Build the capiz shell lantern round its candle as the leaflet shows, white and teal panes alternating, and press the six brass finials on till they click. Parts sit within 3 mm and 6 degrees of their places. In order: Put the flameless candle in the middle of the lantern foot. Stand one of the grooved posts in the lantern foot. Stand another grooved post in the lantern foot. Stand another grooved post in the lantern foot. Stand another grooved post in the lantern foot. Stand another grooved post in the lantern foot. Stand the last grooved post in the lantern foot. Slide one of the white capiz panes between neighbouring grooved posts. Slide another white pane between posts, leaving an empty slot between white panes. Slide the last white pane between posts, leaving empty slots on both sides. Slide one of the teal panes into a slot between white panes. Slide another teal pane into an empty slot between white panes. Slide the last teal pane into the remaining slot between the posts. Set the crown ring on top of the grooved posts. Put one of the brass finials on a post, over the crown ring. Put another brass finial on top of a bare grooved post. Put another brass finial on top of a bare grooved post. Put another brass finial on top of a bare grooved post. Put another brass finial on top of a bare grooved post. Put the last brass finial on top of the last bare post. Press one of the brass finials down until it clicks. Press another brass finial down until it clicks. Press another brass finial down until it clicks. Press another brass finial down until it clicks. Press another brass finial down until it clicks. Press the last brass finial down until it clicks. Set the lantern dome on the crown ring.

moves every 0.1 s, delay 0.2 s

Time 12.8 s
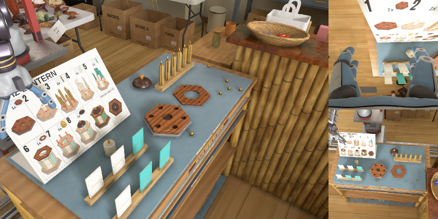C539 R408617382500600500556500583126t518426647i518574647m482574647r482426647e370492442

hold
R503502501t500504500i500496500m500496500r500504500
R508504504t500507500i500493500m500493500r500507500
R512506506t500510500i500490500m500490500r500510500
R515507507t500510500i500490500m500490500r500510500
R518509508t500509500i500489500m500489500r500511500
R522512510t500507500i500489500m500489500r500511500
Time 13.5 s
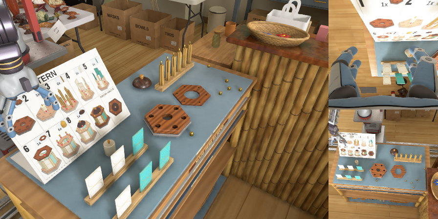C539 R411618384500600500556500583118t518433647i518567647m482567647r482433647e372493442

R525514512t500505500i500489500m500489500r500511500
R526515513t500505500i500489500m500489500r500511500
R527516513t500506500i500489500m500489500r500511500
R528516512t500507500i500489500m500489500r500511500
R527517513t500508500i500489500m500489500r500511500
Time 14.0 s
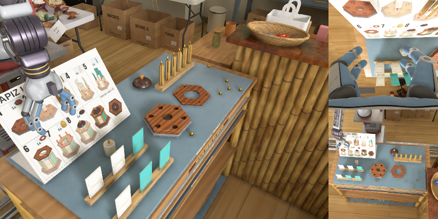C539 R424626390499600500556500583088t518445647i518549647m482549647r482451647e380496442

R527518513t500509500i500496500m500496500r500504500
R527519513t500509500i500495500m500495500r500505500
R526519512t500509500
R525520512t500499499i500496499m500496499r500504499
R525521512t500507499i500485497m500485497r500515497
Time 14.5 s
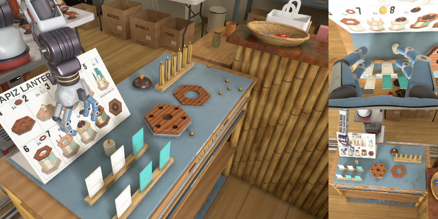C539 R438634396499600500556500583066t518457647i518539647m482539647r482461647e392503441

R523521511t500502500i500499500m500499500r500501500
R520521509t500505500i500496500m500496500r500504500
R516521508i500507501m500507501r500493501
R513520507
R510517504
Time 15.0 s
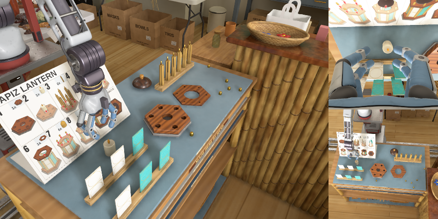C539 R451647403499600500556500583052t518464647i518531646m482531646r482469646e403511441

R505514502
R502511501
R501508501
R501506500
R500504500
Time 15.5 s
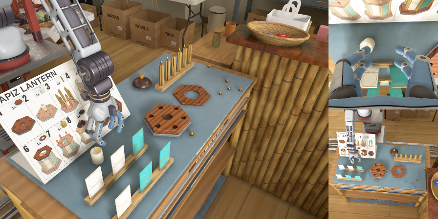C539 R455655404500600500556500583055t518464646i518536646m482536646r482464646e408518439

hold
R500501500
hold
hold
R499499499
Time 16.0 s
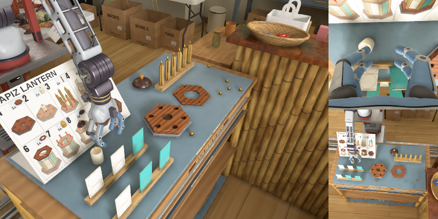C539 R455656404500600500556500583056t518464646i518536646m482536646r482464646e409519439

R494495494
R487491488501501500500
R481490483501502500500
R479493481500502500500
R485501485
R492509492
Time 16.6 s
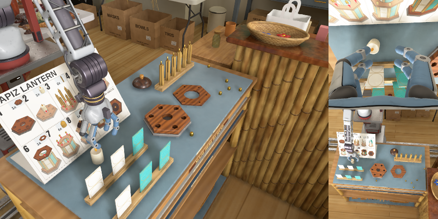C539 R450653400500600501557499582056t518464646i518536646m482536646r482464646e405517437

R497510497
R499507499
hold
hold
hold
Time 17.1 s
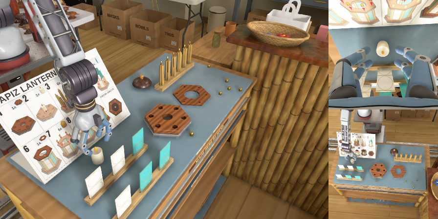C539 R446656395500600501558500582056t518464646i518536646m482536646r482464646e404518433

R500508499500501500500t500503500i500497500m500497500r500503500
R500516499t500505500i500495500m500495500r500505500
R501520499
R500519500500500499500t500505500i500495500m500495500r500505500
R500517500t500505500i500495500m500495500r500505500
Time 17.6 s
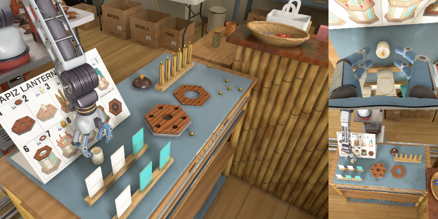C539 R446660395500600501558500581051t518466646i518534646m482534646r482466646e405521432

R500514500t500505500i500495500m500495500r500505500
R500508500t500505500i500495500m500495500r500505500
Rt500505500i500495500m500495500r500505500
Rt500505500i500495500m500495500r500505500
Rt500505500i500495500m500495500r500505500
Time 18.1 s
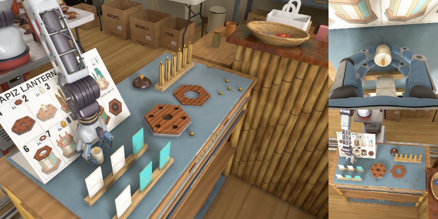C539 R446668395501600501558499581037t518474646i518527646m482527646r482473646e408526429

Rt500505500i500495500m500495500r500505500
Rt500505500i500495500m500495500r500505500
Rt500505500i500495500m500495500r500505500
Rt500499500i500500501m500500501r500505500
Rt500503498i500495498m500495498r500504498
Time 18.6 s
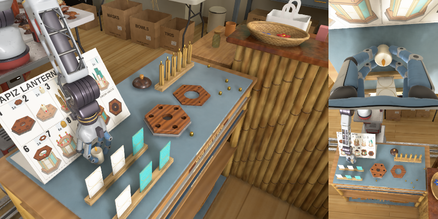C539 R446668395501600501558499581023t518481647i518520647m482520647r482480646e408526429

Rt500510496i500485494m500485494r500513495
R501499500t500513495i500481492m500481492r500516493
R501491500i500483494m500483494r500516494
R502482502m500485494
R511476509
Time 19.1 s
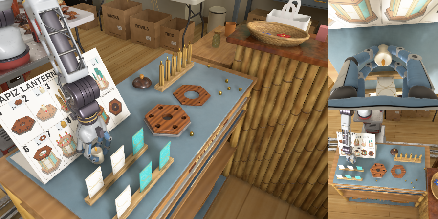C539 R446667395501600501558499581019t519483646i518517646m482517646r482483646e408526429

R522474518i500485494
R532476526
R539479532500499501500
R543483535
R544486536
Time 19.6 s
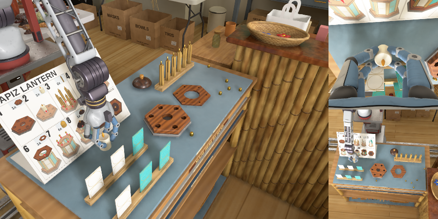C539 R455656402501600500559499581018t519483646i518517646m482517646r482483646e408519438

R544490537
R544492537500499499500
R544494537
R545496537501499500500
R545500537
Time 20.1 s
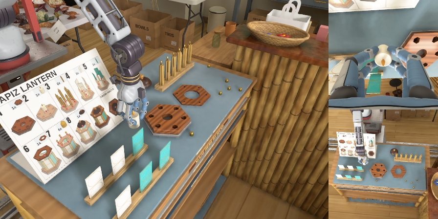C539 R478648422500600500557500582018t519483646i518517646m482517646r482483646e418520452

R543504536
R537510531500499499500
R530516525
R519517515
R508516506
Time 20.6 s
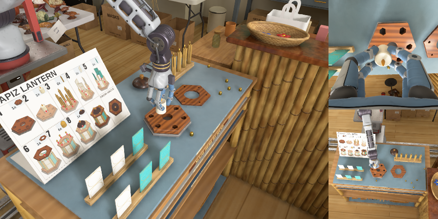C539 R501650441500600500556500583018t519483646i518517646m482517646r482483646e430530463

R502511501
R500508500
hold
hold
hold
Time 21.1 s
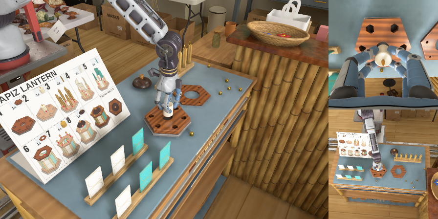C539 R507657445500600500556499583018t519483646i518517646m482517646r482483646e434537465

R499503500
R498507500
R498508500
R499508500
R500509500
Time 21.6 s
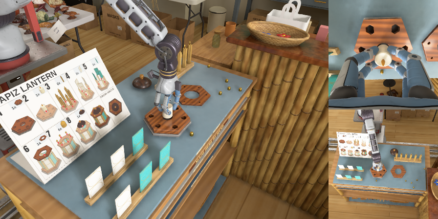C539 R506659445500600500556499583018t519483646i518517646m482517646r482483646e434538465

R501510500500500501500
R501510500
R501510500501500501500
R500506500
hold
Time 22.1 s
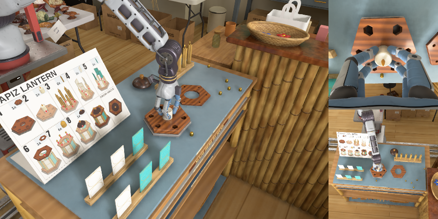C539 R506664445500600500556500583018t519483646i518517646m482517646r482483646e436542464

Rt499512495i501484493m501485494r501517493
Rt499511496i501485494m501486495r501515494
Rt499509497i501488495m501488496r501513495
Rt500503499i500496499m500496499r500504499
Rt500499500i500500501m500500499r500499500
Ri500501500m500501500
R500501500t500499500r500499500
Rt500499500i500501499m500501500r500499500
Rt500497500i500503500m500503500r500497500
Rt500492500i500508500m500508500r500492500
Rt500491500i500509500m500509500r500491500
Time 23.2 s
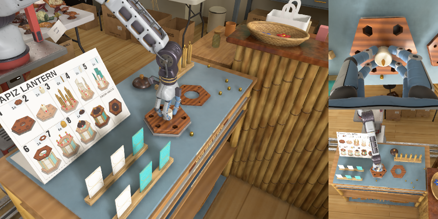C539 R506665445499600501556499583022t519481646i518519646m482519646r482481646e436543464

Rt499495500i500506500m500506500r500494500
Rm500502501r500497501
Ri500500501
hold
Rr500501500
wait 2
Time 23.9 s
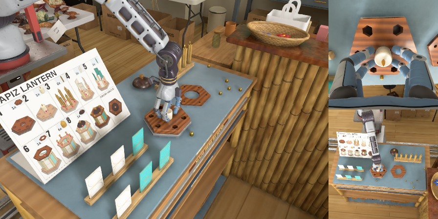C539 R506665445499600501556499583038t518473646i518527647m482527647r482473647e436543464

R500493500t500499501i500501500m500501500r500499500
R500484500
R500474500
R500468500
R500465500
R500468500
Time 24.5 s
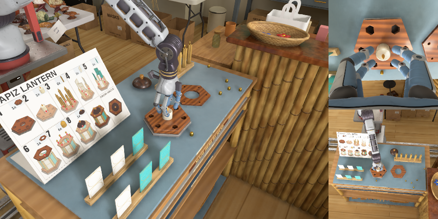C539 R506659445499600501556499583040t518472647i518528647m482527647r482472647e435539464

R500476500
R500485500
R500493500
R500498500
hold
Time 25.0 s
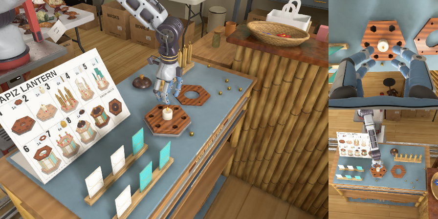C539 R506644445499600501556499583040t518472647i518528647m482528647r482472647e430530465

hold
B500501500
B500510500
B500525500
B500538500
B500542501
B500536501
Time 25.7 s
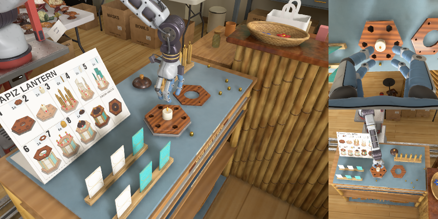C539 R509644449499600501556499583040t518472647i518528647m482528647r482472647e433530469

B500521500
hold
hold
hold
hold
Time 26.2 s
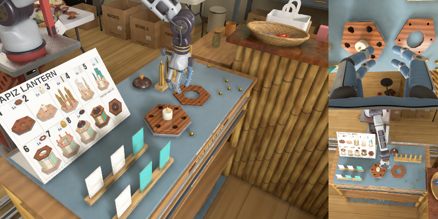C539 R517644462499600501556500583040t518472647i518528647m482528647r482472647e441530482

hold
R500499501500501500500
R498492505499505500500
R495484510499511501500
R492473517498518501500
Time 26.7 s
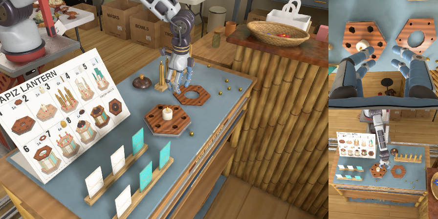C539 R517643462499600501557500582040t518472647i518528647m482528647r482472647e441530482

R491464523496524502500
R488457529495529502500
R487456530496531501500
R486454530495532500500
R487455531495533501500
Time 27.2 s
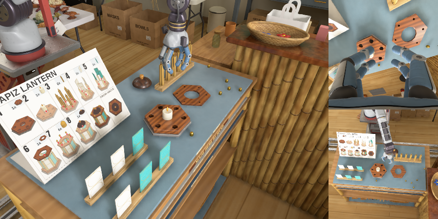C539 R512625473497600496586505551040t518472647i518528647m482528647r482472647e435518490

R486455532495534501500
R486456532494534500500
R486457533493534499500
R486460533493535498500
R487468530494532498500
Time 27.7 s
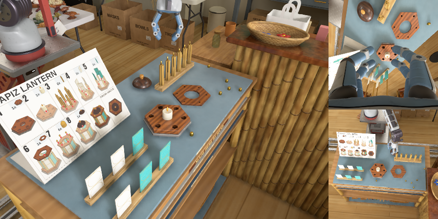C539 R504601490492599488599507491040t518472647i518528647m482528647r482472647e423504501

R489479525495526498500
R493494517496518499500
R495503510497510500500
R498506504499505500500
hold
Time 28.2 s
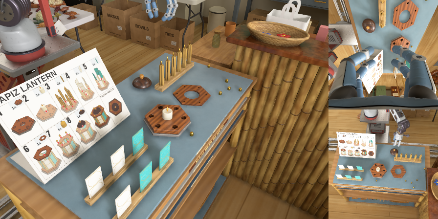C539 R498589503489598483584500446040t518472647i518528647m482528647r482472647e415497509

hold
hold
R501502499
R502506499e503505498
R502511498e504508496
R502517498e504512494
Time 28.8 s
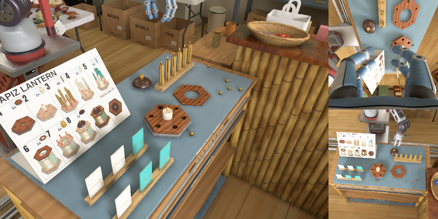C539 R498591503489598483583499444040t518472647i518528647m482528647r482472647e416498510

R501520500e504514494
R502526500e506516494
R500525500e505516495
R500522500e504515495
R500520500e503515495
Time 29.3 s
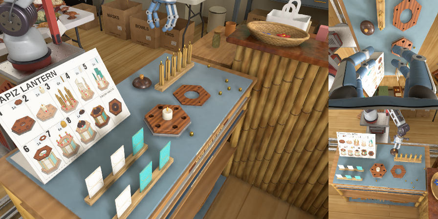C539 R499601503489598483583499444040t518472647i518528647m482528647r482472647e419504507

R499520501e502515495
R500521500e503516495
R499519500e502516496
R499519500e502516496
R499520501e502517496
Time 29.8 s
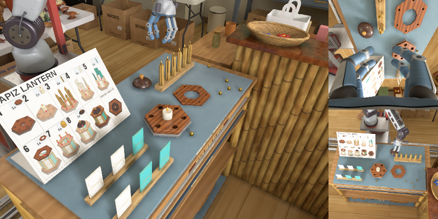C539 R499613503489598483583499444040t518472647i518528647m482528647r482472647e420513504

R500520501e502518496
R499521501e502518496
R499522501e502518497
R499521500e502518497
R499521500e502518497
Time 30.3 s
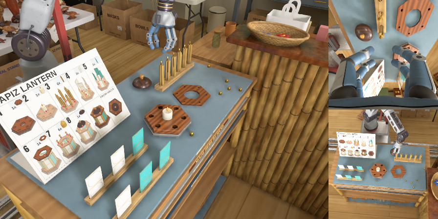C539 R498624503489598483583499444040t518472647i518528647m482528647r482472647e421522502

R499520501e501518497
R499517501e500518497
R499512501e499516497
R499506501
hold
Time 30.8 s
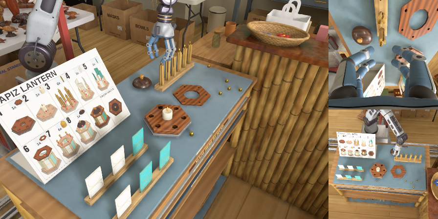C539 R498634503489598483583499444040t518472647i518528647m482528647r482472647e421532500

hold
hold
hold
R500502499t500502500i500499500m500499500r500501500
R500507499t500505500i500495500m500496500r500504500
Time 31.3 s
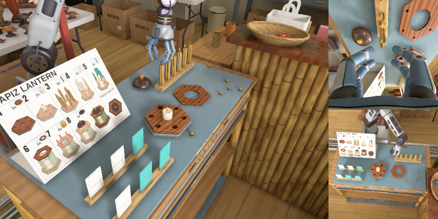C539 R498636504489598483583499444040t518472647i518528647m482528647r482472647e421534500

R499513499t500506500i500494500m500495500r500505500
R499517499t500506500i500494500m500495500r500505500
R500518499t500506500i500494500m500495500r500505500
R500516499500499500500t500506500i500494500m500495500r500505500
R500512500t500506500i500494500m500495500r500505500
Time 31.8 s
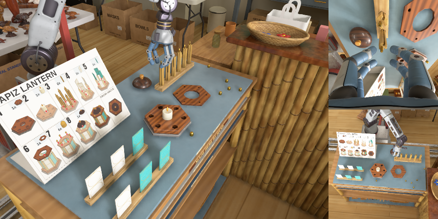C539 R497642503489598483583499444028t518479647i518522647m482523647r482477647e423535500

R500507500500500500500t500506500i500494500m500495500r500505500
Ri500494500m500495500r500505500
Rt500501499i500499499m500495500r500505500
Rm500495500r500505500
Rm500495500r500505500
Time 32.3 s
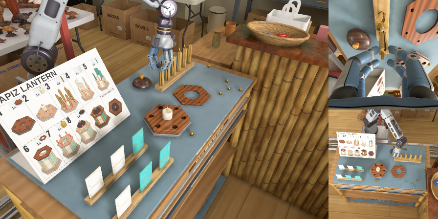C539 R497646503489598483583499444017t518485648i518518648m482516647r482484647e425536500

Rm500494500r500505500
Rm500494500r500505500
Rm500494500r500506500
Rm500495500r500506500
Rt500503499i500495498m500496498r500504498
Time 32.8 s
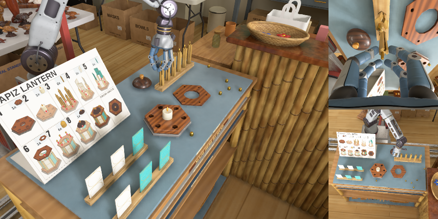C539 R497646503489598483583499444018t518484647i518518647m482508647r482491647e425536500

Rt500508497i500489496m500491495r500509495
Rt500512495i500483493m500485491r500514491
Rt500512495i500483494m500485492r500515492
hold
R500498500i500483494
R500489500
R500480500
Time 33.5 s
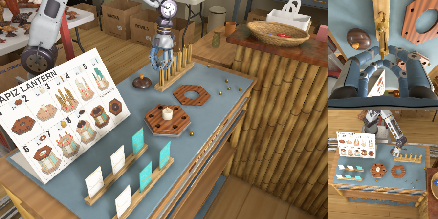C539 R497646503489598483583499444015t518486646i518517646m482505646r482494645e425536500

R500475500
R500475497500501500500
R499478486500505500500
R499483472500509500500
R498487458500514500500
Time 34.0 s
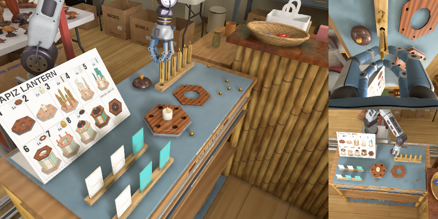C539 R497636503489598483583499444015t518486646i518517646m482505646r482494645e421533499

R497490447500518500500
R497494440500520500500
R497498439500520501500
R497504444499518501500
R498510453499515500500
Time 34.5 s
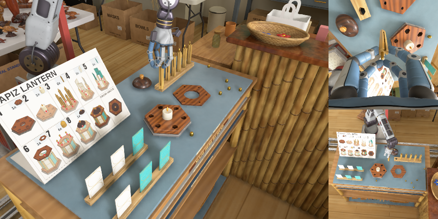C539 R496630476484598488561500421015t518486646i518516646m482505646r482494645e419532490

R498515470499510500500
R499516486499505500500
R500513496
R500509499
hold
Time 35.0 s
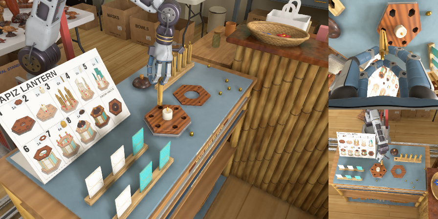C539 R495636458481598491544500410015t518486646i518516646m482505646r482494645e422535481

hold
hold
R501502500
R502505500
R501506500
R500506500
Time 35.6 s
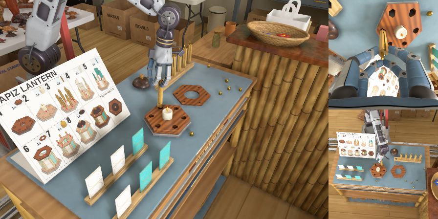C539 R495638458482598490544499410015t518486646i518516646m482505646r482494645e424535481

R500507500
R499509500500501499500
R498510500
R498509500500501499500
R499505500500501499500
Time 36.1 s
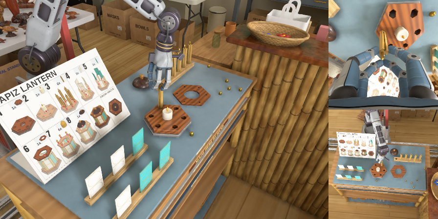C539 R495642458482598490543499410015t518486646i518516646m482505646r482494645e425536481

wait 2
Rt500509497i500487496m500489495r500511495
Rt500503499i500496499m500496499r500504499
Rt500499500i500501500m500501500r500499500
hold
Rt500499500
Rt500499500i500501500m500501500r500499500
Rt500497500i500503500m500503500r500497500
Rt500493500i500507500m500509500r500491500
Rt500492500i500508500m500514500r500486500
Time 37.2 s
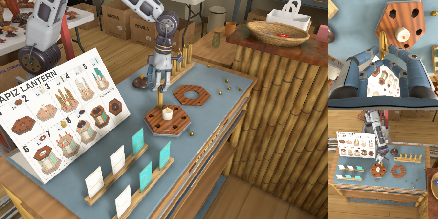C539 R495644458483598490543498410019t518484647i518518647m482507646r482492646e425536481

Rt500495500i500505500m500513501
Rt500499500i500501500r500492501
Ri500498500
Rm500502500
Ri500498500
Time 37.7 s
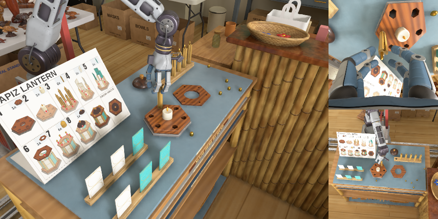C539 R495644458483598490543498410034t518476647i518526647m482521647r482479646e425536481

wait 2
R500490500t500497500i500503500m500504500r500496500
R500480500t500495500i500505500m500505500r500495500
R500472500m500505500r500495500
R501469503500499500500
R503469515500496500500
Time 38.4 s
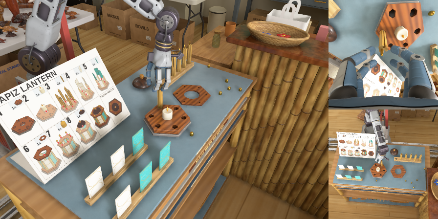C539 R495640458483598490543498410035t518474647i518525647m482525647r482475647e423535481

R506473529500492500500
R508480544500488501500
R509487553500485501500
R510494558500484500500
R510498558501484500500
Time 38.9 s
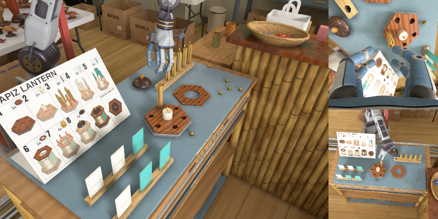C539 R496626467484598489550498414041t518472647i518528647m482528647r482472647e418532487

R510504558501484501500
R510509556500484501500
R509517551500486501500
R508522543501489500500
R505523527501493500500
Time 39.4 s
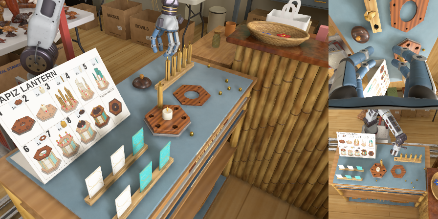C539 R502625501487598484576499435041t518472647i518528647m482528647r482472647e422534498

R502520512500496500500
R500514503
R500508501
hold
hold
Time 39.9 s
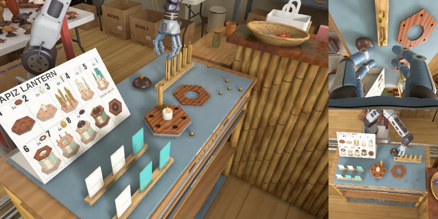C539 R505635514489598482583499445041t518472647i518528647m482528647r482472647e427538504

hold
hold
R500507499t500502500i500498500m500498500r500502500
R500514500t500505500i500495500m500495500r500506500
R500518500
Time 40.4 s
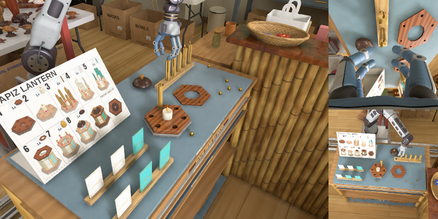C539 R505636514489598482583499445041t518472647i518528647m482528647r482472647e427538504

R499517500t500505500i500495500m500495500r500506500
R500515500t500505500i500495500m500495500r500506500
R500512500500501500500t500505500i500495500m500495500r500506500
R500507500t500505500i500495500m500495500r500506500
Rt500505500i500495500m500495500r500506500
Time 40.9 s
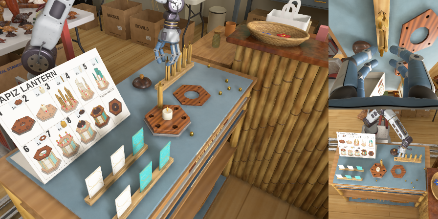C539 R504645514489598482583499444026t518479647i518522647m482521647r482480647e430540505

Rt500505500i500495500m500495500r500506500
Rt500505500i500495500m500495500r500506500
Rt501500500i500499500m500494500r500506500
Rm500494500r500506500
Rt500499499m500494500r500506500
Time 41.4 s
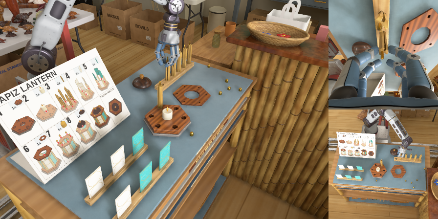C539 R504646514489598482583499444017t518485647i518517648m482514647r482488647e431540505

Rm500494499r500505499
Rm500494499
Rt500505499i500494498m500496498r500505498
Rt500509497i500487495m500490495r500511494
Rt500513495i500482492m500485492r500517491
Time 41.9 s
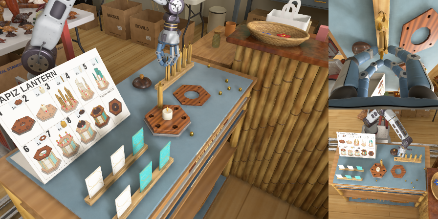C539 R504646514489598482583499444019t518483647i518517647m482508647r482494647e431540505

Ri500482492m500485492
Ri500482493
R500498500
R500490500
R500480500
R500471500
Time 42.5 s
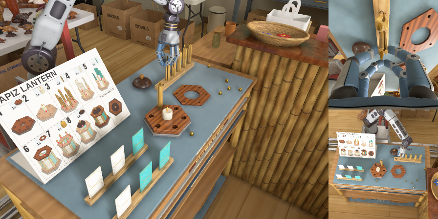C539 R504646514489598482583499444015t518485646i518515646m482506646r482496646e431540505

R500465498500499500500
R498460489501497500500
R496458478501496500500
R493458468500494500500
R492460461500492500500
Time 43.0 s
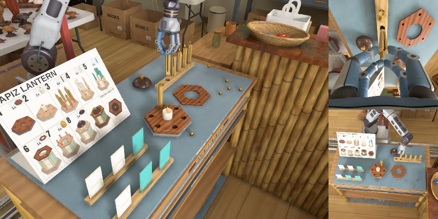C539 R504630512490598483584499446015t518485646i518515646m482506646r482496646e425536503

R491462457500491500500
R490465454500490500500
R489469452499490501500
R489473450499489501500
R489479448499489500500
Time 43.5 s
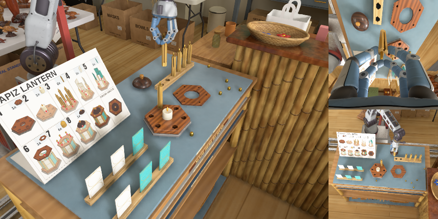C539 R500610493492598482590499457015t518485646i518515646m482506646r482496646e412529494

R488485445499489500500
R488496445499488500500
R488508446499488500500
R490524452499490500500
R492538461499492500500i499483493
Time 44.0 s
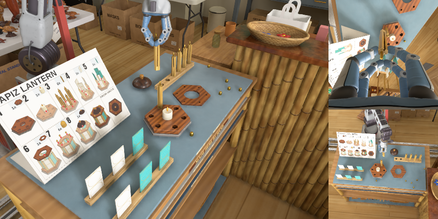C539 R494599462496598481598500479015t518485646i518515646m482506646r482496646e403527487

R494548473499494500500
R496553483
R498552491500498500500i499483493
R499545496i499483493
R499532499i499483493
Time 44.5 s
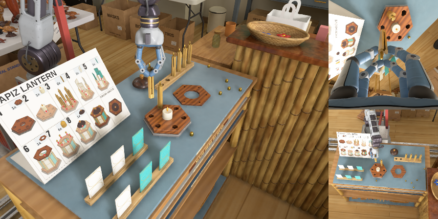C539 R490620443499598480600500492015t518485646i518515646m482506646r482496646e406528482

R500521500i499483493
R500513501i498483493
R500507501i498483493
R499502500i498483493
Ri498483493
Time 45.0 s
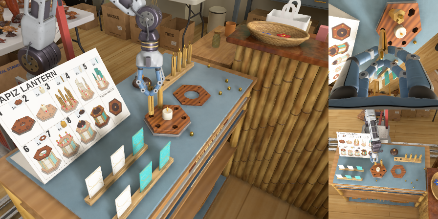C539 R489636442499598480600500494015t518485646i518515646m482506646r482496646e411530479

R500500500i498483493
Ri498483493
Ri498483493
R500503500i498483493
R500505501i498483493
R500506501i498483493
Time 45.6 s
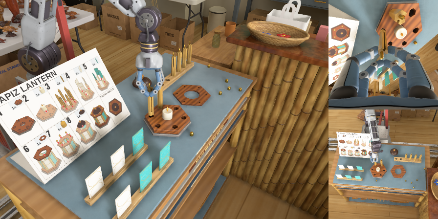C539 R489637442499598480600499494015t518485646i518515646m482506646r482496646e411530479

R500506500i498483493
R501508499i498483493
R501509500i498483493
R500509500i498483493
R500508500i498483493
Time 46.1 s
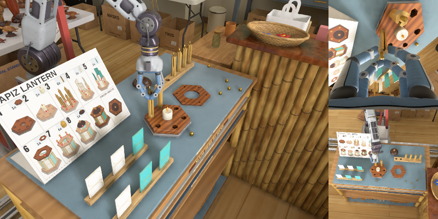C539 R489640442499598480600500493015t518485646i518515646m482506646r482496646e413531479

Ri498483493
Ri498483493
R500501500i498483493
Ri498483493
Rt500509497i498487496m500489495r500512495
Rt500503499i499496499m500496499r500504499
Rt500499500i500501500m500501500r500499500
hold
Rt500499500
Rt500499500i500501500m500501500r500499500
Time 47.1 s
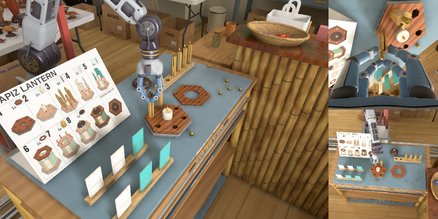C539 R490644442499598480600500494017t518484646i518517647m482508646r482494647e415531478

Rt500497500i500503500m500503500r500497500
Rt500493500i500507500m500509500r500492500
Rt500492500i500508500m500513500r500486500
Rt500495500i500505500r500486500
Rt500499500i500501500m500508500
Rt500502500
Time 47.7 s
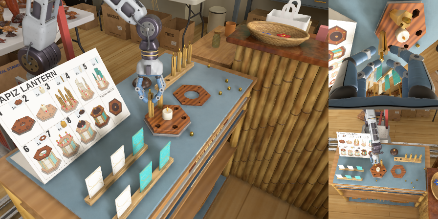C539 R490644442499598480600500494032t518476647i518524647m482517646r482485646e415531478

Ri500498500
hold
hold
R500490500t500496500i500504500m500504500r500496500
R500479500t500495500i500505500m500505500r500495500
R500471500r500495500
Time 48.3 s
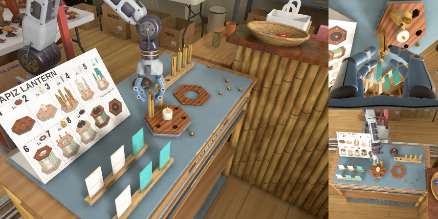C539 R490643442499598480600500494030t518477647i518523647m482523646r482477646e415531478

R501470503500501501500
R504472515500503501500
R509477529500505500500
R512482543500508500500
R514487553500510500500
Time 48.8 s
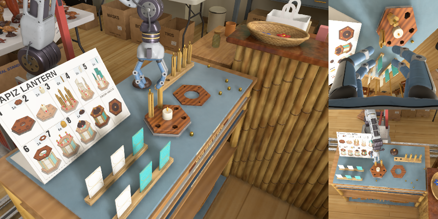C539 R491629447498598480600500490040t518472647i518528647m482528646r482472646e409529481

R516491557501510500500
R516495558501510500500
R516498558501510500500
R516500558501511500500
R516502558500511500500
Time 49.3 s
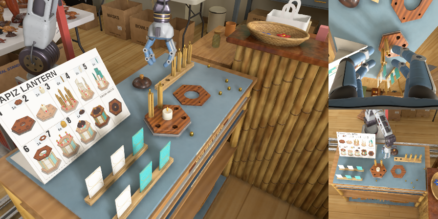C539 R499623476495598480596500473040t518472647i518528647m482528646r482472646e412530489

R516504558500510500500
R516507557501510500500
R516511556501510500500
R515515552500509500500
R513519545500508500500
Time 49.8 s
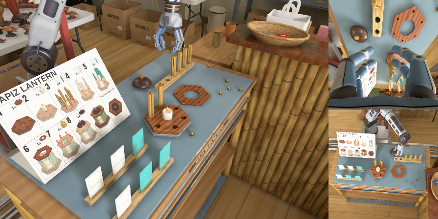C539 R506624504491598481590500456040t518472647i518528647m482528646r482472646e423535500

R508521530500506500500
R504520515
R501514505
R500508501
hold
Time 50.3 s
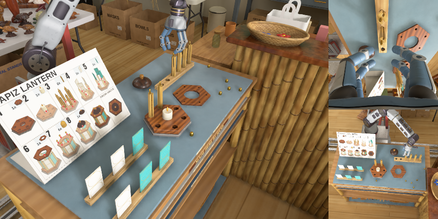C539 R512635524489598482584499445040t518472647i518528647m482528646r482472646e434543510

hold
hold
hold
R500507500500501500500t500502500i500498500m500499500r500501500
R500514500t500505500i500495500m500496500r500505500
R501518500
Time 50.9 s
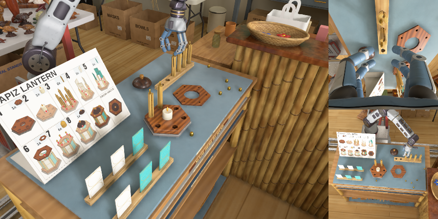C539 R512636524489598482584499445040t518472647i518528647m482528646r482472646e434543510

R500517500t500505500i500495500m500496500r500505500
R500515500t500505500i500495500m500496501r500505500
R500511500t500505500i500495500m500496501r500505500
R500507500t500505500i500495500m500496500r500505500
Rt500505500i500494500m500494500r500505500
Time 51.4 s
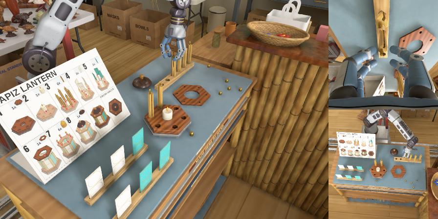C539 R512644524489598482583499444027t518479647i518522647m482523646r482478646e437545510

Rt500505500i500495500m500494500r500505500
Rt500502500i500498500m500495500r500505500
Rt500500499i500500499m500494500r500505500
Rm500494499r500505500
Rm500494500r500505500
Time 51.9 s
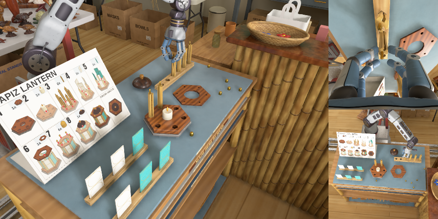C539 R512646524489598482583499444017t518484647i518517647m482516647r482485647e437545511

Rm500495500r500505500
Rt500499500m500495500r500505500
Rm500495500r500505500
Rt500501500i500497499m500497499r500502499
Rt500507498i500490497m500492496r500508496
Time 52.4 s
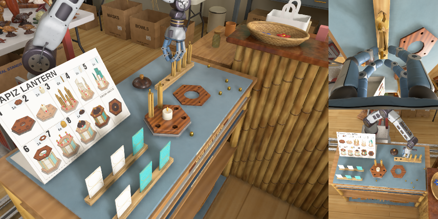C539 R512646524489598482583499444019t518483646i518518647m482509647r482492647e437545511

Rt500511496i500484494m500486492r500514492
Rt500512496i500484494m500485492r500515492
R500498500
R500490500
R500480500
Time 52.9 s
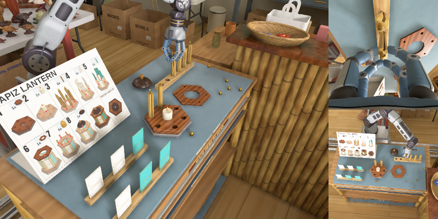C539 R512646524489598482583499444015t518484646i518515646m482505645r482494645e437545511

R500471500i500484494
R500466498500499500500
R499464488501494500500
R497463475502489500500
R495463464502484500500
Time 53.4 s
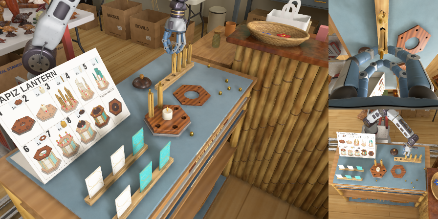C539 R512634524489598482583499445015t518485646i518515646m482505645r482494645e433542509

R494464456502479500500
R494467451502477500500
R494470449502476500500
R493474447501475499500
R493476446501474499500
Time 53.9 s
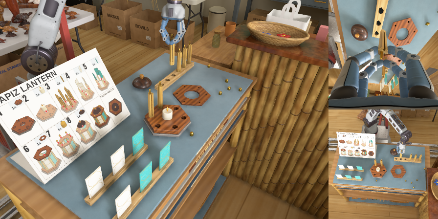C539 R510615504495599484597501474015t518484646i518515646m482505645r482494645e422534499

R493480445501473499500
R493483443500473499500
R492487442499472499500
R492493442498472499500
R492500442498472499500
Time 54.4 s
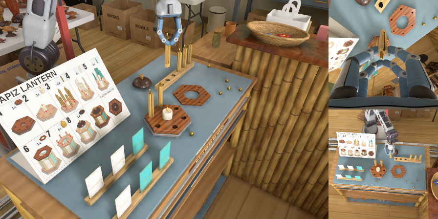C539 R506603474504599487597499523015t518484646i518515646m482505645r482494645e410529489

R493508443498472499500
R493520446497474499500
R493531452497477498500
R495542462497481498500
R496549472498486499500
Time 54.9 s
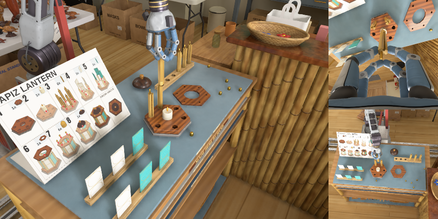C539 R502605444513598489573498568015t518484646i518515646m482505645r482494645e406528480

R498550483498492500500
R499545491499496500500
R499533497
R499523499
R500513500
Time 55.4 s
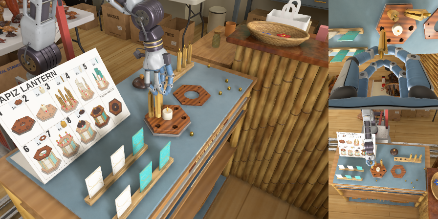C539 R501630430517598489556499583015t518484646i518515646m482505645r482494645e412531473

R500508500
hold
hold
hold
R500502499
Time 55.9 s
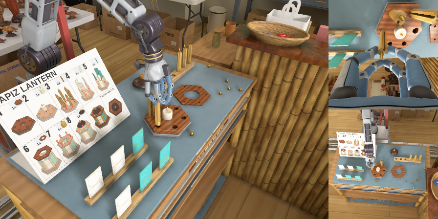C539 R501637430517598489555499583015t518484646i518515646m482505645r482494645e414532472

R500505499
R500506499
R500506500
R501507500499500500500
R501509501
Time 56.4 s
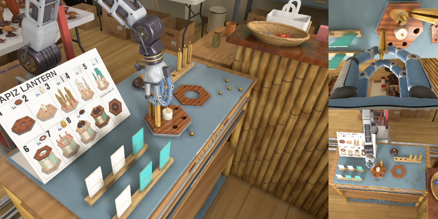C539 R501639429517598489556499583015t518484646i518515646m482505645r482494645e415533472

R501510501499500501500
R501509501
R501505500
R500501500
hold
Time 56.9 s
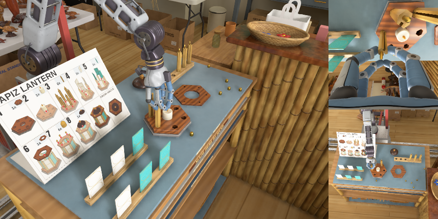C539 R501644430516598488555501583015t518484646i518515646m482505645r482494645e417534471

hold
Rt500506498i500492498m500493497r500507497
Rt500501500i500499500m500499500r500501500
Rt500499500i500501500m500501500r500499500
hold
Rt500499499i500501499m500501499r500499499
Rt500499500
Rt500495500i500505500m500505500r500495500
Rt500492500i500508500m500512501r500488501
Ri500507501m500514501r500486501
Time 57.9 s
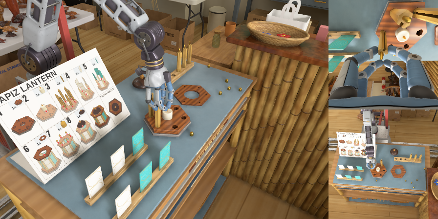C539 R501644430516598488556501583019t518482646i518518646m482507645r482492645e418534471

Rt500497500i500504500
Rt500501500i500500501m500507500
hold
Ri500498500
Rr500499500
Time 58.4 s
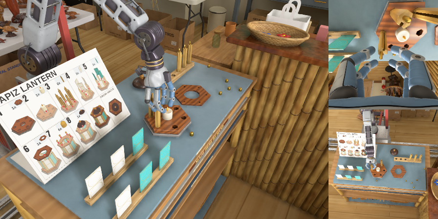C539 R501644430516598488556501583033t518475646i518525646m482521646r482478646e418534471

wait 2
R500490500t500496500i500504500m500504500r500495500
R500480500i500505500m500505500
R500473500t500496500
R501473502500501501500
R502474513501506501500
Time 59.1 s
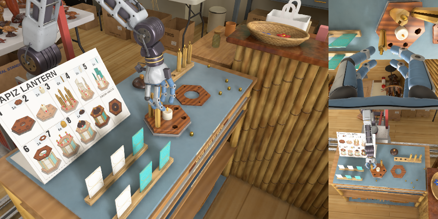C539 R501641429517598488556501583034t518475646i518524647m482525646r482475646e416533472

R505478526501511501500
R508482540502517501500
R510487551502521501500
R510491556502524501500
R510493557502524501500
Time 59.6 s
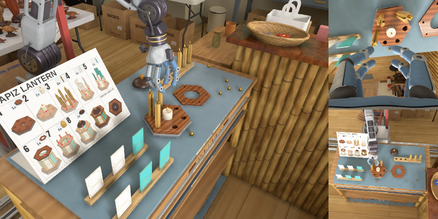C539 R503626440513598487568501573040t518472646i518528647m482528646r482472646e412530478

R511496558502524501500
R511497558501525501500
R511499558501525500500
R511500558501525500500
R510502558501525501500
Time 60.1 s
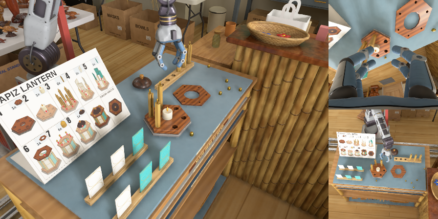C539 R508623471505599485593501536040t518472646i518528647m482528646r482472646e416531488

R510502558500525500500
R511504557499525500500
R511506557499524500500
R510509557499524500500
R510510556499524500500
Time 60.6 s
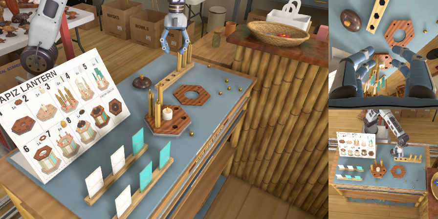C539 R514624503497599483599501490040t518472646i518528647m482528646r482472646e426536499

R510515552498522500500
R508517545498519500500
R505519529499513500500
R502518514500506500500
R501513505500502500500
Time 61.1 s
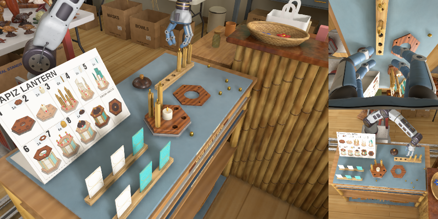C539 R519630531490598482587500450040t518472646i518528647m482528646r482472646e438547513

R500508502
hold
hold
hold
R500507500t500503500i500497500m500497500r500503500
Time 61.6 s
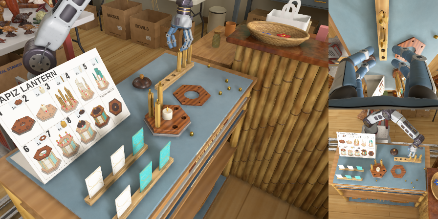C539 R519636535489598482583500445040t518472646i518528647m482528646r482472646e441550516

R500514500500501500500t500504500i500495500m500496500r500505500
R500517500t500504500
R500517500t500504500i500495500m500496500r500505500
R500515500t500504500i500495500m500496500r500504500
R500511500t500504500i500495500m500496500r500504500
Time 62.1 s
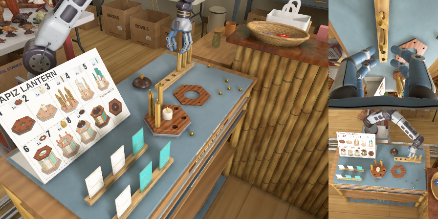C539 R519641535489598482583500444033t518476646i518524647m482525646r482476646e442551516

R500506500t500504500i500495500m500496500r500504500
Rt500504500i500495500m500496500r500504500
Rt500504500i500495500m500496500r500504500
Rt500504500i500495500m500496500r500504500
Rt500499500i500499500m500496500r500504500
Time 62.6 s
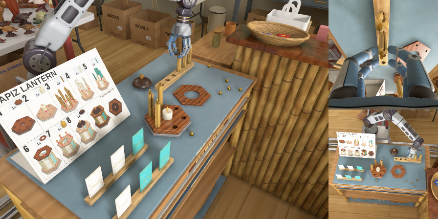C539 R519646535489598482583500444020t518482646i518517647m482520646r482482646e443552516

Ri500500499m500496500r500504500
Rm500496500r500504500
Rm500496500r500505500
Rm500496500
Ri500501500m500496500r500505500
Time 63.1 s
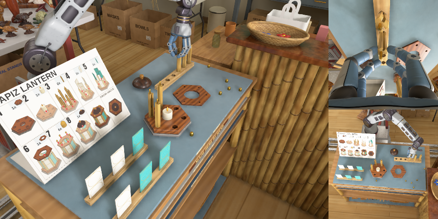C539 R519646535489598482583500444019t518481647i518516646m482514646r482487646e443552516

Rm500496500r500505500
Rm500496500r500505500
Rm500496500
Rm500496500
Rt500503499i500496499m500496498r500505498
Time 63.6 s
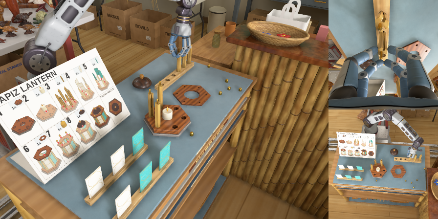C539 R519646535489598482583500444020t518481646i518517646m482509646r482494647e443552516

Rt500508498i500489497m500490495r500511495
Rt500503500i500497500m500497499r500502499
R500499500i500498499m500495498r500505498
R500491500t500505498i500491497m500489496r500511495
R500482500t500510496i500485494m500483492r500517492
R500475500t500511495i500485494r500517491
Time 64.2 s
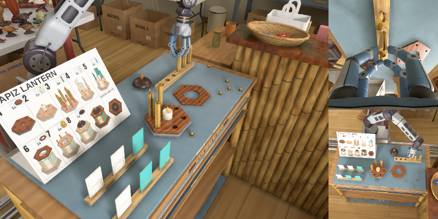C539 R519646535489598482583500444017t518483647i518516647m482507647r482494647e443552516

R500472497500502499500i500484494m500483492r500518491
R499474488501508499500
R498479476501514499500
R497483461501523498500
R495485450502529497500
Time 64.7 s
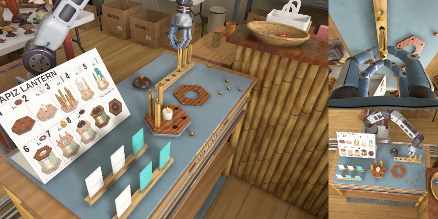C539 R519634533489598483580499440015t518484646i518515646m482506646r482496646e440548514

R494489445502532498500
R493492444501534499500
R494495443501534500500
R494496443501534500500
R494499443501534501500
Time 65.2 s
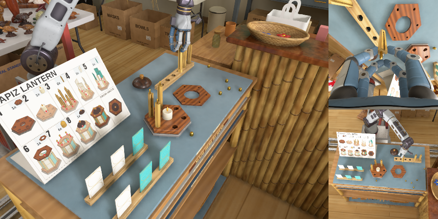C539 R516627507486599493538499408015t518484646i518515646m482506646r482496646e434542500

R494501443500533501500
R494505444500533502500
R494509446500532503500
R495515454500528503500
R496519464500521503500
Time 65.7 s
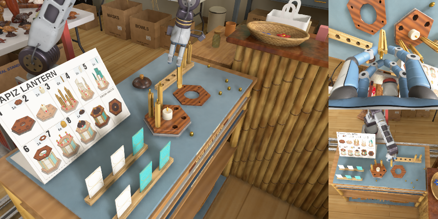C539 R513626477484599505475501403015t518484646i518515646m482506646r482496646e433540484

R498519479500512502500
R500516492
R500511499499501500500
R500507500
R500503501
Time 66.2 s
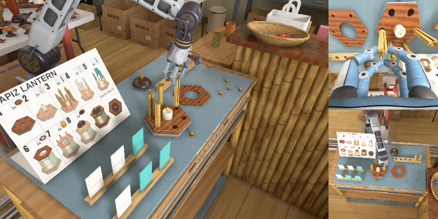C539 R511635461483598511445500416015t518484646i518515646m482506646r482496646e436544476

hold
hold
R500499500
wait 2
R500503500
R500506501
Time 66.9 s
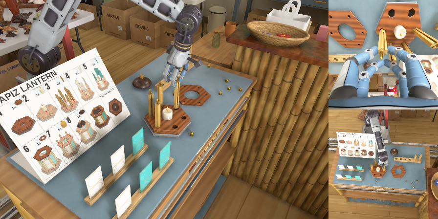C539 R511637461482598511445499417015t518484646i518515646m482506646r482496646e436544476

R500508501
R500509500
R500510499500501500500
R500510500
R500506500
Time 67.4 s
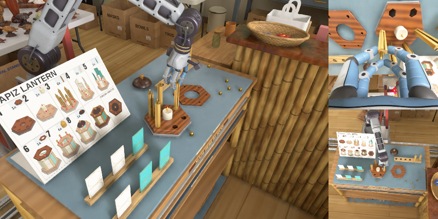C539 R511640461482598511445499417015t518484646i518515646m482506646r482496646e437545476

R500502500
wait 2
Rt500505498i500492497m500491496r500509496
Rt501500500i500499500m500499500r500501500
Rt500499500i500501500m500501500r500499500
hold
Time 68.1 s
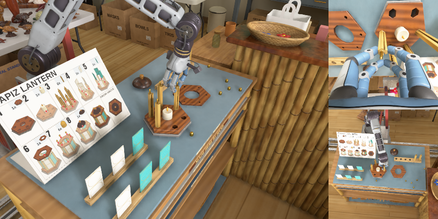C539 R511643461482598511444499417015t518484646i518515646m482506646r482495647e438545475

Rt500500499i500501499m500501499r500499499
Rt500499500i500501500
Rt500495500i500505500m500505500r500496500
Rt500491500i500508500m500511500r500489500
Rt500493500i500507500m500514500r500486500
Ri500504500m500511500r500487500
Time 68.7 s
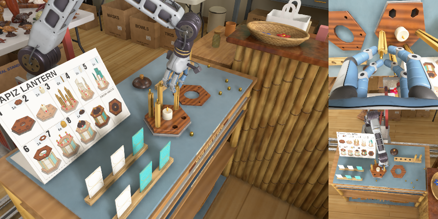C539 R511643461483598511444499417021t518481646i518518646m482509646r482493646e438545475

Rt500500501i500500501
Rt500502500i500499500
Rt500503500i500499500
hold
hold
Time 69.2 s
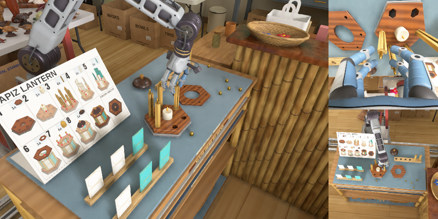C539 R511643461483598511444499417033t518475646i518523647m482523646r482478647e438545475

R500491500t500496500i500505500m500505500r500495500
R500481500
R500474500
R500472501
R502473509501496499500
R503477519501490499500
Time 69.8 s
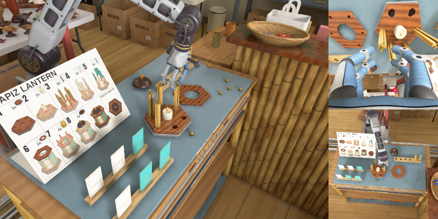C539 R511636461483598511444499417039t518473646i518527646m482527647r482473647e436544476

R506481533500482498500
R508486546499476497500
R510490553499473497500
R510493555499471498500
R510496556500470498500
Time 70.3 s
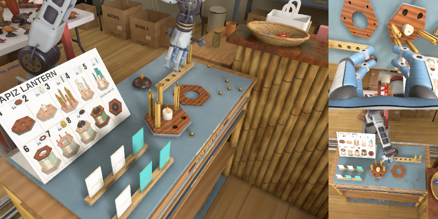C539 R514625475484598507466501406040t518472646i518528646m482528647r482472647e433541483

R510498556500470499500
R510500555499471500500
R510502556499471500500
R510504556499471500500
R510506555499471501500
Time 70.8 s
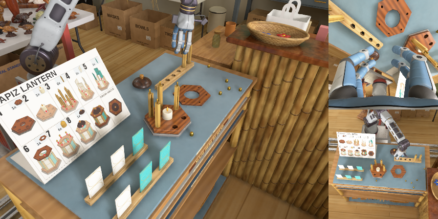C539 R519622502485599497516500401040t518472646i518528646m482528647r482472647e436543498

R510509554499471502500
R509512553499472502500
R508516548499475502500
R507519540499479502500
R505520525500487501500
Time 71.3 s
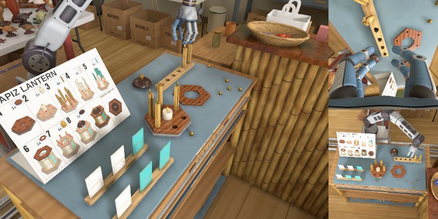C539 R524626534488598486569498428040t518472646i518528646m482528647r482472647e443551514

R502518511500494501500
R500512503
R500507501
R500502499
hold
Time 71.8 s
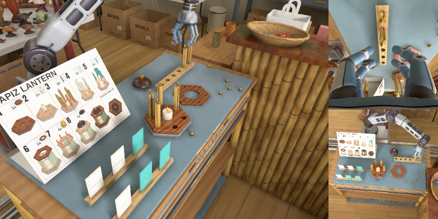C539 R527636546489598482584500445040t518472646i518528646m482528647r482472647e448559522

R500500500
hold
R500501500t500501500i500498500m500498500r500502500
R500507500t500504500i500495500m500495500r500505500
R500513500500501500500
R500517500t500504500i500495500m500495500r500505500
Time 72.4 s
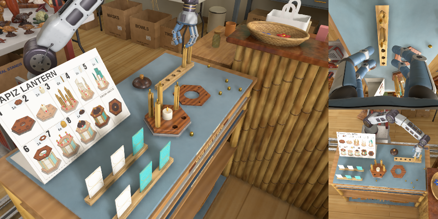C539 R527636546489598482583500445039t518472646i518528646m482528647r482473647e448559522

R500517500t500504500i500495500m500495500r500505500
R500515500t500504500i500495500m500495500r500505500
R500512500t500504500i500495500m500495500r500505500
R500507500t500504500i500495500m500495500r500505500
Rt500504500i500495500m500495500r500505500
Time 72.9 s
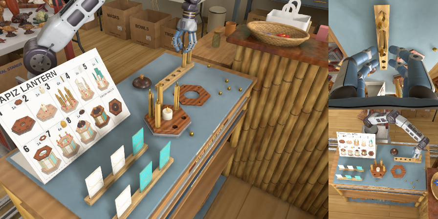C539 R526644546488598482583500444026t518479646i518520646m482520647r482480647e449560522

Rt500504500i500495500m500495500r500505500
Rt500499500i500499500m500495500r500505500
Rm500495500r500505500
Rm500495500r500506500
Rm500495500r500506500
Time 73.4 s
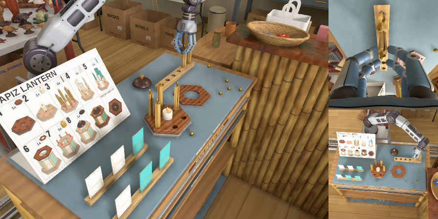C539 R526646546489598483583500444018t518483647i518516647m482513647r482487647e449561522

Rm500495500r500506500
Rm500495500
Rt500504499i500493498m500495498r500506497
Rt500509497i500487495m500489494r500512494
Rt500513496i500482493m500484491r500517491
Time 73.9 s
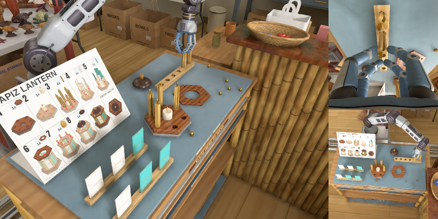C539 R526646546489598483583500444019t518481646i518516647m482507647r482493647e449561522

hold
hold
R500490500
R500480500i500483493
R500474500
R500474498500499500500
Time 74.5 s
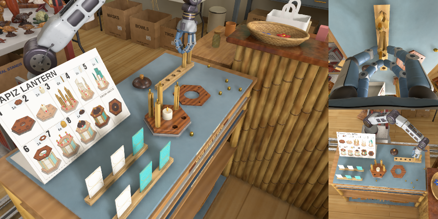C539 R526646546488598482583500444015t518483646i518514646m482506646r482495646e449560522

R499473490501493500500
R498473479503487501500
R497471467504479501500
R496470458505472501500
R495469452506469501500
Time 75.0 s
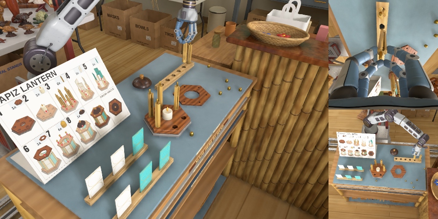C539 R526630542490598484588501453015t518483646i518514646m482506646r482495646e445555519

R496471449505467501500
R495473448505466500500
R495475448504465500500
R495476447504464499500
R496479447503464499500
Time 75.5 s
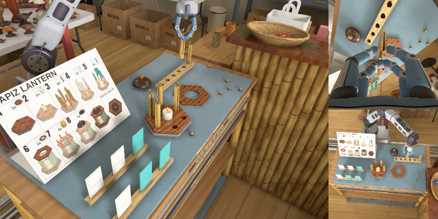C539 R524615516497599490599504509015t518483646i518514646m482506646r482495646e434542504

R495481445502463498500
R495483445502462498500
R494485444502462497500
R495489443501462497500
R494493443500462496500
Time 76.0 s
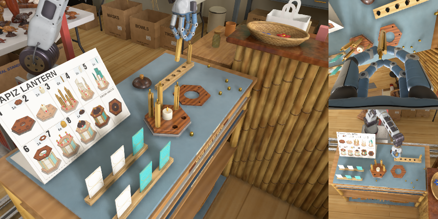C539 R522604490504600496576500566015t518483646i518514646m482506646r482495646e425535490

R495498443500462495500
R495504443499462494500
R495512444498463494500
R495524450498466495500
R495535456498470495500
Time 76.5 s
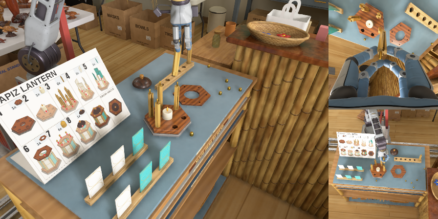C539 R519601456513599504507495600015t518483646i518514646m482506646r482495646e421534478

R497545466498477496500
R497549477498485497500
R499549488499492498500
R499542494499496499500
R500532498
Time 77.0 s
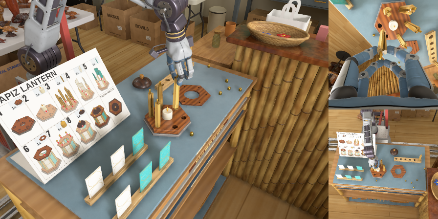C539 R517618436517598509461498592015t518483646i518514646m482506646r482495646e423537468

R499521500
R500512500
R500507500
R500503500
hold
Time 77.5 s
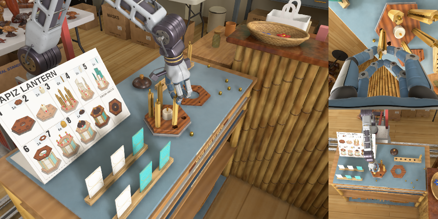C539 R517636433518598509456500590015t518483646i518514646m482506646r482495646e427540466

hold
hold
R501501499
R502503497
R501505497
R500506499
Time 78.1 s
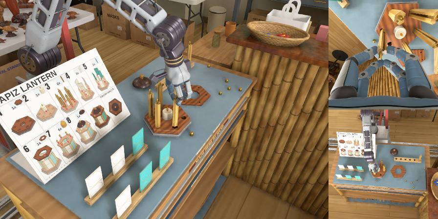C539 R517638433518598509456500590015t518483646i518514646m482506646r482495646e427540465

R500508501500500499500t500511495i500484494
R500509502499500499500
R499509503498500499500
R499509503498500499500
R499505501
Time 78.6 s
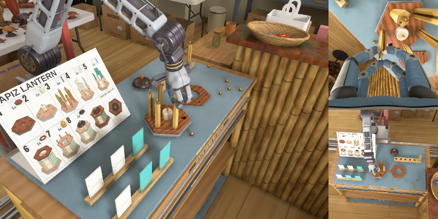C539 R517642433519598508456501590015t518483646i518514646m482506646r482495646e428541465

R500502500499500500500
hold
hold
Rt500508497i500488495m500488494r500512494
Rt500503499i500496498m500496498r500504498
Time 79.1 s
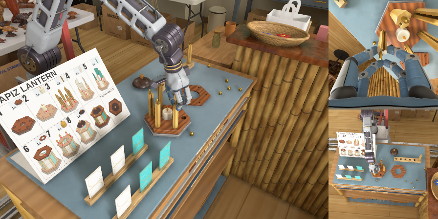C539 R517643433519598506456503590016t518482646i518514646m482507646r482494646e428541466

Rt500499500i500501500m500501500r500499500
hold
Rt500499500i500501500m500501500r500499500
Rt500499500
Rt500497500i500503500m500502500r500497500
Rt500493500i500506500m500508500r500492500
Rt500493500i500507500m500513500r500487500
Ri500505500m500513500r500486500
Rt500499500r500490500
Rt500501500
Rt500502500
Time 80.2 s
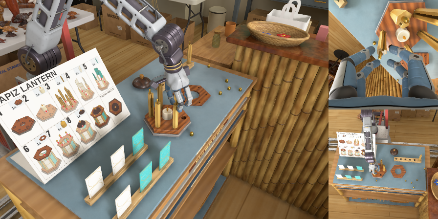C539 R517644433519598506456503590032t518474646i518522647m482518646r482482647e428541466

Rt500503500
hold
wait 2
R500490500t500498500i500502500m500503500r500498500
R500480500t500495500i500505500m500505500r500495500
R500474501
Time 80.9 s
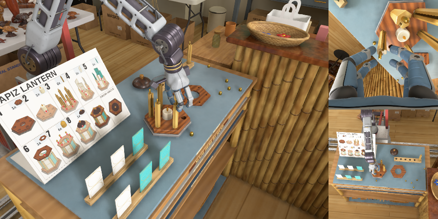C539 R517643433519598506456503590030t518477646i518523647m482523646r482477647e428541466

R500474503
R502475514500498501500
R505479527500497501500
R508484542500495500500
R509488551501494500500
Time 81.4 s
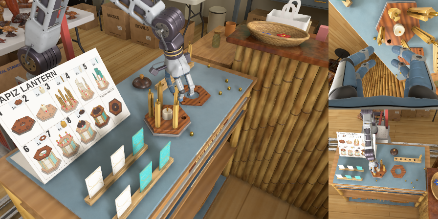C539 R517631436519598506455503589040t518472646i518528647m482527646r482472647e425538468

R509490556501494501500
R510493557501493501500
R510494557500493500500
R510496557500493500500
R509497557501493500500
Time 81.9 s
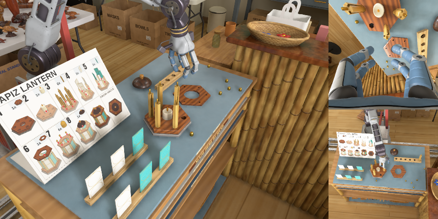C539 R521625460517598508447502585040t518472646i518528647m482528646r482472647e424536479

R509499557501493501500
R509499557501494501500
R510500557501494500500
R510500557501493500500
R510501557501493500500
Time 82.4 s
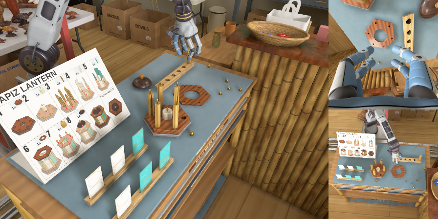C539 R526623491515598511436502577040t518472646i518528647m482528646r482472647e427536490

R509503557501493500500
R509504557501493500500
R510505557502493500500
R510506557502494500500
R509507557501494500500
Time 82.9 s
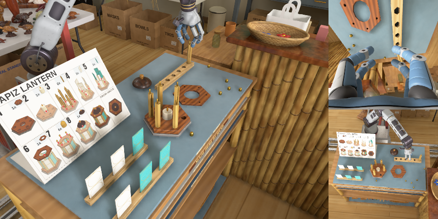C539 R532624526513598513426501567040t518472646i518528647m482528646r482472647e433541502

R509510556501493500500
R509514551501494499500
R507516543501495499500
R504517529501497500500
R503517515501498500500
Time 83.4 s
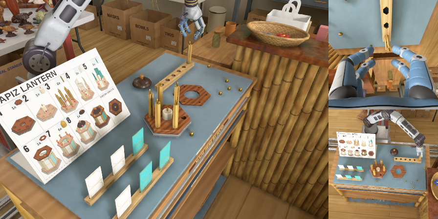C539 R537628553511598516419499559040t518472646i518528647m482528646r482472647e442551515

R502512505
R500507501
R500503500
R500501500
hold
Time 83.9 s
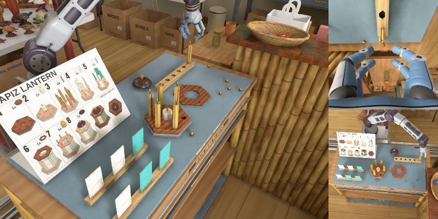C539 R538636564511598517417499555040t518472646i518528647m482528646r482472647e446556520

hold
hold
R500507500t500501500i500498500m500499500r500502500
R500514500500501500500t500504500i500495500m500495500r500505500
R500517499
R500516500500501500500t500504500i500495500r500505500
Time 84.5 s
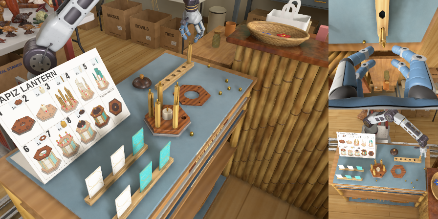C539 R538637564511598518417499555040t518472646i518528647m482528646r482472647e446556520

R500516500t500504500i500495500m500496500r500505500
R500513500t500504500i500495500m500496500r500505500
R500507500t500504500i500495500m500496500r500505500
Rt500504500i500495500m500496500r500505500
Rt500504500i500495500m500496500r500505500
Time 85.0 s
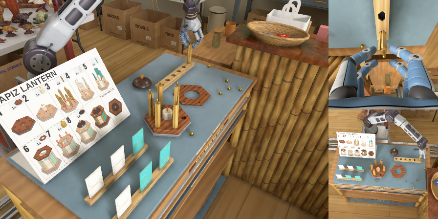C539 R538646564511598517417499556026t518478646i518520647m482521646r482480647e447558520

Rt500504500i500495500m500496500r500505500
Rt500499500i500499500m500496500r500505500
Rt500499500m500496500r500505500
Rm500496500r500505500
Rm500496500r500505500
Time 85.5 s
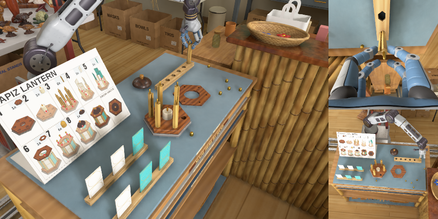C539 R538646564511598517417499556018t518482647i518516647m482516646r482487647e448558520

Rm500495500r500505500
Rr500505500
Rm500495500
Rm500495500
Rm500495500
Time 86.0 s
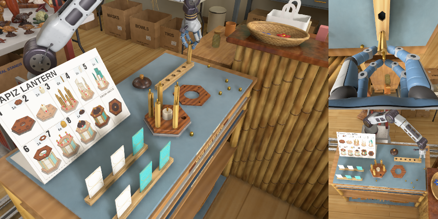C539 R538646564511598517417499556019t518481647i518516647m482510646r482493647e448558520

Rt500504499i500493498m500495498r500507497
R500498500t500509497i500487495m500489494r500513493
R500490500t500512495i500482492m500485491r500518490
R500481500i500484493
R500475499i500484493m500485492r500517491
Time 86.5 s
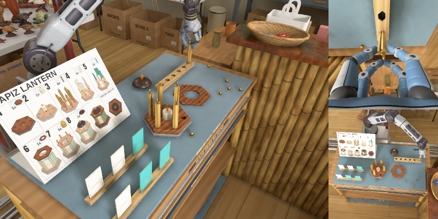C539 R538646564511598517417499556016t518482646i518514647m482507647r482495647e448558520

R500474497500501500500t500511496
R499473489499506502500
R498474479499513503500
R496474466499521504500
R494472456499527505500
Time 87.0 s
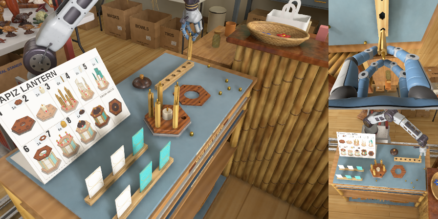C539 R538635563511598517418499558015t518483646i518514646m482507646r482496646e445554519

R493472450499530506500
R494474448498531505500
R494475448498531505500
R493477447497532504500
R493478446497533504500
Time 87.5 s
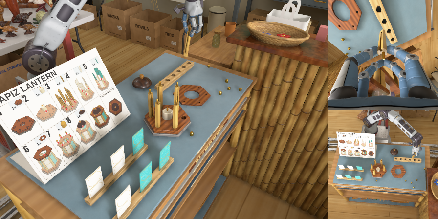C539 R535619538509599510458495591015t518483646i518514646m482507646r482496646e439546509

R493479446497533503500
R493482445497533503500
R492482445497533502500
R493485445496534501500
R493486445496534501500
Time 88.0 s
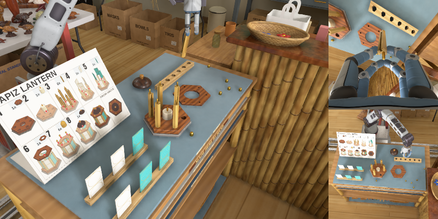C539 R531607509506600501519498598015t518483646i518514646m482507646r482496646e434541498

R493488444496534500500
R493490443496535499500
R493494443495535498500
R493499442495535498500
R492504443495534497500
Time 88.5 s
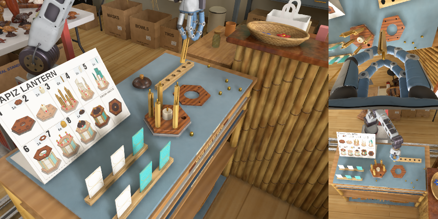C539 R527600478503600492575503567015t518483646i518514646m482507646r482496646e431539488

R493512445495533497500
R494524451495530497500
R495536459496525497500
R496546473497516497500
R498551487498508498500
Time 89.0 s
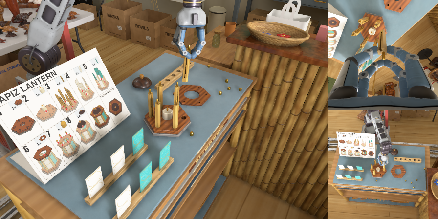C539 R524605448500598482600502510015t518483646i518514646m482507646r482496646e432540479

R499549496
R500543499
R500532500500500500500
R500522501
R500513501
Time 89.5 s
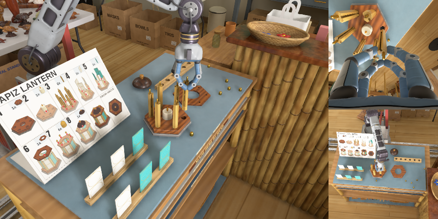C539 R523630440499598479600499494015t518483646i518514646m482507646r482496646e435543475

R500507500
hold
hold
hold
R499502501
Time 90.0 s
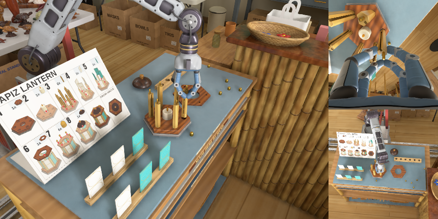C539 R523637440499598479600499494015t518483646i518514646m482507646r482496646e437545475

R499505501
R499506500
R500506500
R500507500
R501509500
R501509499501501500500
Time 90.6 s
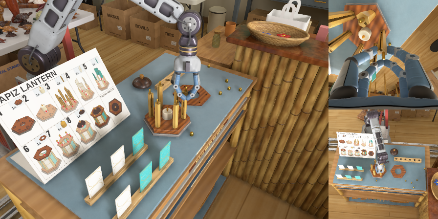C539 R522639440499598479600500494015t518483646i518514646m482507646r482496646e437545475

R500509499
hold
R500502500
hold
hold
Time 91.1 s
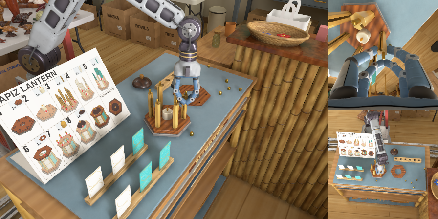C539 R522643440499598480600500493015t518483646i518514646m482507646r482496646e439546474

R500501500500500501500t500509497i500488496m500488495r500513494
Rt500503499i500496498m500496498r500504498
Rt500499500i500501500m500501500r500499500
hold
Rt500499500m500501500r500499500
Rt500499500i500501500
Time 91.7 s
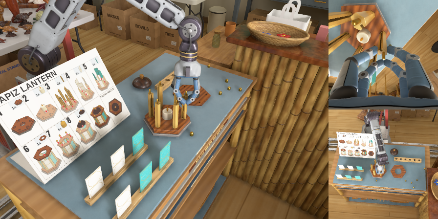C539 R522644440498598480600500493017t518482646i518515646m482508646r482495646e439546474

Rt500497500i500503500m500502500r500498500
Rt500492500i500507500m500508500r500492500
Ri500507500m500513500r500487500
Rt500496500i500505500m500512500r500485500
hold
Rt500502500
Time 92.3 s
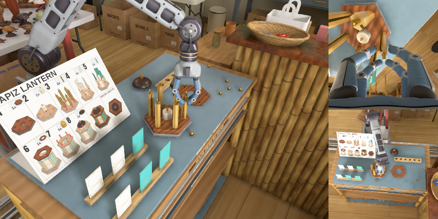C539 R522644440498598480600500493030t518475646i518521646m482515646r482488646e439547474

Rt500502500
Rt500503500
hold
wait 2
R500490500i500499500m500499500r500501500
R500480500t500501500i500498500m500498500r500502500
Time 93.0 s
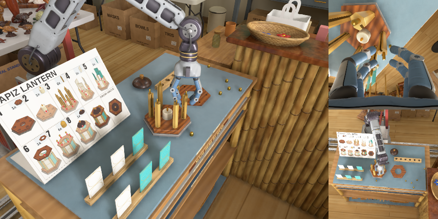C539 R522644440498598480600500493030t518477646i518523646m482522646r482477646e439547474

R500473500t500505499i500492498m500492498r500508498
R499472498t500502500i500499500m500499500r500501500
R495474489499502500500t500503500i500495499m500495499r500505499
R489480477498504501500t500499501i500503501m500503501r500497501
R482486464497506503500
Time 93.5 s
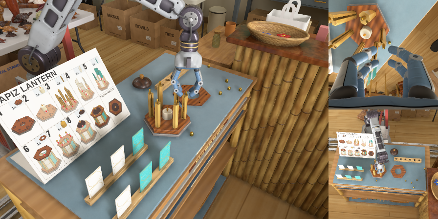C539 R522633440498598480600500493022t518480646i518518645m482518645r482482646e436544475

R478489454496507503500
R475493449495508503500
R475496448495509503500
R475499448495509504500
R475501448494508504500
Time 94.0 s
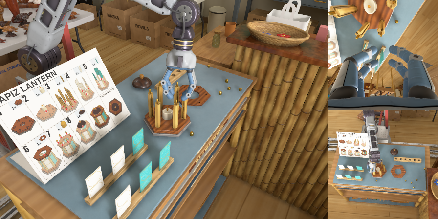C539 R512625419492596475598503482025t518479647i518521646m482520646r482479646e432543468

R475503448494508503500
R474503448494508502500
R474504448494508502500
R475506449493508503500
R475509449493507503500
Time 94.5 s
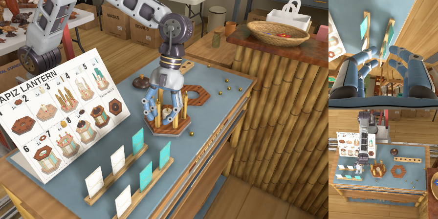C539 R500626393483593469594506467026t518479647i518521646m482521646r482479646e431545457

R475508449494507502500
R475511449494508502500
R476514451493507502500
R478517455493506502500
R481519461494505501500
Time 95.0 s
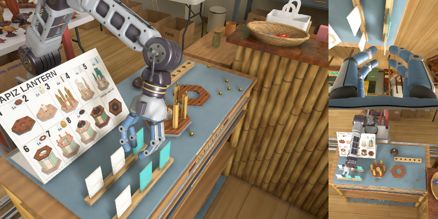C539 R484630362473588461587505452026t518479647i518521646m482521646r482479646e431552444

R488521474496504501500
R494518488
R498513496
R499508499
hold
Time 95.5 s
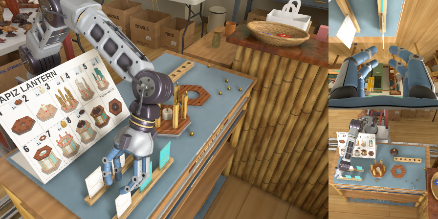C539 R476640345468584457583503444026t518479647i518521646m482521646r482479646e432560435

hold
hold
R500507500t500504500i500497500m500497500r500503500
R500513500t500505500i500496500m500496500r500505500
R500515500t500505500i500496500m500496500
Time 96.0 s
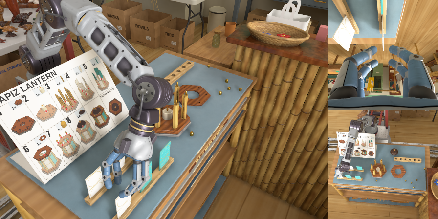C539 R476642345468584456583503444026t518479647i518521646m482521646r482479646e432560434

R500512500t500505500i500496500m500496500r500505500
R500507500t500505500i500496500m500496500r500505500
R500502500t500505500i500496500m500496500r500505500
R500500500t500505500i500496500m500496500r500505500
Rt500505500i500496500m500496500r500505500
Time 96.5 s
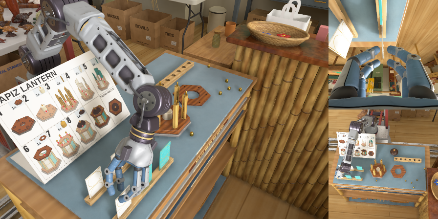C539 R476648345468584457583503444013t518487647i518516646m482516646r482485647e433562433

Rt500505500i500496500m500496500r500505500
Rt500505500i500496500m500496500r500505500
Ri500495500m500495500r500505500
Rt500500499i500501500m500495500
Ri500500499m500495500
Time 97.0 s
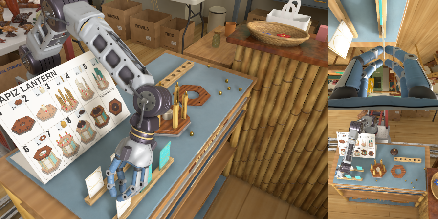C539 R476648345468584456583503444002t518493647i518511647m482511646r482491647e433562433

Rt500505498i500494498m500496498r500505498
Rt500509497i500489496m500492495r500510495
Rt500511496i500485494m500488493r500514493
R500498500
R500490500
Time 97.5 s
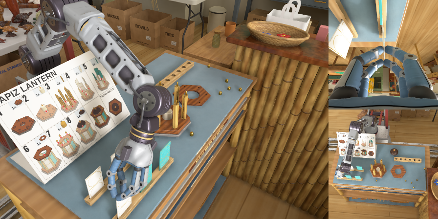C539 R476648345468584456583503444000t518495646i518510647m482507646r482494647e433562433

R500479500
R500465501
R501455502
R504448509
R508447518
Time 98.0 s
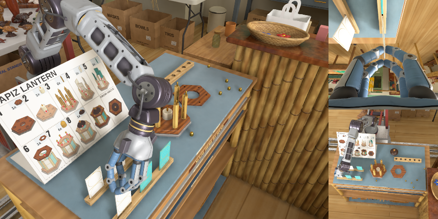C539 R476640345468584456583503444000t518496646i518510647m482507646r482495646e431559435

R513450529
R517458537
R520464543500500500500
R521470546
R523476549500500500500
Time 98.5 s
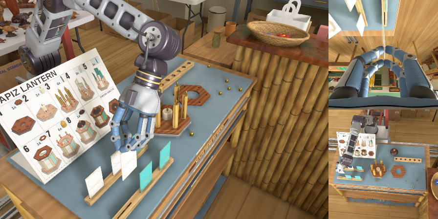C539 R481613357468584456583503444000t518496646i518510647m482507646r482495646e429551444

R523480551
R524484553
R524487554500500499500
R525491554
R524493554
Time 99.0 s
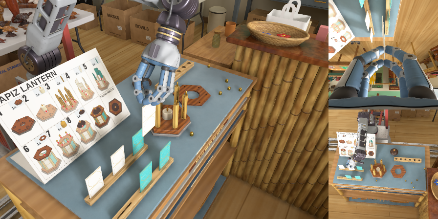C539 R493600384469584456583502445000t518496646i518510647m482507646r482495646e431545458

R525496554500500500500
R524498554499500499500
R525502554
R524506553
R522513548
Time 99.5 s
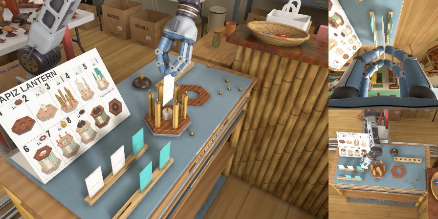C539 R507597413470584454584500445000t518496646i518510647m482507646r482495646e436545471

R517516540
R511518525
R505517511
R501513502
R500507501
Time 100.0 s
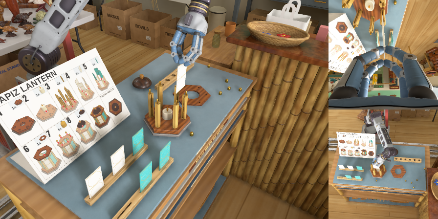C539 R517603436470584454584500445000t518496646i518510647m482507646r482495646e443548480

R500503500
hold
hold
R500500500
R500501500
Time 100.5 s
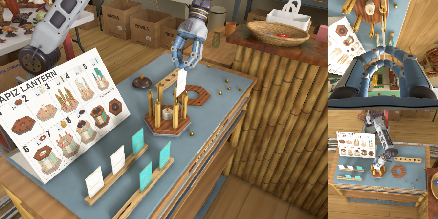C539 R517607437470584455583500445000t518496646i518510647m482507646r482495646e443549480

R501503498
R502506497500499500500
R501511498
R500513500
R500512500
R500509500
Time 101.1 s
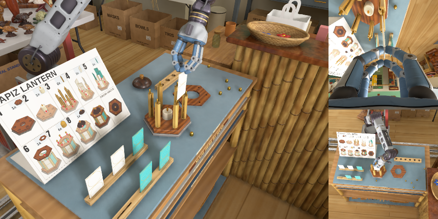C539 R518611436470584454584500446000t518496646i518510647m482507646r482495646e443549480

R500506500
R500505500
hold
hold
R500500500
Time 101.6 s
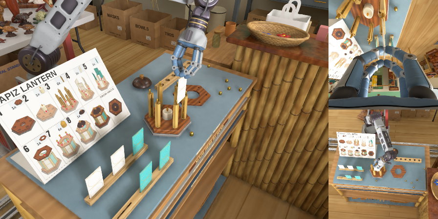C539 R518615436470584454584500446000t518496646i518510647m482507646r482495646e444549480

hold
R500501500
R499506501499500499500
R499511502498500498500
R499515503497500498500
R499519503
R499523502
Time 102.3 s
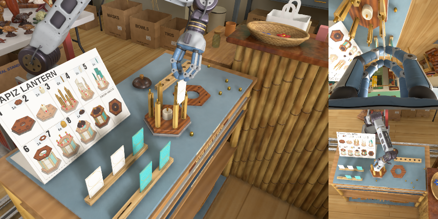C539 R517618437472584453584497446000t518496646i518510647m482507646r482495646e443549480

R499527500
R500528500
R500528500
R500526500
R500522500
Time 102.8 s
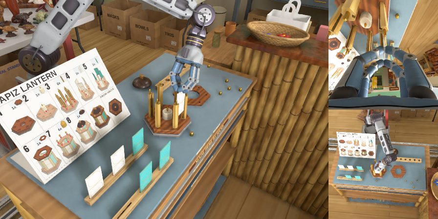C539 R517632437472583452584496446000t518496646i518510647m482507646r482495646e445551481

R500515500
R500510500
R500505500
hold
hold
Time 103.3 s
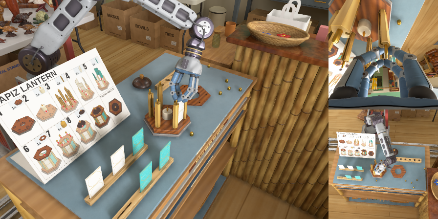C539 R517641437472583452584496446000t518496646i518510647m482507646r482495646e448553480

Rt500504498i500492497m500494497r500506497
Rt500501500i500499500m500499500r500501500
Rt500499500i500501500m500501500r500499500
R500500500499500500500
Rt500499500i500501500m500501500r500499500
R500500500500500500500t500499500r500499500
Rt500494500i500505500m500504500r500495500
Rt500491500i500507500m500507500r500492500
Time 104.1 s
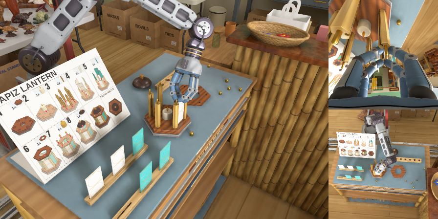C539 R517641437473583451584496446002t518494647i518512647m482509646r482493647e448553481

Ri500506500
Ri500502500m500504501
Ri500499500
Ri500498500
Ri500497500
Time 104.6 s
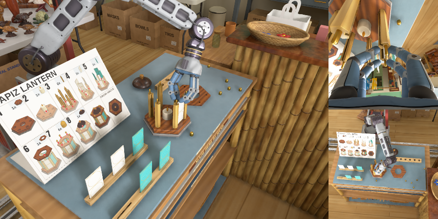C539 R517641437473583451584496446017t518485647i518518647m482515646r482486647e448553480

hold
hold
R500491500t500497500i500502500m500503500r500497500
R500481500t500494500i500506500m500506500r500494500
R500474500
R499473498
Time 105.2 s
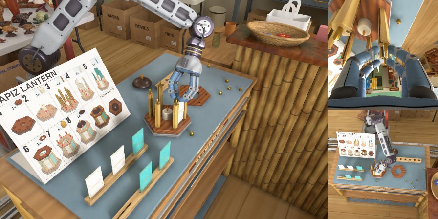C539 R517638437473583451584496446016t518484647i518516647m482516647r482484647e448553480

R492476491
R484481482
R474487471501500501500
R467492462
R463496458501501501500
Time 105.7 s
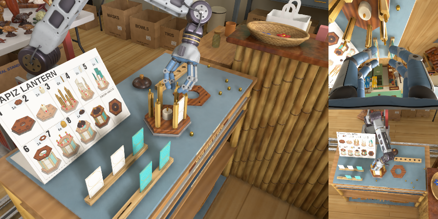C539 R513627433473583451584496446026t518479647i518521647m482521647r482479647e442548479

R463500458501501501500
R463503458501500502500
R463505458501500502500
R463507459501501501500
R463510459501501501500
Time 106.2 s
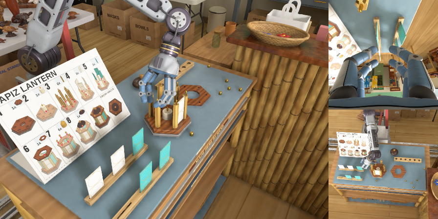C539 R494625411471584454584499445026t518479647i518521647m482521647r482479647e430540471

R464513459501500501500
R465516460501500501500
R469519466
R475523472500500501500
R484522482500500501500
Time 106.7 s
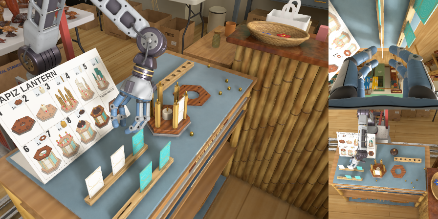C539 R473633387468584456583502444026t518479647i518521647m482521647r482479647e422538462

R493519492
R498512498
R500507500
hold
hold
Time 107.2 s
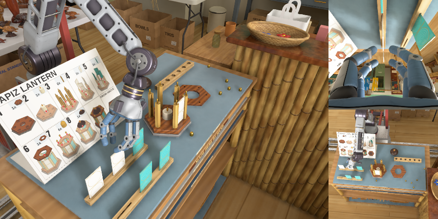C539 R467642381468584456583503444026t518479647i518521647m482521647r482479647e422541456

R500500500
hold
R500501500t500502500i500497500m500497500r500502500
R500506500t500506500i500494500m500494500r500506500
R500512500
R500514500t500506500i500494500m500494500r500506500
R500512500t500506500i500494500m500493500r500506500
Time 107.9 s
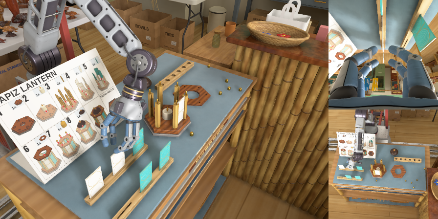C539 R467643381468584456583503444022t518481647i518519647m482519647r482481647e423541455

R500507500t500505500i500494500r500506500
Rt500505500i500494500m500493500r500506500
Rt500505499i500494499m500493499r500506499
Rt500505499i500494499m500494499r500506499
Rt500502499i500496498m500496498r500504498
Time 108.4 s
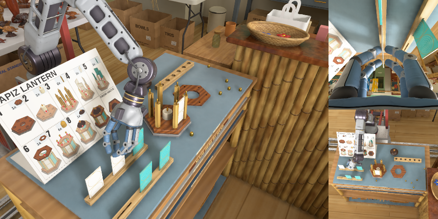C539 R467648381468584456583503444004t518490647i518510647m482510647r482490647e424543454

Rt500505498i500491496m500493496r500507497
Rt500508496i500486493m500488494r500512494
Rt500509496m500487494r500512494
Rt500509496r500512494
hold
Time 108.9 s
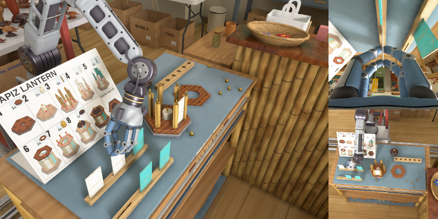C539 R467648381468584456583503444000t518493646i518507646m482505646r482494646e424543454

hold
R500491500
R500480500
R500467500
R501460500
R501457502501499500500
R502460505501497500500
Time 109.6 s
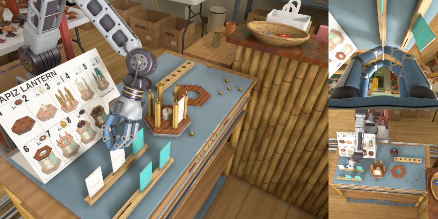C539 R467642381468584456583503444000t518493646i518507646m482505646r482494646e422540456

R507460516502492499500
R513462528503486499500
R516465538504481498500
R519470543504478498500
R520473546503476498500
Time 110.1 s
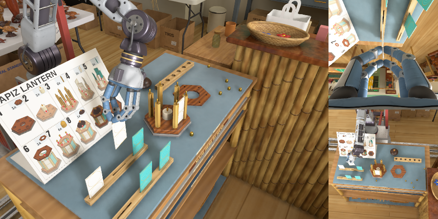C539 R470618388474586455589503455000t518493646i518507646m482505646r482494646e413533465

R521477547502475498500
R521479548501474498500
R522483549499474497500
R522487550498474497500
R521492550497474498500
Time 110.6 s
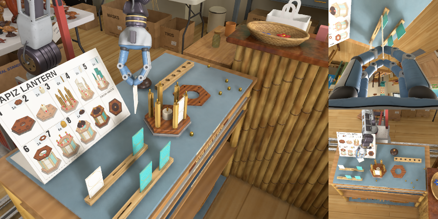C539 R482604412499588453600501499000t518493646i518507646m482505646r482494646e399526480

R518501543496478499500
R515508534496483499500
R509514519498490499500
R503515508499495499500
R501512501
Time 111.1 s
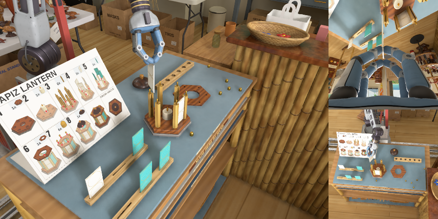C539 R493602436522584451591500541000t518493646i518507646m482505646r482494646e391524487

R500507500
hold
R500501500
hold
hold
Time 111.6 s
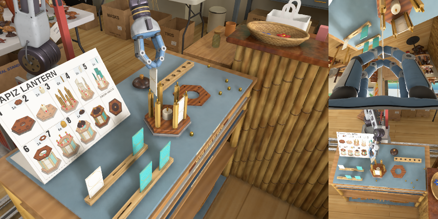C539 R493607438525584451589500545000t518493646i518507646m482505646r482494646e391524488

R501503499501501500500
R502507498500502500500
R502512499500502500500
R500513500
R500511500
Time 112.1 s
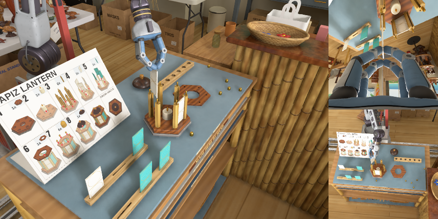C539 R494609438524584451590500543000t518493646i518507646m482505646r482494646e393524487

R500508500
R500507500
R500505500
R500503500
hold
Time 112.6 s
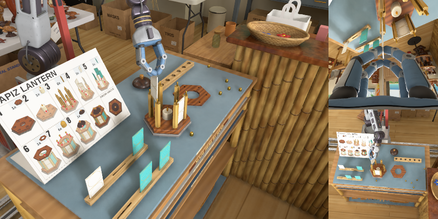C539 R494615438524584451590500543000t518493646i518507646m482505646r482494646e395524487

hold
R499506500499500500500
R499512501499499499500
R499517501499499499500
R499518501499499499500
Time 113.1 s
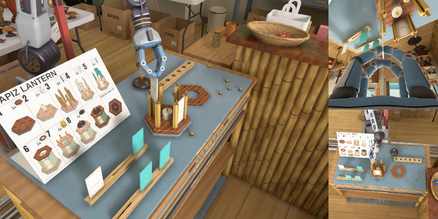C539 R494617438524584451590500543000t518493646i518507646m482505646r482494646e395525487

R499523501
R499526500
R500530500
R500529500
R500526500
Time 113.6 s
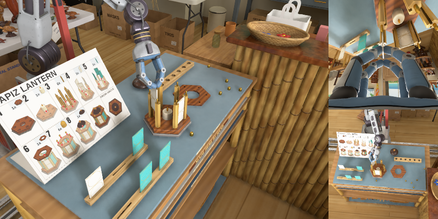C539 R494629438525583450590499544000t518493646i518507646m482505646r482494646e400526486

R500522500
R500516500
R500510500
R499505500
hold
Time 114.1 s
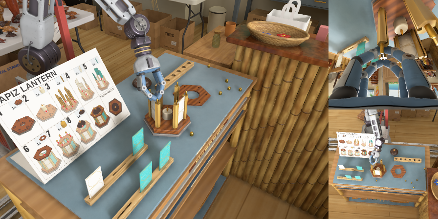C539 R494641438525583450590499544000t518493646i518507646m482505646r482494646e407528484

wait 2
Rt500505498i500494498m500494498r500506498
Rt501500500i500499500m500499500r500501500
Rt500499500i500501500m500501500r500499500
Rt500499500
Rt500499499i500501499m500501499r500499499
Rt500499500
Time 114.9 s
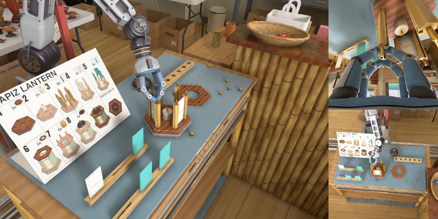C539 R493641438526583450590499544001t518491647i518508647m482507647r482493646e408528484

Rt500495500i500505500m500505500r500495500
Rt500494500i500506500m500507500r500494500
Rr500494501
Rt500498500
Rm500502501
hold
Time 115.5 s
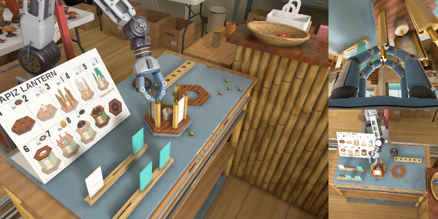C539 R493642438525583450590499544012t518485646i518514646m482513646r482487646e408528484

Rr500499500
hold
hold
R500491500t500496500i500504500m500504499r500496500
R500481500t500494500i500506500m500506499r500494500
R500474500m500506500
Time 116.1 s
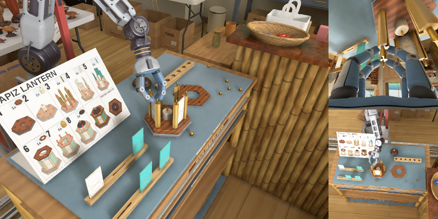C539 R493641438525583450590499544014t518485646i518515646m482515647r482485646e408528484

R500473498500501500500
R495476489501504500500
R490481478502508501500
R483487466503513501500
R478491457504516501500
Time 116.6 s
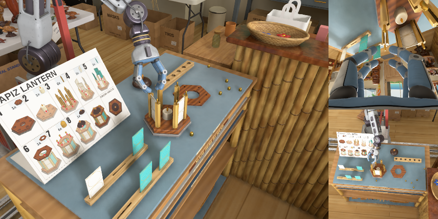C539 R493629436524583450591499542025t518479646i518521646m482521647r482479647e400526485

R476495452504518501500
R476498450503519502500
R475501450502520502500
R475502450501520502500
R475504450501519502500
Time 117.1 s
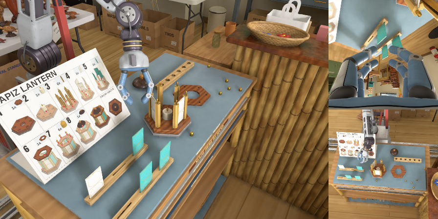C539 R479625411505587452600499510026t518479646i518521646m482521647r482479647e401526479

R475506450500519502500
R475508450498520502500
R475510451498520502500
R475513452497519502500
R476515453496518502500
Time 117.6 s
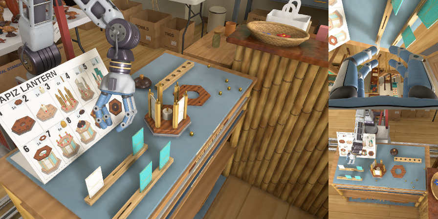C539 R465628384485587454596502473026t518479646i518521646m482521647r482479647e407531466

R480519458496516502500
R483521465497513502500
R489521478498508502500
R495518490498503501500
R499512497
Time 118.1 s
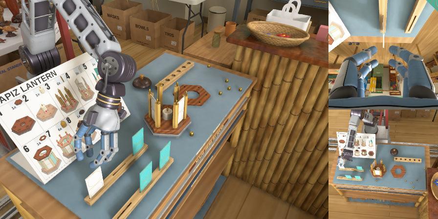C539 R454636363470585457585503447026t518479646i518521646m482521647r482479647e415540449

R500507500
R500503501500500500500
hold
hold
hold
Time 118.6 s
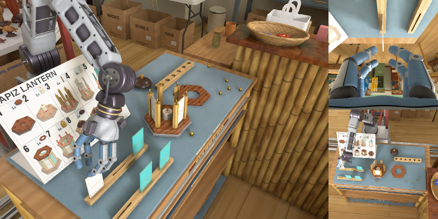C539 R453642360468584456583503444026t518479646i518521646m482521647r482479647e417542446

R500506500t500503500i500497500m500496500r500503500
R500513499t500504500i500496500m500495500r500505500
R500515499t500504500m500495500
R500512500t500504500i500496500m500495500r500505500
R500507501501500500500t500504500i500496500m500495500r500505500
Rt500504500i500496500m500495500r500505500
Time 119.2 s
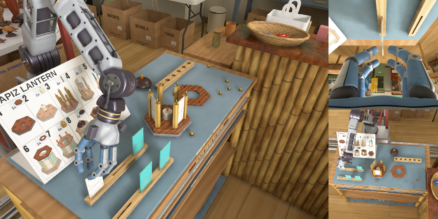C539 R453647360468584456583503444019t518483646i518518646m482517647r482483647e418544445

R500499500500500500500t500504500i500496500m500495500r500505500
Rt500504500i500496500m500495500r500505500
R500500500t500504500i500496500m500495500r500505500
Rt500504500i500496500m500495500r500505500
Rt500504500i500496500m500495500r500505500
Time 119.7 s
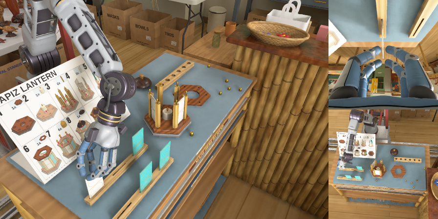C539 R453648360468584457583503444008t518489646i518512646m482510647r482490647e419544444

Rt500504501i500496501
Rt500499500i500499500m500498499r500502499
Rt500503498i500495497m500493496r500507496
Rt500506496i500490494m500488494r500511494
Rt500509496i500487494m500485493r500514493
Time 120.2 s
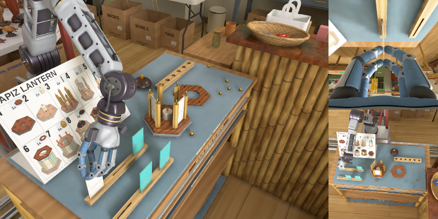C539 R453648360468584457583503444001t518493647i518509648m482507648r482493648e419544444

R500498500i500488495
R500490500i500489495
R500481500
R500475500
R501473502501499500500
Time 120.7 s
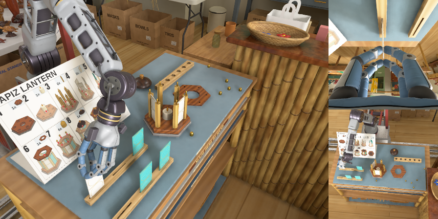C539 R453647360468584457583503445000t518493646i518508646m482505646r482494646e418544445

R505474510503495500500
R511476519506489500500
R517476531509482500500
R522474540511477500500
R525475546512474499500
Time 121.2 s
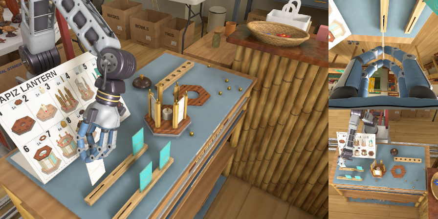C539 R455634363470586458586505449000t518493646i518508646m482505646r482494646e414539451

R525477547511472498500
R525477548510471497500
R526479548509470497500
R526480548507470496500
R526481549506470495500
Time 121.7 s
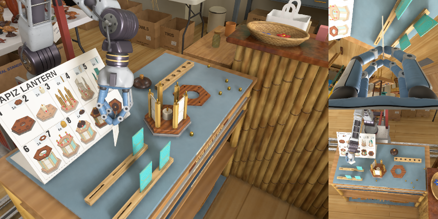C539 R469620389492594466600509500000t518493646i518508646m482505646r482494646e405530466

R526482549505469495500
R526483549503469494500
R526483550501469493500
R527484550500469493500
R527487550499469492500
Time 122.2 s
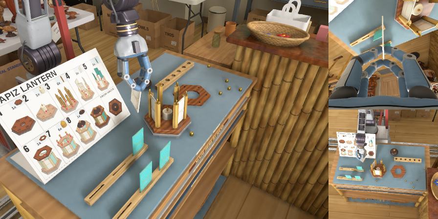C539 R482611413514596476586500550000t518493646i518508646m482505646r482494646e396525478

R527488550497469491500
R527489550495469490500
R527493550494470490500
R524498545494474490500
R520505537494479491500
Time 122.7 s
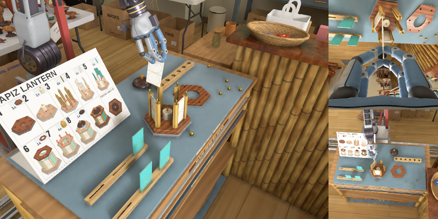C539 R498603443540591489539494592000t518493646i518508646m482505646r482494646e389523485

R513511523496486494500
R507514511499493497500
R502512503
R500508501500500499500
R500504500
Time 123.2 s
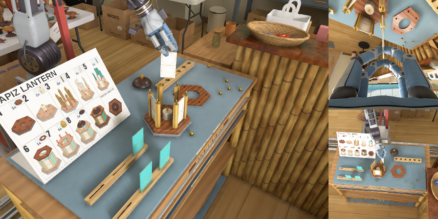C539 R507604460553585496507500600000t518493646i518508646m482505646r482494646e388523487

hold
hold
hold
R501503498
R502507497500501500500
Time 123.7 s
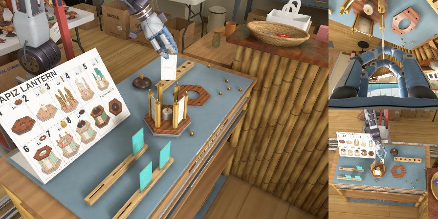C539 R508607460554584497506500600000t518493646i518508646m482505646r482494646e389523487

R501511498
R500513500
R500512500
R500509500
R500506500
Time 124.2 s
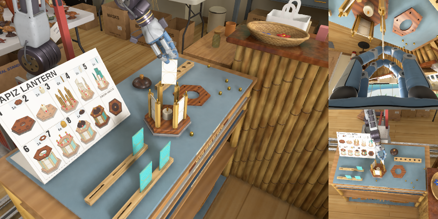C539 R508612459554584496507500600000t518493646i518508646m482505646r482494646e391524486

R500505500
R500503500
hold
hold
R499506500
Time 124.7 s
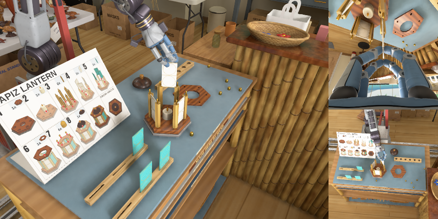C539 R508615459554584496507500600000t518493646i518508646m482505646r482494646e392524486

R498512501500500499500
R499517501
R499518500499499499500
R499523500
R499526500
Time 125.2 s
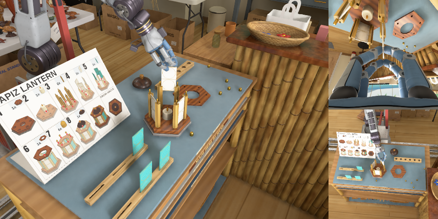C539 R508621460555583496507500600000t518493646i518508646m482505646r482494646e393524486

R500530500
R500528500
R500526500
R500521500
R500516500
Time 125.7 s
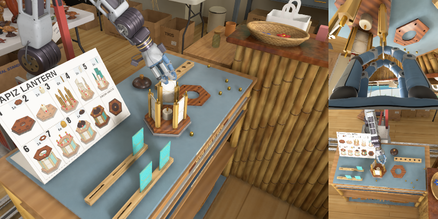C539 R508635459555583496506500600000t518493646i518508646m482505646r482494646e400526484

R500510500
R500505500
hold
hold
hold
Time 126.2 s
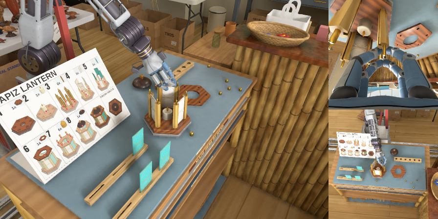C539 R508641459555583496506500600000t518493646i518508646m482505646r482494646e405527482

Rt500504498i500495498m500493497r500507497
Rt501500500i500499500m500499500r500501500
Rt500499500i500501500m500501500r500499500
Rt500499500
Rt500499500i500501500m500501500r500499500
Rt500499500i500501500
Rt500495500i500505500m500505500r500495500
Rt500494500i500507500m500508500r500493500
Ri500505500
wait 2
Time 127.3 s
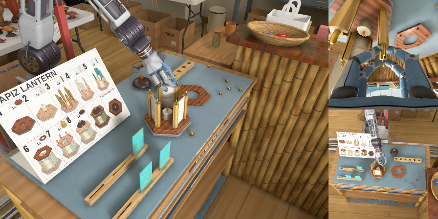C539 R508641460555583496506500600009t519488646i518513646m482510647r482489647e405527482

hold
hold
hold
R500491500t500496500i500503500m500503499r500496499
R500481500t500494500i500506500m500506499r500494499
R500474500r500494500
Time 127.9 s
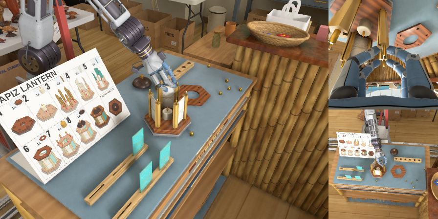C539 R508641460555583496506500600014t519485646i518515646m482515647r482485647e405527482

R500473498501501500500m500504500
R498476491502506502500
R497481481504511505500
R495487468507519508500
R493491456508527510500
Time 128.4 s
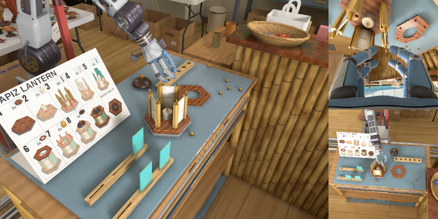C539 R507628457553584495512498599026t519479646i518521646m482521646r482479647e398525484

R492495450507531511500
R491497448506533511500
R491500447504534510500
R491501448502535509500
R492503448501535508500
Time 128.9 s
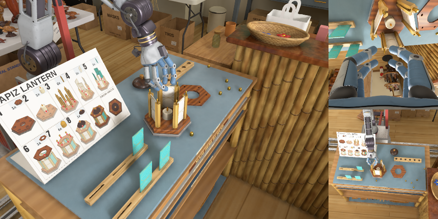C539 R502624432531594484562493578026t519479646i518521646m482521646r482479647e403527478

R492505448499535507500
R492506448496535506500
R491507448494535506500
R491509448493534505500
R492511448491534503500
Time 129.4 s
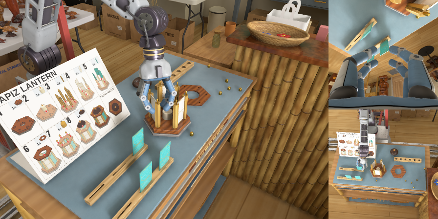C539 R497626403503596471597504524026t519479646i518521646m482521646r482479647e416534467

R492513449488534503500
R492516450487532502500
R492520454487528501500
R493522462488523501500
R496522476491515501500
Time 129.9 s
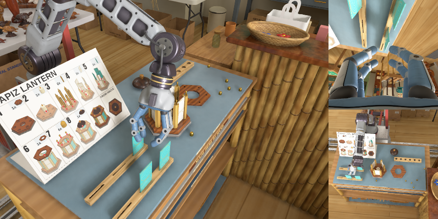C539 R491633375477589460592507462026t519479646i518521646m482521646r482479647e431548452

R499518489495507500500
R500512497
R500508500
R500504500500500500500
hold
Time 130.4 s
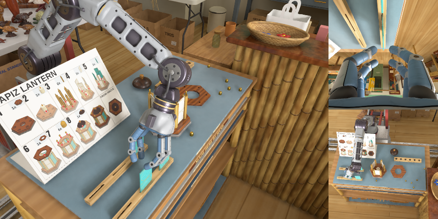C539 R490642365468584456583503444026t519479646i518521646m482521646r482479647e438558445

hold
hold
R500506501t500503500i500497500m500497500r500504500
R501512501t500504500i500496500m500496500r500505500
R501514500t500504500m500496500r500505500
R500512500t500504500i500496500m500496500r500505500
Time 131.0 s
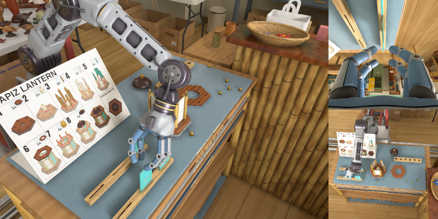C539 R489643365468584456583503444025t519480646i518521646m482521646r482479647e438558445

R500508500t500504500i500496500m500496500r500505500
R500503500t500504500i500496500m500496500r500505500
Rt500504500i500496500m500496500r500505500
Rt500504500i500496500m500496500r500505500
Rt500504500i500496500m500496500r500505500
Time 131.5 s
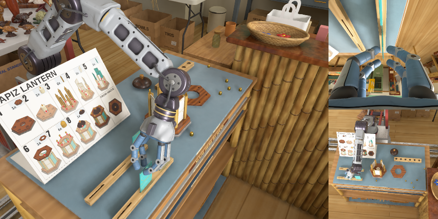C539 R490648365468584456583503444014t519486646i518515646m482515646r482486647e439560444

Rt500504500i500496500m500496500r500505500
Rt500504500i500496500m500496500r500505500
Rt500504500i500496500m500495500
Rt500499500i500498500m500495500
Rt500501499i500497499m500498499r500504498
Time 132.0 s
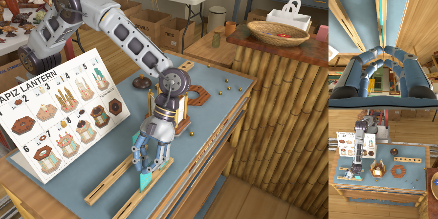C539 R490648365468584456583503444002t519492646i518510646m482509646r482494647e439560444

Rt500505498i500492497m500493497r500509496
Rt500510496i500488495m500489494r500514493
R500499500t500510496i500488494m500487494r500514493
R500491500i500487494r500514493
R500481500m500487494
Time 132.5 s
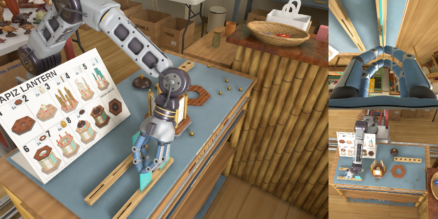C539 R490648365468584456583503444000t519494646i518508646m482507646r482496647e439560444

R500474500
R501471502500498500500
R502470509504492500500
R504471518508485501500
R506471527511477500500
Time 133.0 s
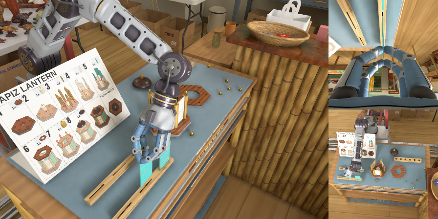C539 R490636366469584456585503447000t519494646i518508646m482507646r482496646e437556446

R507471533513470499500
R507471536513467498500
R508474536512467498500
R508475536510466497500
R508477536508465496500
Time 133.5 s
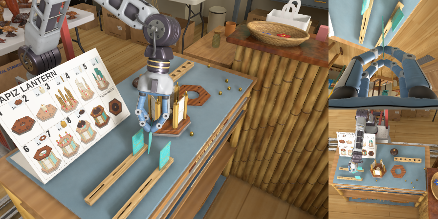C539 R494621383490593465600509495000t519494646i518508646m482507646r482496646e426543456

R508478537506465495500
R508480536504465494500
R507481536502466493500
R507482536500466492500
R508484536498465491500
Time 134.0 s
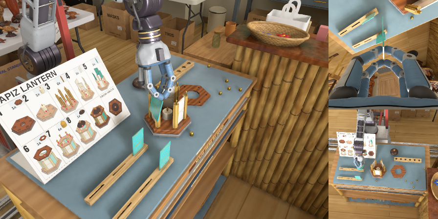C539 R499609403518596478582498558000t519494646i518508646m482507646r482496646e412532466

R508486536496466491500
R508489535494467490500
R507493533494469489500
R506499528494475491500
R504505521494481493500
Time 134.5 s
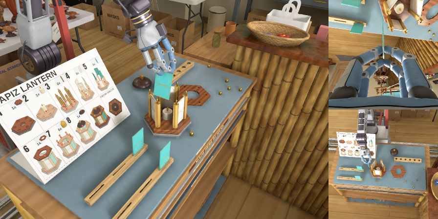C539 R504602423544589491531495595000t519494646i518508646m482507646r482496646e399526476

R502510513496488495500
R501513505
R501511502500498499500
R500507501
R500503500
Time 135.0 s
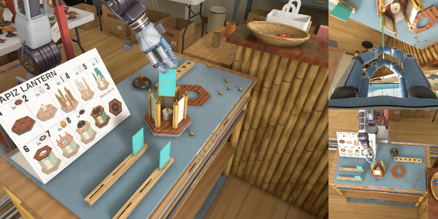C539 R506606431554584496507500600000t519494646i518508646m482507646r482496646e395525479

hold
hold
hold
R500504499500501500500
R500509499500502500500
R500513499
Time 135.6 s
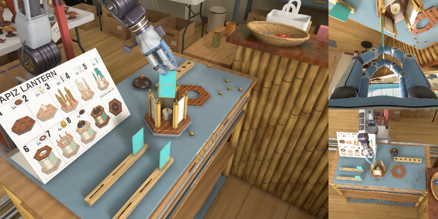C539 R506607431554584497506500600000t519494646i518508646m482507646r482496646e395525479

R500513500
R500511500
R499508500
R500506500
R500505500
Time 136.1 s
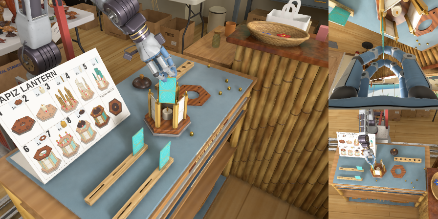C539 R506613431554584496508500600000t519494646i518508646m482507646r482496646e397526478

hold
hold
hold
R500506500
R500512500500499499500
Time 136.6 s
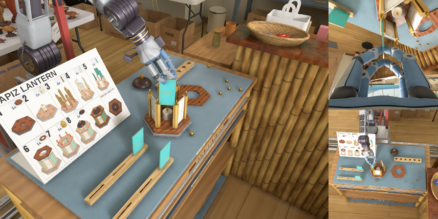C539 R506615431554584496508500600000t519494646i518508646m482507646r482496646e397526477

R499517500500498499500
R499519500
R500523500
R499527500
R500528500
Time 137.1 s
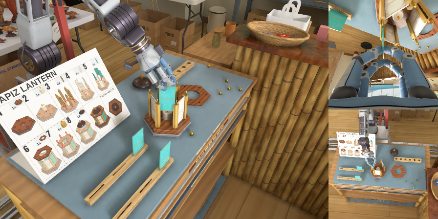C539 R506623431555584497506500600000t519494646i518508646m482507646r482496646e399527476

R500528500
R500525500
R499521500
R500515500
R500510500
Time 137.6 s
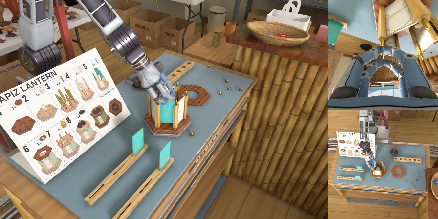C539 R506637431555584497506500600000t519494646i518508646m482507646r482496646e406529472

R500505500
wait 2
Rt500507497i500490496m500490496r500510495
Rt500502499i500497499m500497499r500504499
Rt500499500i500501500m500501500r500499500
hold
Rt500499500i500501500m500501500
R500500500t500499500r500499500
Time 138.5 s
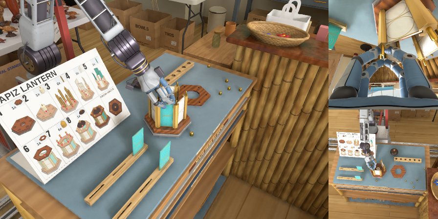C539 R506641431555584497506500600001t519492647i518509647m482509647r482494647e408530471

Rt500497500i500503500m500503500r500497500
Rt500493500i500507500m500506500r500492500
Rt500494500i500506500m500505500r500492500
Ri500503500
hold
Rm500501500r500498500
hold
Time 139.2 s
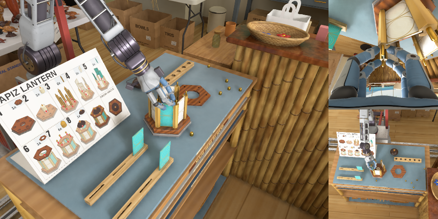C539 R506641431555584497506500600014t519485647i518515647m482514647r482487647e408530471

hold
R500491500t500497500i500503500m500503500r500497500
R500481500t500494500i500506500m500506500r500494500
R500473500
R500471499500501500500
R500475495502506502500
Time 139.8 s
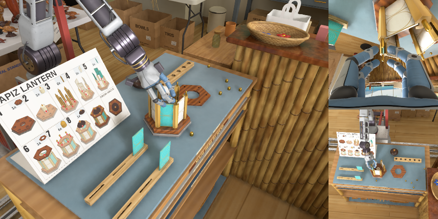C539 R506636431555584497506500600021t519481647i518518647m482518647r482482647e406529472

R500482491505512506500
R501488485507520509500
R500491480507526510500
R500496477507530510500
R500498476506533510500
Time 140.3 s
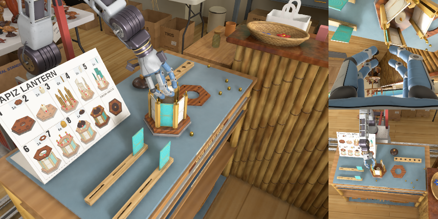C539 R505625426545589492529494596026t519479647i518521647m482521647r482479647e403528474

R501500475504534510500
R501501475502535509500
R501503476500535508500
R500504476499535507500
R500506476497535506500
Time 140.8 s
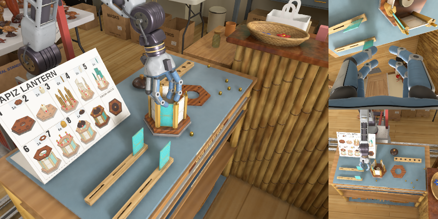C539 R505625412520596479580497560026t519479647i518521647m482521647r482479647e414533469

R501507476494535505500
R501509476492535504500
R500510476491534503500
R500513476489534503500
R500515476487533502500
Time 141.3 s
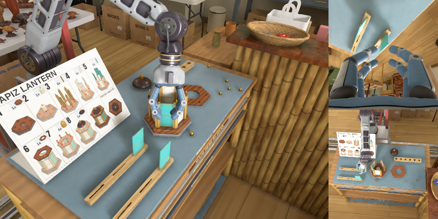C539 R504628400495594467600507505026t519479647i518521647m482521647r482479647e428542463

R500519479487529501500
R500521482488523501500
R500522488492515500500
R500519495495507500500
R500512498498502500500
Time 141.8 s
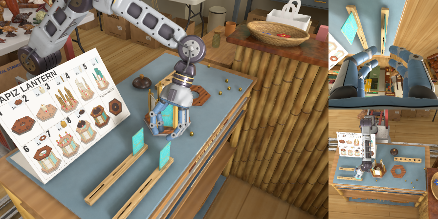C539 R504638387469585457585504448026t519479647i518521647m482521647r482479647e442555456

R501508500
hold
R500501500500500500500
hold
hold
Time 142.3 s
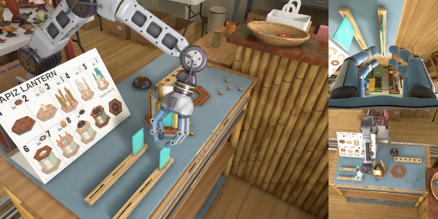C539 R504642386468584456583503444026t519479647i518521647m482521647r482479647e445559454

R500506500t500502500i500498500m500498500r500502500
R500513500t500505500i500495500m500494500r500506500
R500515500t500505500
R500512500t500505500i500495500m500494500r500506500
R500507500t500505500i500495500m500494500r500506500
Rt500505500i500495500m500494500r500506500
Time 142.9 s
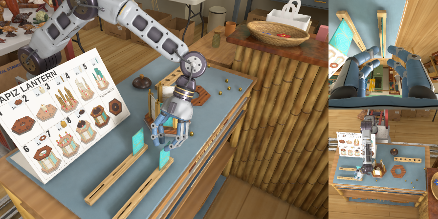C539 R504647386468584456583503444017t519484647i518517647m482516647r482484647e446560454

Rt500505500i500495500m500494500r500506500
Rt500505500i500495500m500494500r500506500
Rt500505500i500495500m500494500r500506500
Rt500505500i500495500
Rt500504500i500494500
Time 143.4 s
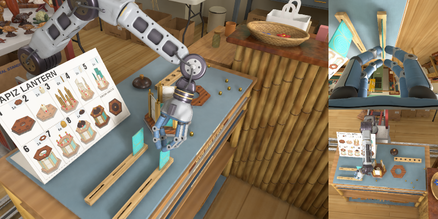C539 R504648386468584456583503444003t519491647i518510647m482508647r482492647e446561454

Rt500503498i500495497m500494497r500506497
Rt500506496i500490494m500489494r500511494
Rt500509495i500486492m500485492r500515492
Ri500487494
hold
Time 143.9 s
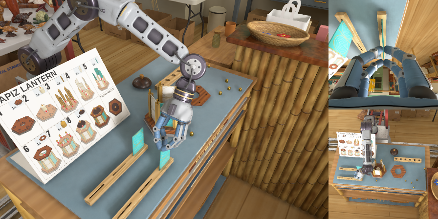C539 R504648386468584456583503444000t519493646i518508646m482506647r482494647e446561454

R500498500
R500490500
R500481501
R500474501
R500471502
R498468511
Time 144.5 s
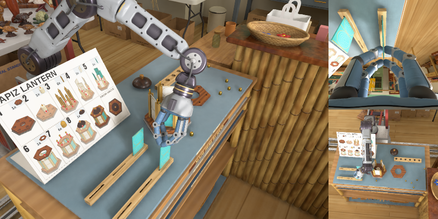C539 R504643386468584456583503444000t519494646i518508646m482505647r482494647e445559454

R497467522
R496466533
R494464541
R493464546500500500500
R493466548
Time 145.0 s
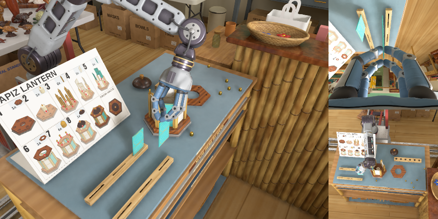C539 R502625397468584456583502444000t519494646i518508646m482505647r482494647e440551461

R493469549499500499500
R493470549
R493472550
R493475552
R492479553500500500500
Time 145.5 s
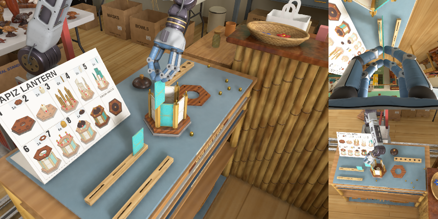C539 R498607424470584455583500445000t519494646i518508646m482505647r482494647e429539475

R492486552
R493498543
R496509532
R498516518
R499517507500500499500
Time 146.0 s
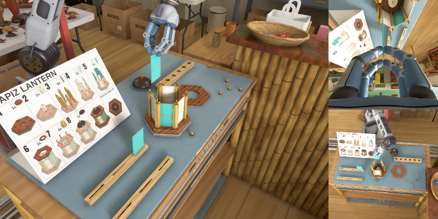C539 R494601449470584454584500445000t519494646i518508646m482505647r482494647e420533486

R500513501
R500507500
hold
hold
hold
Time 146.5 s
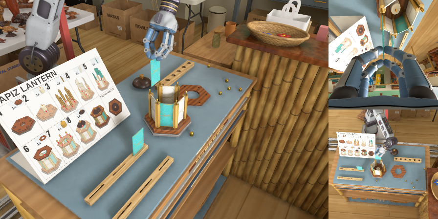C539 R494607453471584454584499445000t519494646i518508646m482505647r482494647e421533488

R499504499
R498509499
R499512499
R500513500
R500511500
R500508500
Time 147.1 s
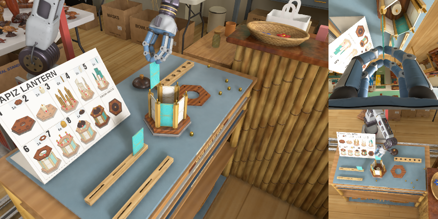C539 R493610452471584454584499445000t519494646i518508646m482505647r482494647e421533488

R500506500
R500505500
R500503500
hold
hold
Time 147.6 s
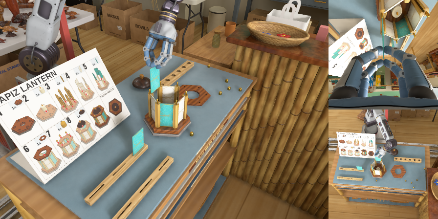C539 R493615452471584454584499445000t519494646i518508646m482505647r482494647e422534488

R500506500
R500512501500500501500
R501516501
R501519501
R500524500499500500500
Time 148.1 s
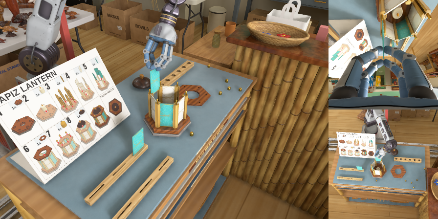C539 R493618452470584454584500445000t519494646i518508646m482505647r482494647e423534488

R500527500
R500528500
R500528500
R501525500
R500521500
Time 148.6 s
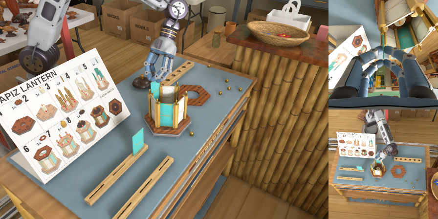C539 R493631453470583453584500445000t519494646i518508646m482505647r482494647e428537488

R500515500
R500510500
hold
hold
hold
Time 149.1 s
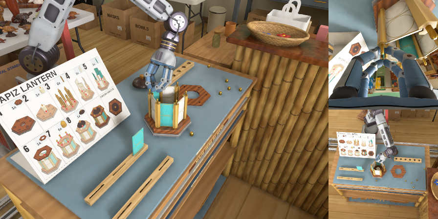C539 R494641453470583453584499445000t519494646i518508646m482505647r482494647e432540487

R500501500t500506497i500491496m500489495r500510495
Rt500502499i500497499m500496499r500504499
Rt500499500i500501500m500501500r500499500
hold
Rt500499500i500501500
Rt500499500i500501500m500501500r500499500
Rt500497500i500503500m500503500r500497500
Rt500493500i500507500m500508500r500493500
Rt500494500i500506500
Ri500503500
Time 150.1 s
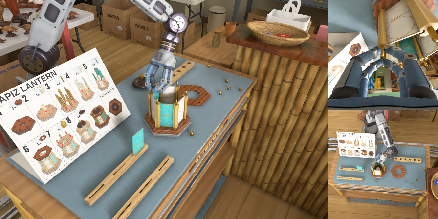C539 R493641453470583453584499445003t519491646i518511646m482508647r482492647e432540487

Rr500497500
hold
hold
hold
R500490500t500496500i500503500m500503499r500497499
R500479500t500494500i500506500m500506499r500494499
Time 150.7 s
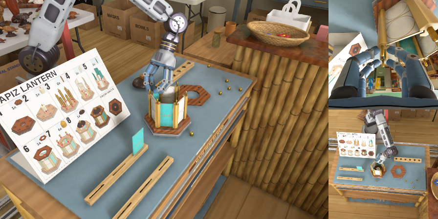C539 R493641453470583453584499445014t519485646i518515646m482515647r482485647e432540487

R500472500500501500500r500494500
R500472499500502499500m500504500
R499477496500506496500
R498484491500512491500
R497489486501521486500
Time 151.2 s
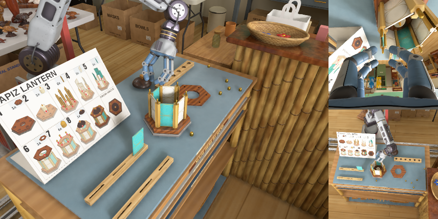C539 R493630452470584454582498443026t519479646i518521646m482521646r482479647e428537487

R495492482502527482500
R494494480502531481500
R494495479503533481500
R495497479504534482500
R495499479505535484500
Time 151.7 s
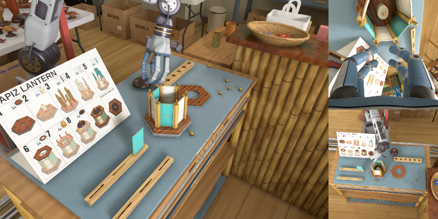C539 R492625445477591467551482416026t519479646i518521646m482521646r482479647e420533482

R495500479506536486500
R494501478507536487500
R494501478508536488500
R494502479509536490500
R494503479510536492500
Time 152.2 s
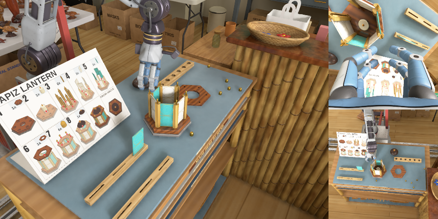C539 R489625433492599490475488404026t519479646i518521646m482521646r482479647e413531475

R494504479511536493500
R495504478511536495500
R495505478512536497500
R494506479514536498500
R494506479515536499500
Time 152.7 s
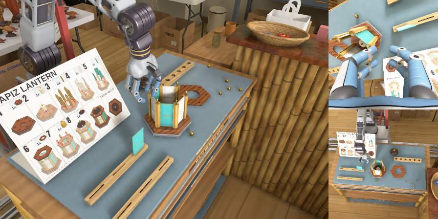C539 R486627422505599511419511442026t519479646i518521646m482521646r482479647e411532467

R494508479516535501500
R494510479517535503500
R494511479518534505500
R494513479518533506500
R495516481517530506500
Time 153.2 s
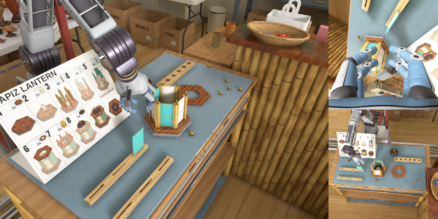C539 R484631411518593532402516511026t519479646i518521646m482521646r482479647e411536455

R496518484515525506500
R497519489511516504500
R498518493506509502500
R499513497503504501500
R500508500
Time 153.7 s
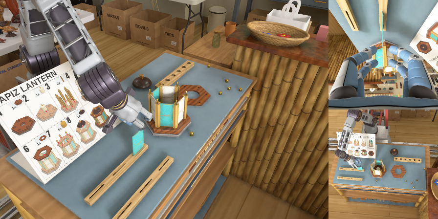C539 R482639403527584546416497554026t519479646i518521646m482521646r482479647e413543441

R500503500
R500501500
hold
hold
R500506500t500503500i500497500m500497500r500504500
R500513500500500501500t500505500i500495500m500496500r500505500
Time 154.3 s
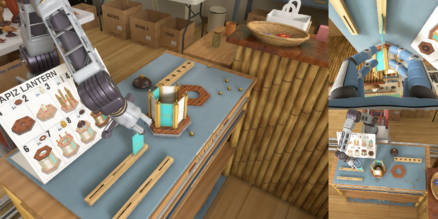C539 R482642403528584547417496556026t519479646i518521646m482521646r482479647e414545439

R500515500r500505500
R500512500t500504500i500495500m500496500r500505500
R500507500t500504500i500495500m500496500r500505500
Rt500504500i500495500m500496500r500505500
Rt500504500i500495500m500496500r500505500
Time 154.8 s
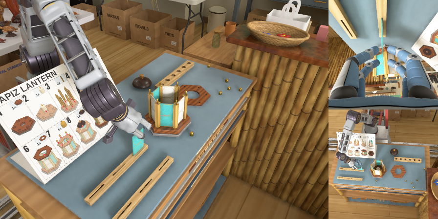C539 R481648403527584547417495556016t519484646i518517646m482517646r482484647e415547437

Rt500504500i500495500m500496500r500505500
Rt500504500i500495500m500496500r500505500
Rt500504500i500495500m500496500r500506500
Rt500504500i500495500m500496500r500505500
Rt500499500i500499500m500496500
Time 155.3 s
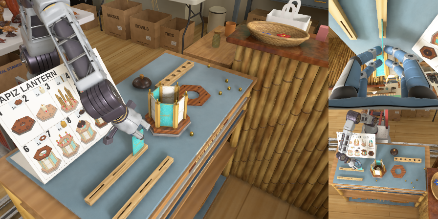C539 R481649403527584547417495556003t519491646i518510647m482511646r482491647e415547437

Rt500499500m500496501
Rt500502499i500497499m500499500r500502499
Rt500507498i500492497m500495497r500508497
Rt500510496i500487495m500490494r500513494
R500498500t500511495i500485493m500487493r500515492
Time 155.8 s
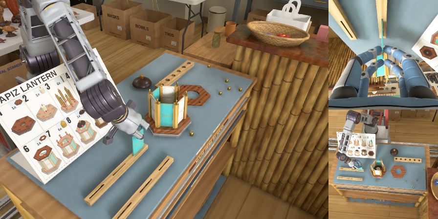C539 R481648403527584547417495556002t519490647i518508647m482508647r482494647e415547437

R500490500
R500479500r500513493
R500469500
R501465501499498499500
R504468504495492495500
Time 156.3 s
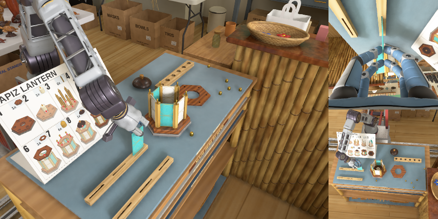C539 R482644403527584547417495556000t519493646i518507647m482508646r482497646e414546439

R506474508490484492500
R509477512486476489500
R511479515483471486500
R512481516481468486500
R512482516480467487500
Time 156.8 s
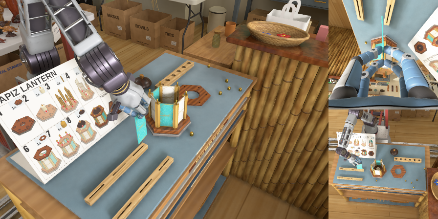C539 R484628406527587541407512536000t519493646i518507647m482508646r482497646e411539447

R513484516480466488500
R512485517480465489500
R512486517481465491500
R512486516481465492500
R513487516480465493500
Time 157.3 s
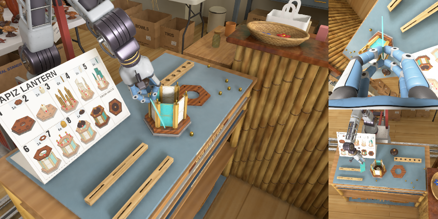C539 R491619414527593525413535466000t519493646i518507647m482508646r482497646e408533460

R512488516480465495500
R512489516480465496500
R512489516481464497500
R512489517481464499500
R512490516480464500500
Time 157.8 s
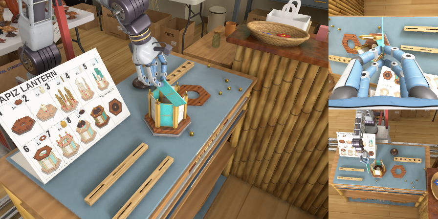C539 R497612423527596508459519411000t519493646i518507647m482508646r482497646e405529470

R512490517481464501500
R512490517481464503500
R513492516481464504500
R512492516481465505500
R512492516481465506500
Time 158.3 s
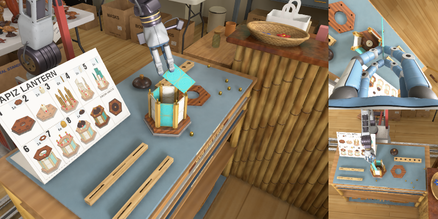C539 R504607431526596491527484405000t519493646i518507647m482508646r482497646e404528477

R512492517481465508500
R512494516481465509500
R512495516481465510500
R512495516481466512500
R512497517481467513500
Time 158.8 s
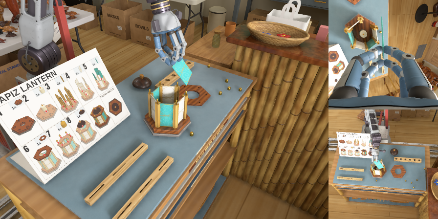C539 R511603440526593474581464453000t519493646i518507647m482508646r482497646e405527482

R512499516481467514500
R512501516482468515500
R511504514485473514500
R508507511488479511500
R505511506492487507500
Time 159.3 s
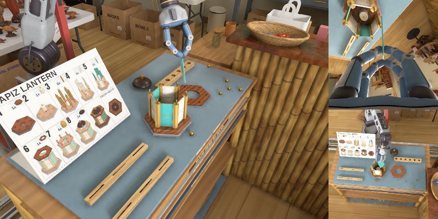C539 R517601448525587457596483522000t519493646i518507647m482508646r482497646e410529487

R502513503496494504500
R501511501
R500507500500499500500
hold
R500501500
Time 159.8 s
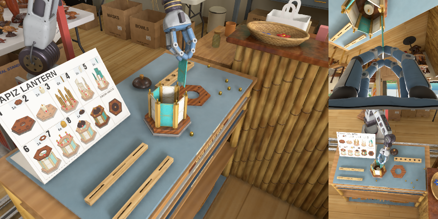C539 R520606451524584452590500544000t519493646i518507647m482508646r482497646e413530488

hold
R500500500
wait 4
R499500499
hold
R500500500
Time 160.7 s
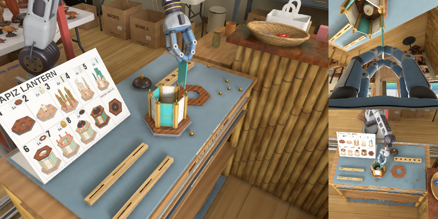C539 R520607451525584452589499545000t519493646i518507647m482508646r482497646e413530488

hold
R501501500
R501504500500498500500
R501509500
R501513501
R500513501
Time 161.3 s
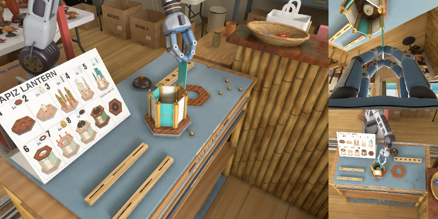C539 R520608451525584452589499546000t519493646i518507647m482508646r482497646e413530488

R500510500
R500507500
R500507500
R500504500
hold
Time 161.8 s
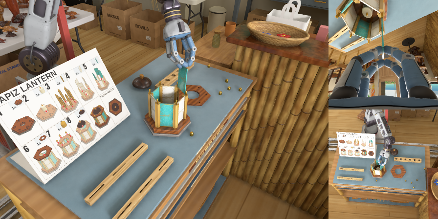C539 R520614451526584452589499546000t519493646i518507647m482508646r482497646e415531488

hold
R499506500
R498512500500500499500
R498516499500500498500
R498518499
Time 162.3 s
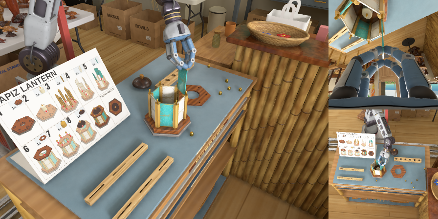C539 R520615451526584452589499546000t519493646i518507647m482508646r482497646e416531488

R499523500
R500527500
R501529500
R500529500
R500525500
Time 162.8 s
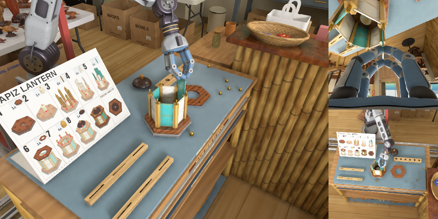C539 R519627451527584452589498546000t519493646i518507647m482508646r482497646e419532488

R500522500
R500515500
R500510500
R499505500
hold
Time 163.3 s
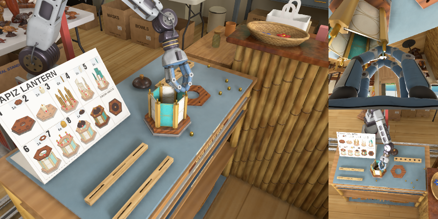C539 R519640451527584452589498546000t519493646i518507647m482508646r482497646e424535487

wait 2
Rt500505498i500492497m500494497r500507497
Rt501500500i500499500m500499500r500501500
Rt500499500i500501500m500501500r500499500
hold
Rt500499499i500501499m500501499r500499499
Rt500499500
Rt500495500i500505500m500504500r500495500
Rt500493500i500507500m500506501r500491500
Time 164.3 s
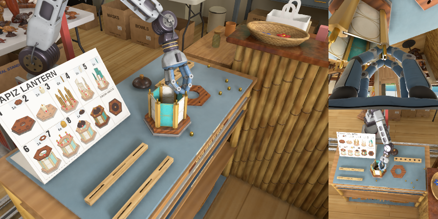C539 R519641451527584453589498546002t519491646i518509647m482510646r482495646e425535487

Rt500495500i500506500m500505501
Ri500503500
Rm500501500
hold
hold
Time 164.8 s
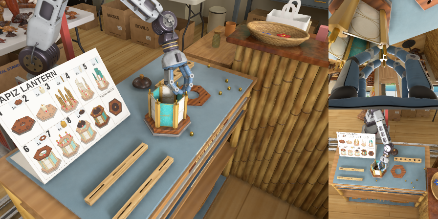C539 R519641451527584453589498546014t519485646i518515647m482515647r482486646e425535487

Rr500499500
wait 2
R500490500t500496500i500504500m500504500r500496500
R500479501t500493500i500507500m500507500r500493500
R500470501t500490500i500510500m500510500r500490500
R501468502501500500500t500489500i500511500m500512500r500488500
R502473511505500502500t500489500i500512500m500512500r500488500
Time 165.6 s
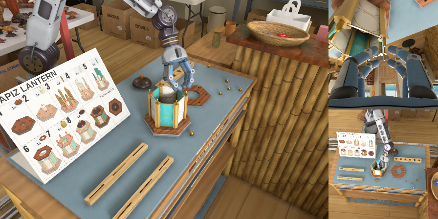C539 R519635451527584453589498546023t519480647i518519647m482519646r482481646e423534487

R503485524510500506500t500489500i500512500m500512500r500488500
R505500537516501509500t500489500i500512500m500511500r500489500
R506514546520501511500
R507529547521500511500
R506539542519500510500
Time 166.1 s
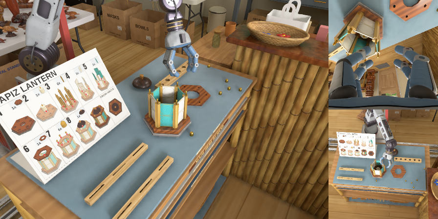C539 R520627464518593468589498545057t519463647i518536647m482536647r482464646e421533488

R505548534516501509500
R504552528513501507500
R502554519509500504500
R500550511506500503500
R500540505
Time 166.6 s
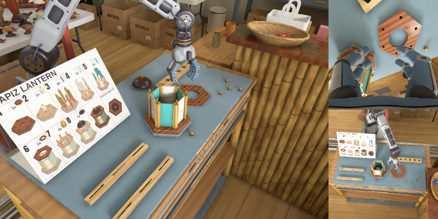C539 R523648483503600495590499544062t519461647i518539647m482538647r482462646e437543489

R500528502
R500516501
R500508500
R500503500
hold
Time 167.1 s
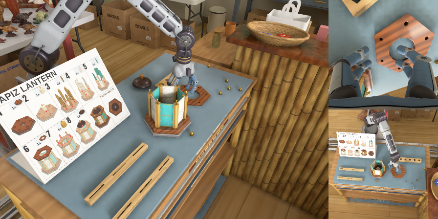C539 R523667486500600500590500544062t519461647i518539647m482538647r482462646e445550489

hold
R500507500t500502500i500498500m500498500r500502500
R500514500t500505500i500495500m500495500r500505500
R500516500
R500512500t500505500i500495500m500495500r500505500
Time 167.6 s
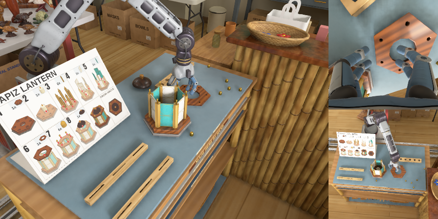C539 R523670486500600500590500544061t519461647i518538647m482538647r482462646e446551489

R500508500t500505500i500495500m500495500r500505500
Rt500505500i500495500m500495500r500505500
Rt500505500i500495500m500495500r500505500
Rt500505500i500495500m500500499r500505500
Rt500505500i500494500m500501500r500505500
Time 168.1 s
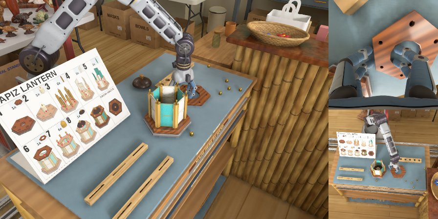C539 R523674486500600500590500544047t519469647i518532647m482531647r482469646e449553489

Rt499500500i500498500r500499500
Rt500508497i500486496m500485497r500511497
Rt500517494i500474491m500472491r500523492
Rt500524491i500465486m500464486r500533487
Ri500467487m500467487
Ri500468488m500468488
hold
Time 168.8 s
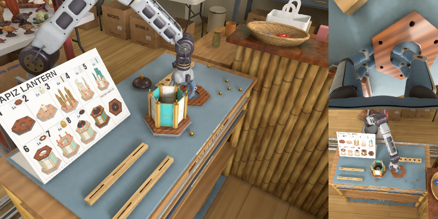C539 R523674486500600500590500544039t518473646i518528646m482529646r482472646e449553489

hold
R500489500
R500477500
R500463500
R500453499
R499445498
R497445495
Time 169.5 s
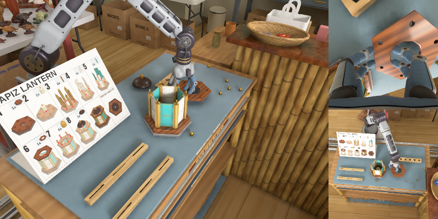C539 R523665486500600500590500544039t518473646i518528646m482529646r482473646e445549489

R490449485
R484453473
R478461463
R474468458
R472474454
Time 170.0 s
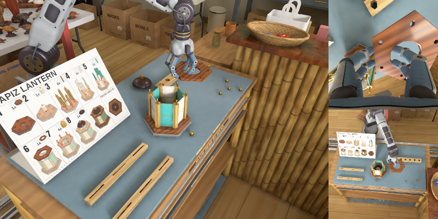C539 R520639481501600500590499544039t518473646i518528646m482529646r482473646e431539487

R471479453
R470486451
R470491451
R473502457
R478511466
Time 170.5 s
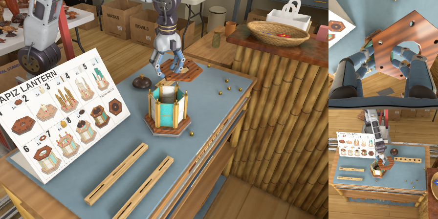C539 R503624455501600500590499544039t518473646i518528646m482529646r482473646e417532479

R487516479
R495516491
R500513498
R500508500
hold
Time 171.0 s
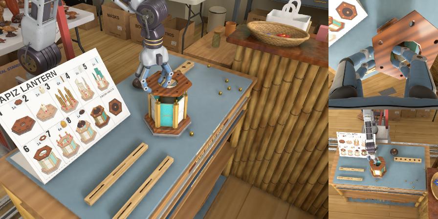C539 R494629439500600500590499544039t518473646i518528646m482529646r482473646e414531474

hold
hold
R500503500
R500505500
R500507500501499499500
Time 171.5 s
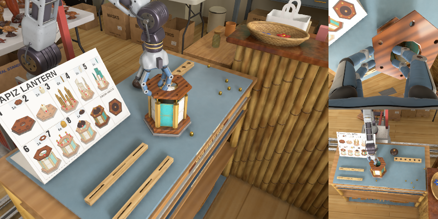C539 R494631439500600500590500544039t518473646i518528646m482529646r482473646e414532474

R500506500
R500506500500500500500
R500506500
R500507500
R500508500
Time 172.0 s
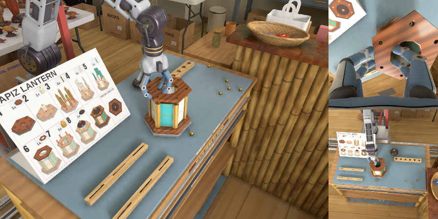C539 R494635439501600501590499545039t518473646i518528646m482529646r482473646e415532473

R500509500
R500509500
hold
R500501500
hold
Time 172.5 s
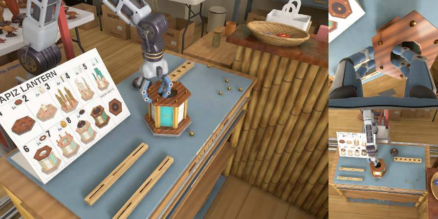C539 R494639439500600501590499545039t518473646i518528646m482529646r482473646e417533472

hold
Rt500517495i499475492m499475493r499525492
Rt500506498i500491498m500491498r500509498
Rt500499500i500500501m500500501r500500501
Ri500501500m500501500r500499500
R500501500t500499500
Ri500500499m500500499r500500499
Rt500498500i500502500m500502500r500498500
Rt500493500i500506500m500506500r500493500
Rt500493500i500507500m500507500r500492500
Rt500495500i500505500m500505500r500495500
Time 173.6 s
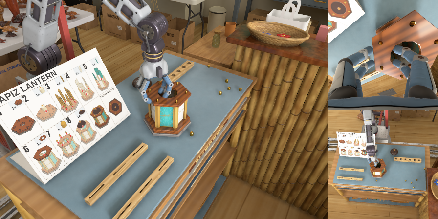C539 R494639439501600501590499545045t518470646i518531646m482531646r482470646e417533472

Ri500502500m500501500
hold
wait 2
R500490500t500503500i500497500m500497500r500503500
R502480500500502500500t500507500i500493500m500494500r500507500
R507475498500510500500t500510500i500490500m500490500r500510500
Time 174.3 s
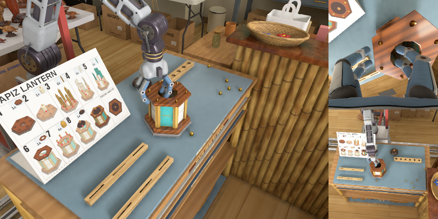C539 R494639439500600501590499545057t518464646i518537646m482536646r482464646e417533472

R513476496500519501500t500504500i500496500m500496500r500504500
R519479494500529501500t500506499i500490498m500490498r500509498
R524485493500535501500t500500501i500499500m500499500r500500501
R526491492500538501500t500504501i500496501m500497501r500503501
R526494491500539501500t500503500i500496500m500496500r500504500
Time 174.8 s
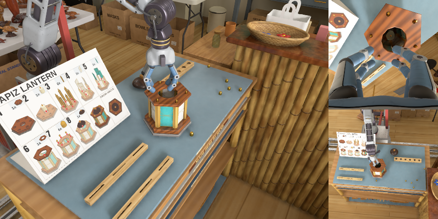C539 R500627437500600500599500512038t518473646i518527646m482527646r482473645e418534472

R526497491499540501500t500513496i500481495m500481495r500519495
R526499492499540501500t500501500i500499500m500499500r500502500
R526501492499539501500m500503501
R526503491499539501500
R526506491498539501500m500504501
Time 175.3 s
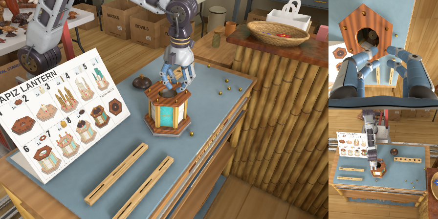C539 R515624433498600500581502442021t518480645i518517645m482518645r482482645e430541468

R525510491498539501500
R525515492498539501500
R524520492498537500500
R520528494498531500500
R515536495499523500500
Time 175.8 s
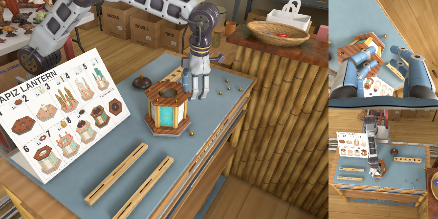C539 R527629428495600500528501404032t518476647i518524647m482524646r482476647e444553463

R508544497499512500500
R502548499
R500548501
R500545500
R500536500
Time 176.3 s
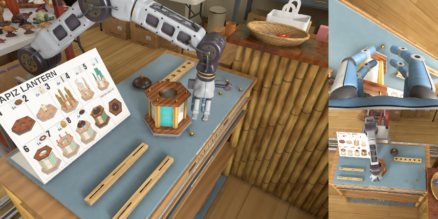C539 R534652426494600499493499400032t518476647i518524647m482524646r482476647e452564460

R500526500
R500515500
R500508500
hold
hold
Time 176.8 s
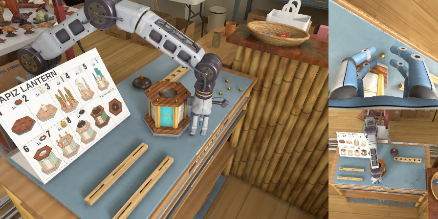C539 R534667426495600499493499400032t518476647i518524647m482524646r482476647e456569459

hold
hold
R500507500t500502500i500498500m500499500r500502500
R500514500t500505500i500495500m500495500r500505500
R500516500t500505500
R500513500t500505500i500495500r500505500
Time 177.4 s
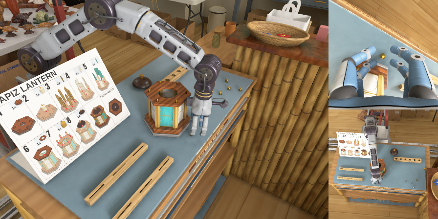C539 R534668426495600499493499400032t518476647i518524647m482524646r482476647e456570459

R500508500t500505500i500495500m500495500r500505500
Rt500505500i500495500m500495500r500505500
R500501500t500505500i500495500r500505500
Rt500506499i500495500m500495500r500505500
Rt500507499i500495500m500495500r500505500
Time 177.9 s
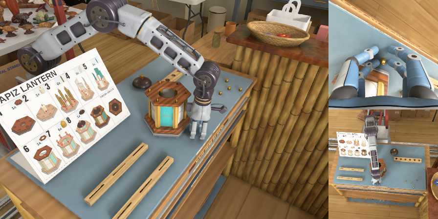C539 R534674427495600499493499400018t518483647i518517647m482517646r482484647e457572458

Ri500495500m500495500r500501500
Rt500505500i500495500m500501500
Rt500504500i500495500
Rt500504500i500494499r500501499
Rt500501500i500498499m500497499r500503499
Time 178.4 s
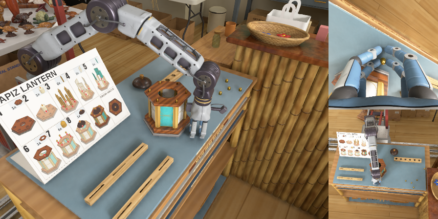C539 R534674426495600499493499400004t518490646i518510647m482513647r482485647e457572458

Rt500503498i500493497m500491497r500508497
Rt500506497i500489495m500486495r500513495
Rt500507496i500487494m500485494r500515494
hold
R500498500
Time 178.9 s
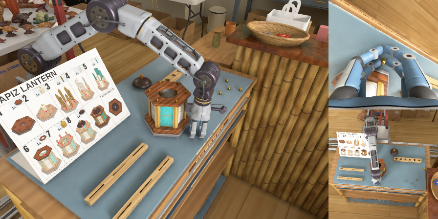C539 R534674426495600499493499400000t518494646i518507646m482513646r482487646e457572458

R500489500
R500477500
R500462500
R500451500
R499443500
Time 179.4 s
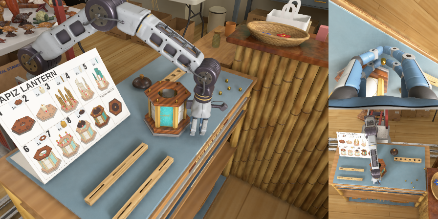C539 R534671426495600499493499400000t518494645i518506646m482513646r482488646e456570459

R497442501
R487443503t500501500i500498499m500495498r500505498
R478448505t500499500
R470462506i500499499
R468479506i500498499
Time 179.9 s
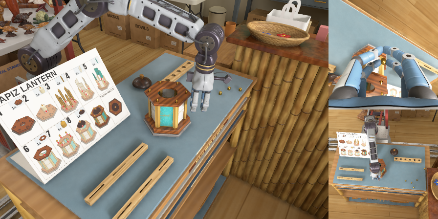C539 R531640427495600499493499400000t518494645i518506646m482513646r482487646e448559462

R475494505t500501499m500494498
R486506503t500504499i500495498m500492497r500508497
R495510501t500507497i500491496m500487495r500513495
R499506500t500505498i500493497m500490496r500510496
R501503500t500501500i500498499m500494498r500505498
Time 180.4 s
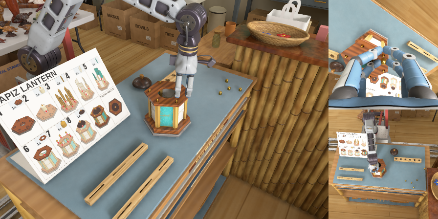C539 R518630430495600499493499400000t518493645i518506646m482513647r482487646e436547465

hold
R500500500
Rt500501499
Rr500506498
R500503499t500502499
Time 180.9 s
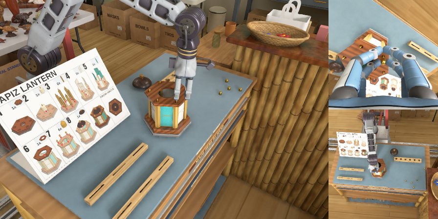C539 R518632430495600499493499400000t518493646i518506646m482513646r482487647e437547465

R500506499
R500507500
R500506500
R500506500
R500507500
hold
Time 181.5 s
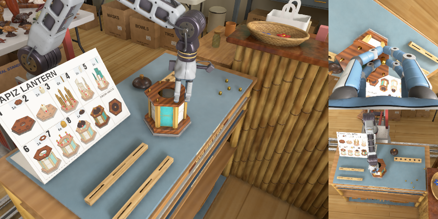C539 R518634430495600499493499400000t518493646i518506646m482513646r482487647e437547465

hold
R500500500
hold
hold
Rm500495498
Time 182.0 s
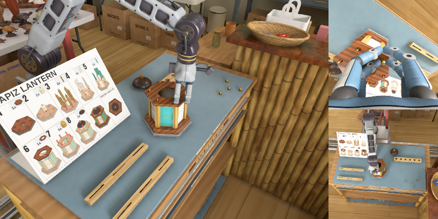C539 R518636430495600499493499400000t518493646i518506646m482513646r482487647e438548465

Rt500498500i500501500m500498499r500503499
Rt500492501i500508501m500503500r500497500
Rt500488501i500513501m500506500r500494500
Rt500489501i500512501m500506500r500493500
Rm500505500
Rr500498500
Rm500501500
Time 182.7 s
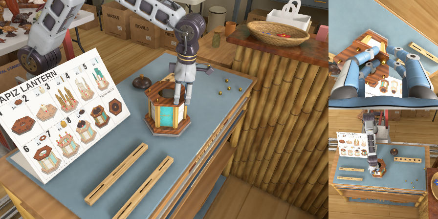C539 R518636430495600499493499400018t518482647i518517646m482518646r482482647e438548465

hold
hold
R500491500t500497500i500503500m500503500r500497500
R501482501500499500500t500496500i500504500m500504500r500496500
R505480507500493499500
R511484514499486498500
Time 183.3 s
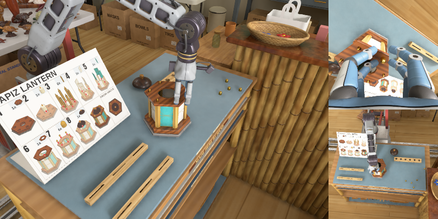C539 R518634430495600499494499400026t518479647i518521647m482521646r482479647e437547465

R519491523497477497500
R524499530496469497500
R528505534495464497500
R529508535494463497500
R529512536493462498500
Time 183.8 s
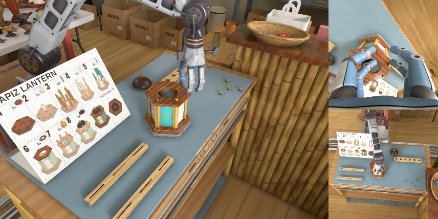C539 R526628439500600495526495404032t518476647i518524647m482524646r482476647e438547471

R529514535492462499500
R529516535492463499500
R529517536491463499500
R529518536490463500500
R529519536489463502500
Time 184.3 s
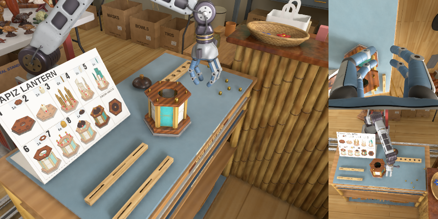C539 R543636460511598484586482452032t518476647i518524647m482524646r482476647e445550481

R529521535488464503500
R529523535488464503500
R529526536488464503500
R528528535487465504500
R526531532487469504500
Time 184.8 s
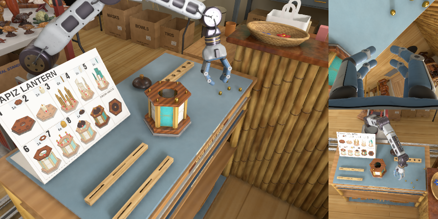C539 R559647479521594474596484522032t518476647i518524647m482524646r482476647e455560492

R522532527488474503500
R514527517492483502500
R507521508496492501500
R502514502499497500500
R500508501
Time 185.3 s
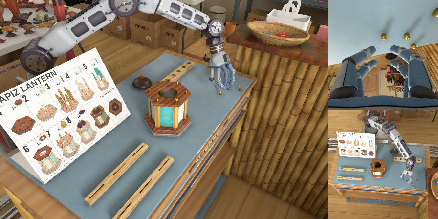C539 R571662492529590467576499565032t518476647i518524647m482524646r482476647e464574502

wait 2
R500500500
hold
R500501500t500502500i500498500m500499500r500502500
R500507500t500506500i500494500m500495500r500505500
R500513500
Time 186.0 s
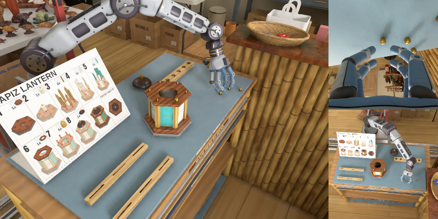C539 R571665493529590468575499566032t518476647i518524647m482524646r482476647e465576502

R500515500t500506500i500494500m500495500r500505500
R500513500t500506500i500494500m500495500r500505500
R500508500t500506500i500494500m500495500r500505500
Rt500506500i500494500m500495500r500505500
Rt500506500i500494500m500495500r500505500
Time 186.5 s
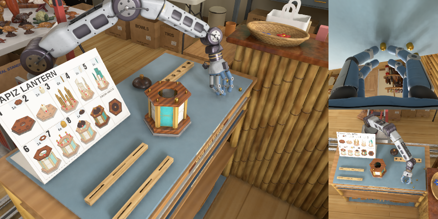C539 R571671493529590468575499566017t518484647i518517647m482518646r482482647e467578503

Rt500501499i500499499m500495500r500505500
Rm500495500r500505500
Rm500495500r500505500
Rm500495500r500505500
Ri500499500m500495500r500505500
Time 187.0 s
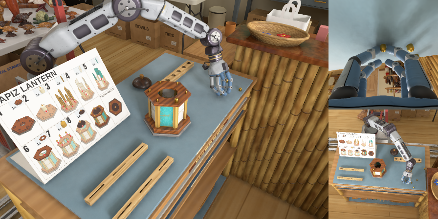C539 R571672493529590468575499566012t518487647i518515647m482511647r482489647e467578503

Ri500498499m500499499r500502499
Rt500504498i500493497m500495497r500506497
Rt500508497i500488496m500490495r500510495
Rt500510496i500486495m500488494r500512494
Rt500506498i500492498m500493497r500507497
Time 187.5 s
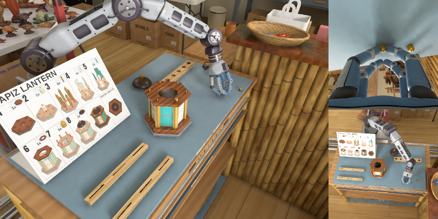C539 R571672493529590468575499566012t518487646i518514646m482507646r482494646e467578503

Rt500503499i500496498m500496498r500504498
R500498500
R500491500
R499481499r500504498
R492471494
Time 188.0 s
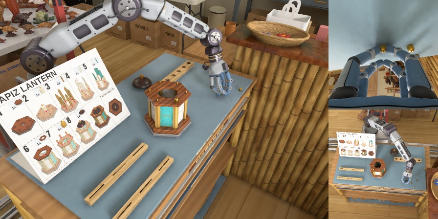C539 R571672493529590468575499566011t518487646i518514646m482507646r482494646e467578503

R483464488
R474461482
R468461478
R464462476t500504498i500494498r500505498
R463464475t500505498i500493498m500494498r500506497
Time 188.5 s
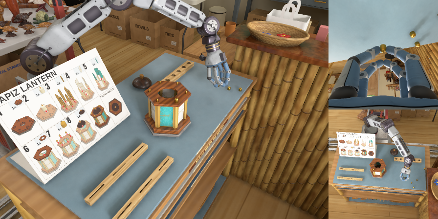C539 R566658489530590468575499566011t518487646i518514646m482506646r482494646e459565500

R462466474t500506498i500491497m500493497r500508497
R461468474t500507497i500490496m500491496r500509496
R460470472t500508497i500489496m500490495r500510495
R459471472i500488496m500489495r500511495
R459474472t500508497
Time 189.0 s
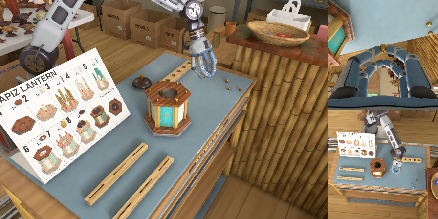C539 R544637474530590468575499566010t518488646i518513646m482506646r482494646e438544493

R459479472
R465490476t500507497i500490496m500491496r500509496
R473499482t500504499i500494498m500495498r500505498
R484508489t500503499i500495499m500497499r500503499
R493512495
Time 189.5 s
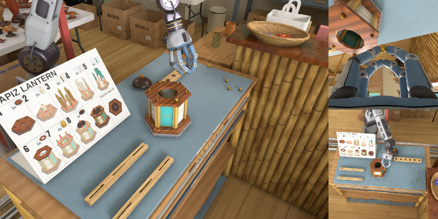C539 R522625459530590468575499566009t518488646i518513646m482506645r482495645e417532487

R499512499i500495498r500504498
R500507500
hold
hold
hold
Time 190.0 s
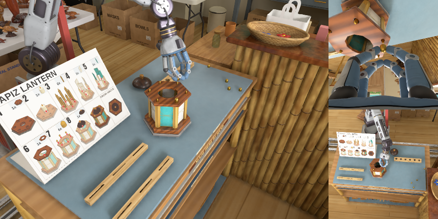C539 R518630456529590468575499566010t518487646i518514647m482507646r482494646e416531486

R500503501
R500506501
R500507500
R500506500
R500507500
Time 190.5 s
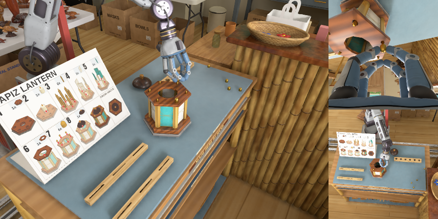C539 R518632457529590468575499566010t518487646i518514646m482507646r482494646e417531486

R500507500
R500504500
R500501500
hold
hold
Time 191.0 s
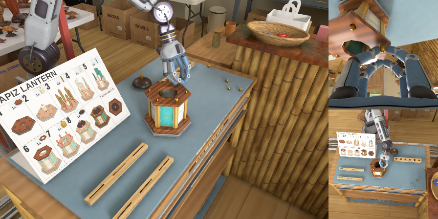C539 R518634457529590468575499566012t518486646i518514647m482507646r482493646e418532486

Rt500502499i500497499m500498499r500502499
Rt500499500i500500501m500499500r500501500
Ri500501500m500501500r500499500
Rt500499500
Rt500499500i500501500m500501500r500499500
Rt500499500i500502500m500502500r500498500
Rt500495500i500505500m500505500r500495500
Rt500494500i500507500m500511500r500489500
Rt500496500i500505500
Ri500502500r500492501
Ri500499500m500504501
hold
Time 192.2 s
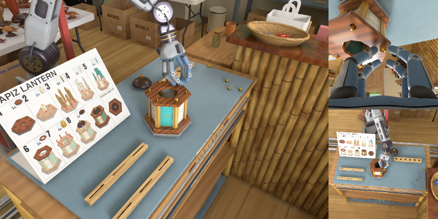C539 R518635457529590468575499566025t518480647i518521647m482516646r482484646e418532486

Ri500499500r500499500
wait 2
R500491500t500497500i500503500m500503500r500497500
R501482501t500496500i500504500m500504500r500496500
R508480506500497501500r500496500
R517485512500494501500
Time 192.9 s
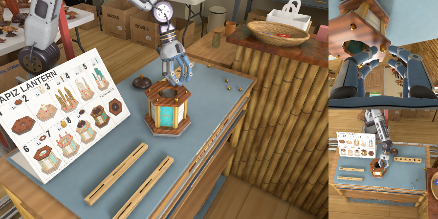C539 R518633457529590468575499566025t518480647i518520647m482520647r482480647e417532486

R529493520501491501500
R538502527501487501500
R543511531501485501500
R544514532501485501500
R545518532501485501500
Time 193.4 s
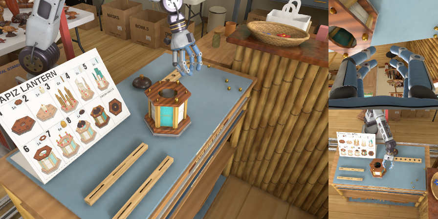C539 R530627465532591472565500576032t518476647i518524647m482524647r482476647e423534488

R544519532501485500500
R543521531501485499500
R542523531501485498500
R542525530500485498500
R541526529500486498500
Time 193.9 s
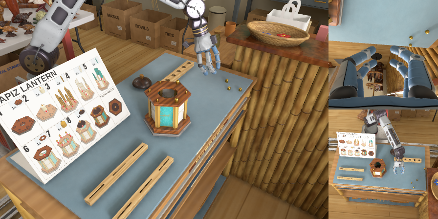C539 R551636481536592482545500590032t518476647i518524647m482524647r482476647e443547492

R540528529500486498500
R538530527500487498500
R534533524500488498500
R528532520500490498500
R518527512500494498500
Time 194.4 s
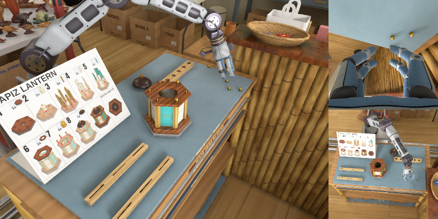C539 R576651499541591493517499599032t518476647i518524647m482524647r482476647e460567497

R508521506
R503513502500499499500
R501509500
hold
hold
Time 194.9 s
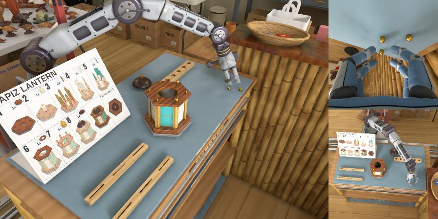C539 R585665506543590497507500600032t518476647i518524647m482524647r482476647e468580500

hold
hold
R500507500t500502500i500498500m500498500r500502500
R500514500t500505500i500495500m500494500r500505500
R500516500
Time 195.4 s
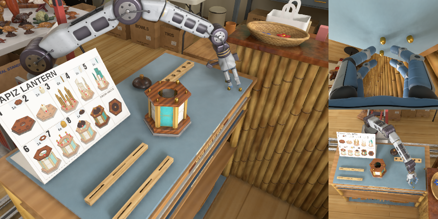C539 R585666506544590498506500600032t518476647i518524647m482524647r482476647e468580499

R499512500t500505500i500495500m500494500r500505500
R500508500t500505500i500495500m500494500r500505500
Rt500505500i500495500m500494500r500505500
Rt500505500i500495500m500494500r500505500
Rt500505500i500494500m500494500r500505500
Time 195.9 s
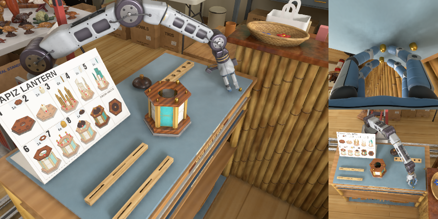C539 R585672506544590498506500600018t518484647i518518647m482516647r482483647e469583500

Rt500505500i500494500m500494500r500505500
Rt501500500i500499500m500494500r500505500
Ri500499499m500494500r500506500
Rr500506500
Rt500500499r500506500
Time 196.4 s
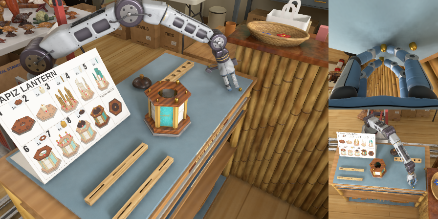C539 R585672506544590498506499600012t518488647i518515648m482508647r482489647e469583500

Rt500505498i500492497m500494497r500505497
Rt500508497i500487496m500489494r500509495
Rt500511496i500484494m500485492r500512493
Rt500507498i500490497m500491496r500508496
Rt500505499i500494498m500495498r500504498
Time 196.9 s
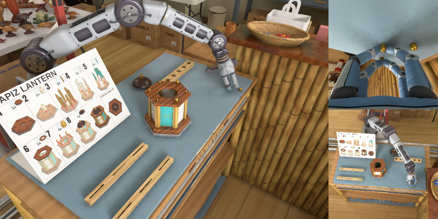C539 R585672505544590498506500600010t519488646i518514647m482505647r482493647e469583499

hold
hold
R500491500
R498481498
R492472491
R484468482
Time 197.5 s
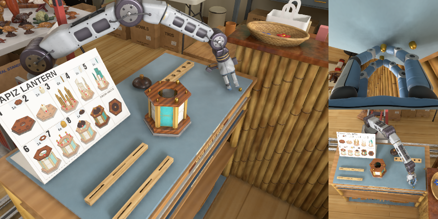C539 R585671505543590497506500600010t519488647i518514647m482505647r482492646e469582500

R475464474
R470465468
R467466465
R465469464
R465470463t500506497i500492497m500494497r500506497
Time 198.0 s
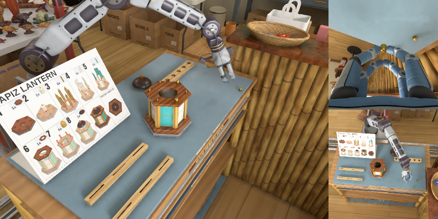C539 R573651493544590498506500600010t519488647i518514647m482505647r482492646e459564494

R465472462t500507497i500491497m500492496r500507497
R464472462i500490496m500491495r500509496
R464474461i500491497m500493497r500507497
R463476461t500505498i500492498m500494498r500506498
R462477460i500493498m500495498r500505498
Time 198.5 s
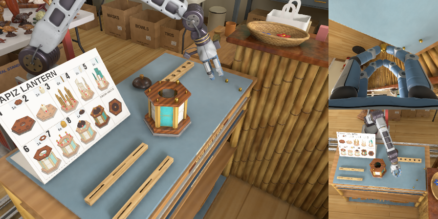C539 R553636472544590498506499600010t519488647i518514647m482504646r482492646e441546485

R462479460
R463484460i500492497m500494497r500506498
R467492464
R472500471i500493497r500505498
R483508482
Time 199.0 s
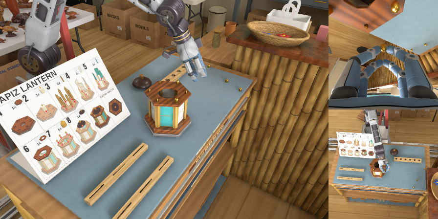C539 R533625451544590498506499600010t519488647i518514647m482504646r482492646e423535478

R493512492
R499512498
R500507500
R500503500
hold
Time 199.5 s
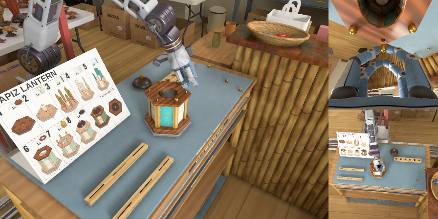C539 R527629444544590498506500600010t519488647i518514647m482504646r482492646e419534475

hold
R500503500
R500505499
R500506499
R499506500
R499506500
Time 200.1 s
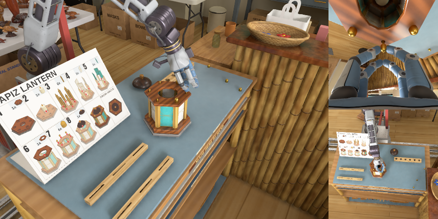C539 R527631444544590498506500600010t519488647i518514647m482504646r482492646e420534475

R500506500
hold
R500502500
hold
hold
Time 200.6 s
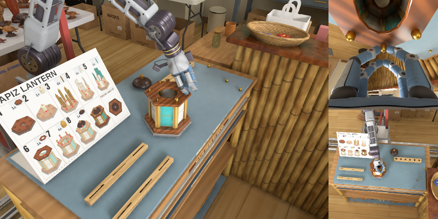C539 R526634444543590498507500600010t519488647i518514647m482504646r482492646e421535474

Rt500504498i500495498m500496498r500504498
Rt500501499i500498499m500499499r500501499
Rt500499500i500501500m500501500r500499500
hold
Rt500499500i500501500m500501500r500499500
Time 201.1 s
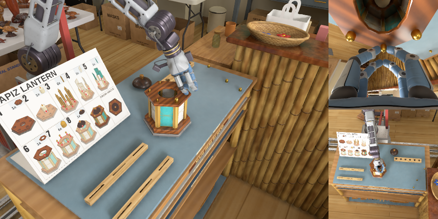C539 R526634444544590498507500600011t519488647i518515647m482505646r482492646e421535474

Rt500499500i500501500m500501500r500499500
Rt500497500i500503500m500503500r500497500
Rt500494500i500506500m500508500r500491500
Rt500493500i500506500m500513500r500490500
Rt500496500i500504500
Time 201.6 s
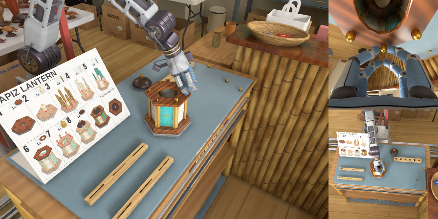C539 R526634444544590498506500600014t519486647i518516647m482506646r482490646e421535474

Ri500501500
Ri500498500
hold
Rm500501500
hold
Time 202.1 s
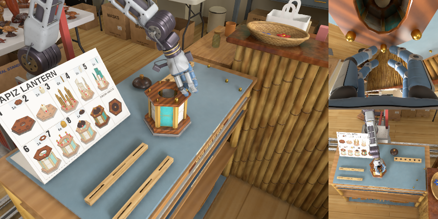C539 R526634444544590498506500600026t519480647i518522647m482519646r482480646e421535474

hold
R500490500t500497500i500503500m500503500r500497500
R501482502t500496500i500504500m500504500r500496500
R506480509
R514485517
R523492530
R529501539
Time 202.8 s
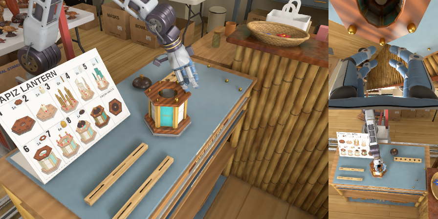C539 R527629444544590497507500600030t519477647i518522647m482523647r482477647e419534475

R533508545
R534511545
R534514546
R533515545
R533517545
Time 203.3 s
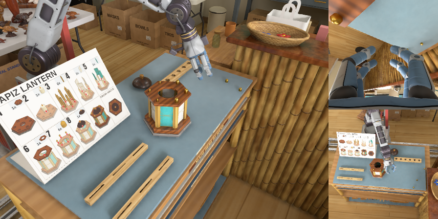C539 R543629466543590497507500600032t519476647i518524647m482524647r482476647e429538482

R533519544
R533521544
R533521544
R532522544
R531524543
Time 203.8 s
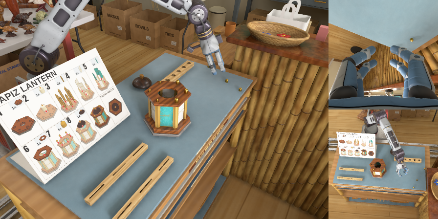C539 R561639490543590497507500600032t519476647i518524647m482524647r482476647e446550492

R531526541
R530528540
R527530536
R522530530
R515526519
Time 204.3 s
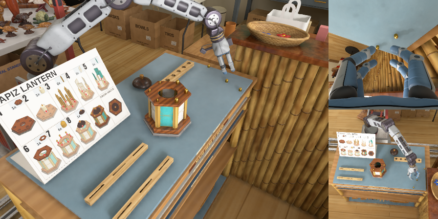C539 R577650511543590497507500600032t519476647i518524647m482524647r482476647e461569503

R507521510
R502513503
R501508501
R500503500
hold
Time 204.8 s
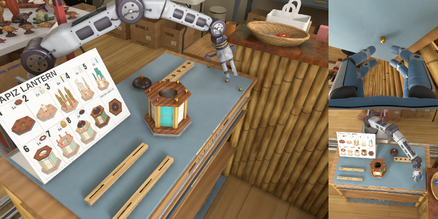C539 R585665523543590497507500600032t519476647i518524647m482524647r482476647e468583508

hold
hold
R500507500t500502500i500497500m500498500r500502500
R500514500t500506500i500494500m500495500r500505500
R500516500
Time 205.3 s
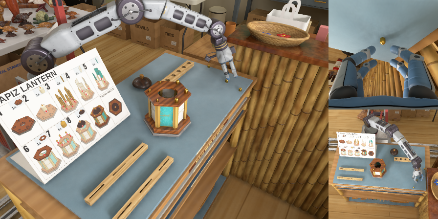C539 R585666523544590498506500600032t519476647i518524647m482524647r482476647e469583508

R500512500t500506500i500494500m500495500r500505500
R500508500t500506500i500494500m500495500r500505500
Rt500506500i500494500m500495500r500505500
Rt500506500i500494500m500495500r500505500
Rt500506500i500493499m500495500r500505500
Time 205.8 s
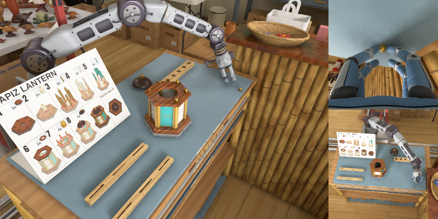C539 R585672523544590498506500600018t519483647i518517647m482518647r482482647e470586509

Rt500501500i500497499m500495500r500505500
Rm500495500r500505500
Rm500495500r500505500
Rm500495500r500505500
Rm500495500r500505500
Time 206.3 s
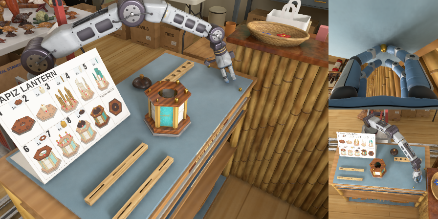C539 R585672523544590498506499600013t519487647i518516648m482511647r482489647e470586509

Rt500504499i500494498m500497499r500503499
Rt500507497i500489496m500493496r500507496
Rt500511495i500484493m500488493r500511493
Rr500511494
Ri500484494r500511495
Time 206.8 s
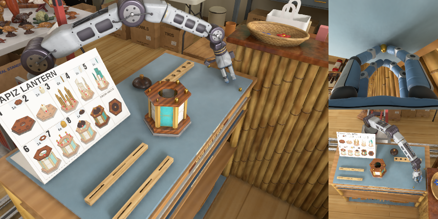C539 R585672523544590498506499600011t519488647i518515647m482507647r482494646e470586508

R500499499t500505498i500491497m500495498r500505498
R500492499t500504499i500492498m500497499r500504499
R499483499
R492476494
R484473487
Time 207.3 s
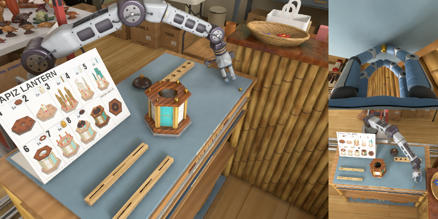C539 R585671523544590498506500600010t519489647i518515647m482506646r482494646e469585508

R474469480
R466470475
R462470472
R461473470t499507497i500491496m500494497r500506497
R460474470i500490496m500493497r500507497
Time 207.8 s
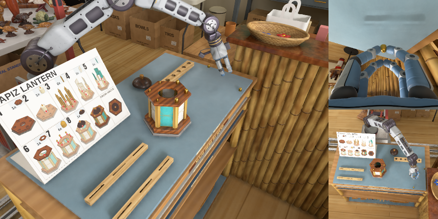C539 R574656514544590498506500600010t519488647i518514647m482506646r482494646e459567504

R459476469t500509496i500488495m500492496r500508496
R459477469i500487495m500491496r500509496
R459477469t500510496i500486494m500489495r500511495
R459478469t500509497i500487495m500491496r500509496
R459479469t500510496i500486494m500490495r500510495
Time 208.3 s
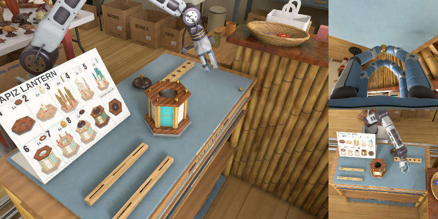C539 R552642498544590498506499600009t519489647i518514647m482506646r482494646e440545495

R458480469i500485494m500489495r500511495
R457481468
R458483468
R458484468
R457486467
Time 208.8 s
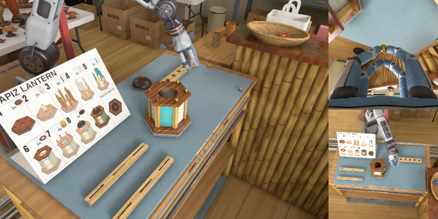C539 R529631481544590498506499600009t519489647i518514647m482506646r482494646e418532488

R457490468
R463497472t500509496i500487495m500490496r500509496
R471503478t500510495i500485494m500489495r500511495
R483509487t500509496i500487495m500491496r500509496
R493512495t500506498i500491497m500495498r500505498
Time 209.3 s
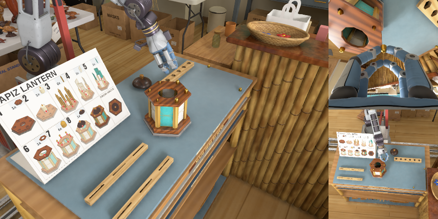C539 R507625464544590498506499600009t519489647i518514647m482506646r482494646e398525485

R499511499t500505498i500493497m500496498r500504498
R500507499
Ri500493498m500496498r500504498
R500501500
hold
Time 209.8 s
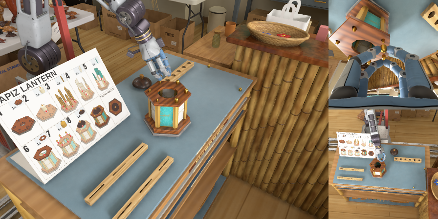C539 R502630460544590498506500600010t519489647i518515647m482506646r482494646e397525484

hold
R500503501
R499506501
R499506500
R500505500
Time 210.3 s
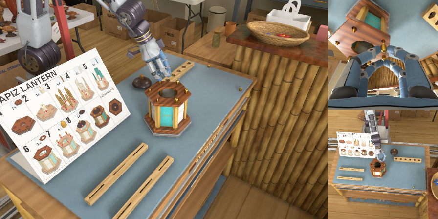C539 R502631460544590498506500600010t519489647i518515647m482506646r482494646e398525484

R500506500
R500507500
hold
R500501500
R500500500
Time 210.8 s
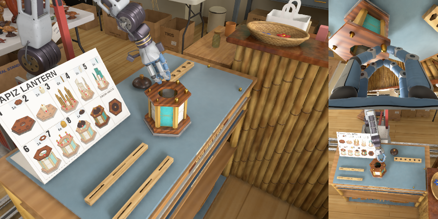C539 R502634460543590498507500600010t519489647i518515647m482506646r482494646e399526484

Rt500504498i500491496
Rt500503499i500493498m500497499r500503499
Rt500501500i500498500m500499500r500501500
Rt500501500i500501501m500501500r500499500
Rt500500499i500501500
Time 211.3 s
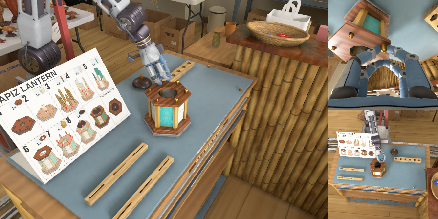C539 R502634460544590498506500600010t519488647i518514647m482506646r482494646e399526484

Rt500499500i500501500m500501500r500499500
Ri500502500m500501500r500499500
Rt500497500i500504500m500503500r500497500
Rt500494500i500507499m500509500r500491500
Rt500493499i500507499m500511500r500489500
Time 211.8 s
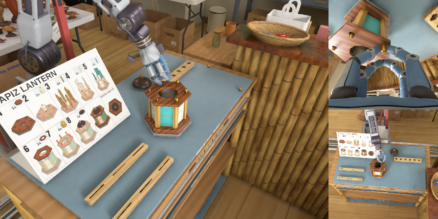C539 R502634460544590498506500600013t519487647i518516648m482508646r482492646e399526484

Ri500504499
Rt500498500i500500499
Ri500498500m500503501
Ri500497500
hold
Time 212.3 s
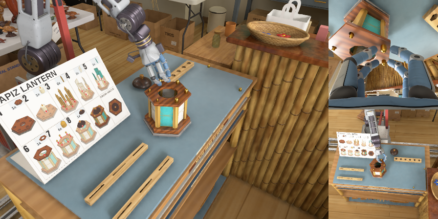C539 R502634460544590498506500600027t519480646i518523646m482519646r482481646e399526484

hold
R500491500t500498500i500501500m500502500r500498501
R501483501t500496500i500504500m500504500r500495501
R505481508
R511485516r500497500
R519491528
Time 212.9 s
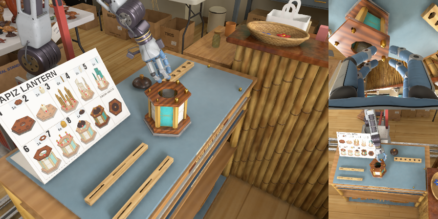C539 R502630461544590497507500600029t519477647i518522647m482522647r482478647e398525484

R525498538
R529503545
R531506547
R531510547
R530511546
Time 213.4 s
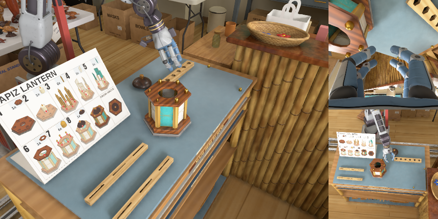C539 R514627479543590497507500600032t519476647i518524647m482524647r482476647e403526488

R530512546
R530513546
R530514545
R530515545
R530516545
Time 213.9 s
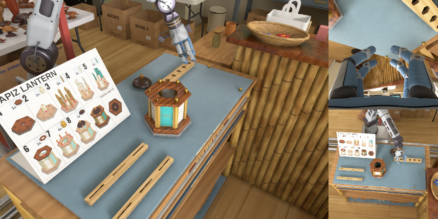C539 R531634505543590497507500600032t519476647i518524647m482524647r482476647e419533496

R530517545
R530518545
R529519544
R528520544
R528521543
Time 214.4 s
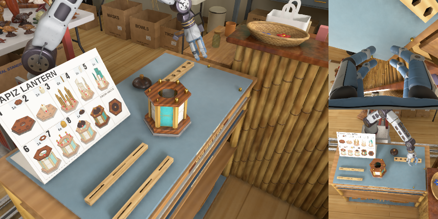C539 R547643529543590497507500600032t519476647i518524647m482524647r482476647e437544507

R528522543
R528524541
R525526537
R520527531
R512523519
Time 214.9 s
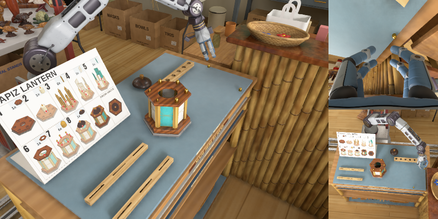C539 R563655552543590497507500600032t519476647i518524647m482524647r482476647e452563521

R506519509
R503512503
R501507501
hold
hold
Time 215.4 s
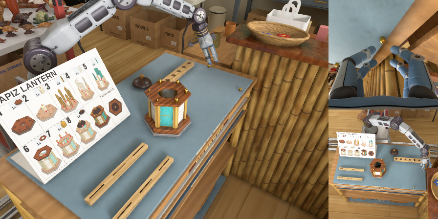C539 R568665560543590497507500600032t519476647i518524647m482524647r482476647e459576527

hold
R500507499t500502500i500498500m500497500r500502500
R500514499t500505500i500495500m500494500r500505500
R500516500t500505500
R500513500t500505500i500495500m500494500r500505500
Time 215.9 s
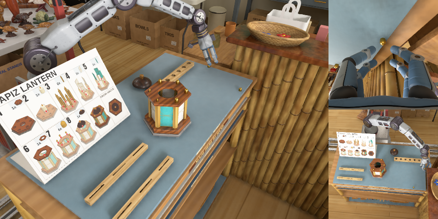C539 R567667560544590497506500600031t519477647i518523647m482523647r482477647e459576527

R500508500t500505500i500495500m500494500r500505500
Rt500505500i500495500m500494500r500505500
Rt500505500i500495500m500494500r500505500
Rt500506500i500495500m500494500r500505500
Rt500506500i500495500m500494500r500505500
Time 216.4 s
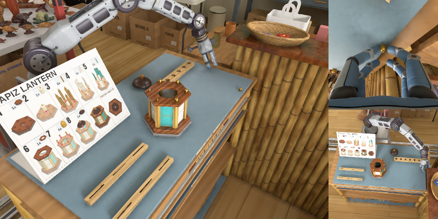C539 R568672559544590497506500600016t519484647i518516647m482514647r482484647e460578528

Rt500502500i500499500m500494500r500505500
Rt500501499m500494500r500506500
Ri500500499r500506500
Rt500504499i500497499m500498499r500501500
Rt500508497i500492497m500493496r500505497
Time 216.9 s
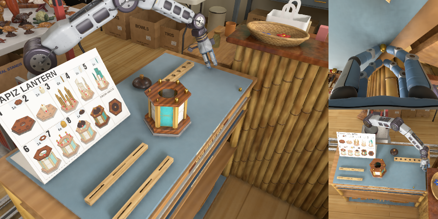C539 R567672559544590497506500600013t519486648i518515647m482507647r482491647e460578528

Rt500511496i500487495m500488494r500510494
Rt500512495i500485494m500486493r500513493
Ri500485494
Rt500508497i500489496m500492496r500508496
R500499500t500506498i500492497m500494497r500505498
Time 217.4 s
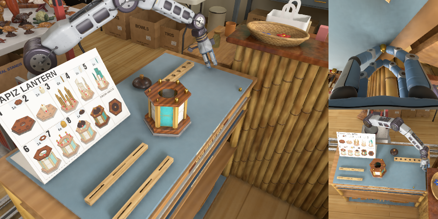C539 R568672559544590497506500600010t518488647i518513647m482504646r482493646e460578528

R500492500t500505498i500493498m500495498r500504498
R499483499
R494477491r500505498
R488476481
R481474469
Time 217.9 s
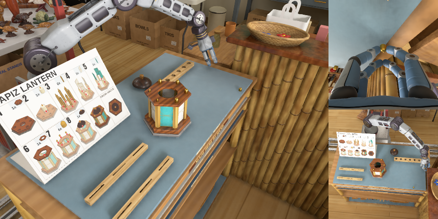C539 R567667559544590498506500600010t518488647i518514647m482504646r482492646e459577527

R475473462
R471474457
R471477456i500491497m500494497r500506498
R471478455t500506498i500490496m500493497r500507497
R470479455i500491496m500494497r500506497
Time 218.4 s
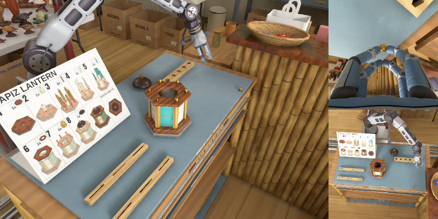C539 R555653540544590498506499600010t518488647i518514647m482505646r482492646e448557517

R470479455t500505498i500492497m500495498r500505498
R470480455t500506498i500492497m500494497r500506498
R470481454m500495498r500505498
R470482454m500494497r500506498
R470483454t500507498i500490497m500493497r500507497
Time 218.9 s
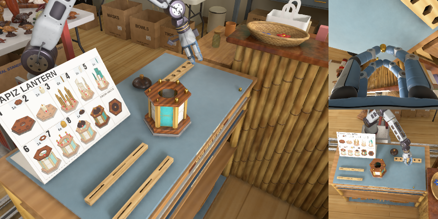C539 R538642515544590498506499600010t518487647i518514647m482504646r482492646e432540503

R469483454t500506498i500492498m500494498r500506498
R469483454t500507497i500490496m500493497r500507497
R469484453t500505498i500491497m500494498r500506498
R469485453m500495498r500505498
R469486453m500494497r500506498
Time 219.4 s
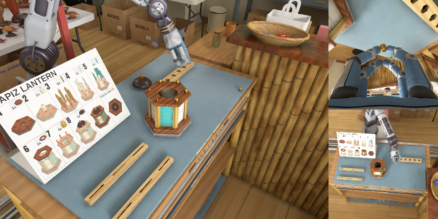C539 R521633490544590498506499600010t518488647i518514647m482504646r482492646e414530492

R469487453
R469489453t500507497i499490496m500493496r500507497
R469491452t500506498i499491497m500494498r500506498
R469493453i499490496m500493497r500507497
R472498459t500507497i499488495m500492496r500509496
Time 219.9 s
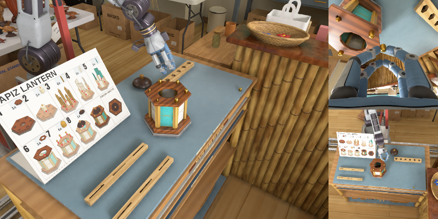C539 R506626467544590498506499600010t518488647i518514647m482504646r482492646e398525486

R478504466t500509496i499487494m500490495r500510495
R486510479t500508497i499489496m500492496r500509496
R493513491t500506498i499490497m500493497r500507497
R499511497t500505498i499493497m500495498r500505498
R500507499i499492497
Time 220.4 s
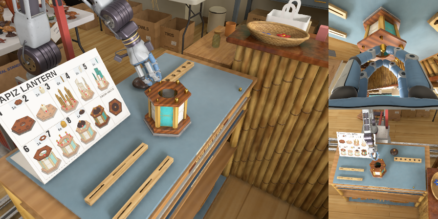C539 R493628447544590498506499600010t518488647i518513647m482504646r482492646e391524483

Ri499492497
Ri499492497
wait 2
R501503500
R501506500
R501506500
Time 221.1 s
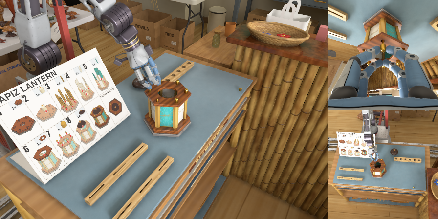C539 R493630446544590498506500600010t518488647i518514647m482504646r482492646e393524482

R500505500
R500506500
R500507500
hold
hold
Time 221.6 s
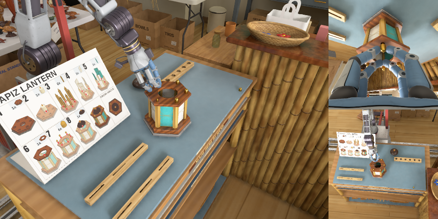C539 R493633446544590498507500600010t518488647i518514647m482504646r482492646e395525481

hold
Rt500503499i499496499m500497499r500503499
Rt500501500i500499500m500499500r500501500
Rt500499500i500501500m500501500r500499500
hold
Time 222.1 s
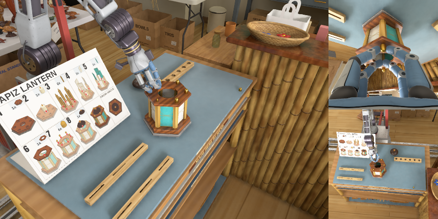C539 R493634446544590498506500600010t518487647i518514647m482504646r482492646e395525481

Rt500499500i500501500m500501500r500499500
Rt500499500i500501500m500501500r500499500
Rt500495500i500505500m500505500r500495500
Rt500492500i500508500m500512500r500490500
Rt500494499i500506499m500513500
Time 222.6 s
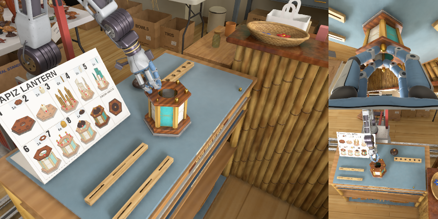C539 R493634446544590498506500600014t518486647i518516647m482506647r482490647e395525481

Rt500498499i500503499
Ri500499500
hold
hold
Ri500499500
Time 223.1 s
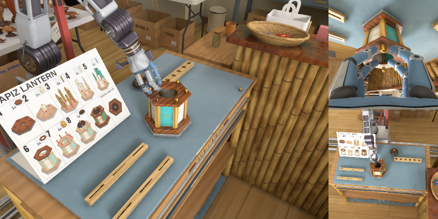C539 R493634446544590498506500600026t518479647i518521647m482519647r482481647e395525481

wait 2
R500490500t500497500i500503500m500504500r500496500
R502480501
R511476506500501499500t500497500i500503500m500504500r500496500
R522479512500502499500
R536487520499503498500
R547496526499503497500
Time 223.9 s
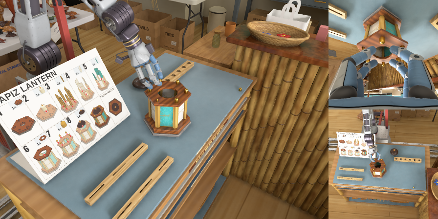C539 R495628447544590497507500600030t518477647i518523647m482523647r482477647e393524483

R552504529499504497500
R552507529499504496500
R553511529499504496500
R552513528500504496500
R552515528500503496500
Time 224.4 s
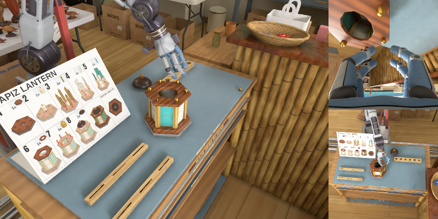C539 R519626461548588492514501599032t518476647i518524647m482524647r482476647e408528484

R550516528499503496500
R550518528499504496500
R550518528499504495500
R550520527500503495500
R550521527500503496500
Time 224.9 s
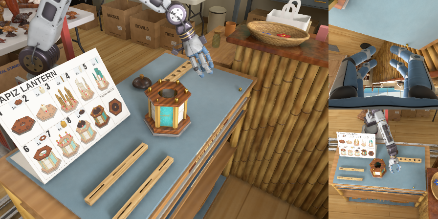C539 R547634476552584488521501598032t518476647i518524647m482524647r482476647e431539488

R549522526499503496500
R548523527499503496500
R548525526500503496500
R547528525500503496500
R543529523499503496500
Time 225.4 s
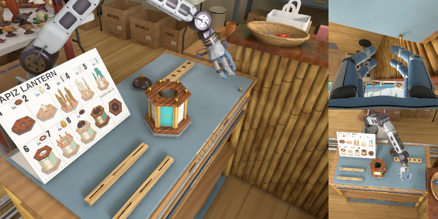C539 R575645491557581483527501596032t518476647i518524647m482524647r482476647e453557496

R536530519499503496500
R524527512
R513522506
R505514503500500499500
R502509501500500499500
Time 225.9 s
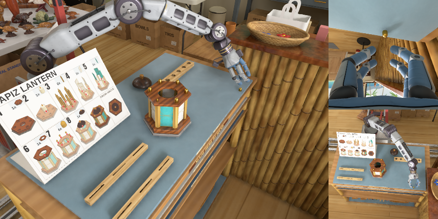C539 R595660502560577480532500595032t518476647i518524647m482524647r482476647e469583504

hold
hold
hold
hold
R499507499t500502500i500498500m500498500r500502500
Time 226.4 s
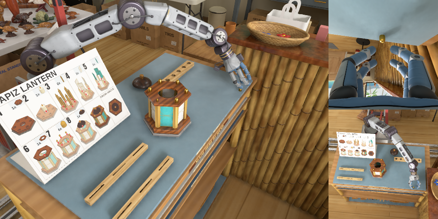C539 R597665503561577480532500595032t518476647i518524647m482524647r482476647e470586504

R499514499t500505500i500494500m500495500r500505500
R500516500
R500512500t500505500i500494500m500495500r500505500
R500508500t500505500i500494500m500495500r500505500
Rt500505500i500494500m500495500r500505500
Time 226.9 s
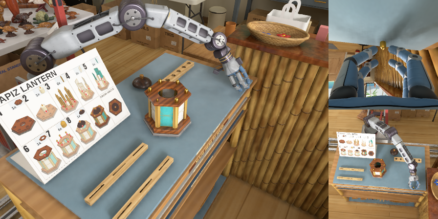C539 R597670503561577480532500595022t518481647i518519647m482520647r482480647e471588504

Rt500505500i500494500m500495500r500505500
Rt500505500i500494500m500494500r500505500
Rt500499500i500499499m500494500r500505500
Rt500499500m500494500r500505500
Rm500494500r500505500
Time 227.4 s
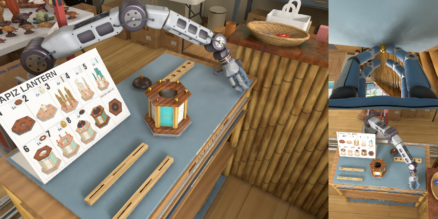C539 R597671503561577480532500595012t518486647i518514648m482513647r482487647e472589504

Rm500494500r500505500
Rr500505500
Rt500504499i500496499m500496498r500504498
Rt500507497i500490496m500492495r500508495
Rt500510496i500486494m500487493r500512493
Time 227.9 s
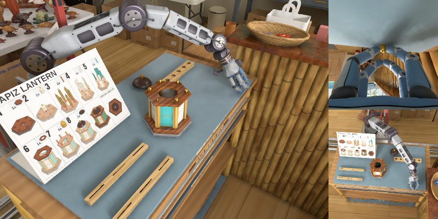C539 R597671503561577480532500595013t518485647i518514647m482506647r482492647e472589504

hold
Ri500487495
R500498500
R500491500
R498483499
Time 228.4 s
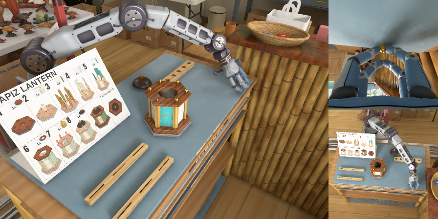C539 R597671503561577480532500595010t518487646i518512646m482505646r482494646e472589504

R491478493501502500500
R482475486501504501500
R472472479501507502500
R464471473501509502500
R459472470501509502500
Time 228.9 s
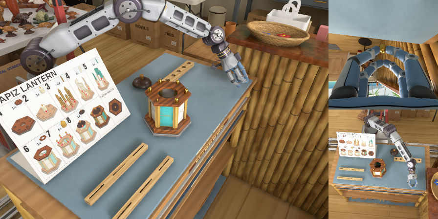C539 R591661499559577478536499593010t518487646i518512646m482505646r482494646e468580503

R458475469501510502500
R458477469500510502500
R457478468500510502500
R457478468500510502500
R457479467500511502500
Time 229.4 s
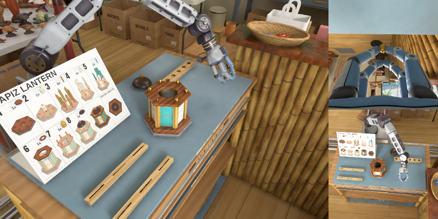C539 R569647482553579469551499586010t518487646i518512646m482505646r482494646e453558497

R456480467500511501500
R456481468500511501500
R456482467500511501500
R457482467499511501500
R456482467499510500500
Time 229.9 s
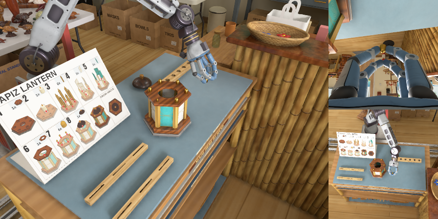C539 R545636464545580460567499574010t518487646i518512646m482505646r482494646e435542491

R456484467499510500500
R455485467499511500500
R455487467499511500500
R455488466498511500500
R456492467498511499500
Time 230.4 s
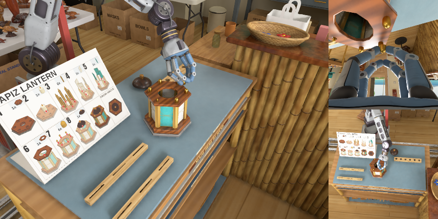C539 R520627445537579451580499560010t518487646i518512646m482505646r482494646e417532487

R461497471498510499500
R468503476499508500500
R480510485499505500500
R491513494
R498511498
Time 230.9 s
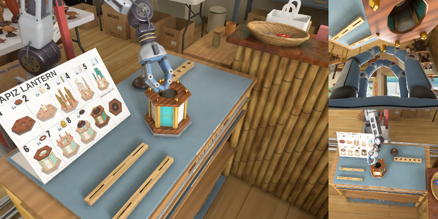C539 R499625430529577444589499545010t518487646i518512646m482505646r482494646e404527484

R499507499
hold
hold
hold
R501503501
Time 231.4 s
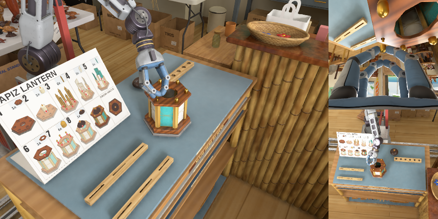C539 R498629429529577443589500545010t518487646i518512646m482505646r482494646e405527483

R501506501
R501507500
R500506500
R500507500
R500507500
R500505500
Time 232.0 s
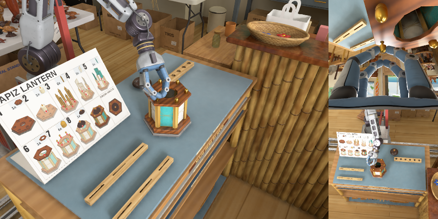C539 R498632429529577443589500545010t518487646i518512646m482505646r482494646e407528483

hold
hold
hold
Rt500505498i500494498m500494497r500506497
Rt501500500i500499500m500499500r500501500
Rt500499500i500501500m500501500r500499500
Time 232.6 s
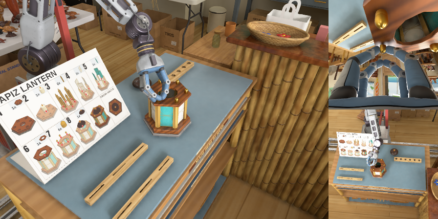C539 R498634429529577443589500545010t518487646i518512646m482505646r482494646e408528483

Rt500499500
Rt500499500i500501500m500501500r500499500
Rt500499500m500501500
Rt500495500i500505500m500505500r500495500
Rt500493500i500507500m500511500r500490500
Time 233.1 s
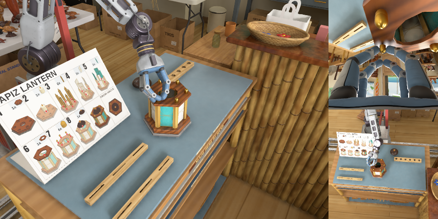C539 R498634429529577443589500545013t519485647i518514646m482507646r482492646e408528483

Rm500512500r500490500
Rt500498500i500503500
Rt500501500r500496501
Rt500502500
hold
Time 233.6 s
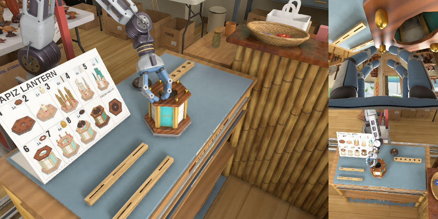C539 R498634429529577443589500545026t519478647i518520646m482517646r482483646e408528483

Rr500499500
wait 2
R500492500
R500484500
R500482500
R500485500
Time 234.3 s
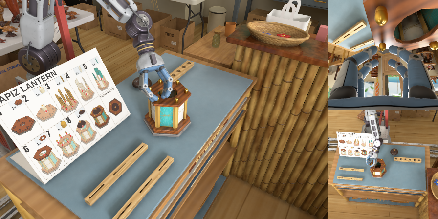C539 R498633429529577443590500545025t519480647i518520646m482520646r482480647e407528483

R500491500
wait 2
R500500500
Rt500502500i500499500m500499500r500502500
R500499499503500502500t500505500i500496500m500496500r500505500
R500499498507500504500t500505500r500505500
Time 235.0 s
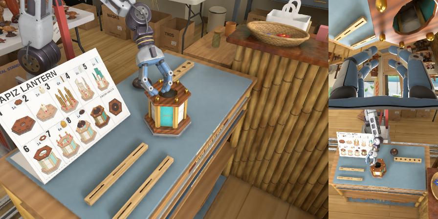C539 R498626429529577443589500545025t519480647i518520646m482520646r482480647e404527484

R501499497511500505500t500505500i500496500m500496500r500505500
R501500497513500506500t500505500i500496500m500495500r500505500
R501500497515500507500t500505500i500496500r500505500
R501500497517500508500t500505500i500496500m500495500r500505500
R501502497516500508500t500505500i500496500m500495500r500505500
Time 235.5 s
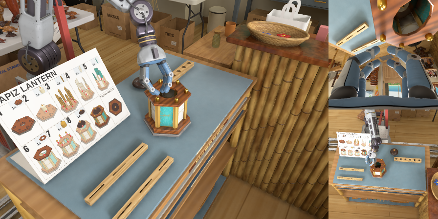C539 R498626428523586455590500544014t519486647i518516646m482515646r482486647e405527481

R501504497515500507500t500505500i500496500m500495500r500505500
R501506498513500506500t500505500i500496500m500495500r500506500
R501508498510500504500i500496500m500495500
R501509498507500503500i500496500m500496500
R500510498504500502500i500495500
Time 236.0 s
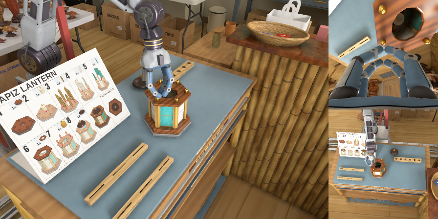C539 R498628427510598481590500544000t519494647i518510646m482508647r482493647e412531474

R500512500502500501500t500502499i500498499r500504498
R500512500t500504498i500495498m500494497r500508497
R500513500t500507497i500492496m500490495r500512495
R499514500i500490496
R499514500
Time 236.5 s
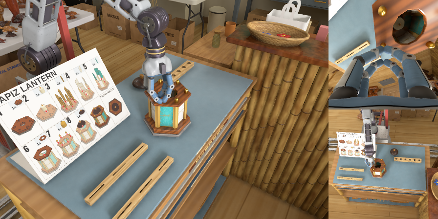C539 R499633427507599488590499544000t519496646i518509647m482507647r482494647e416533471

hold
hold
hold
hold
hold
R500503500
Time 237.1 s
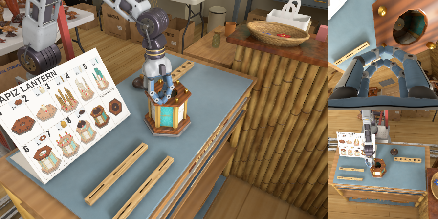C539 R498633427507599489590498544000t518497645i518510646m482506647r482495647e416533471

R499492501
R497484506
R493482514m500490496
R486489527t500505497i500491496m500489495r500511494
R482499536t500506497i500490496m500488495r500512494
R486509529t500508496i500488494m500486493r500513493
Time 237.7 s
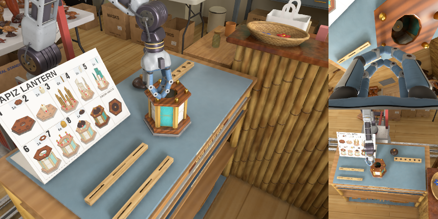C539 R497629429507599488590499544000t519497646i518507646m482506647r482495647e413531474

R492516516t500509495i500486493m500484492r500515492
R496517506t500510495i500485493m500483492r500517492
R499514502t500508497i500488495m500487494r500513494
R499513500t500505498i500492497m500490496r500510496
R500515500500500501500
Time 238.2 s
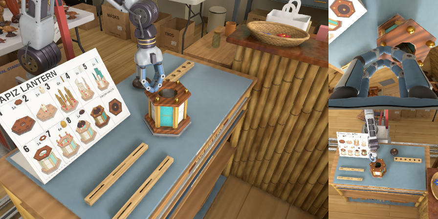C539 R491632442507599488590499544000t519497646i518508646m482506647r482495647e407528479

R500516499
hold
hold
hold
hold
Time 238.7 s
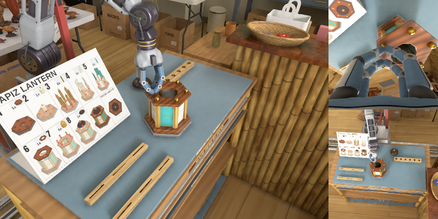C539 R491633442507599489590499544000t518497645i518511647m482506647r482495647e408529479

R499503500
R500492501
R504484505
R509481512
R517489525t500505498i500491496m500488495r500512495
R522499533t500506497i500489495m500488494r500513494
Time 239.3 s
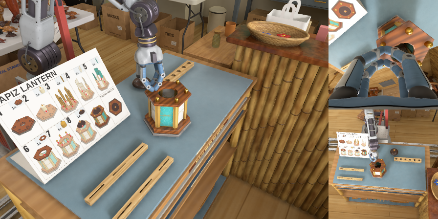C539 R491630443506599488590499544000t518498646i518507646m482506647r482495647e407528479

R518510527t500507497m500487494
R510516515t500508496i500487494m500486493r500514493
R504517506i500486493m500485492r500515492
R501514502t500507497i500489495m500488495r500512494
R500513500t500505498i500492496m500490496r500510495
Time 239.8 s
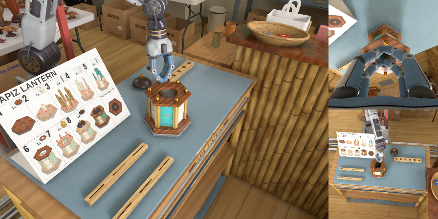C539 R500631456506599488590500544000t518497646i518508647m482506647r482495647e412530483

R499516500
R499516499
hold
hold
hold
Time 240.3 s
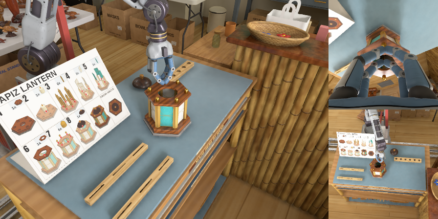C539 R500633457507599489590499544000t518498645i518510646m482506647r482495647e413530482

R499513499
R499511499
R499502499
R500492499
R507484499
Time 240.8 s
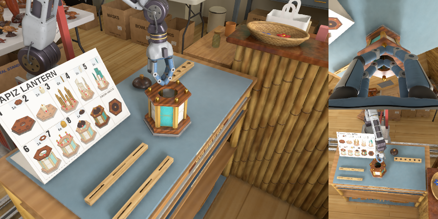C539 R500633456507599489590499544000t518498645i518512647m482506647r482495647e413530482

R516481499i500491497
R530490498t500505498i500490497m500489495r500511495
R540500497t500506497i500489496m500488494r500512494
R533510497t500506497
R518515499
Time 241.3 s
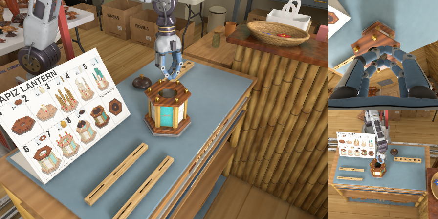C539 R510627456506599488590500544000t518497646i518509647m482506647r482495647e417532482

R508516499t500507496i500487494m500486494r500514493
R503515500t500506497i500489495m500488495r500511495
R499513500t500505498i500491496m500490496r500510495
R499516499
R499516499
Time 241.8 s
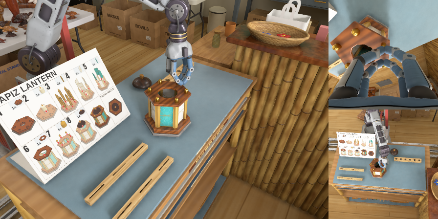C539 R517632455507599488590499544000t518498646i518508646m482506647r482495647e427537480

hold
hold
hold
hold
hold
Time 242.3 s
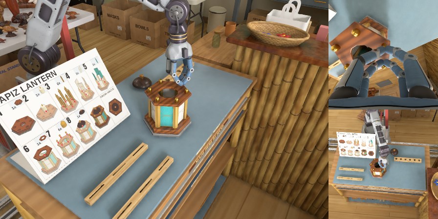C539 R517633456507599489590498544000t518498645i518511647m482506647r482495647e427537480

R499503499
R499493498
R502484493
R507481485t500503498i500492497r500509496
R514489473r500510496
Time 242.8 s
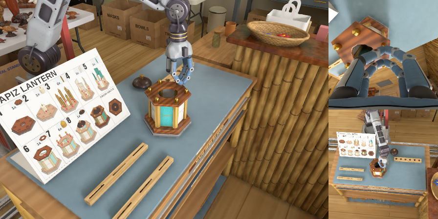C539 R517632455506599489590499544000t518499646i518508646m482506647r482495647e427537480

R518500464t500505497i500490496m500488495r500511495
R514511470t500508496i500487494m500486493r500514493
R508516483i500485493m500484492r500516492
R503516493t500510495i500484492m500483491r500517491
R501514498t500508496i500487494m500487493r500514493
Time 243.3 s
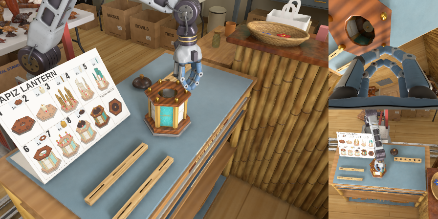C539 R524630441506599488590500544000t518497646i518508647m482506647r482495647e433542474

R499513500t500505498i500492497m500491496r500510496
R500516500
R499516500
Rr500511495
hold
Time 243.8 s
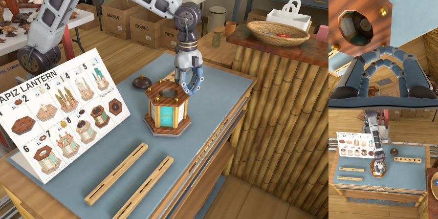C539 R525633440507599488590499544000t518498645i518510647m482506647r482495647e434543473

hold
hold
hold
R499503500
R498493499
R496484494
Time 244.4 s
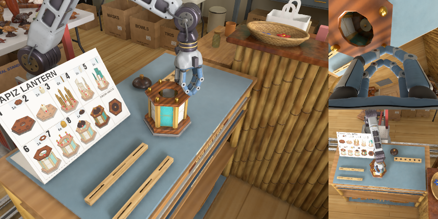C539 R525633440507599489590499544000t518498645i518511647m482506647r482495647e434543473

R491481487r500510495
R483489475i500491496m500489495r500511495
R478499467t500505497i500489495m500488494r500512494
R482509472t500507497i500488495m500487494r500513494
R489515485t500509496i500486493m500485493r500515492
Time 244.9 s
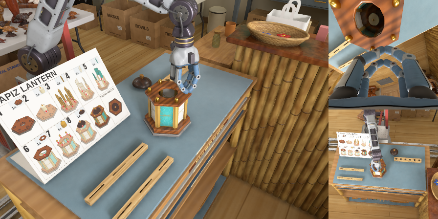C539 R519627432506599488590500544000t518497646i518508647m482506647r482495647e431541472

R496517494t500510495i500484492m500483492r500517491
R498515498t501507497i500488495m500487495r500513494
R500513500t501504498i500492497m500490496r500510496
R500516500
R500516500
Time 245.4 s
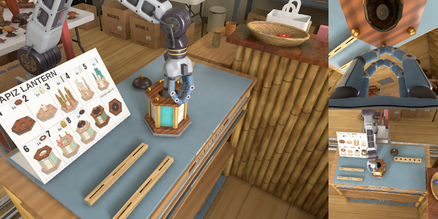C539 R515633426507599488590499544000t518498645i518508646m482506647r482495647e429540468

hold
hold
hold
hold
hold
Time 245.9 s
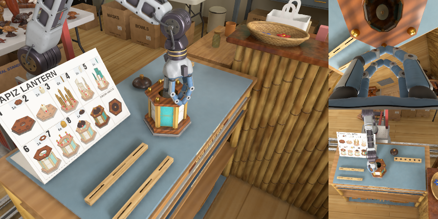C539 R515633426507599489590499544000t518498645i518511647m482506647r482495647e429541468

hold
hold
hold
R500503501t500504499i500489496m500491496r500510495
R500493501t500496501i500496498m500499498r500501498
R500482501t500483501i500509499m500513499r500487499
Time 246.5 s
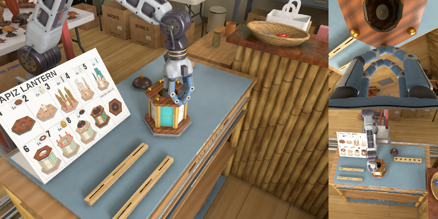C539 R515633426507599489590499544000t518498645i518511647m482506647r482495647e429541468

R499475503t500479501i500520501m500521500r500478500
R494479513t500479500r500479500
R489488526t500488500
R483495540
R479501549499500500500
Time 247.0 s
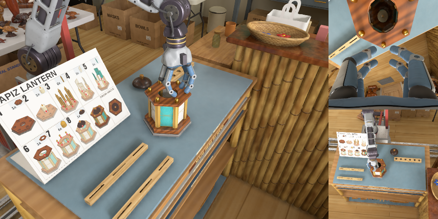C539 R513624430507599488590499544033t518476647i518525647m482524647r482476647e426538470

R477505554
R476508555
R476510555500500500500
R476512554
R477514553
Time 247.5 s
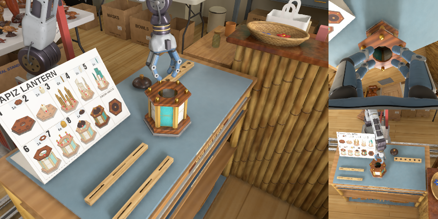C539 R501626457507599486590500544039t518472647i518528647m482527647r482472646e413530482

R477516553500500500500
R477518553
R477520552
R477523551
R478526549500500500500
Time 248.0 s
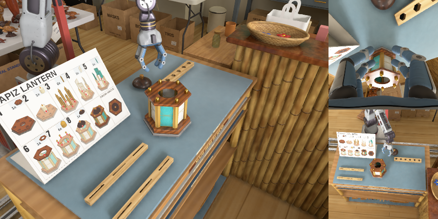C539 R488635486508599485590500544039t518472647i518528647m482527647r482472646e403526492

R481531543
R485534535
R491530522
R495523510
R498515503
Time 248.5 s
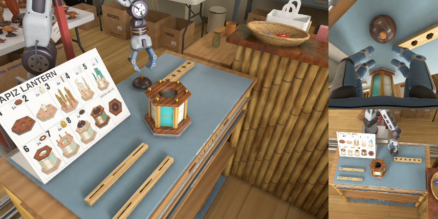C539 R478651509508598484590500544039t518472647i518528647m482527647r482472646e404527499

R500509501
hold
hold
hold
R500508500500500499500t500504500i500496500m500495500r500503500
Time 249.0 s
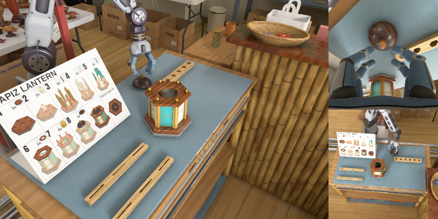C539 R477657510508599485590500544039t518472647i518528647m482527647r482472646e408529501

R500516500t500505500i500494500m500494500r500505500
R500517500t500505500m500494500
R500514500t500505500i500494500m500494500r500505500
R500508500t500505500i500494500m500494500r500505500
Rt500505500i500494500m500494500r500505500
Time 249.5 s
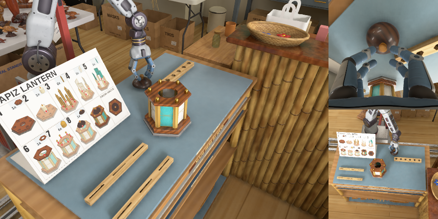C539 R477662510508599485590499544029t518477647i518522647m482522647r482476646e412530502

R500500500t500505500i500494499m500494499r500505500
Rt500505500i500494499m500494499r500505500
Rt500502500i500494500m500494500r500505500
Rt500499500i500499500m500495500r500505500
Rm500495500r500505500
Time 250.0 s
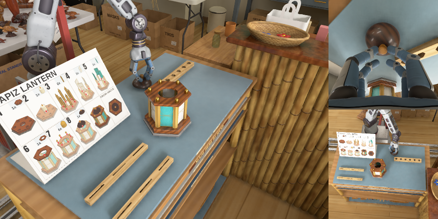C539 R477664510508599485590499544017t518483647i518516647m482514646r482483646e413530503

Rt500500499i500500499m500494500r500505500
Rm500495500r500505500
Rm500496500r500505500
Rr500505500
Rm500498500r500505500
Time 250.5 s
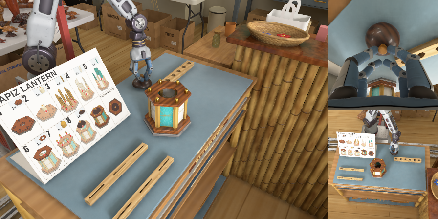C539 R478664510508599485590499544018t518482646i518516647m482506647r482490647e413530503

Rt500502499i500495498m500495498r500504498
Rt500507498i500489496m500489495r500509495
Rt500511496i500483493m500483491r500515492
Rt500511496m500483491r500515492
R500498500t500511496i500484494m500483491r500516492
R500490499
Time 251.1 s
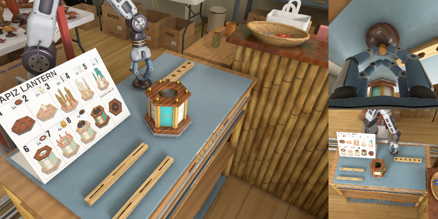C539 R477664510508599485590499544015t518484646i518514646m482504646r482493646e413530503

R501480498
R505469490
R509461481
R512458472
R515459466
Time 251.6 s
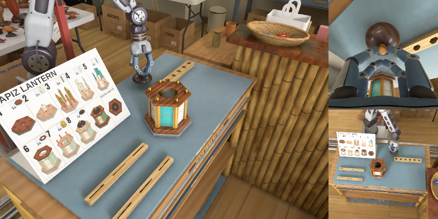C539 R479654507509599485590499544014t518484646i518514646m482504646r482493646e408528500

R517461461
R519463460
R519466458
R519468456
R520470455
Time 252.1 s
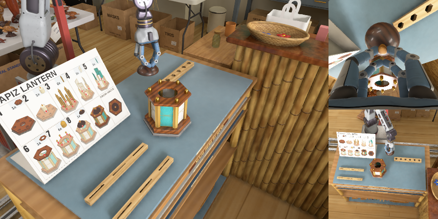C539 R488632488508599486590499544014t518484646i518514646m482504646r482493646e400525493

R520472455
R521475454
R521478452
R521483451
R521488453499500500500
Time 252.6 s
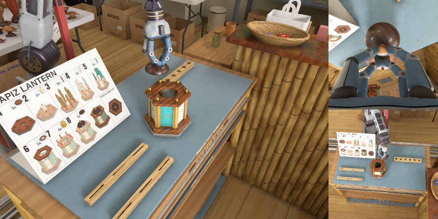C539 R498618465508599486590499544014t518484646i518514646m482504646r482493646e404527487

R518500461
R513511471
R507516484
R503515494
R500511499
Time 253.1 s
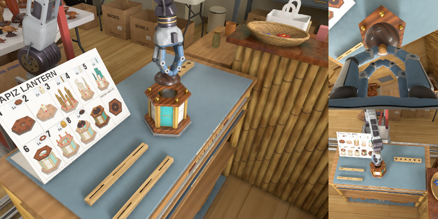C539 R508616442508599485590499544014t518484646i518514646m482504646r482493646e415531479

R500507500
hold
hold
hold
hold
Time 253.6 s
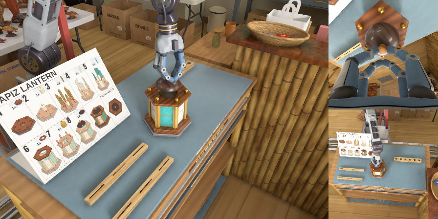C539 R508620441508598485590499544014t518484646i518514646m482504646r482493646e417532478

R499505500
R499511499
R500514499501500500500
R500514500
R500513500
R500510500
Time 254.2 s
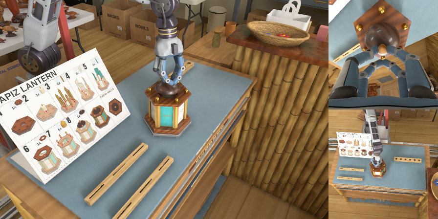C539 R508624441508599485590499544014t518484646i518514646m482504646r482493646e418533477

R500505500
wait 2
R500500500t500508497i500488496m500487494r500512495
Rt500503499i500496498m500496498r500504498
Rt500499500i500501500m500501500r500499500
hold
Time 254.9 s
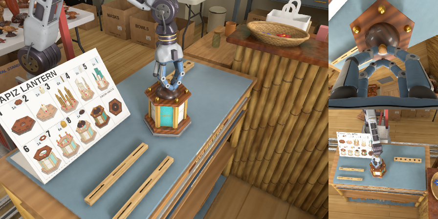C539 R508629441508599486590499544016t518483646i518515646m482505647r482492646e419533477

Rt500499500m500501500r500499500
Rt500499500i500501500
Rt500497500i500503500m500502500r500498500
Rt500493500i500507500m500508500r500492500
Rt500492500i500507500m500513500r500487500
Rt500495500i500505500m500515500r500488500
Rt500499500i500502500
Rt500502500
hold
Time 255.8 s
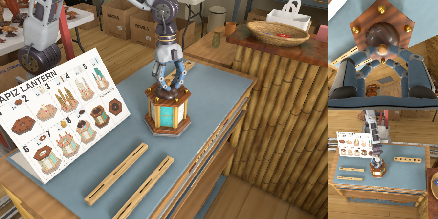C539 R508629441508599486590499544033t518474646i518523647m482517647r482481646e419533477

Rt500502500
hold
hold
R500490500t500496500i500504500m500504500r500495500
R499479501t500493500i500507500m500508500r500492500
R492469503t500490500i500510500m500511500r500489500
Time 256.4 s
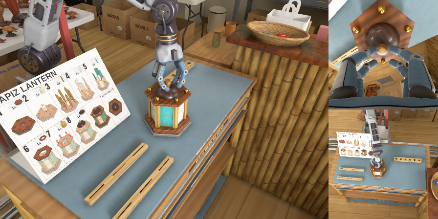C539 R508628441508599486590499544031t518477646i518523647m482523647r482477646e419533477

R483465506t500489500i500512500m500512500r500488500
R470465512t500488500i500512500m500512500r500488500
R460469516t500490500i500511500m500510500r500490500
R458472516m500507500r500493500
R462476514500501501500
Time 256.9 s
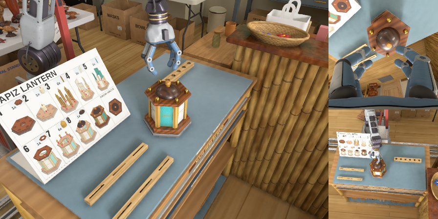C539 R498611445509599485590499544060t518462646i518538647m482538647r482462647e408529481

R472483510
R482489507
R492495503
R497498501
hold
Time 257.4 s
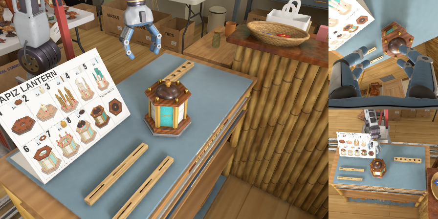C539 R483602451508599485590499544070t518457646i518543647m482543647r482457647e390523487

hold
hold
hold
hold
hold
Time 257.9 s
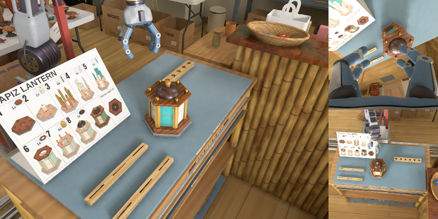C539 R482601451508599485590499544070t518457646i518543647m482543647r482457647e389523487

hold
hold
hold
hold
hold
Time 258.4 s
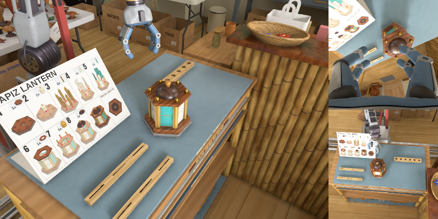C539 R482601451508599485590499543070t518457646i518543647m482543647r482457647e389523487

done
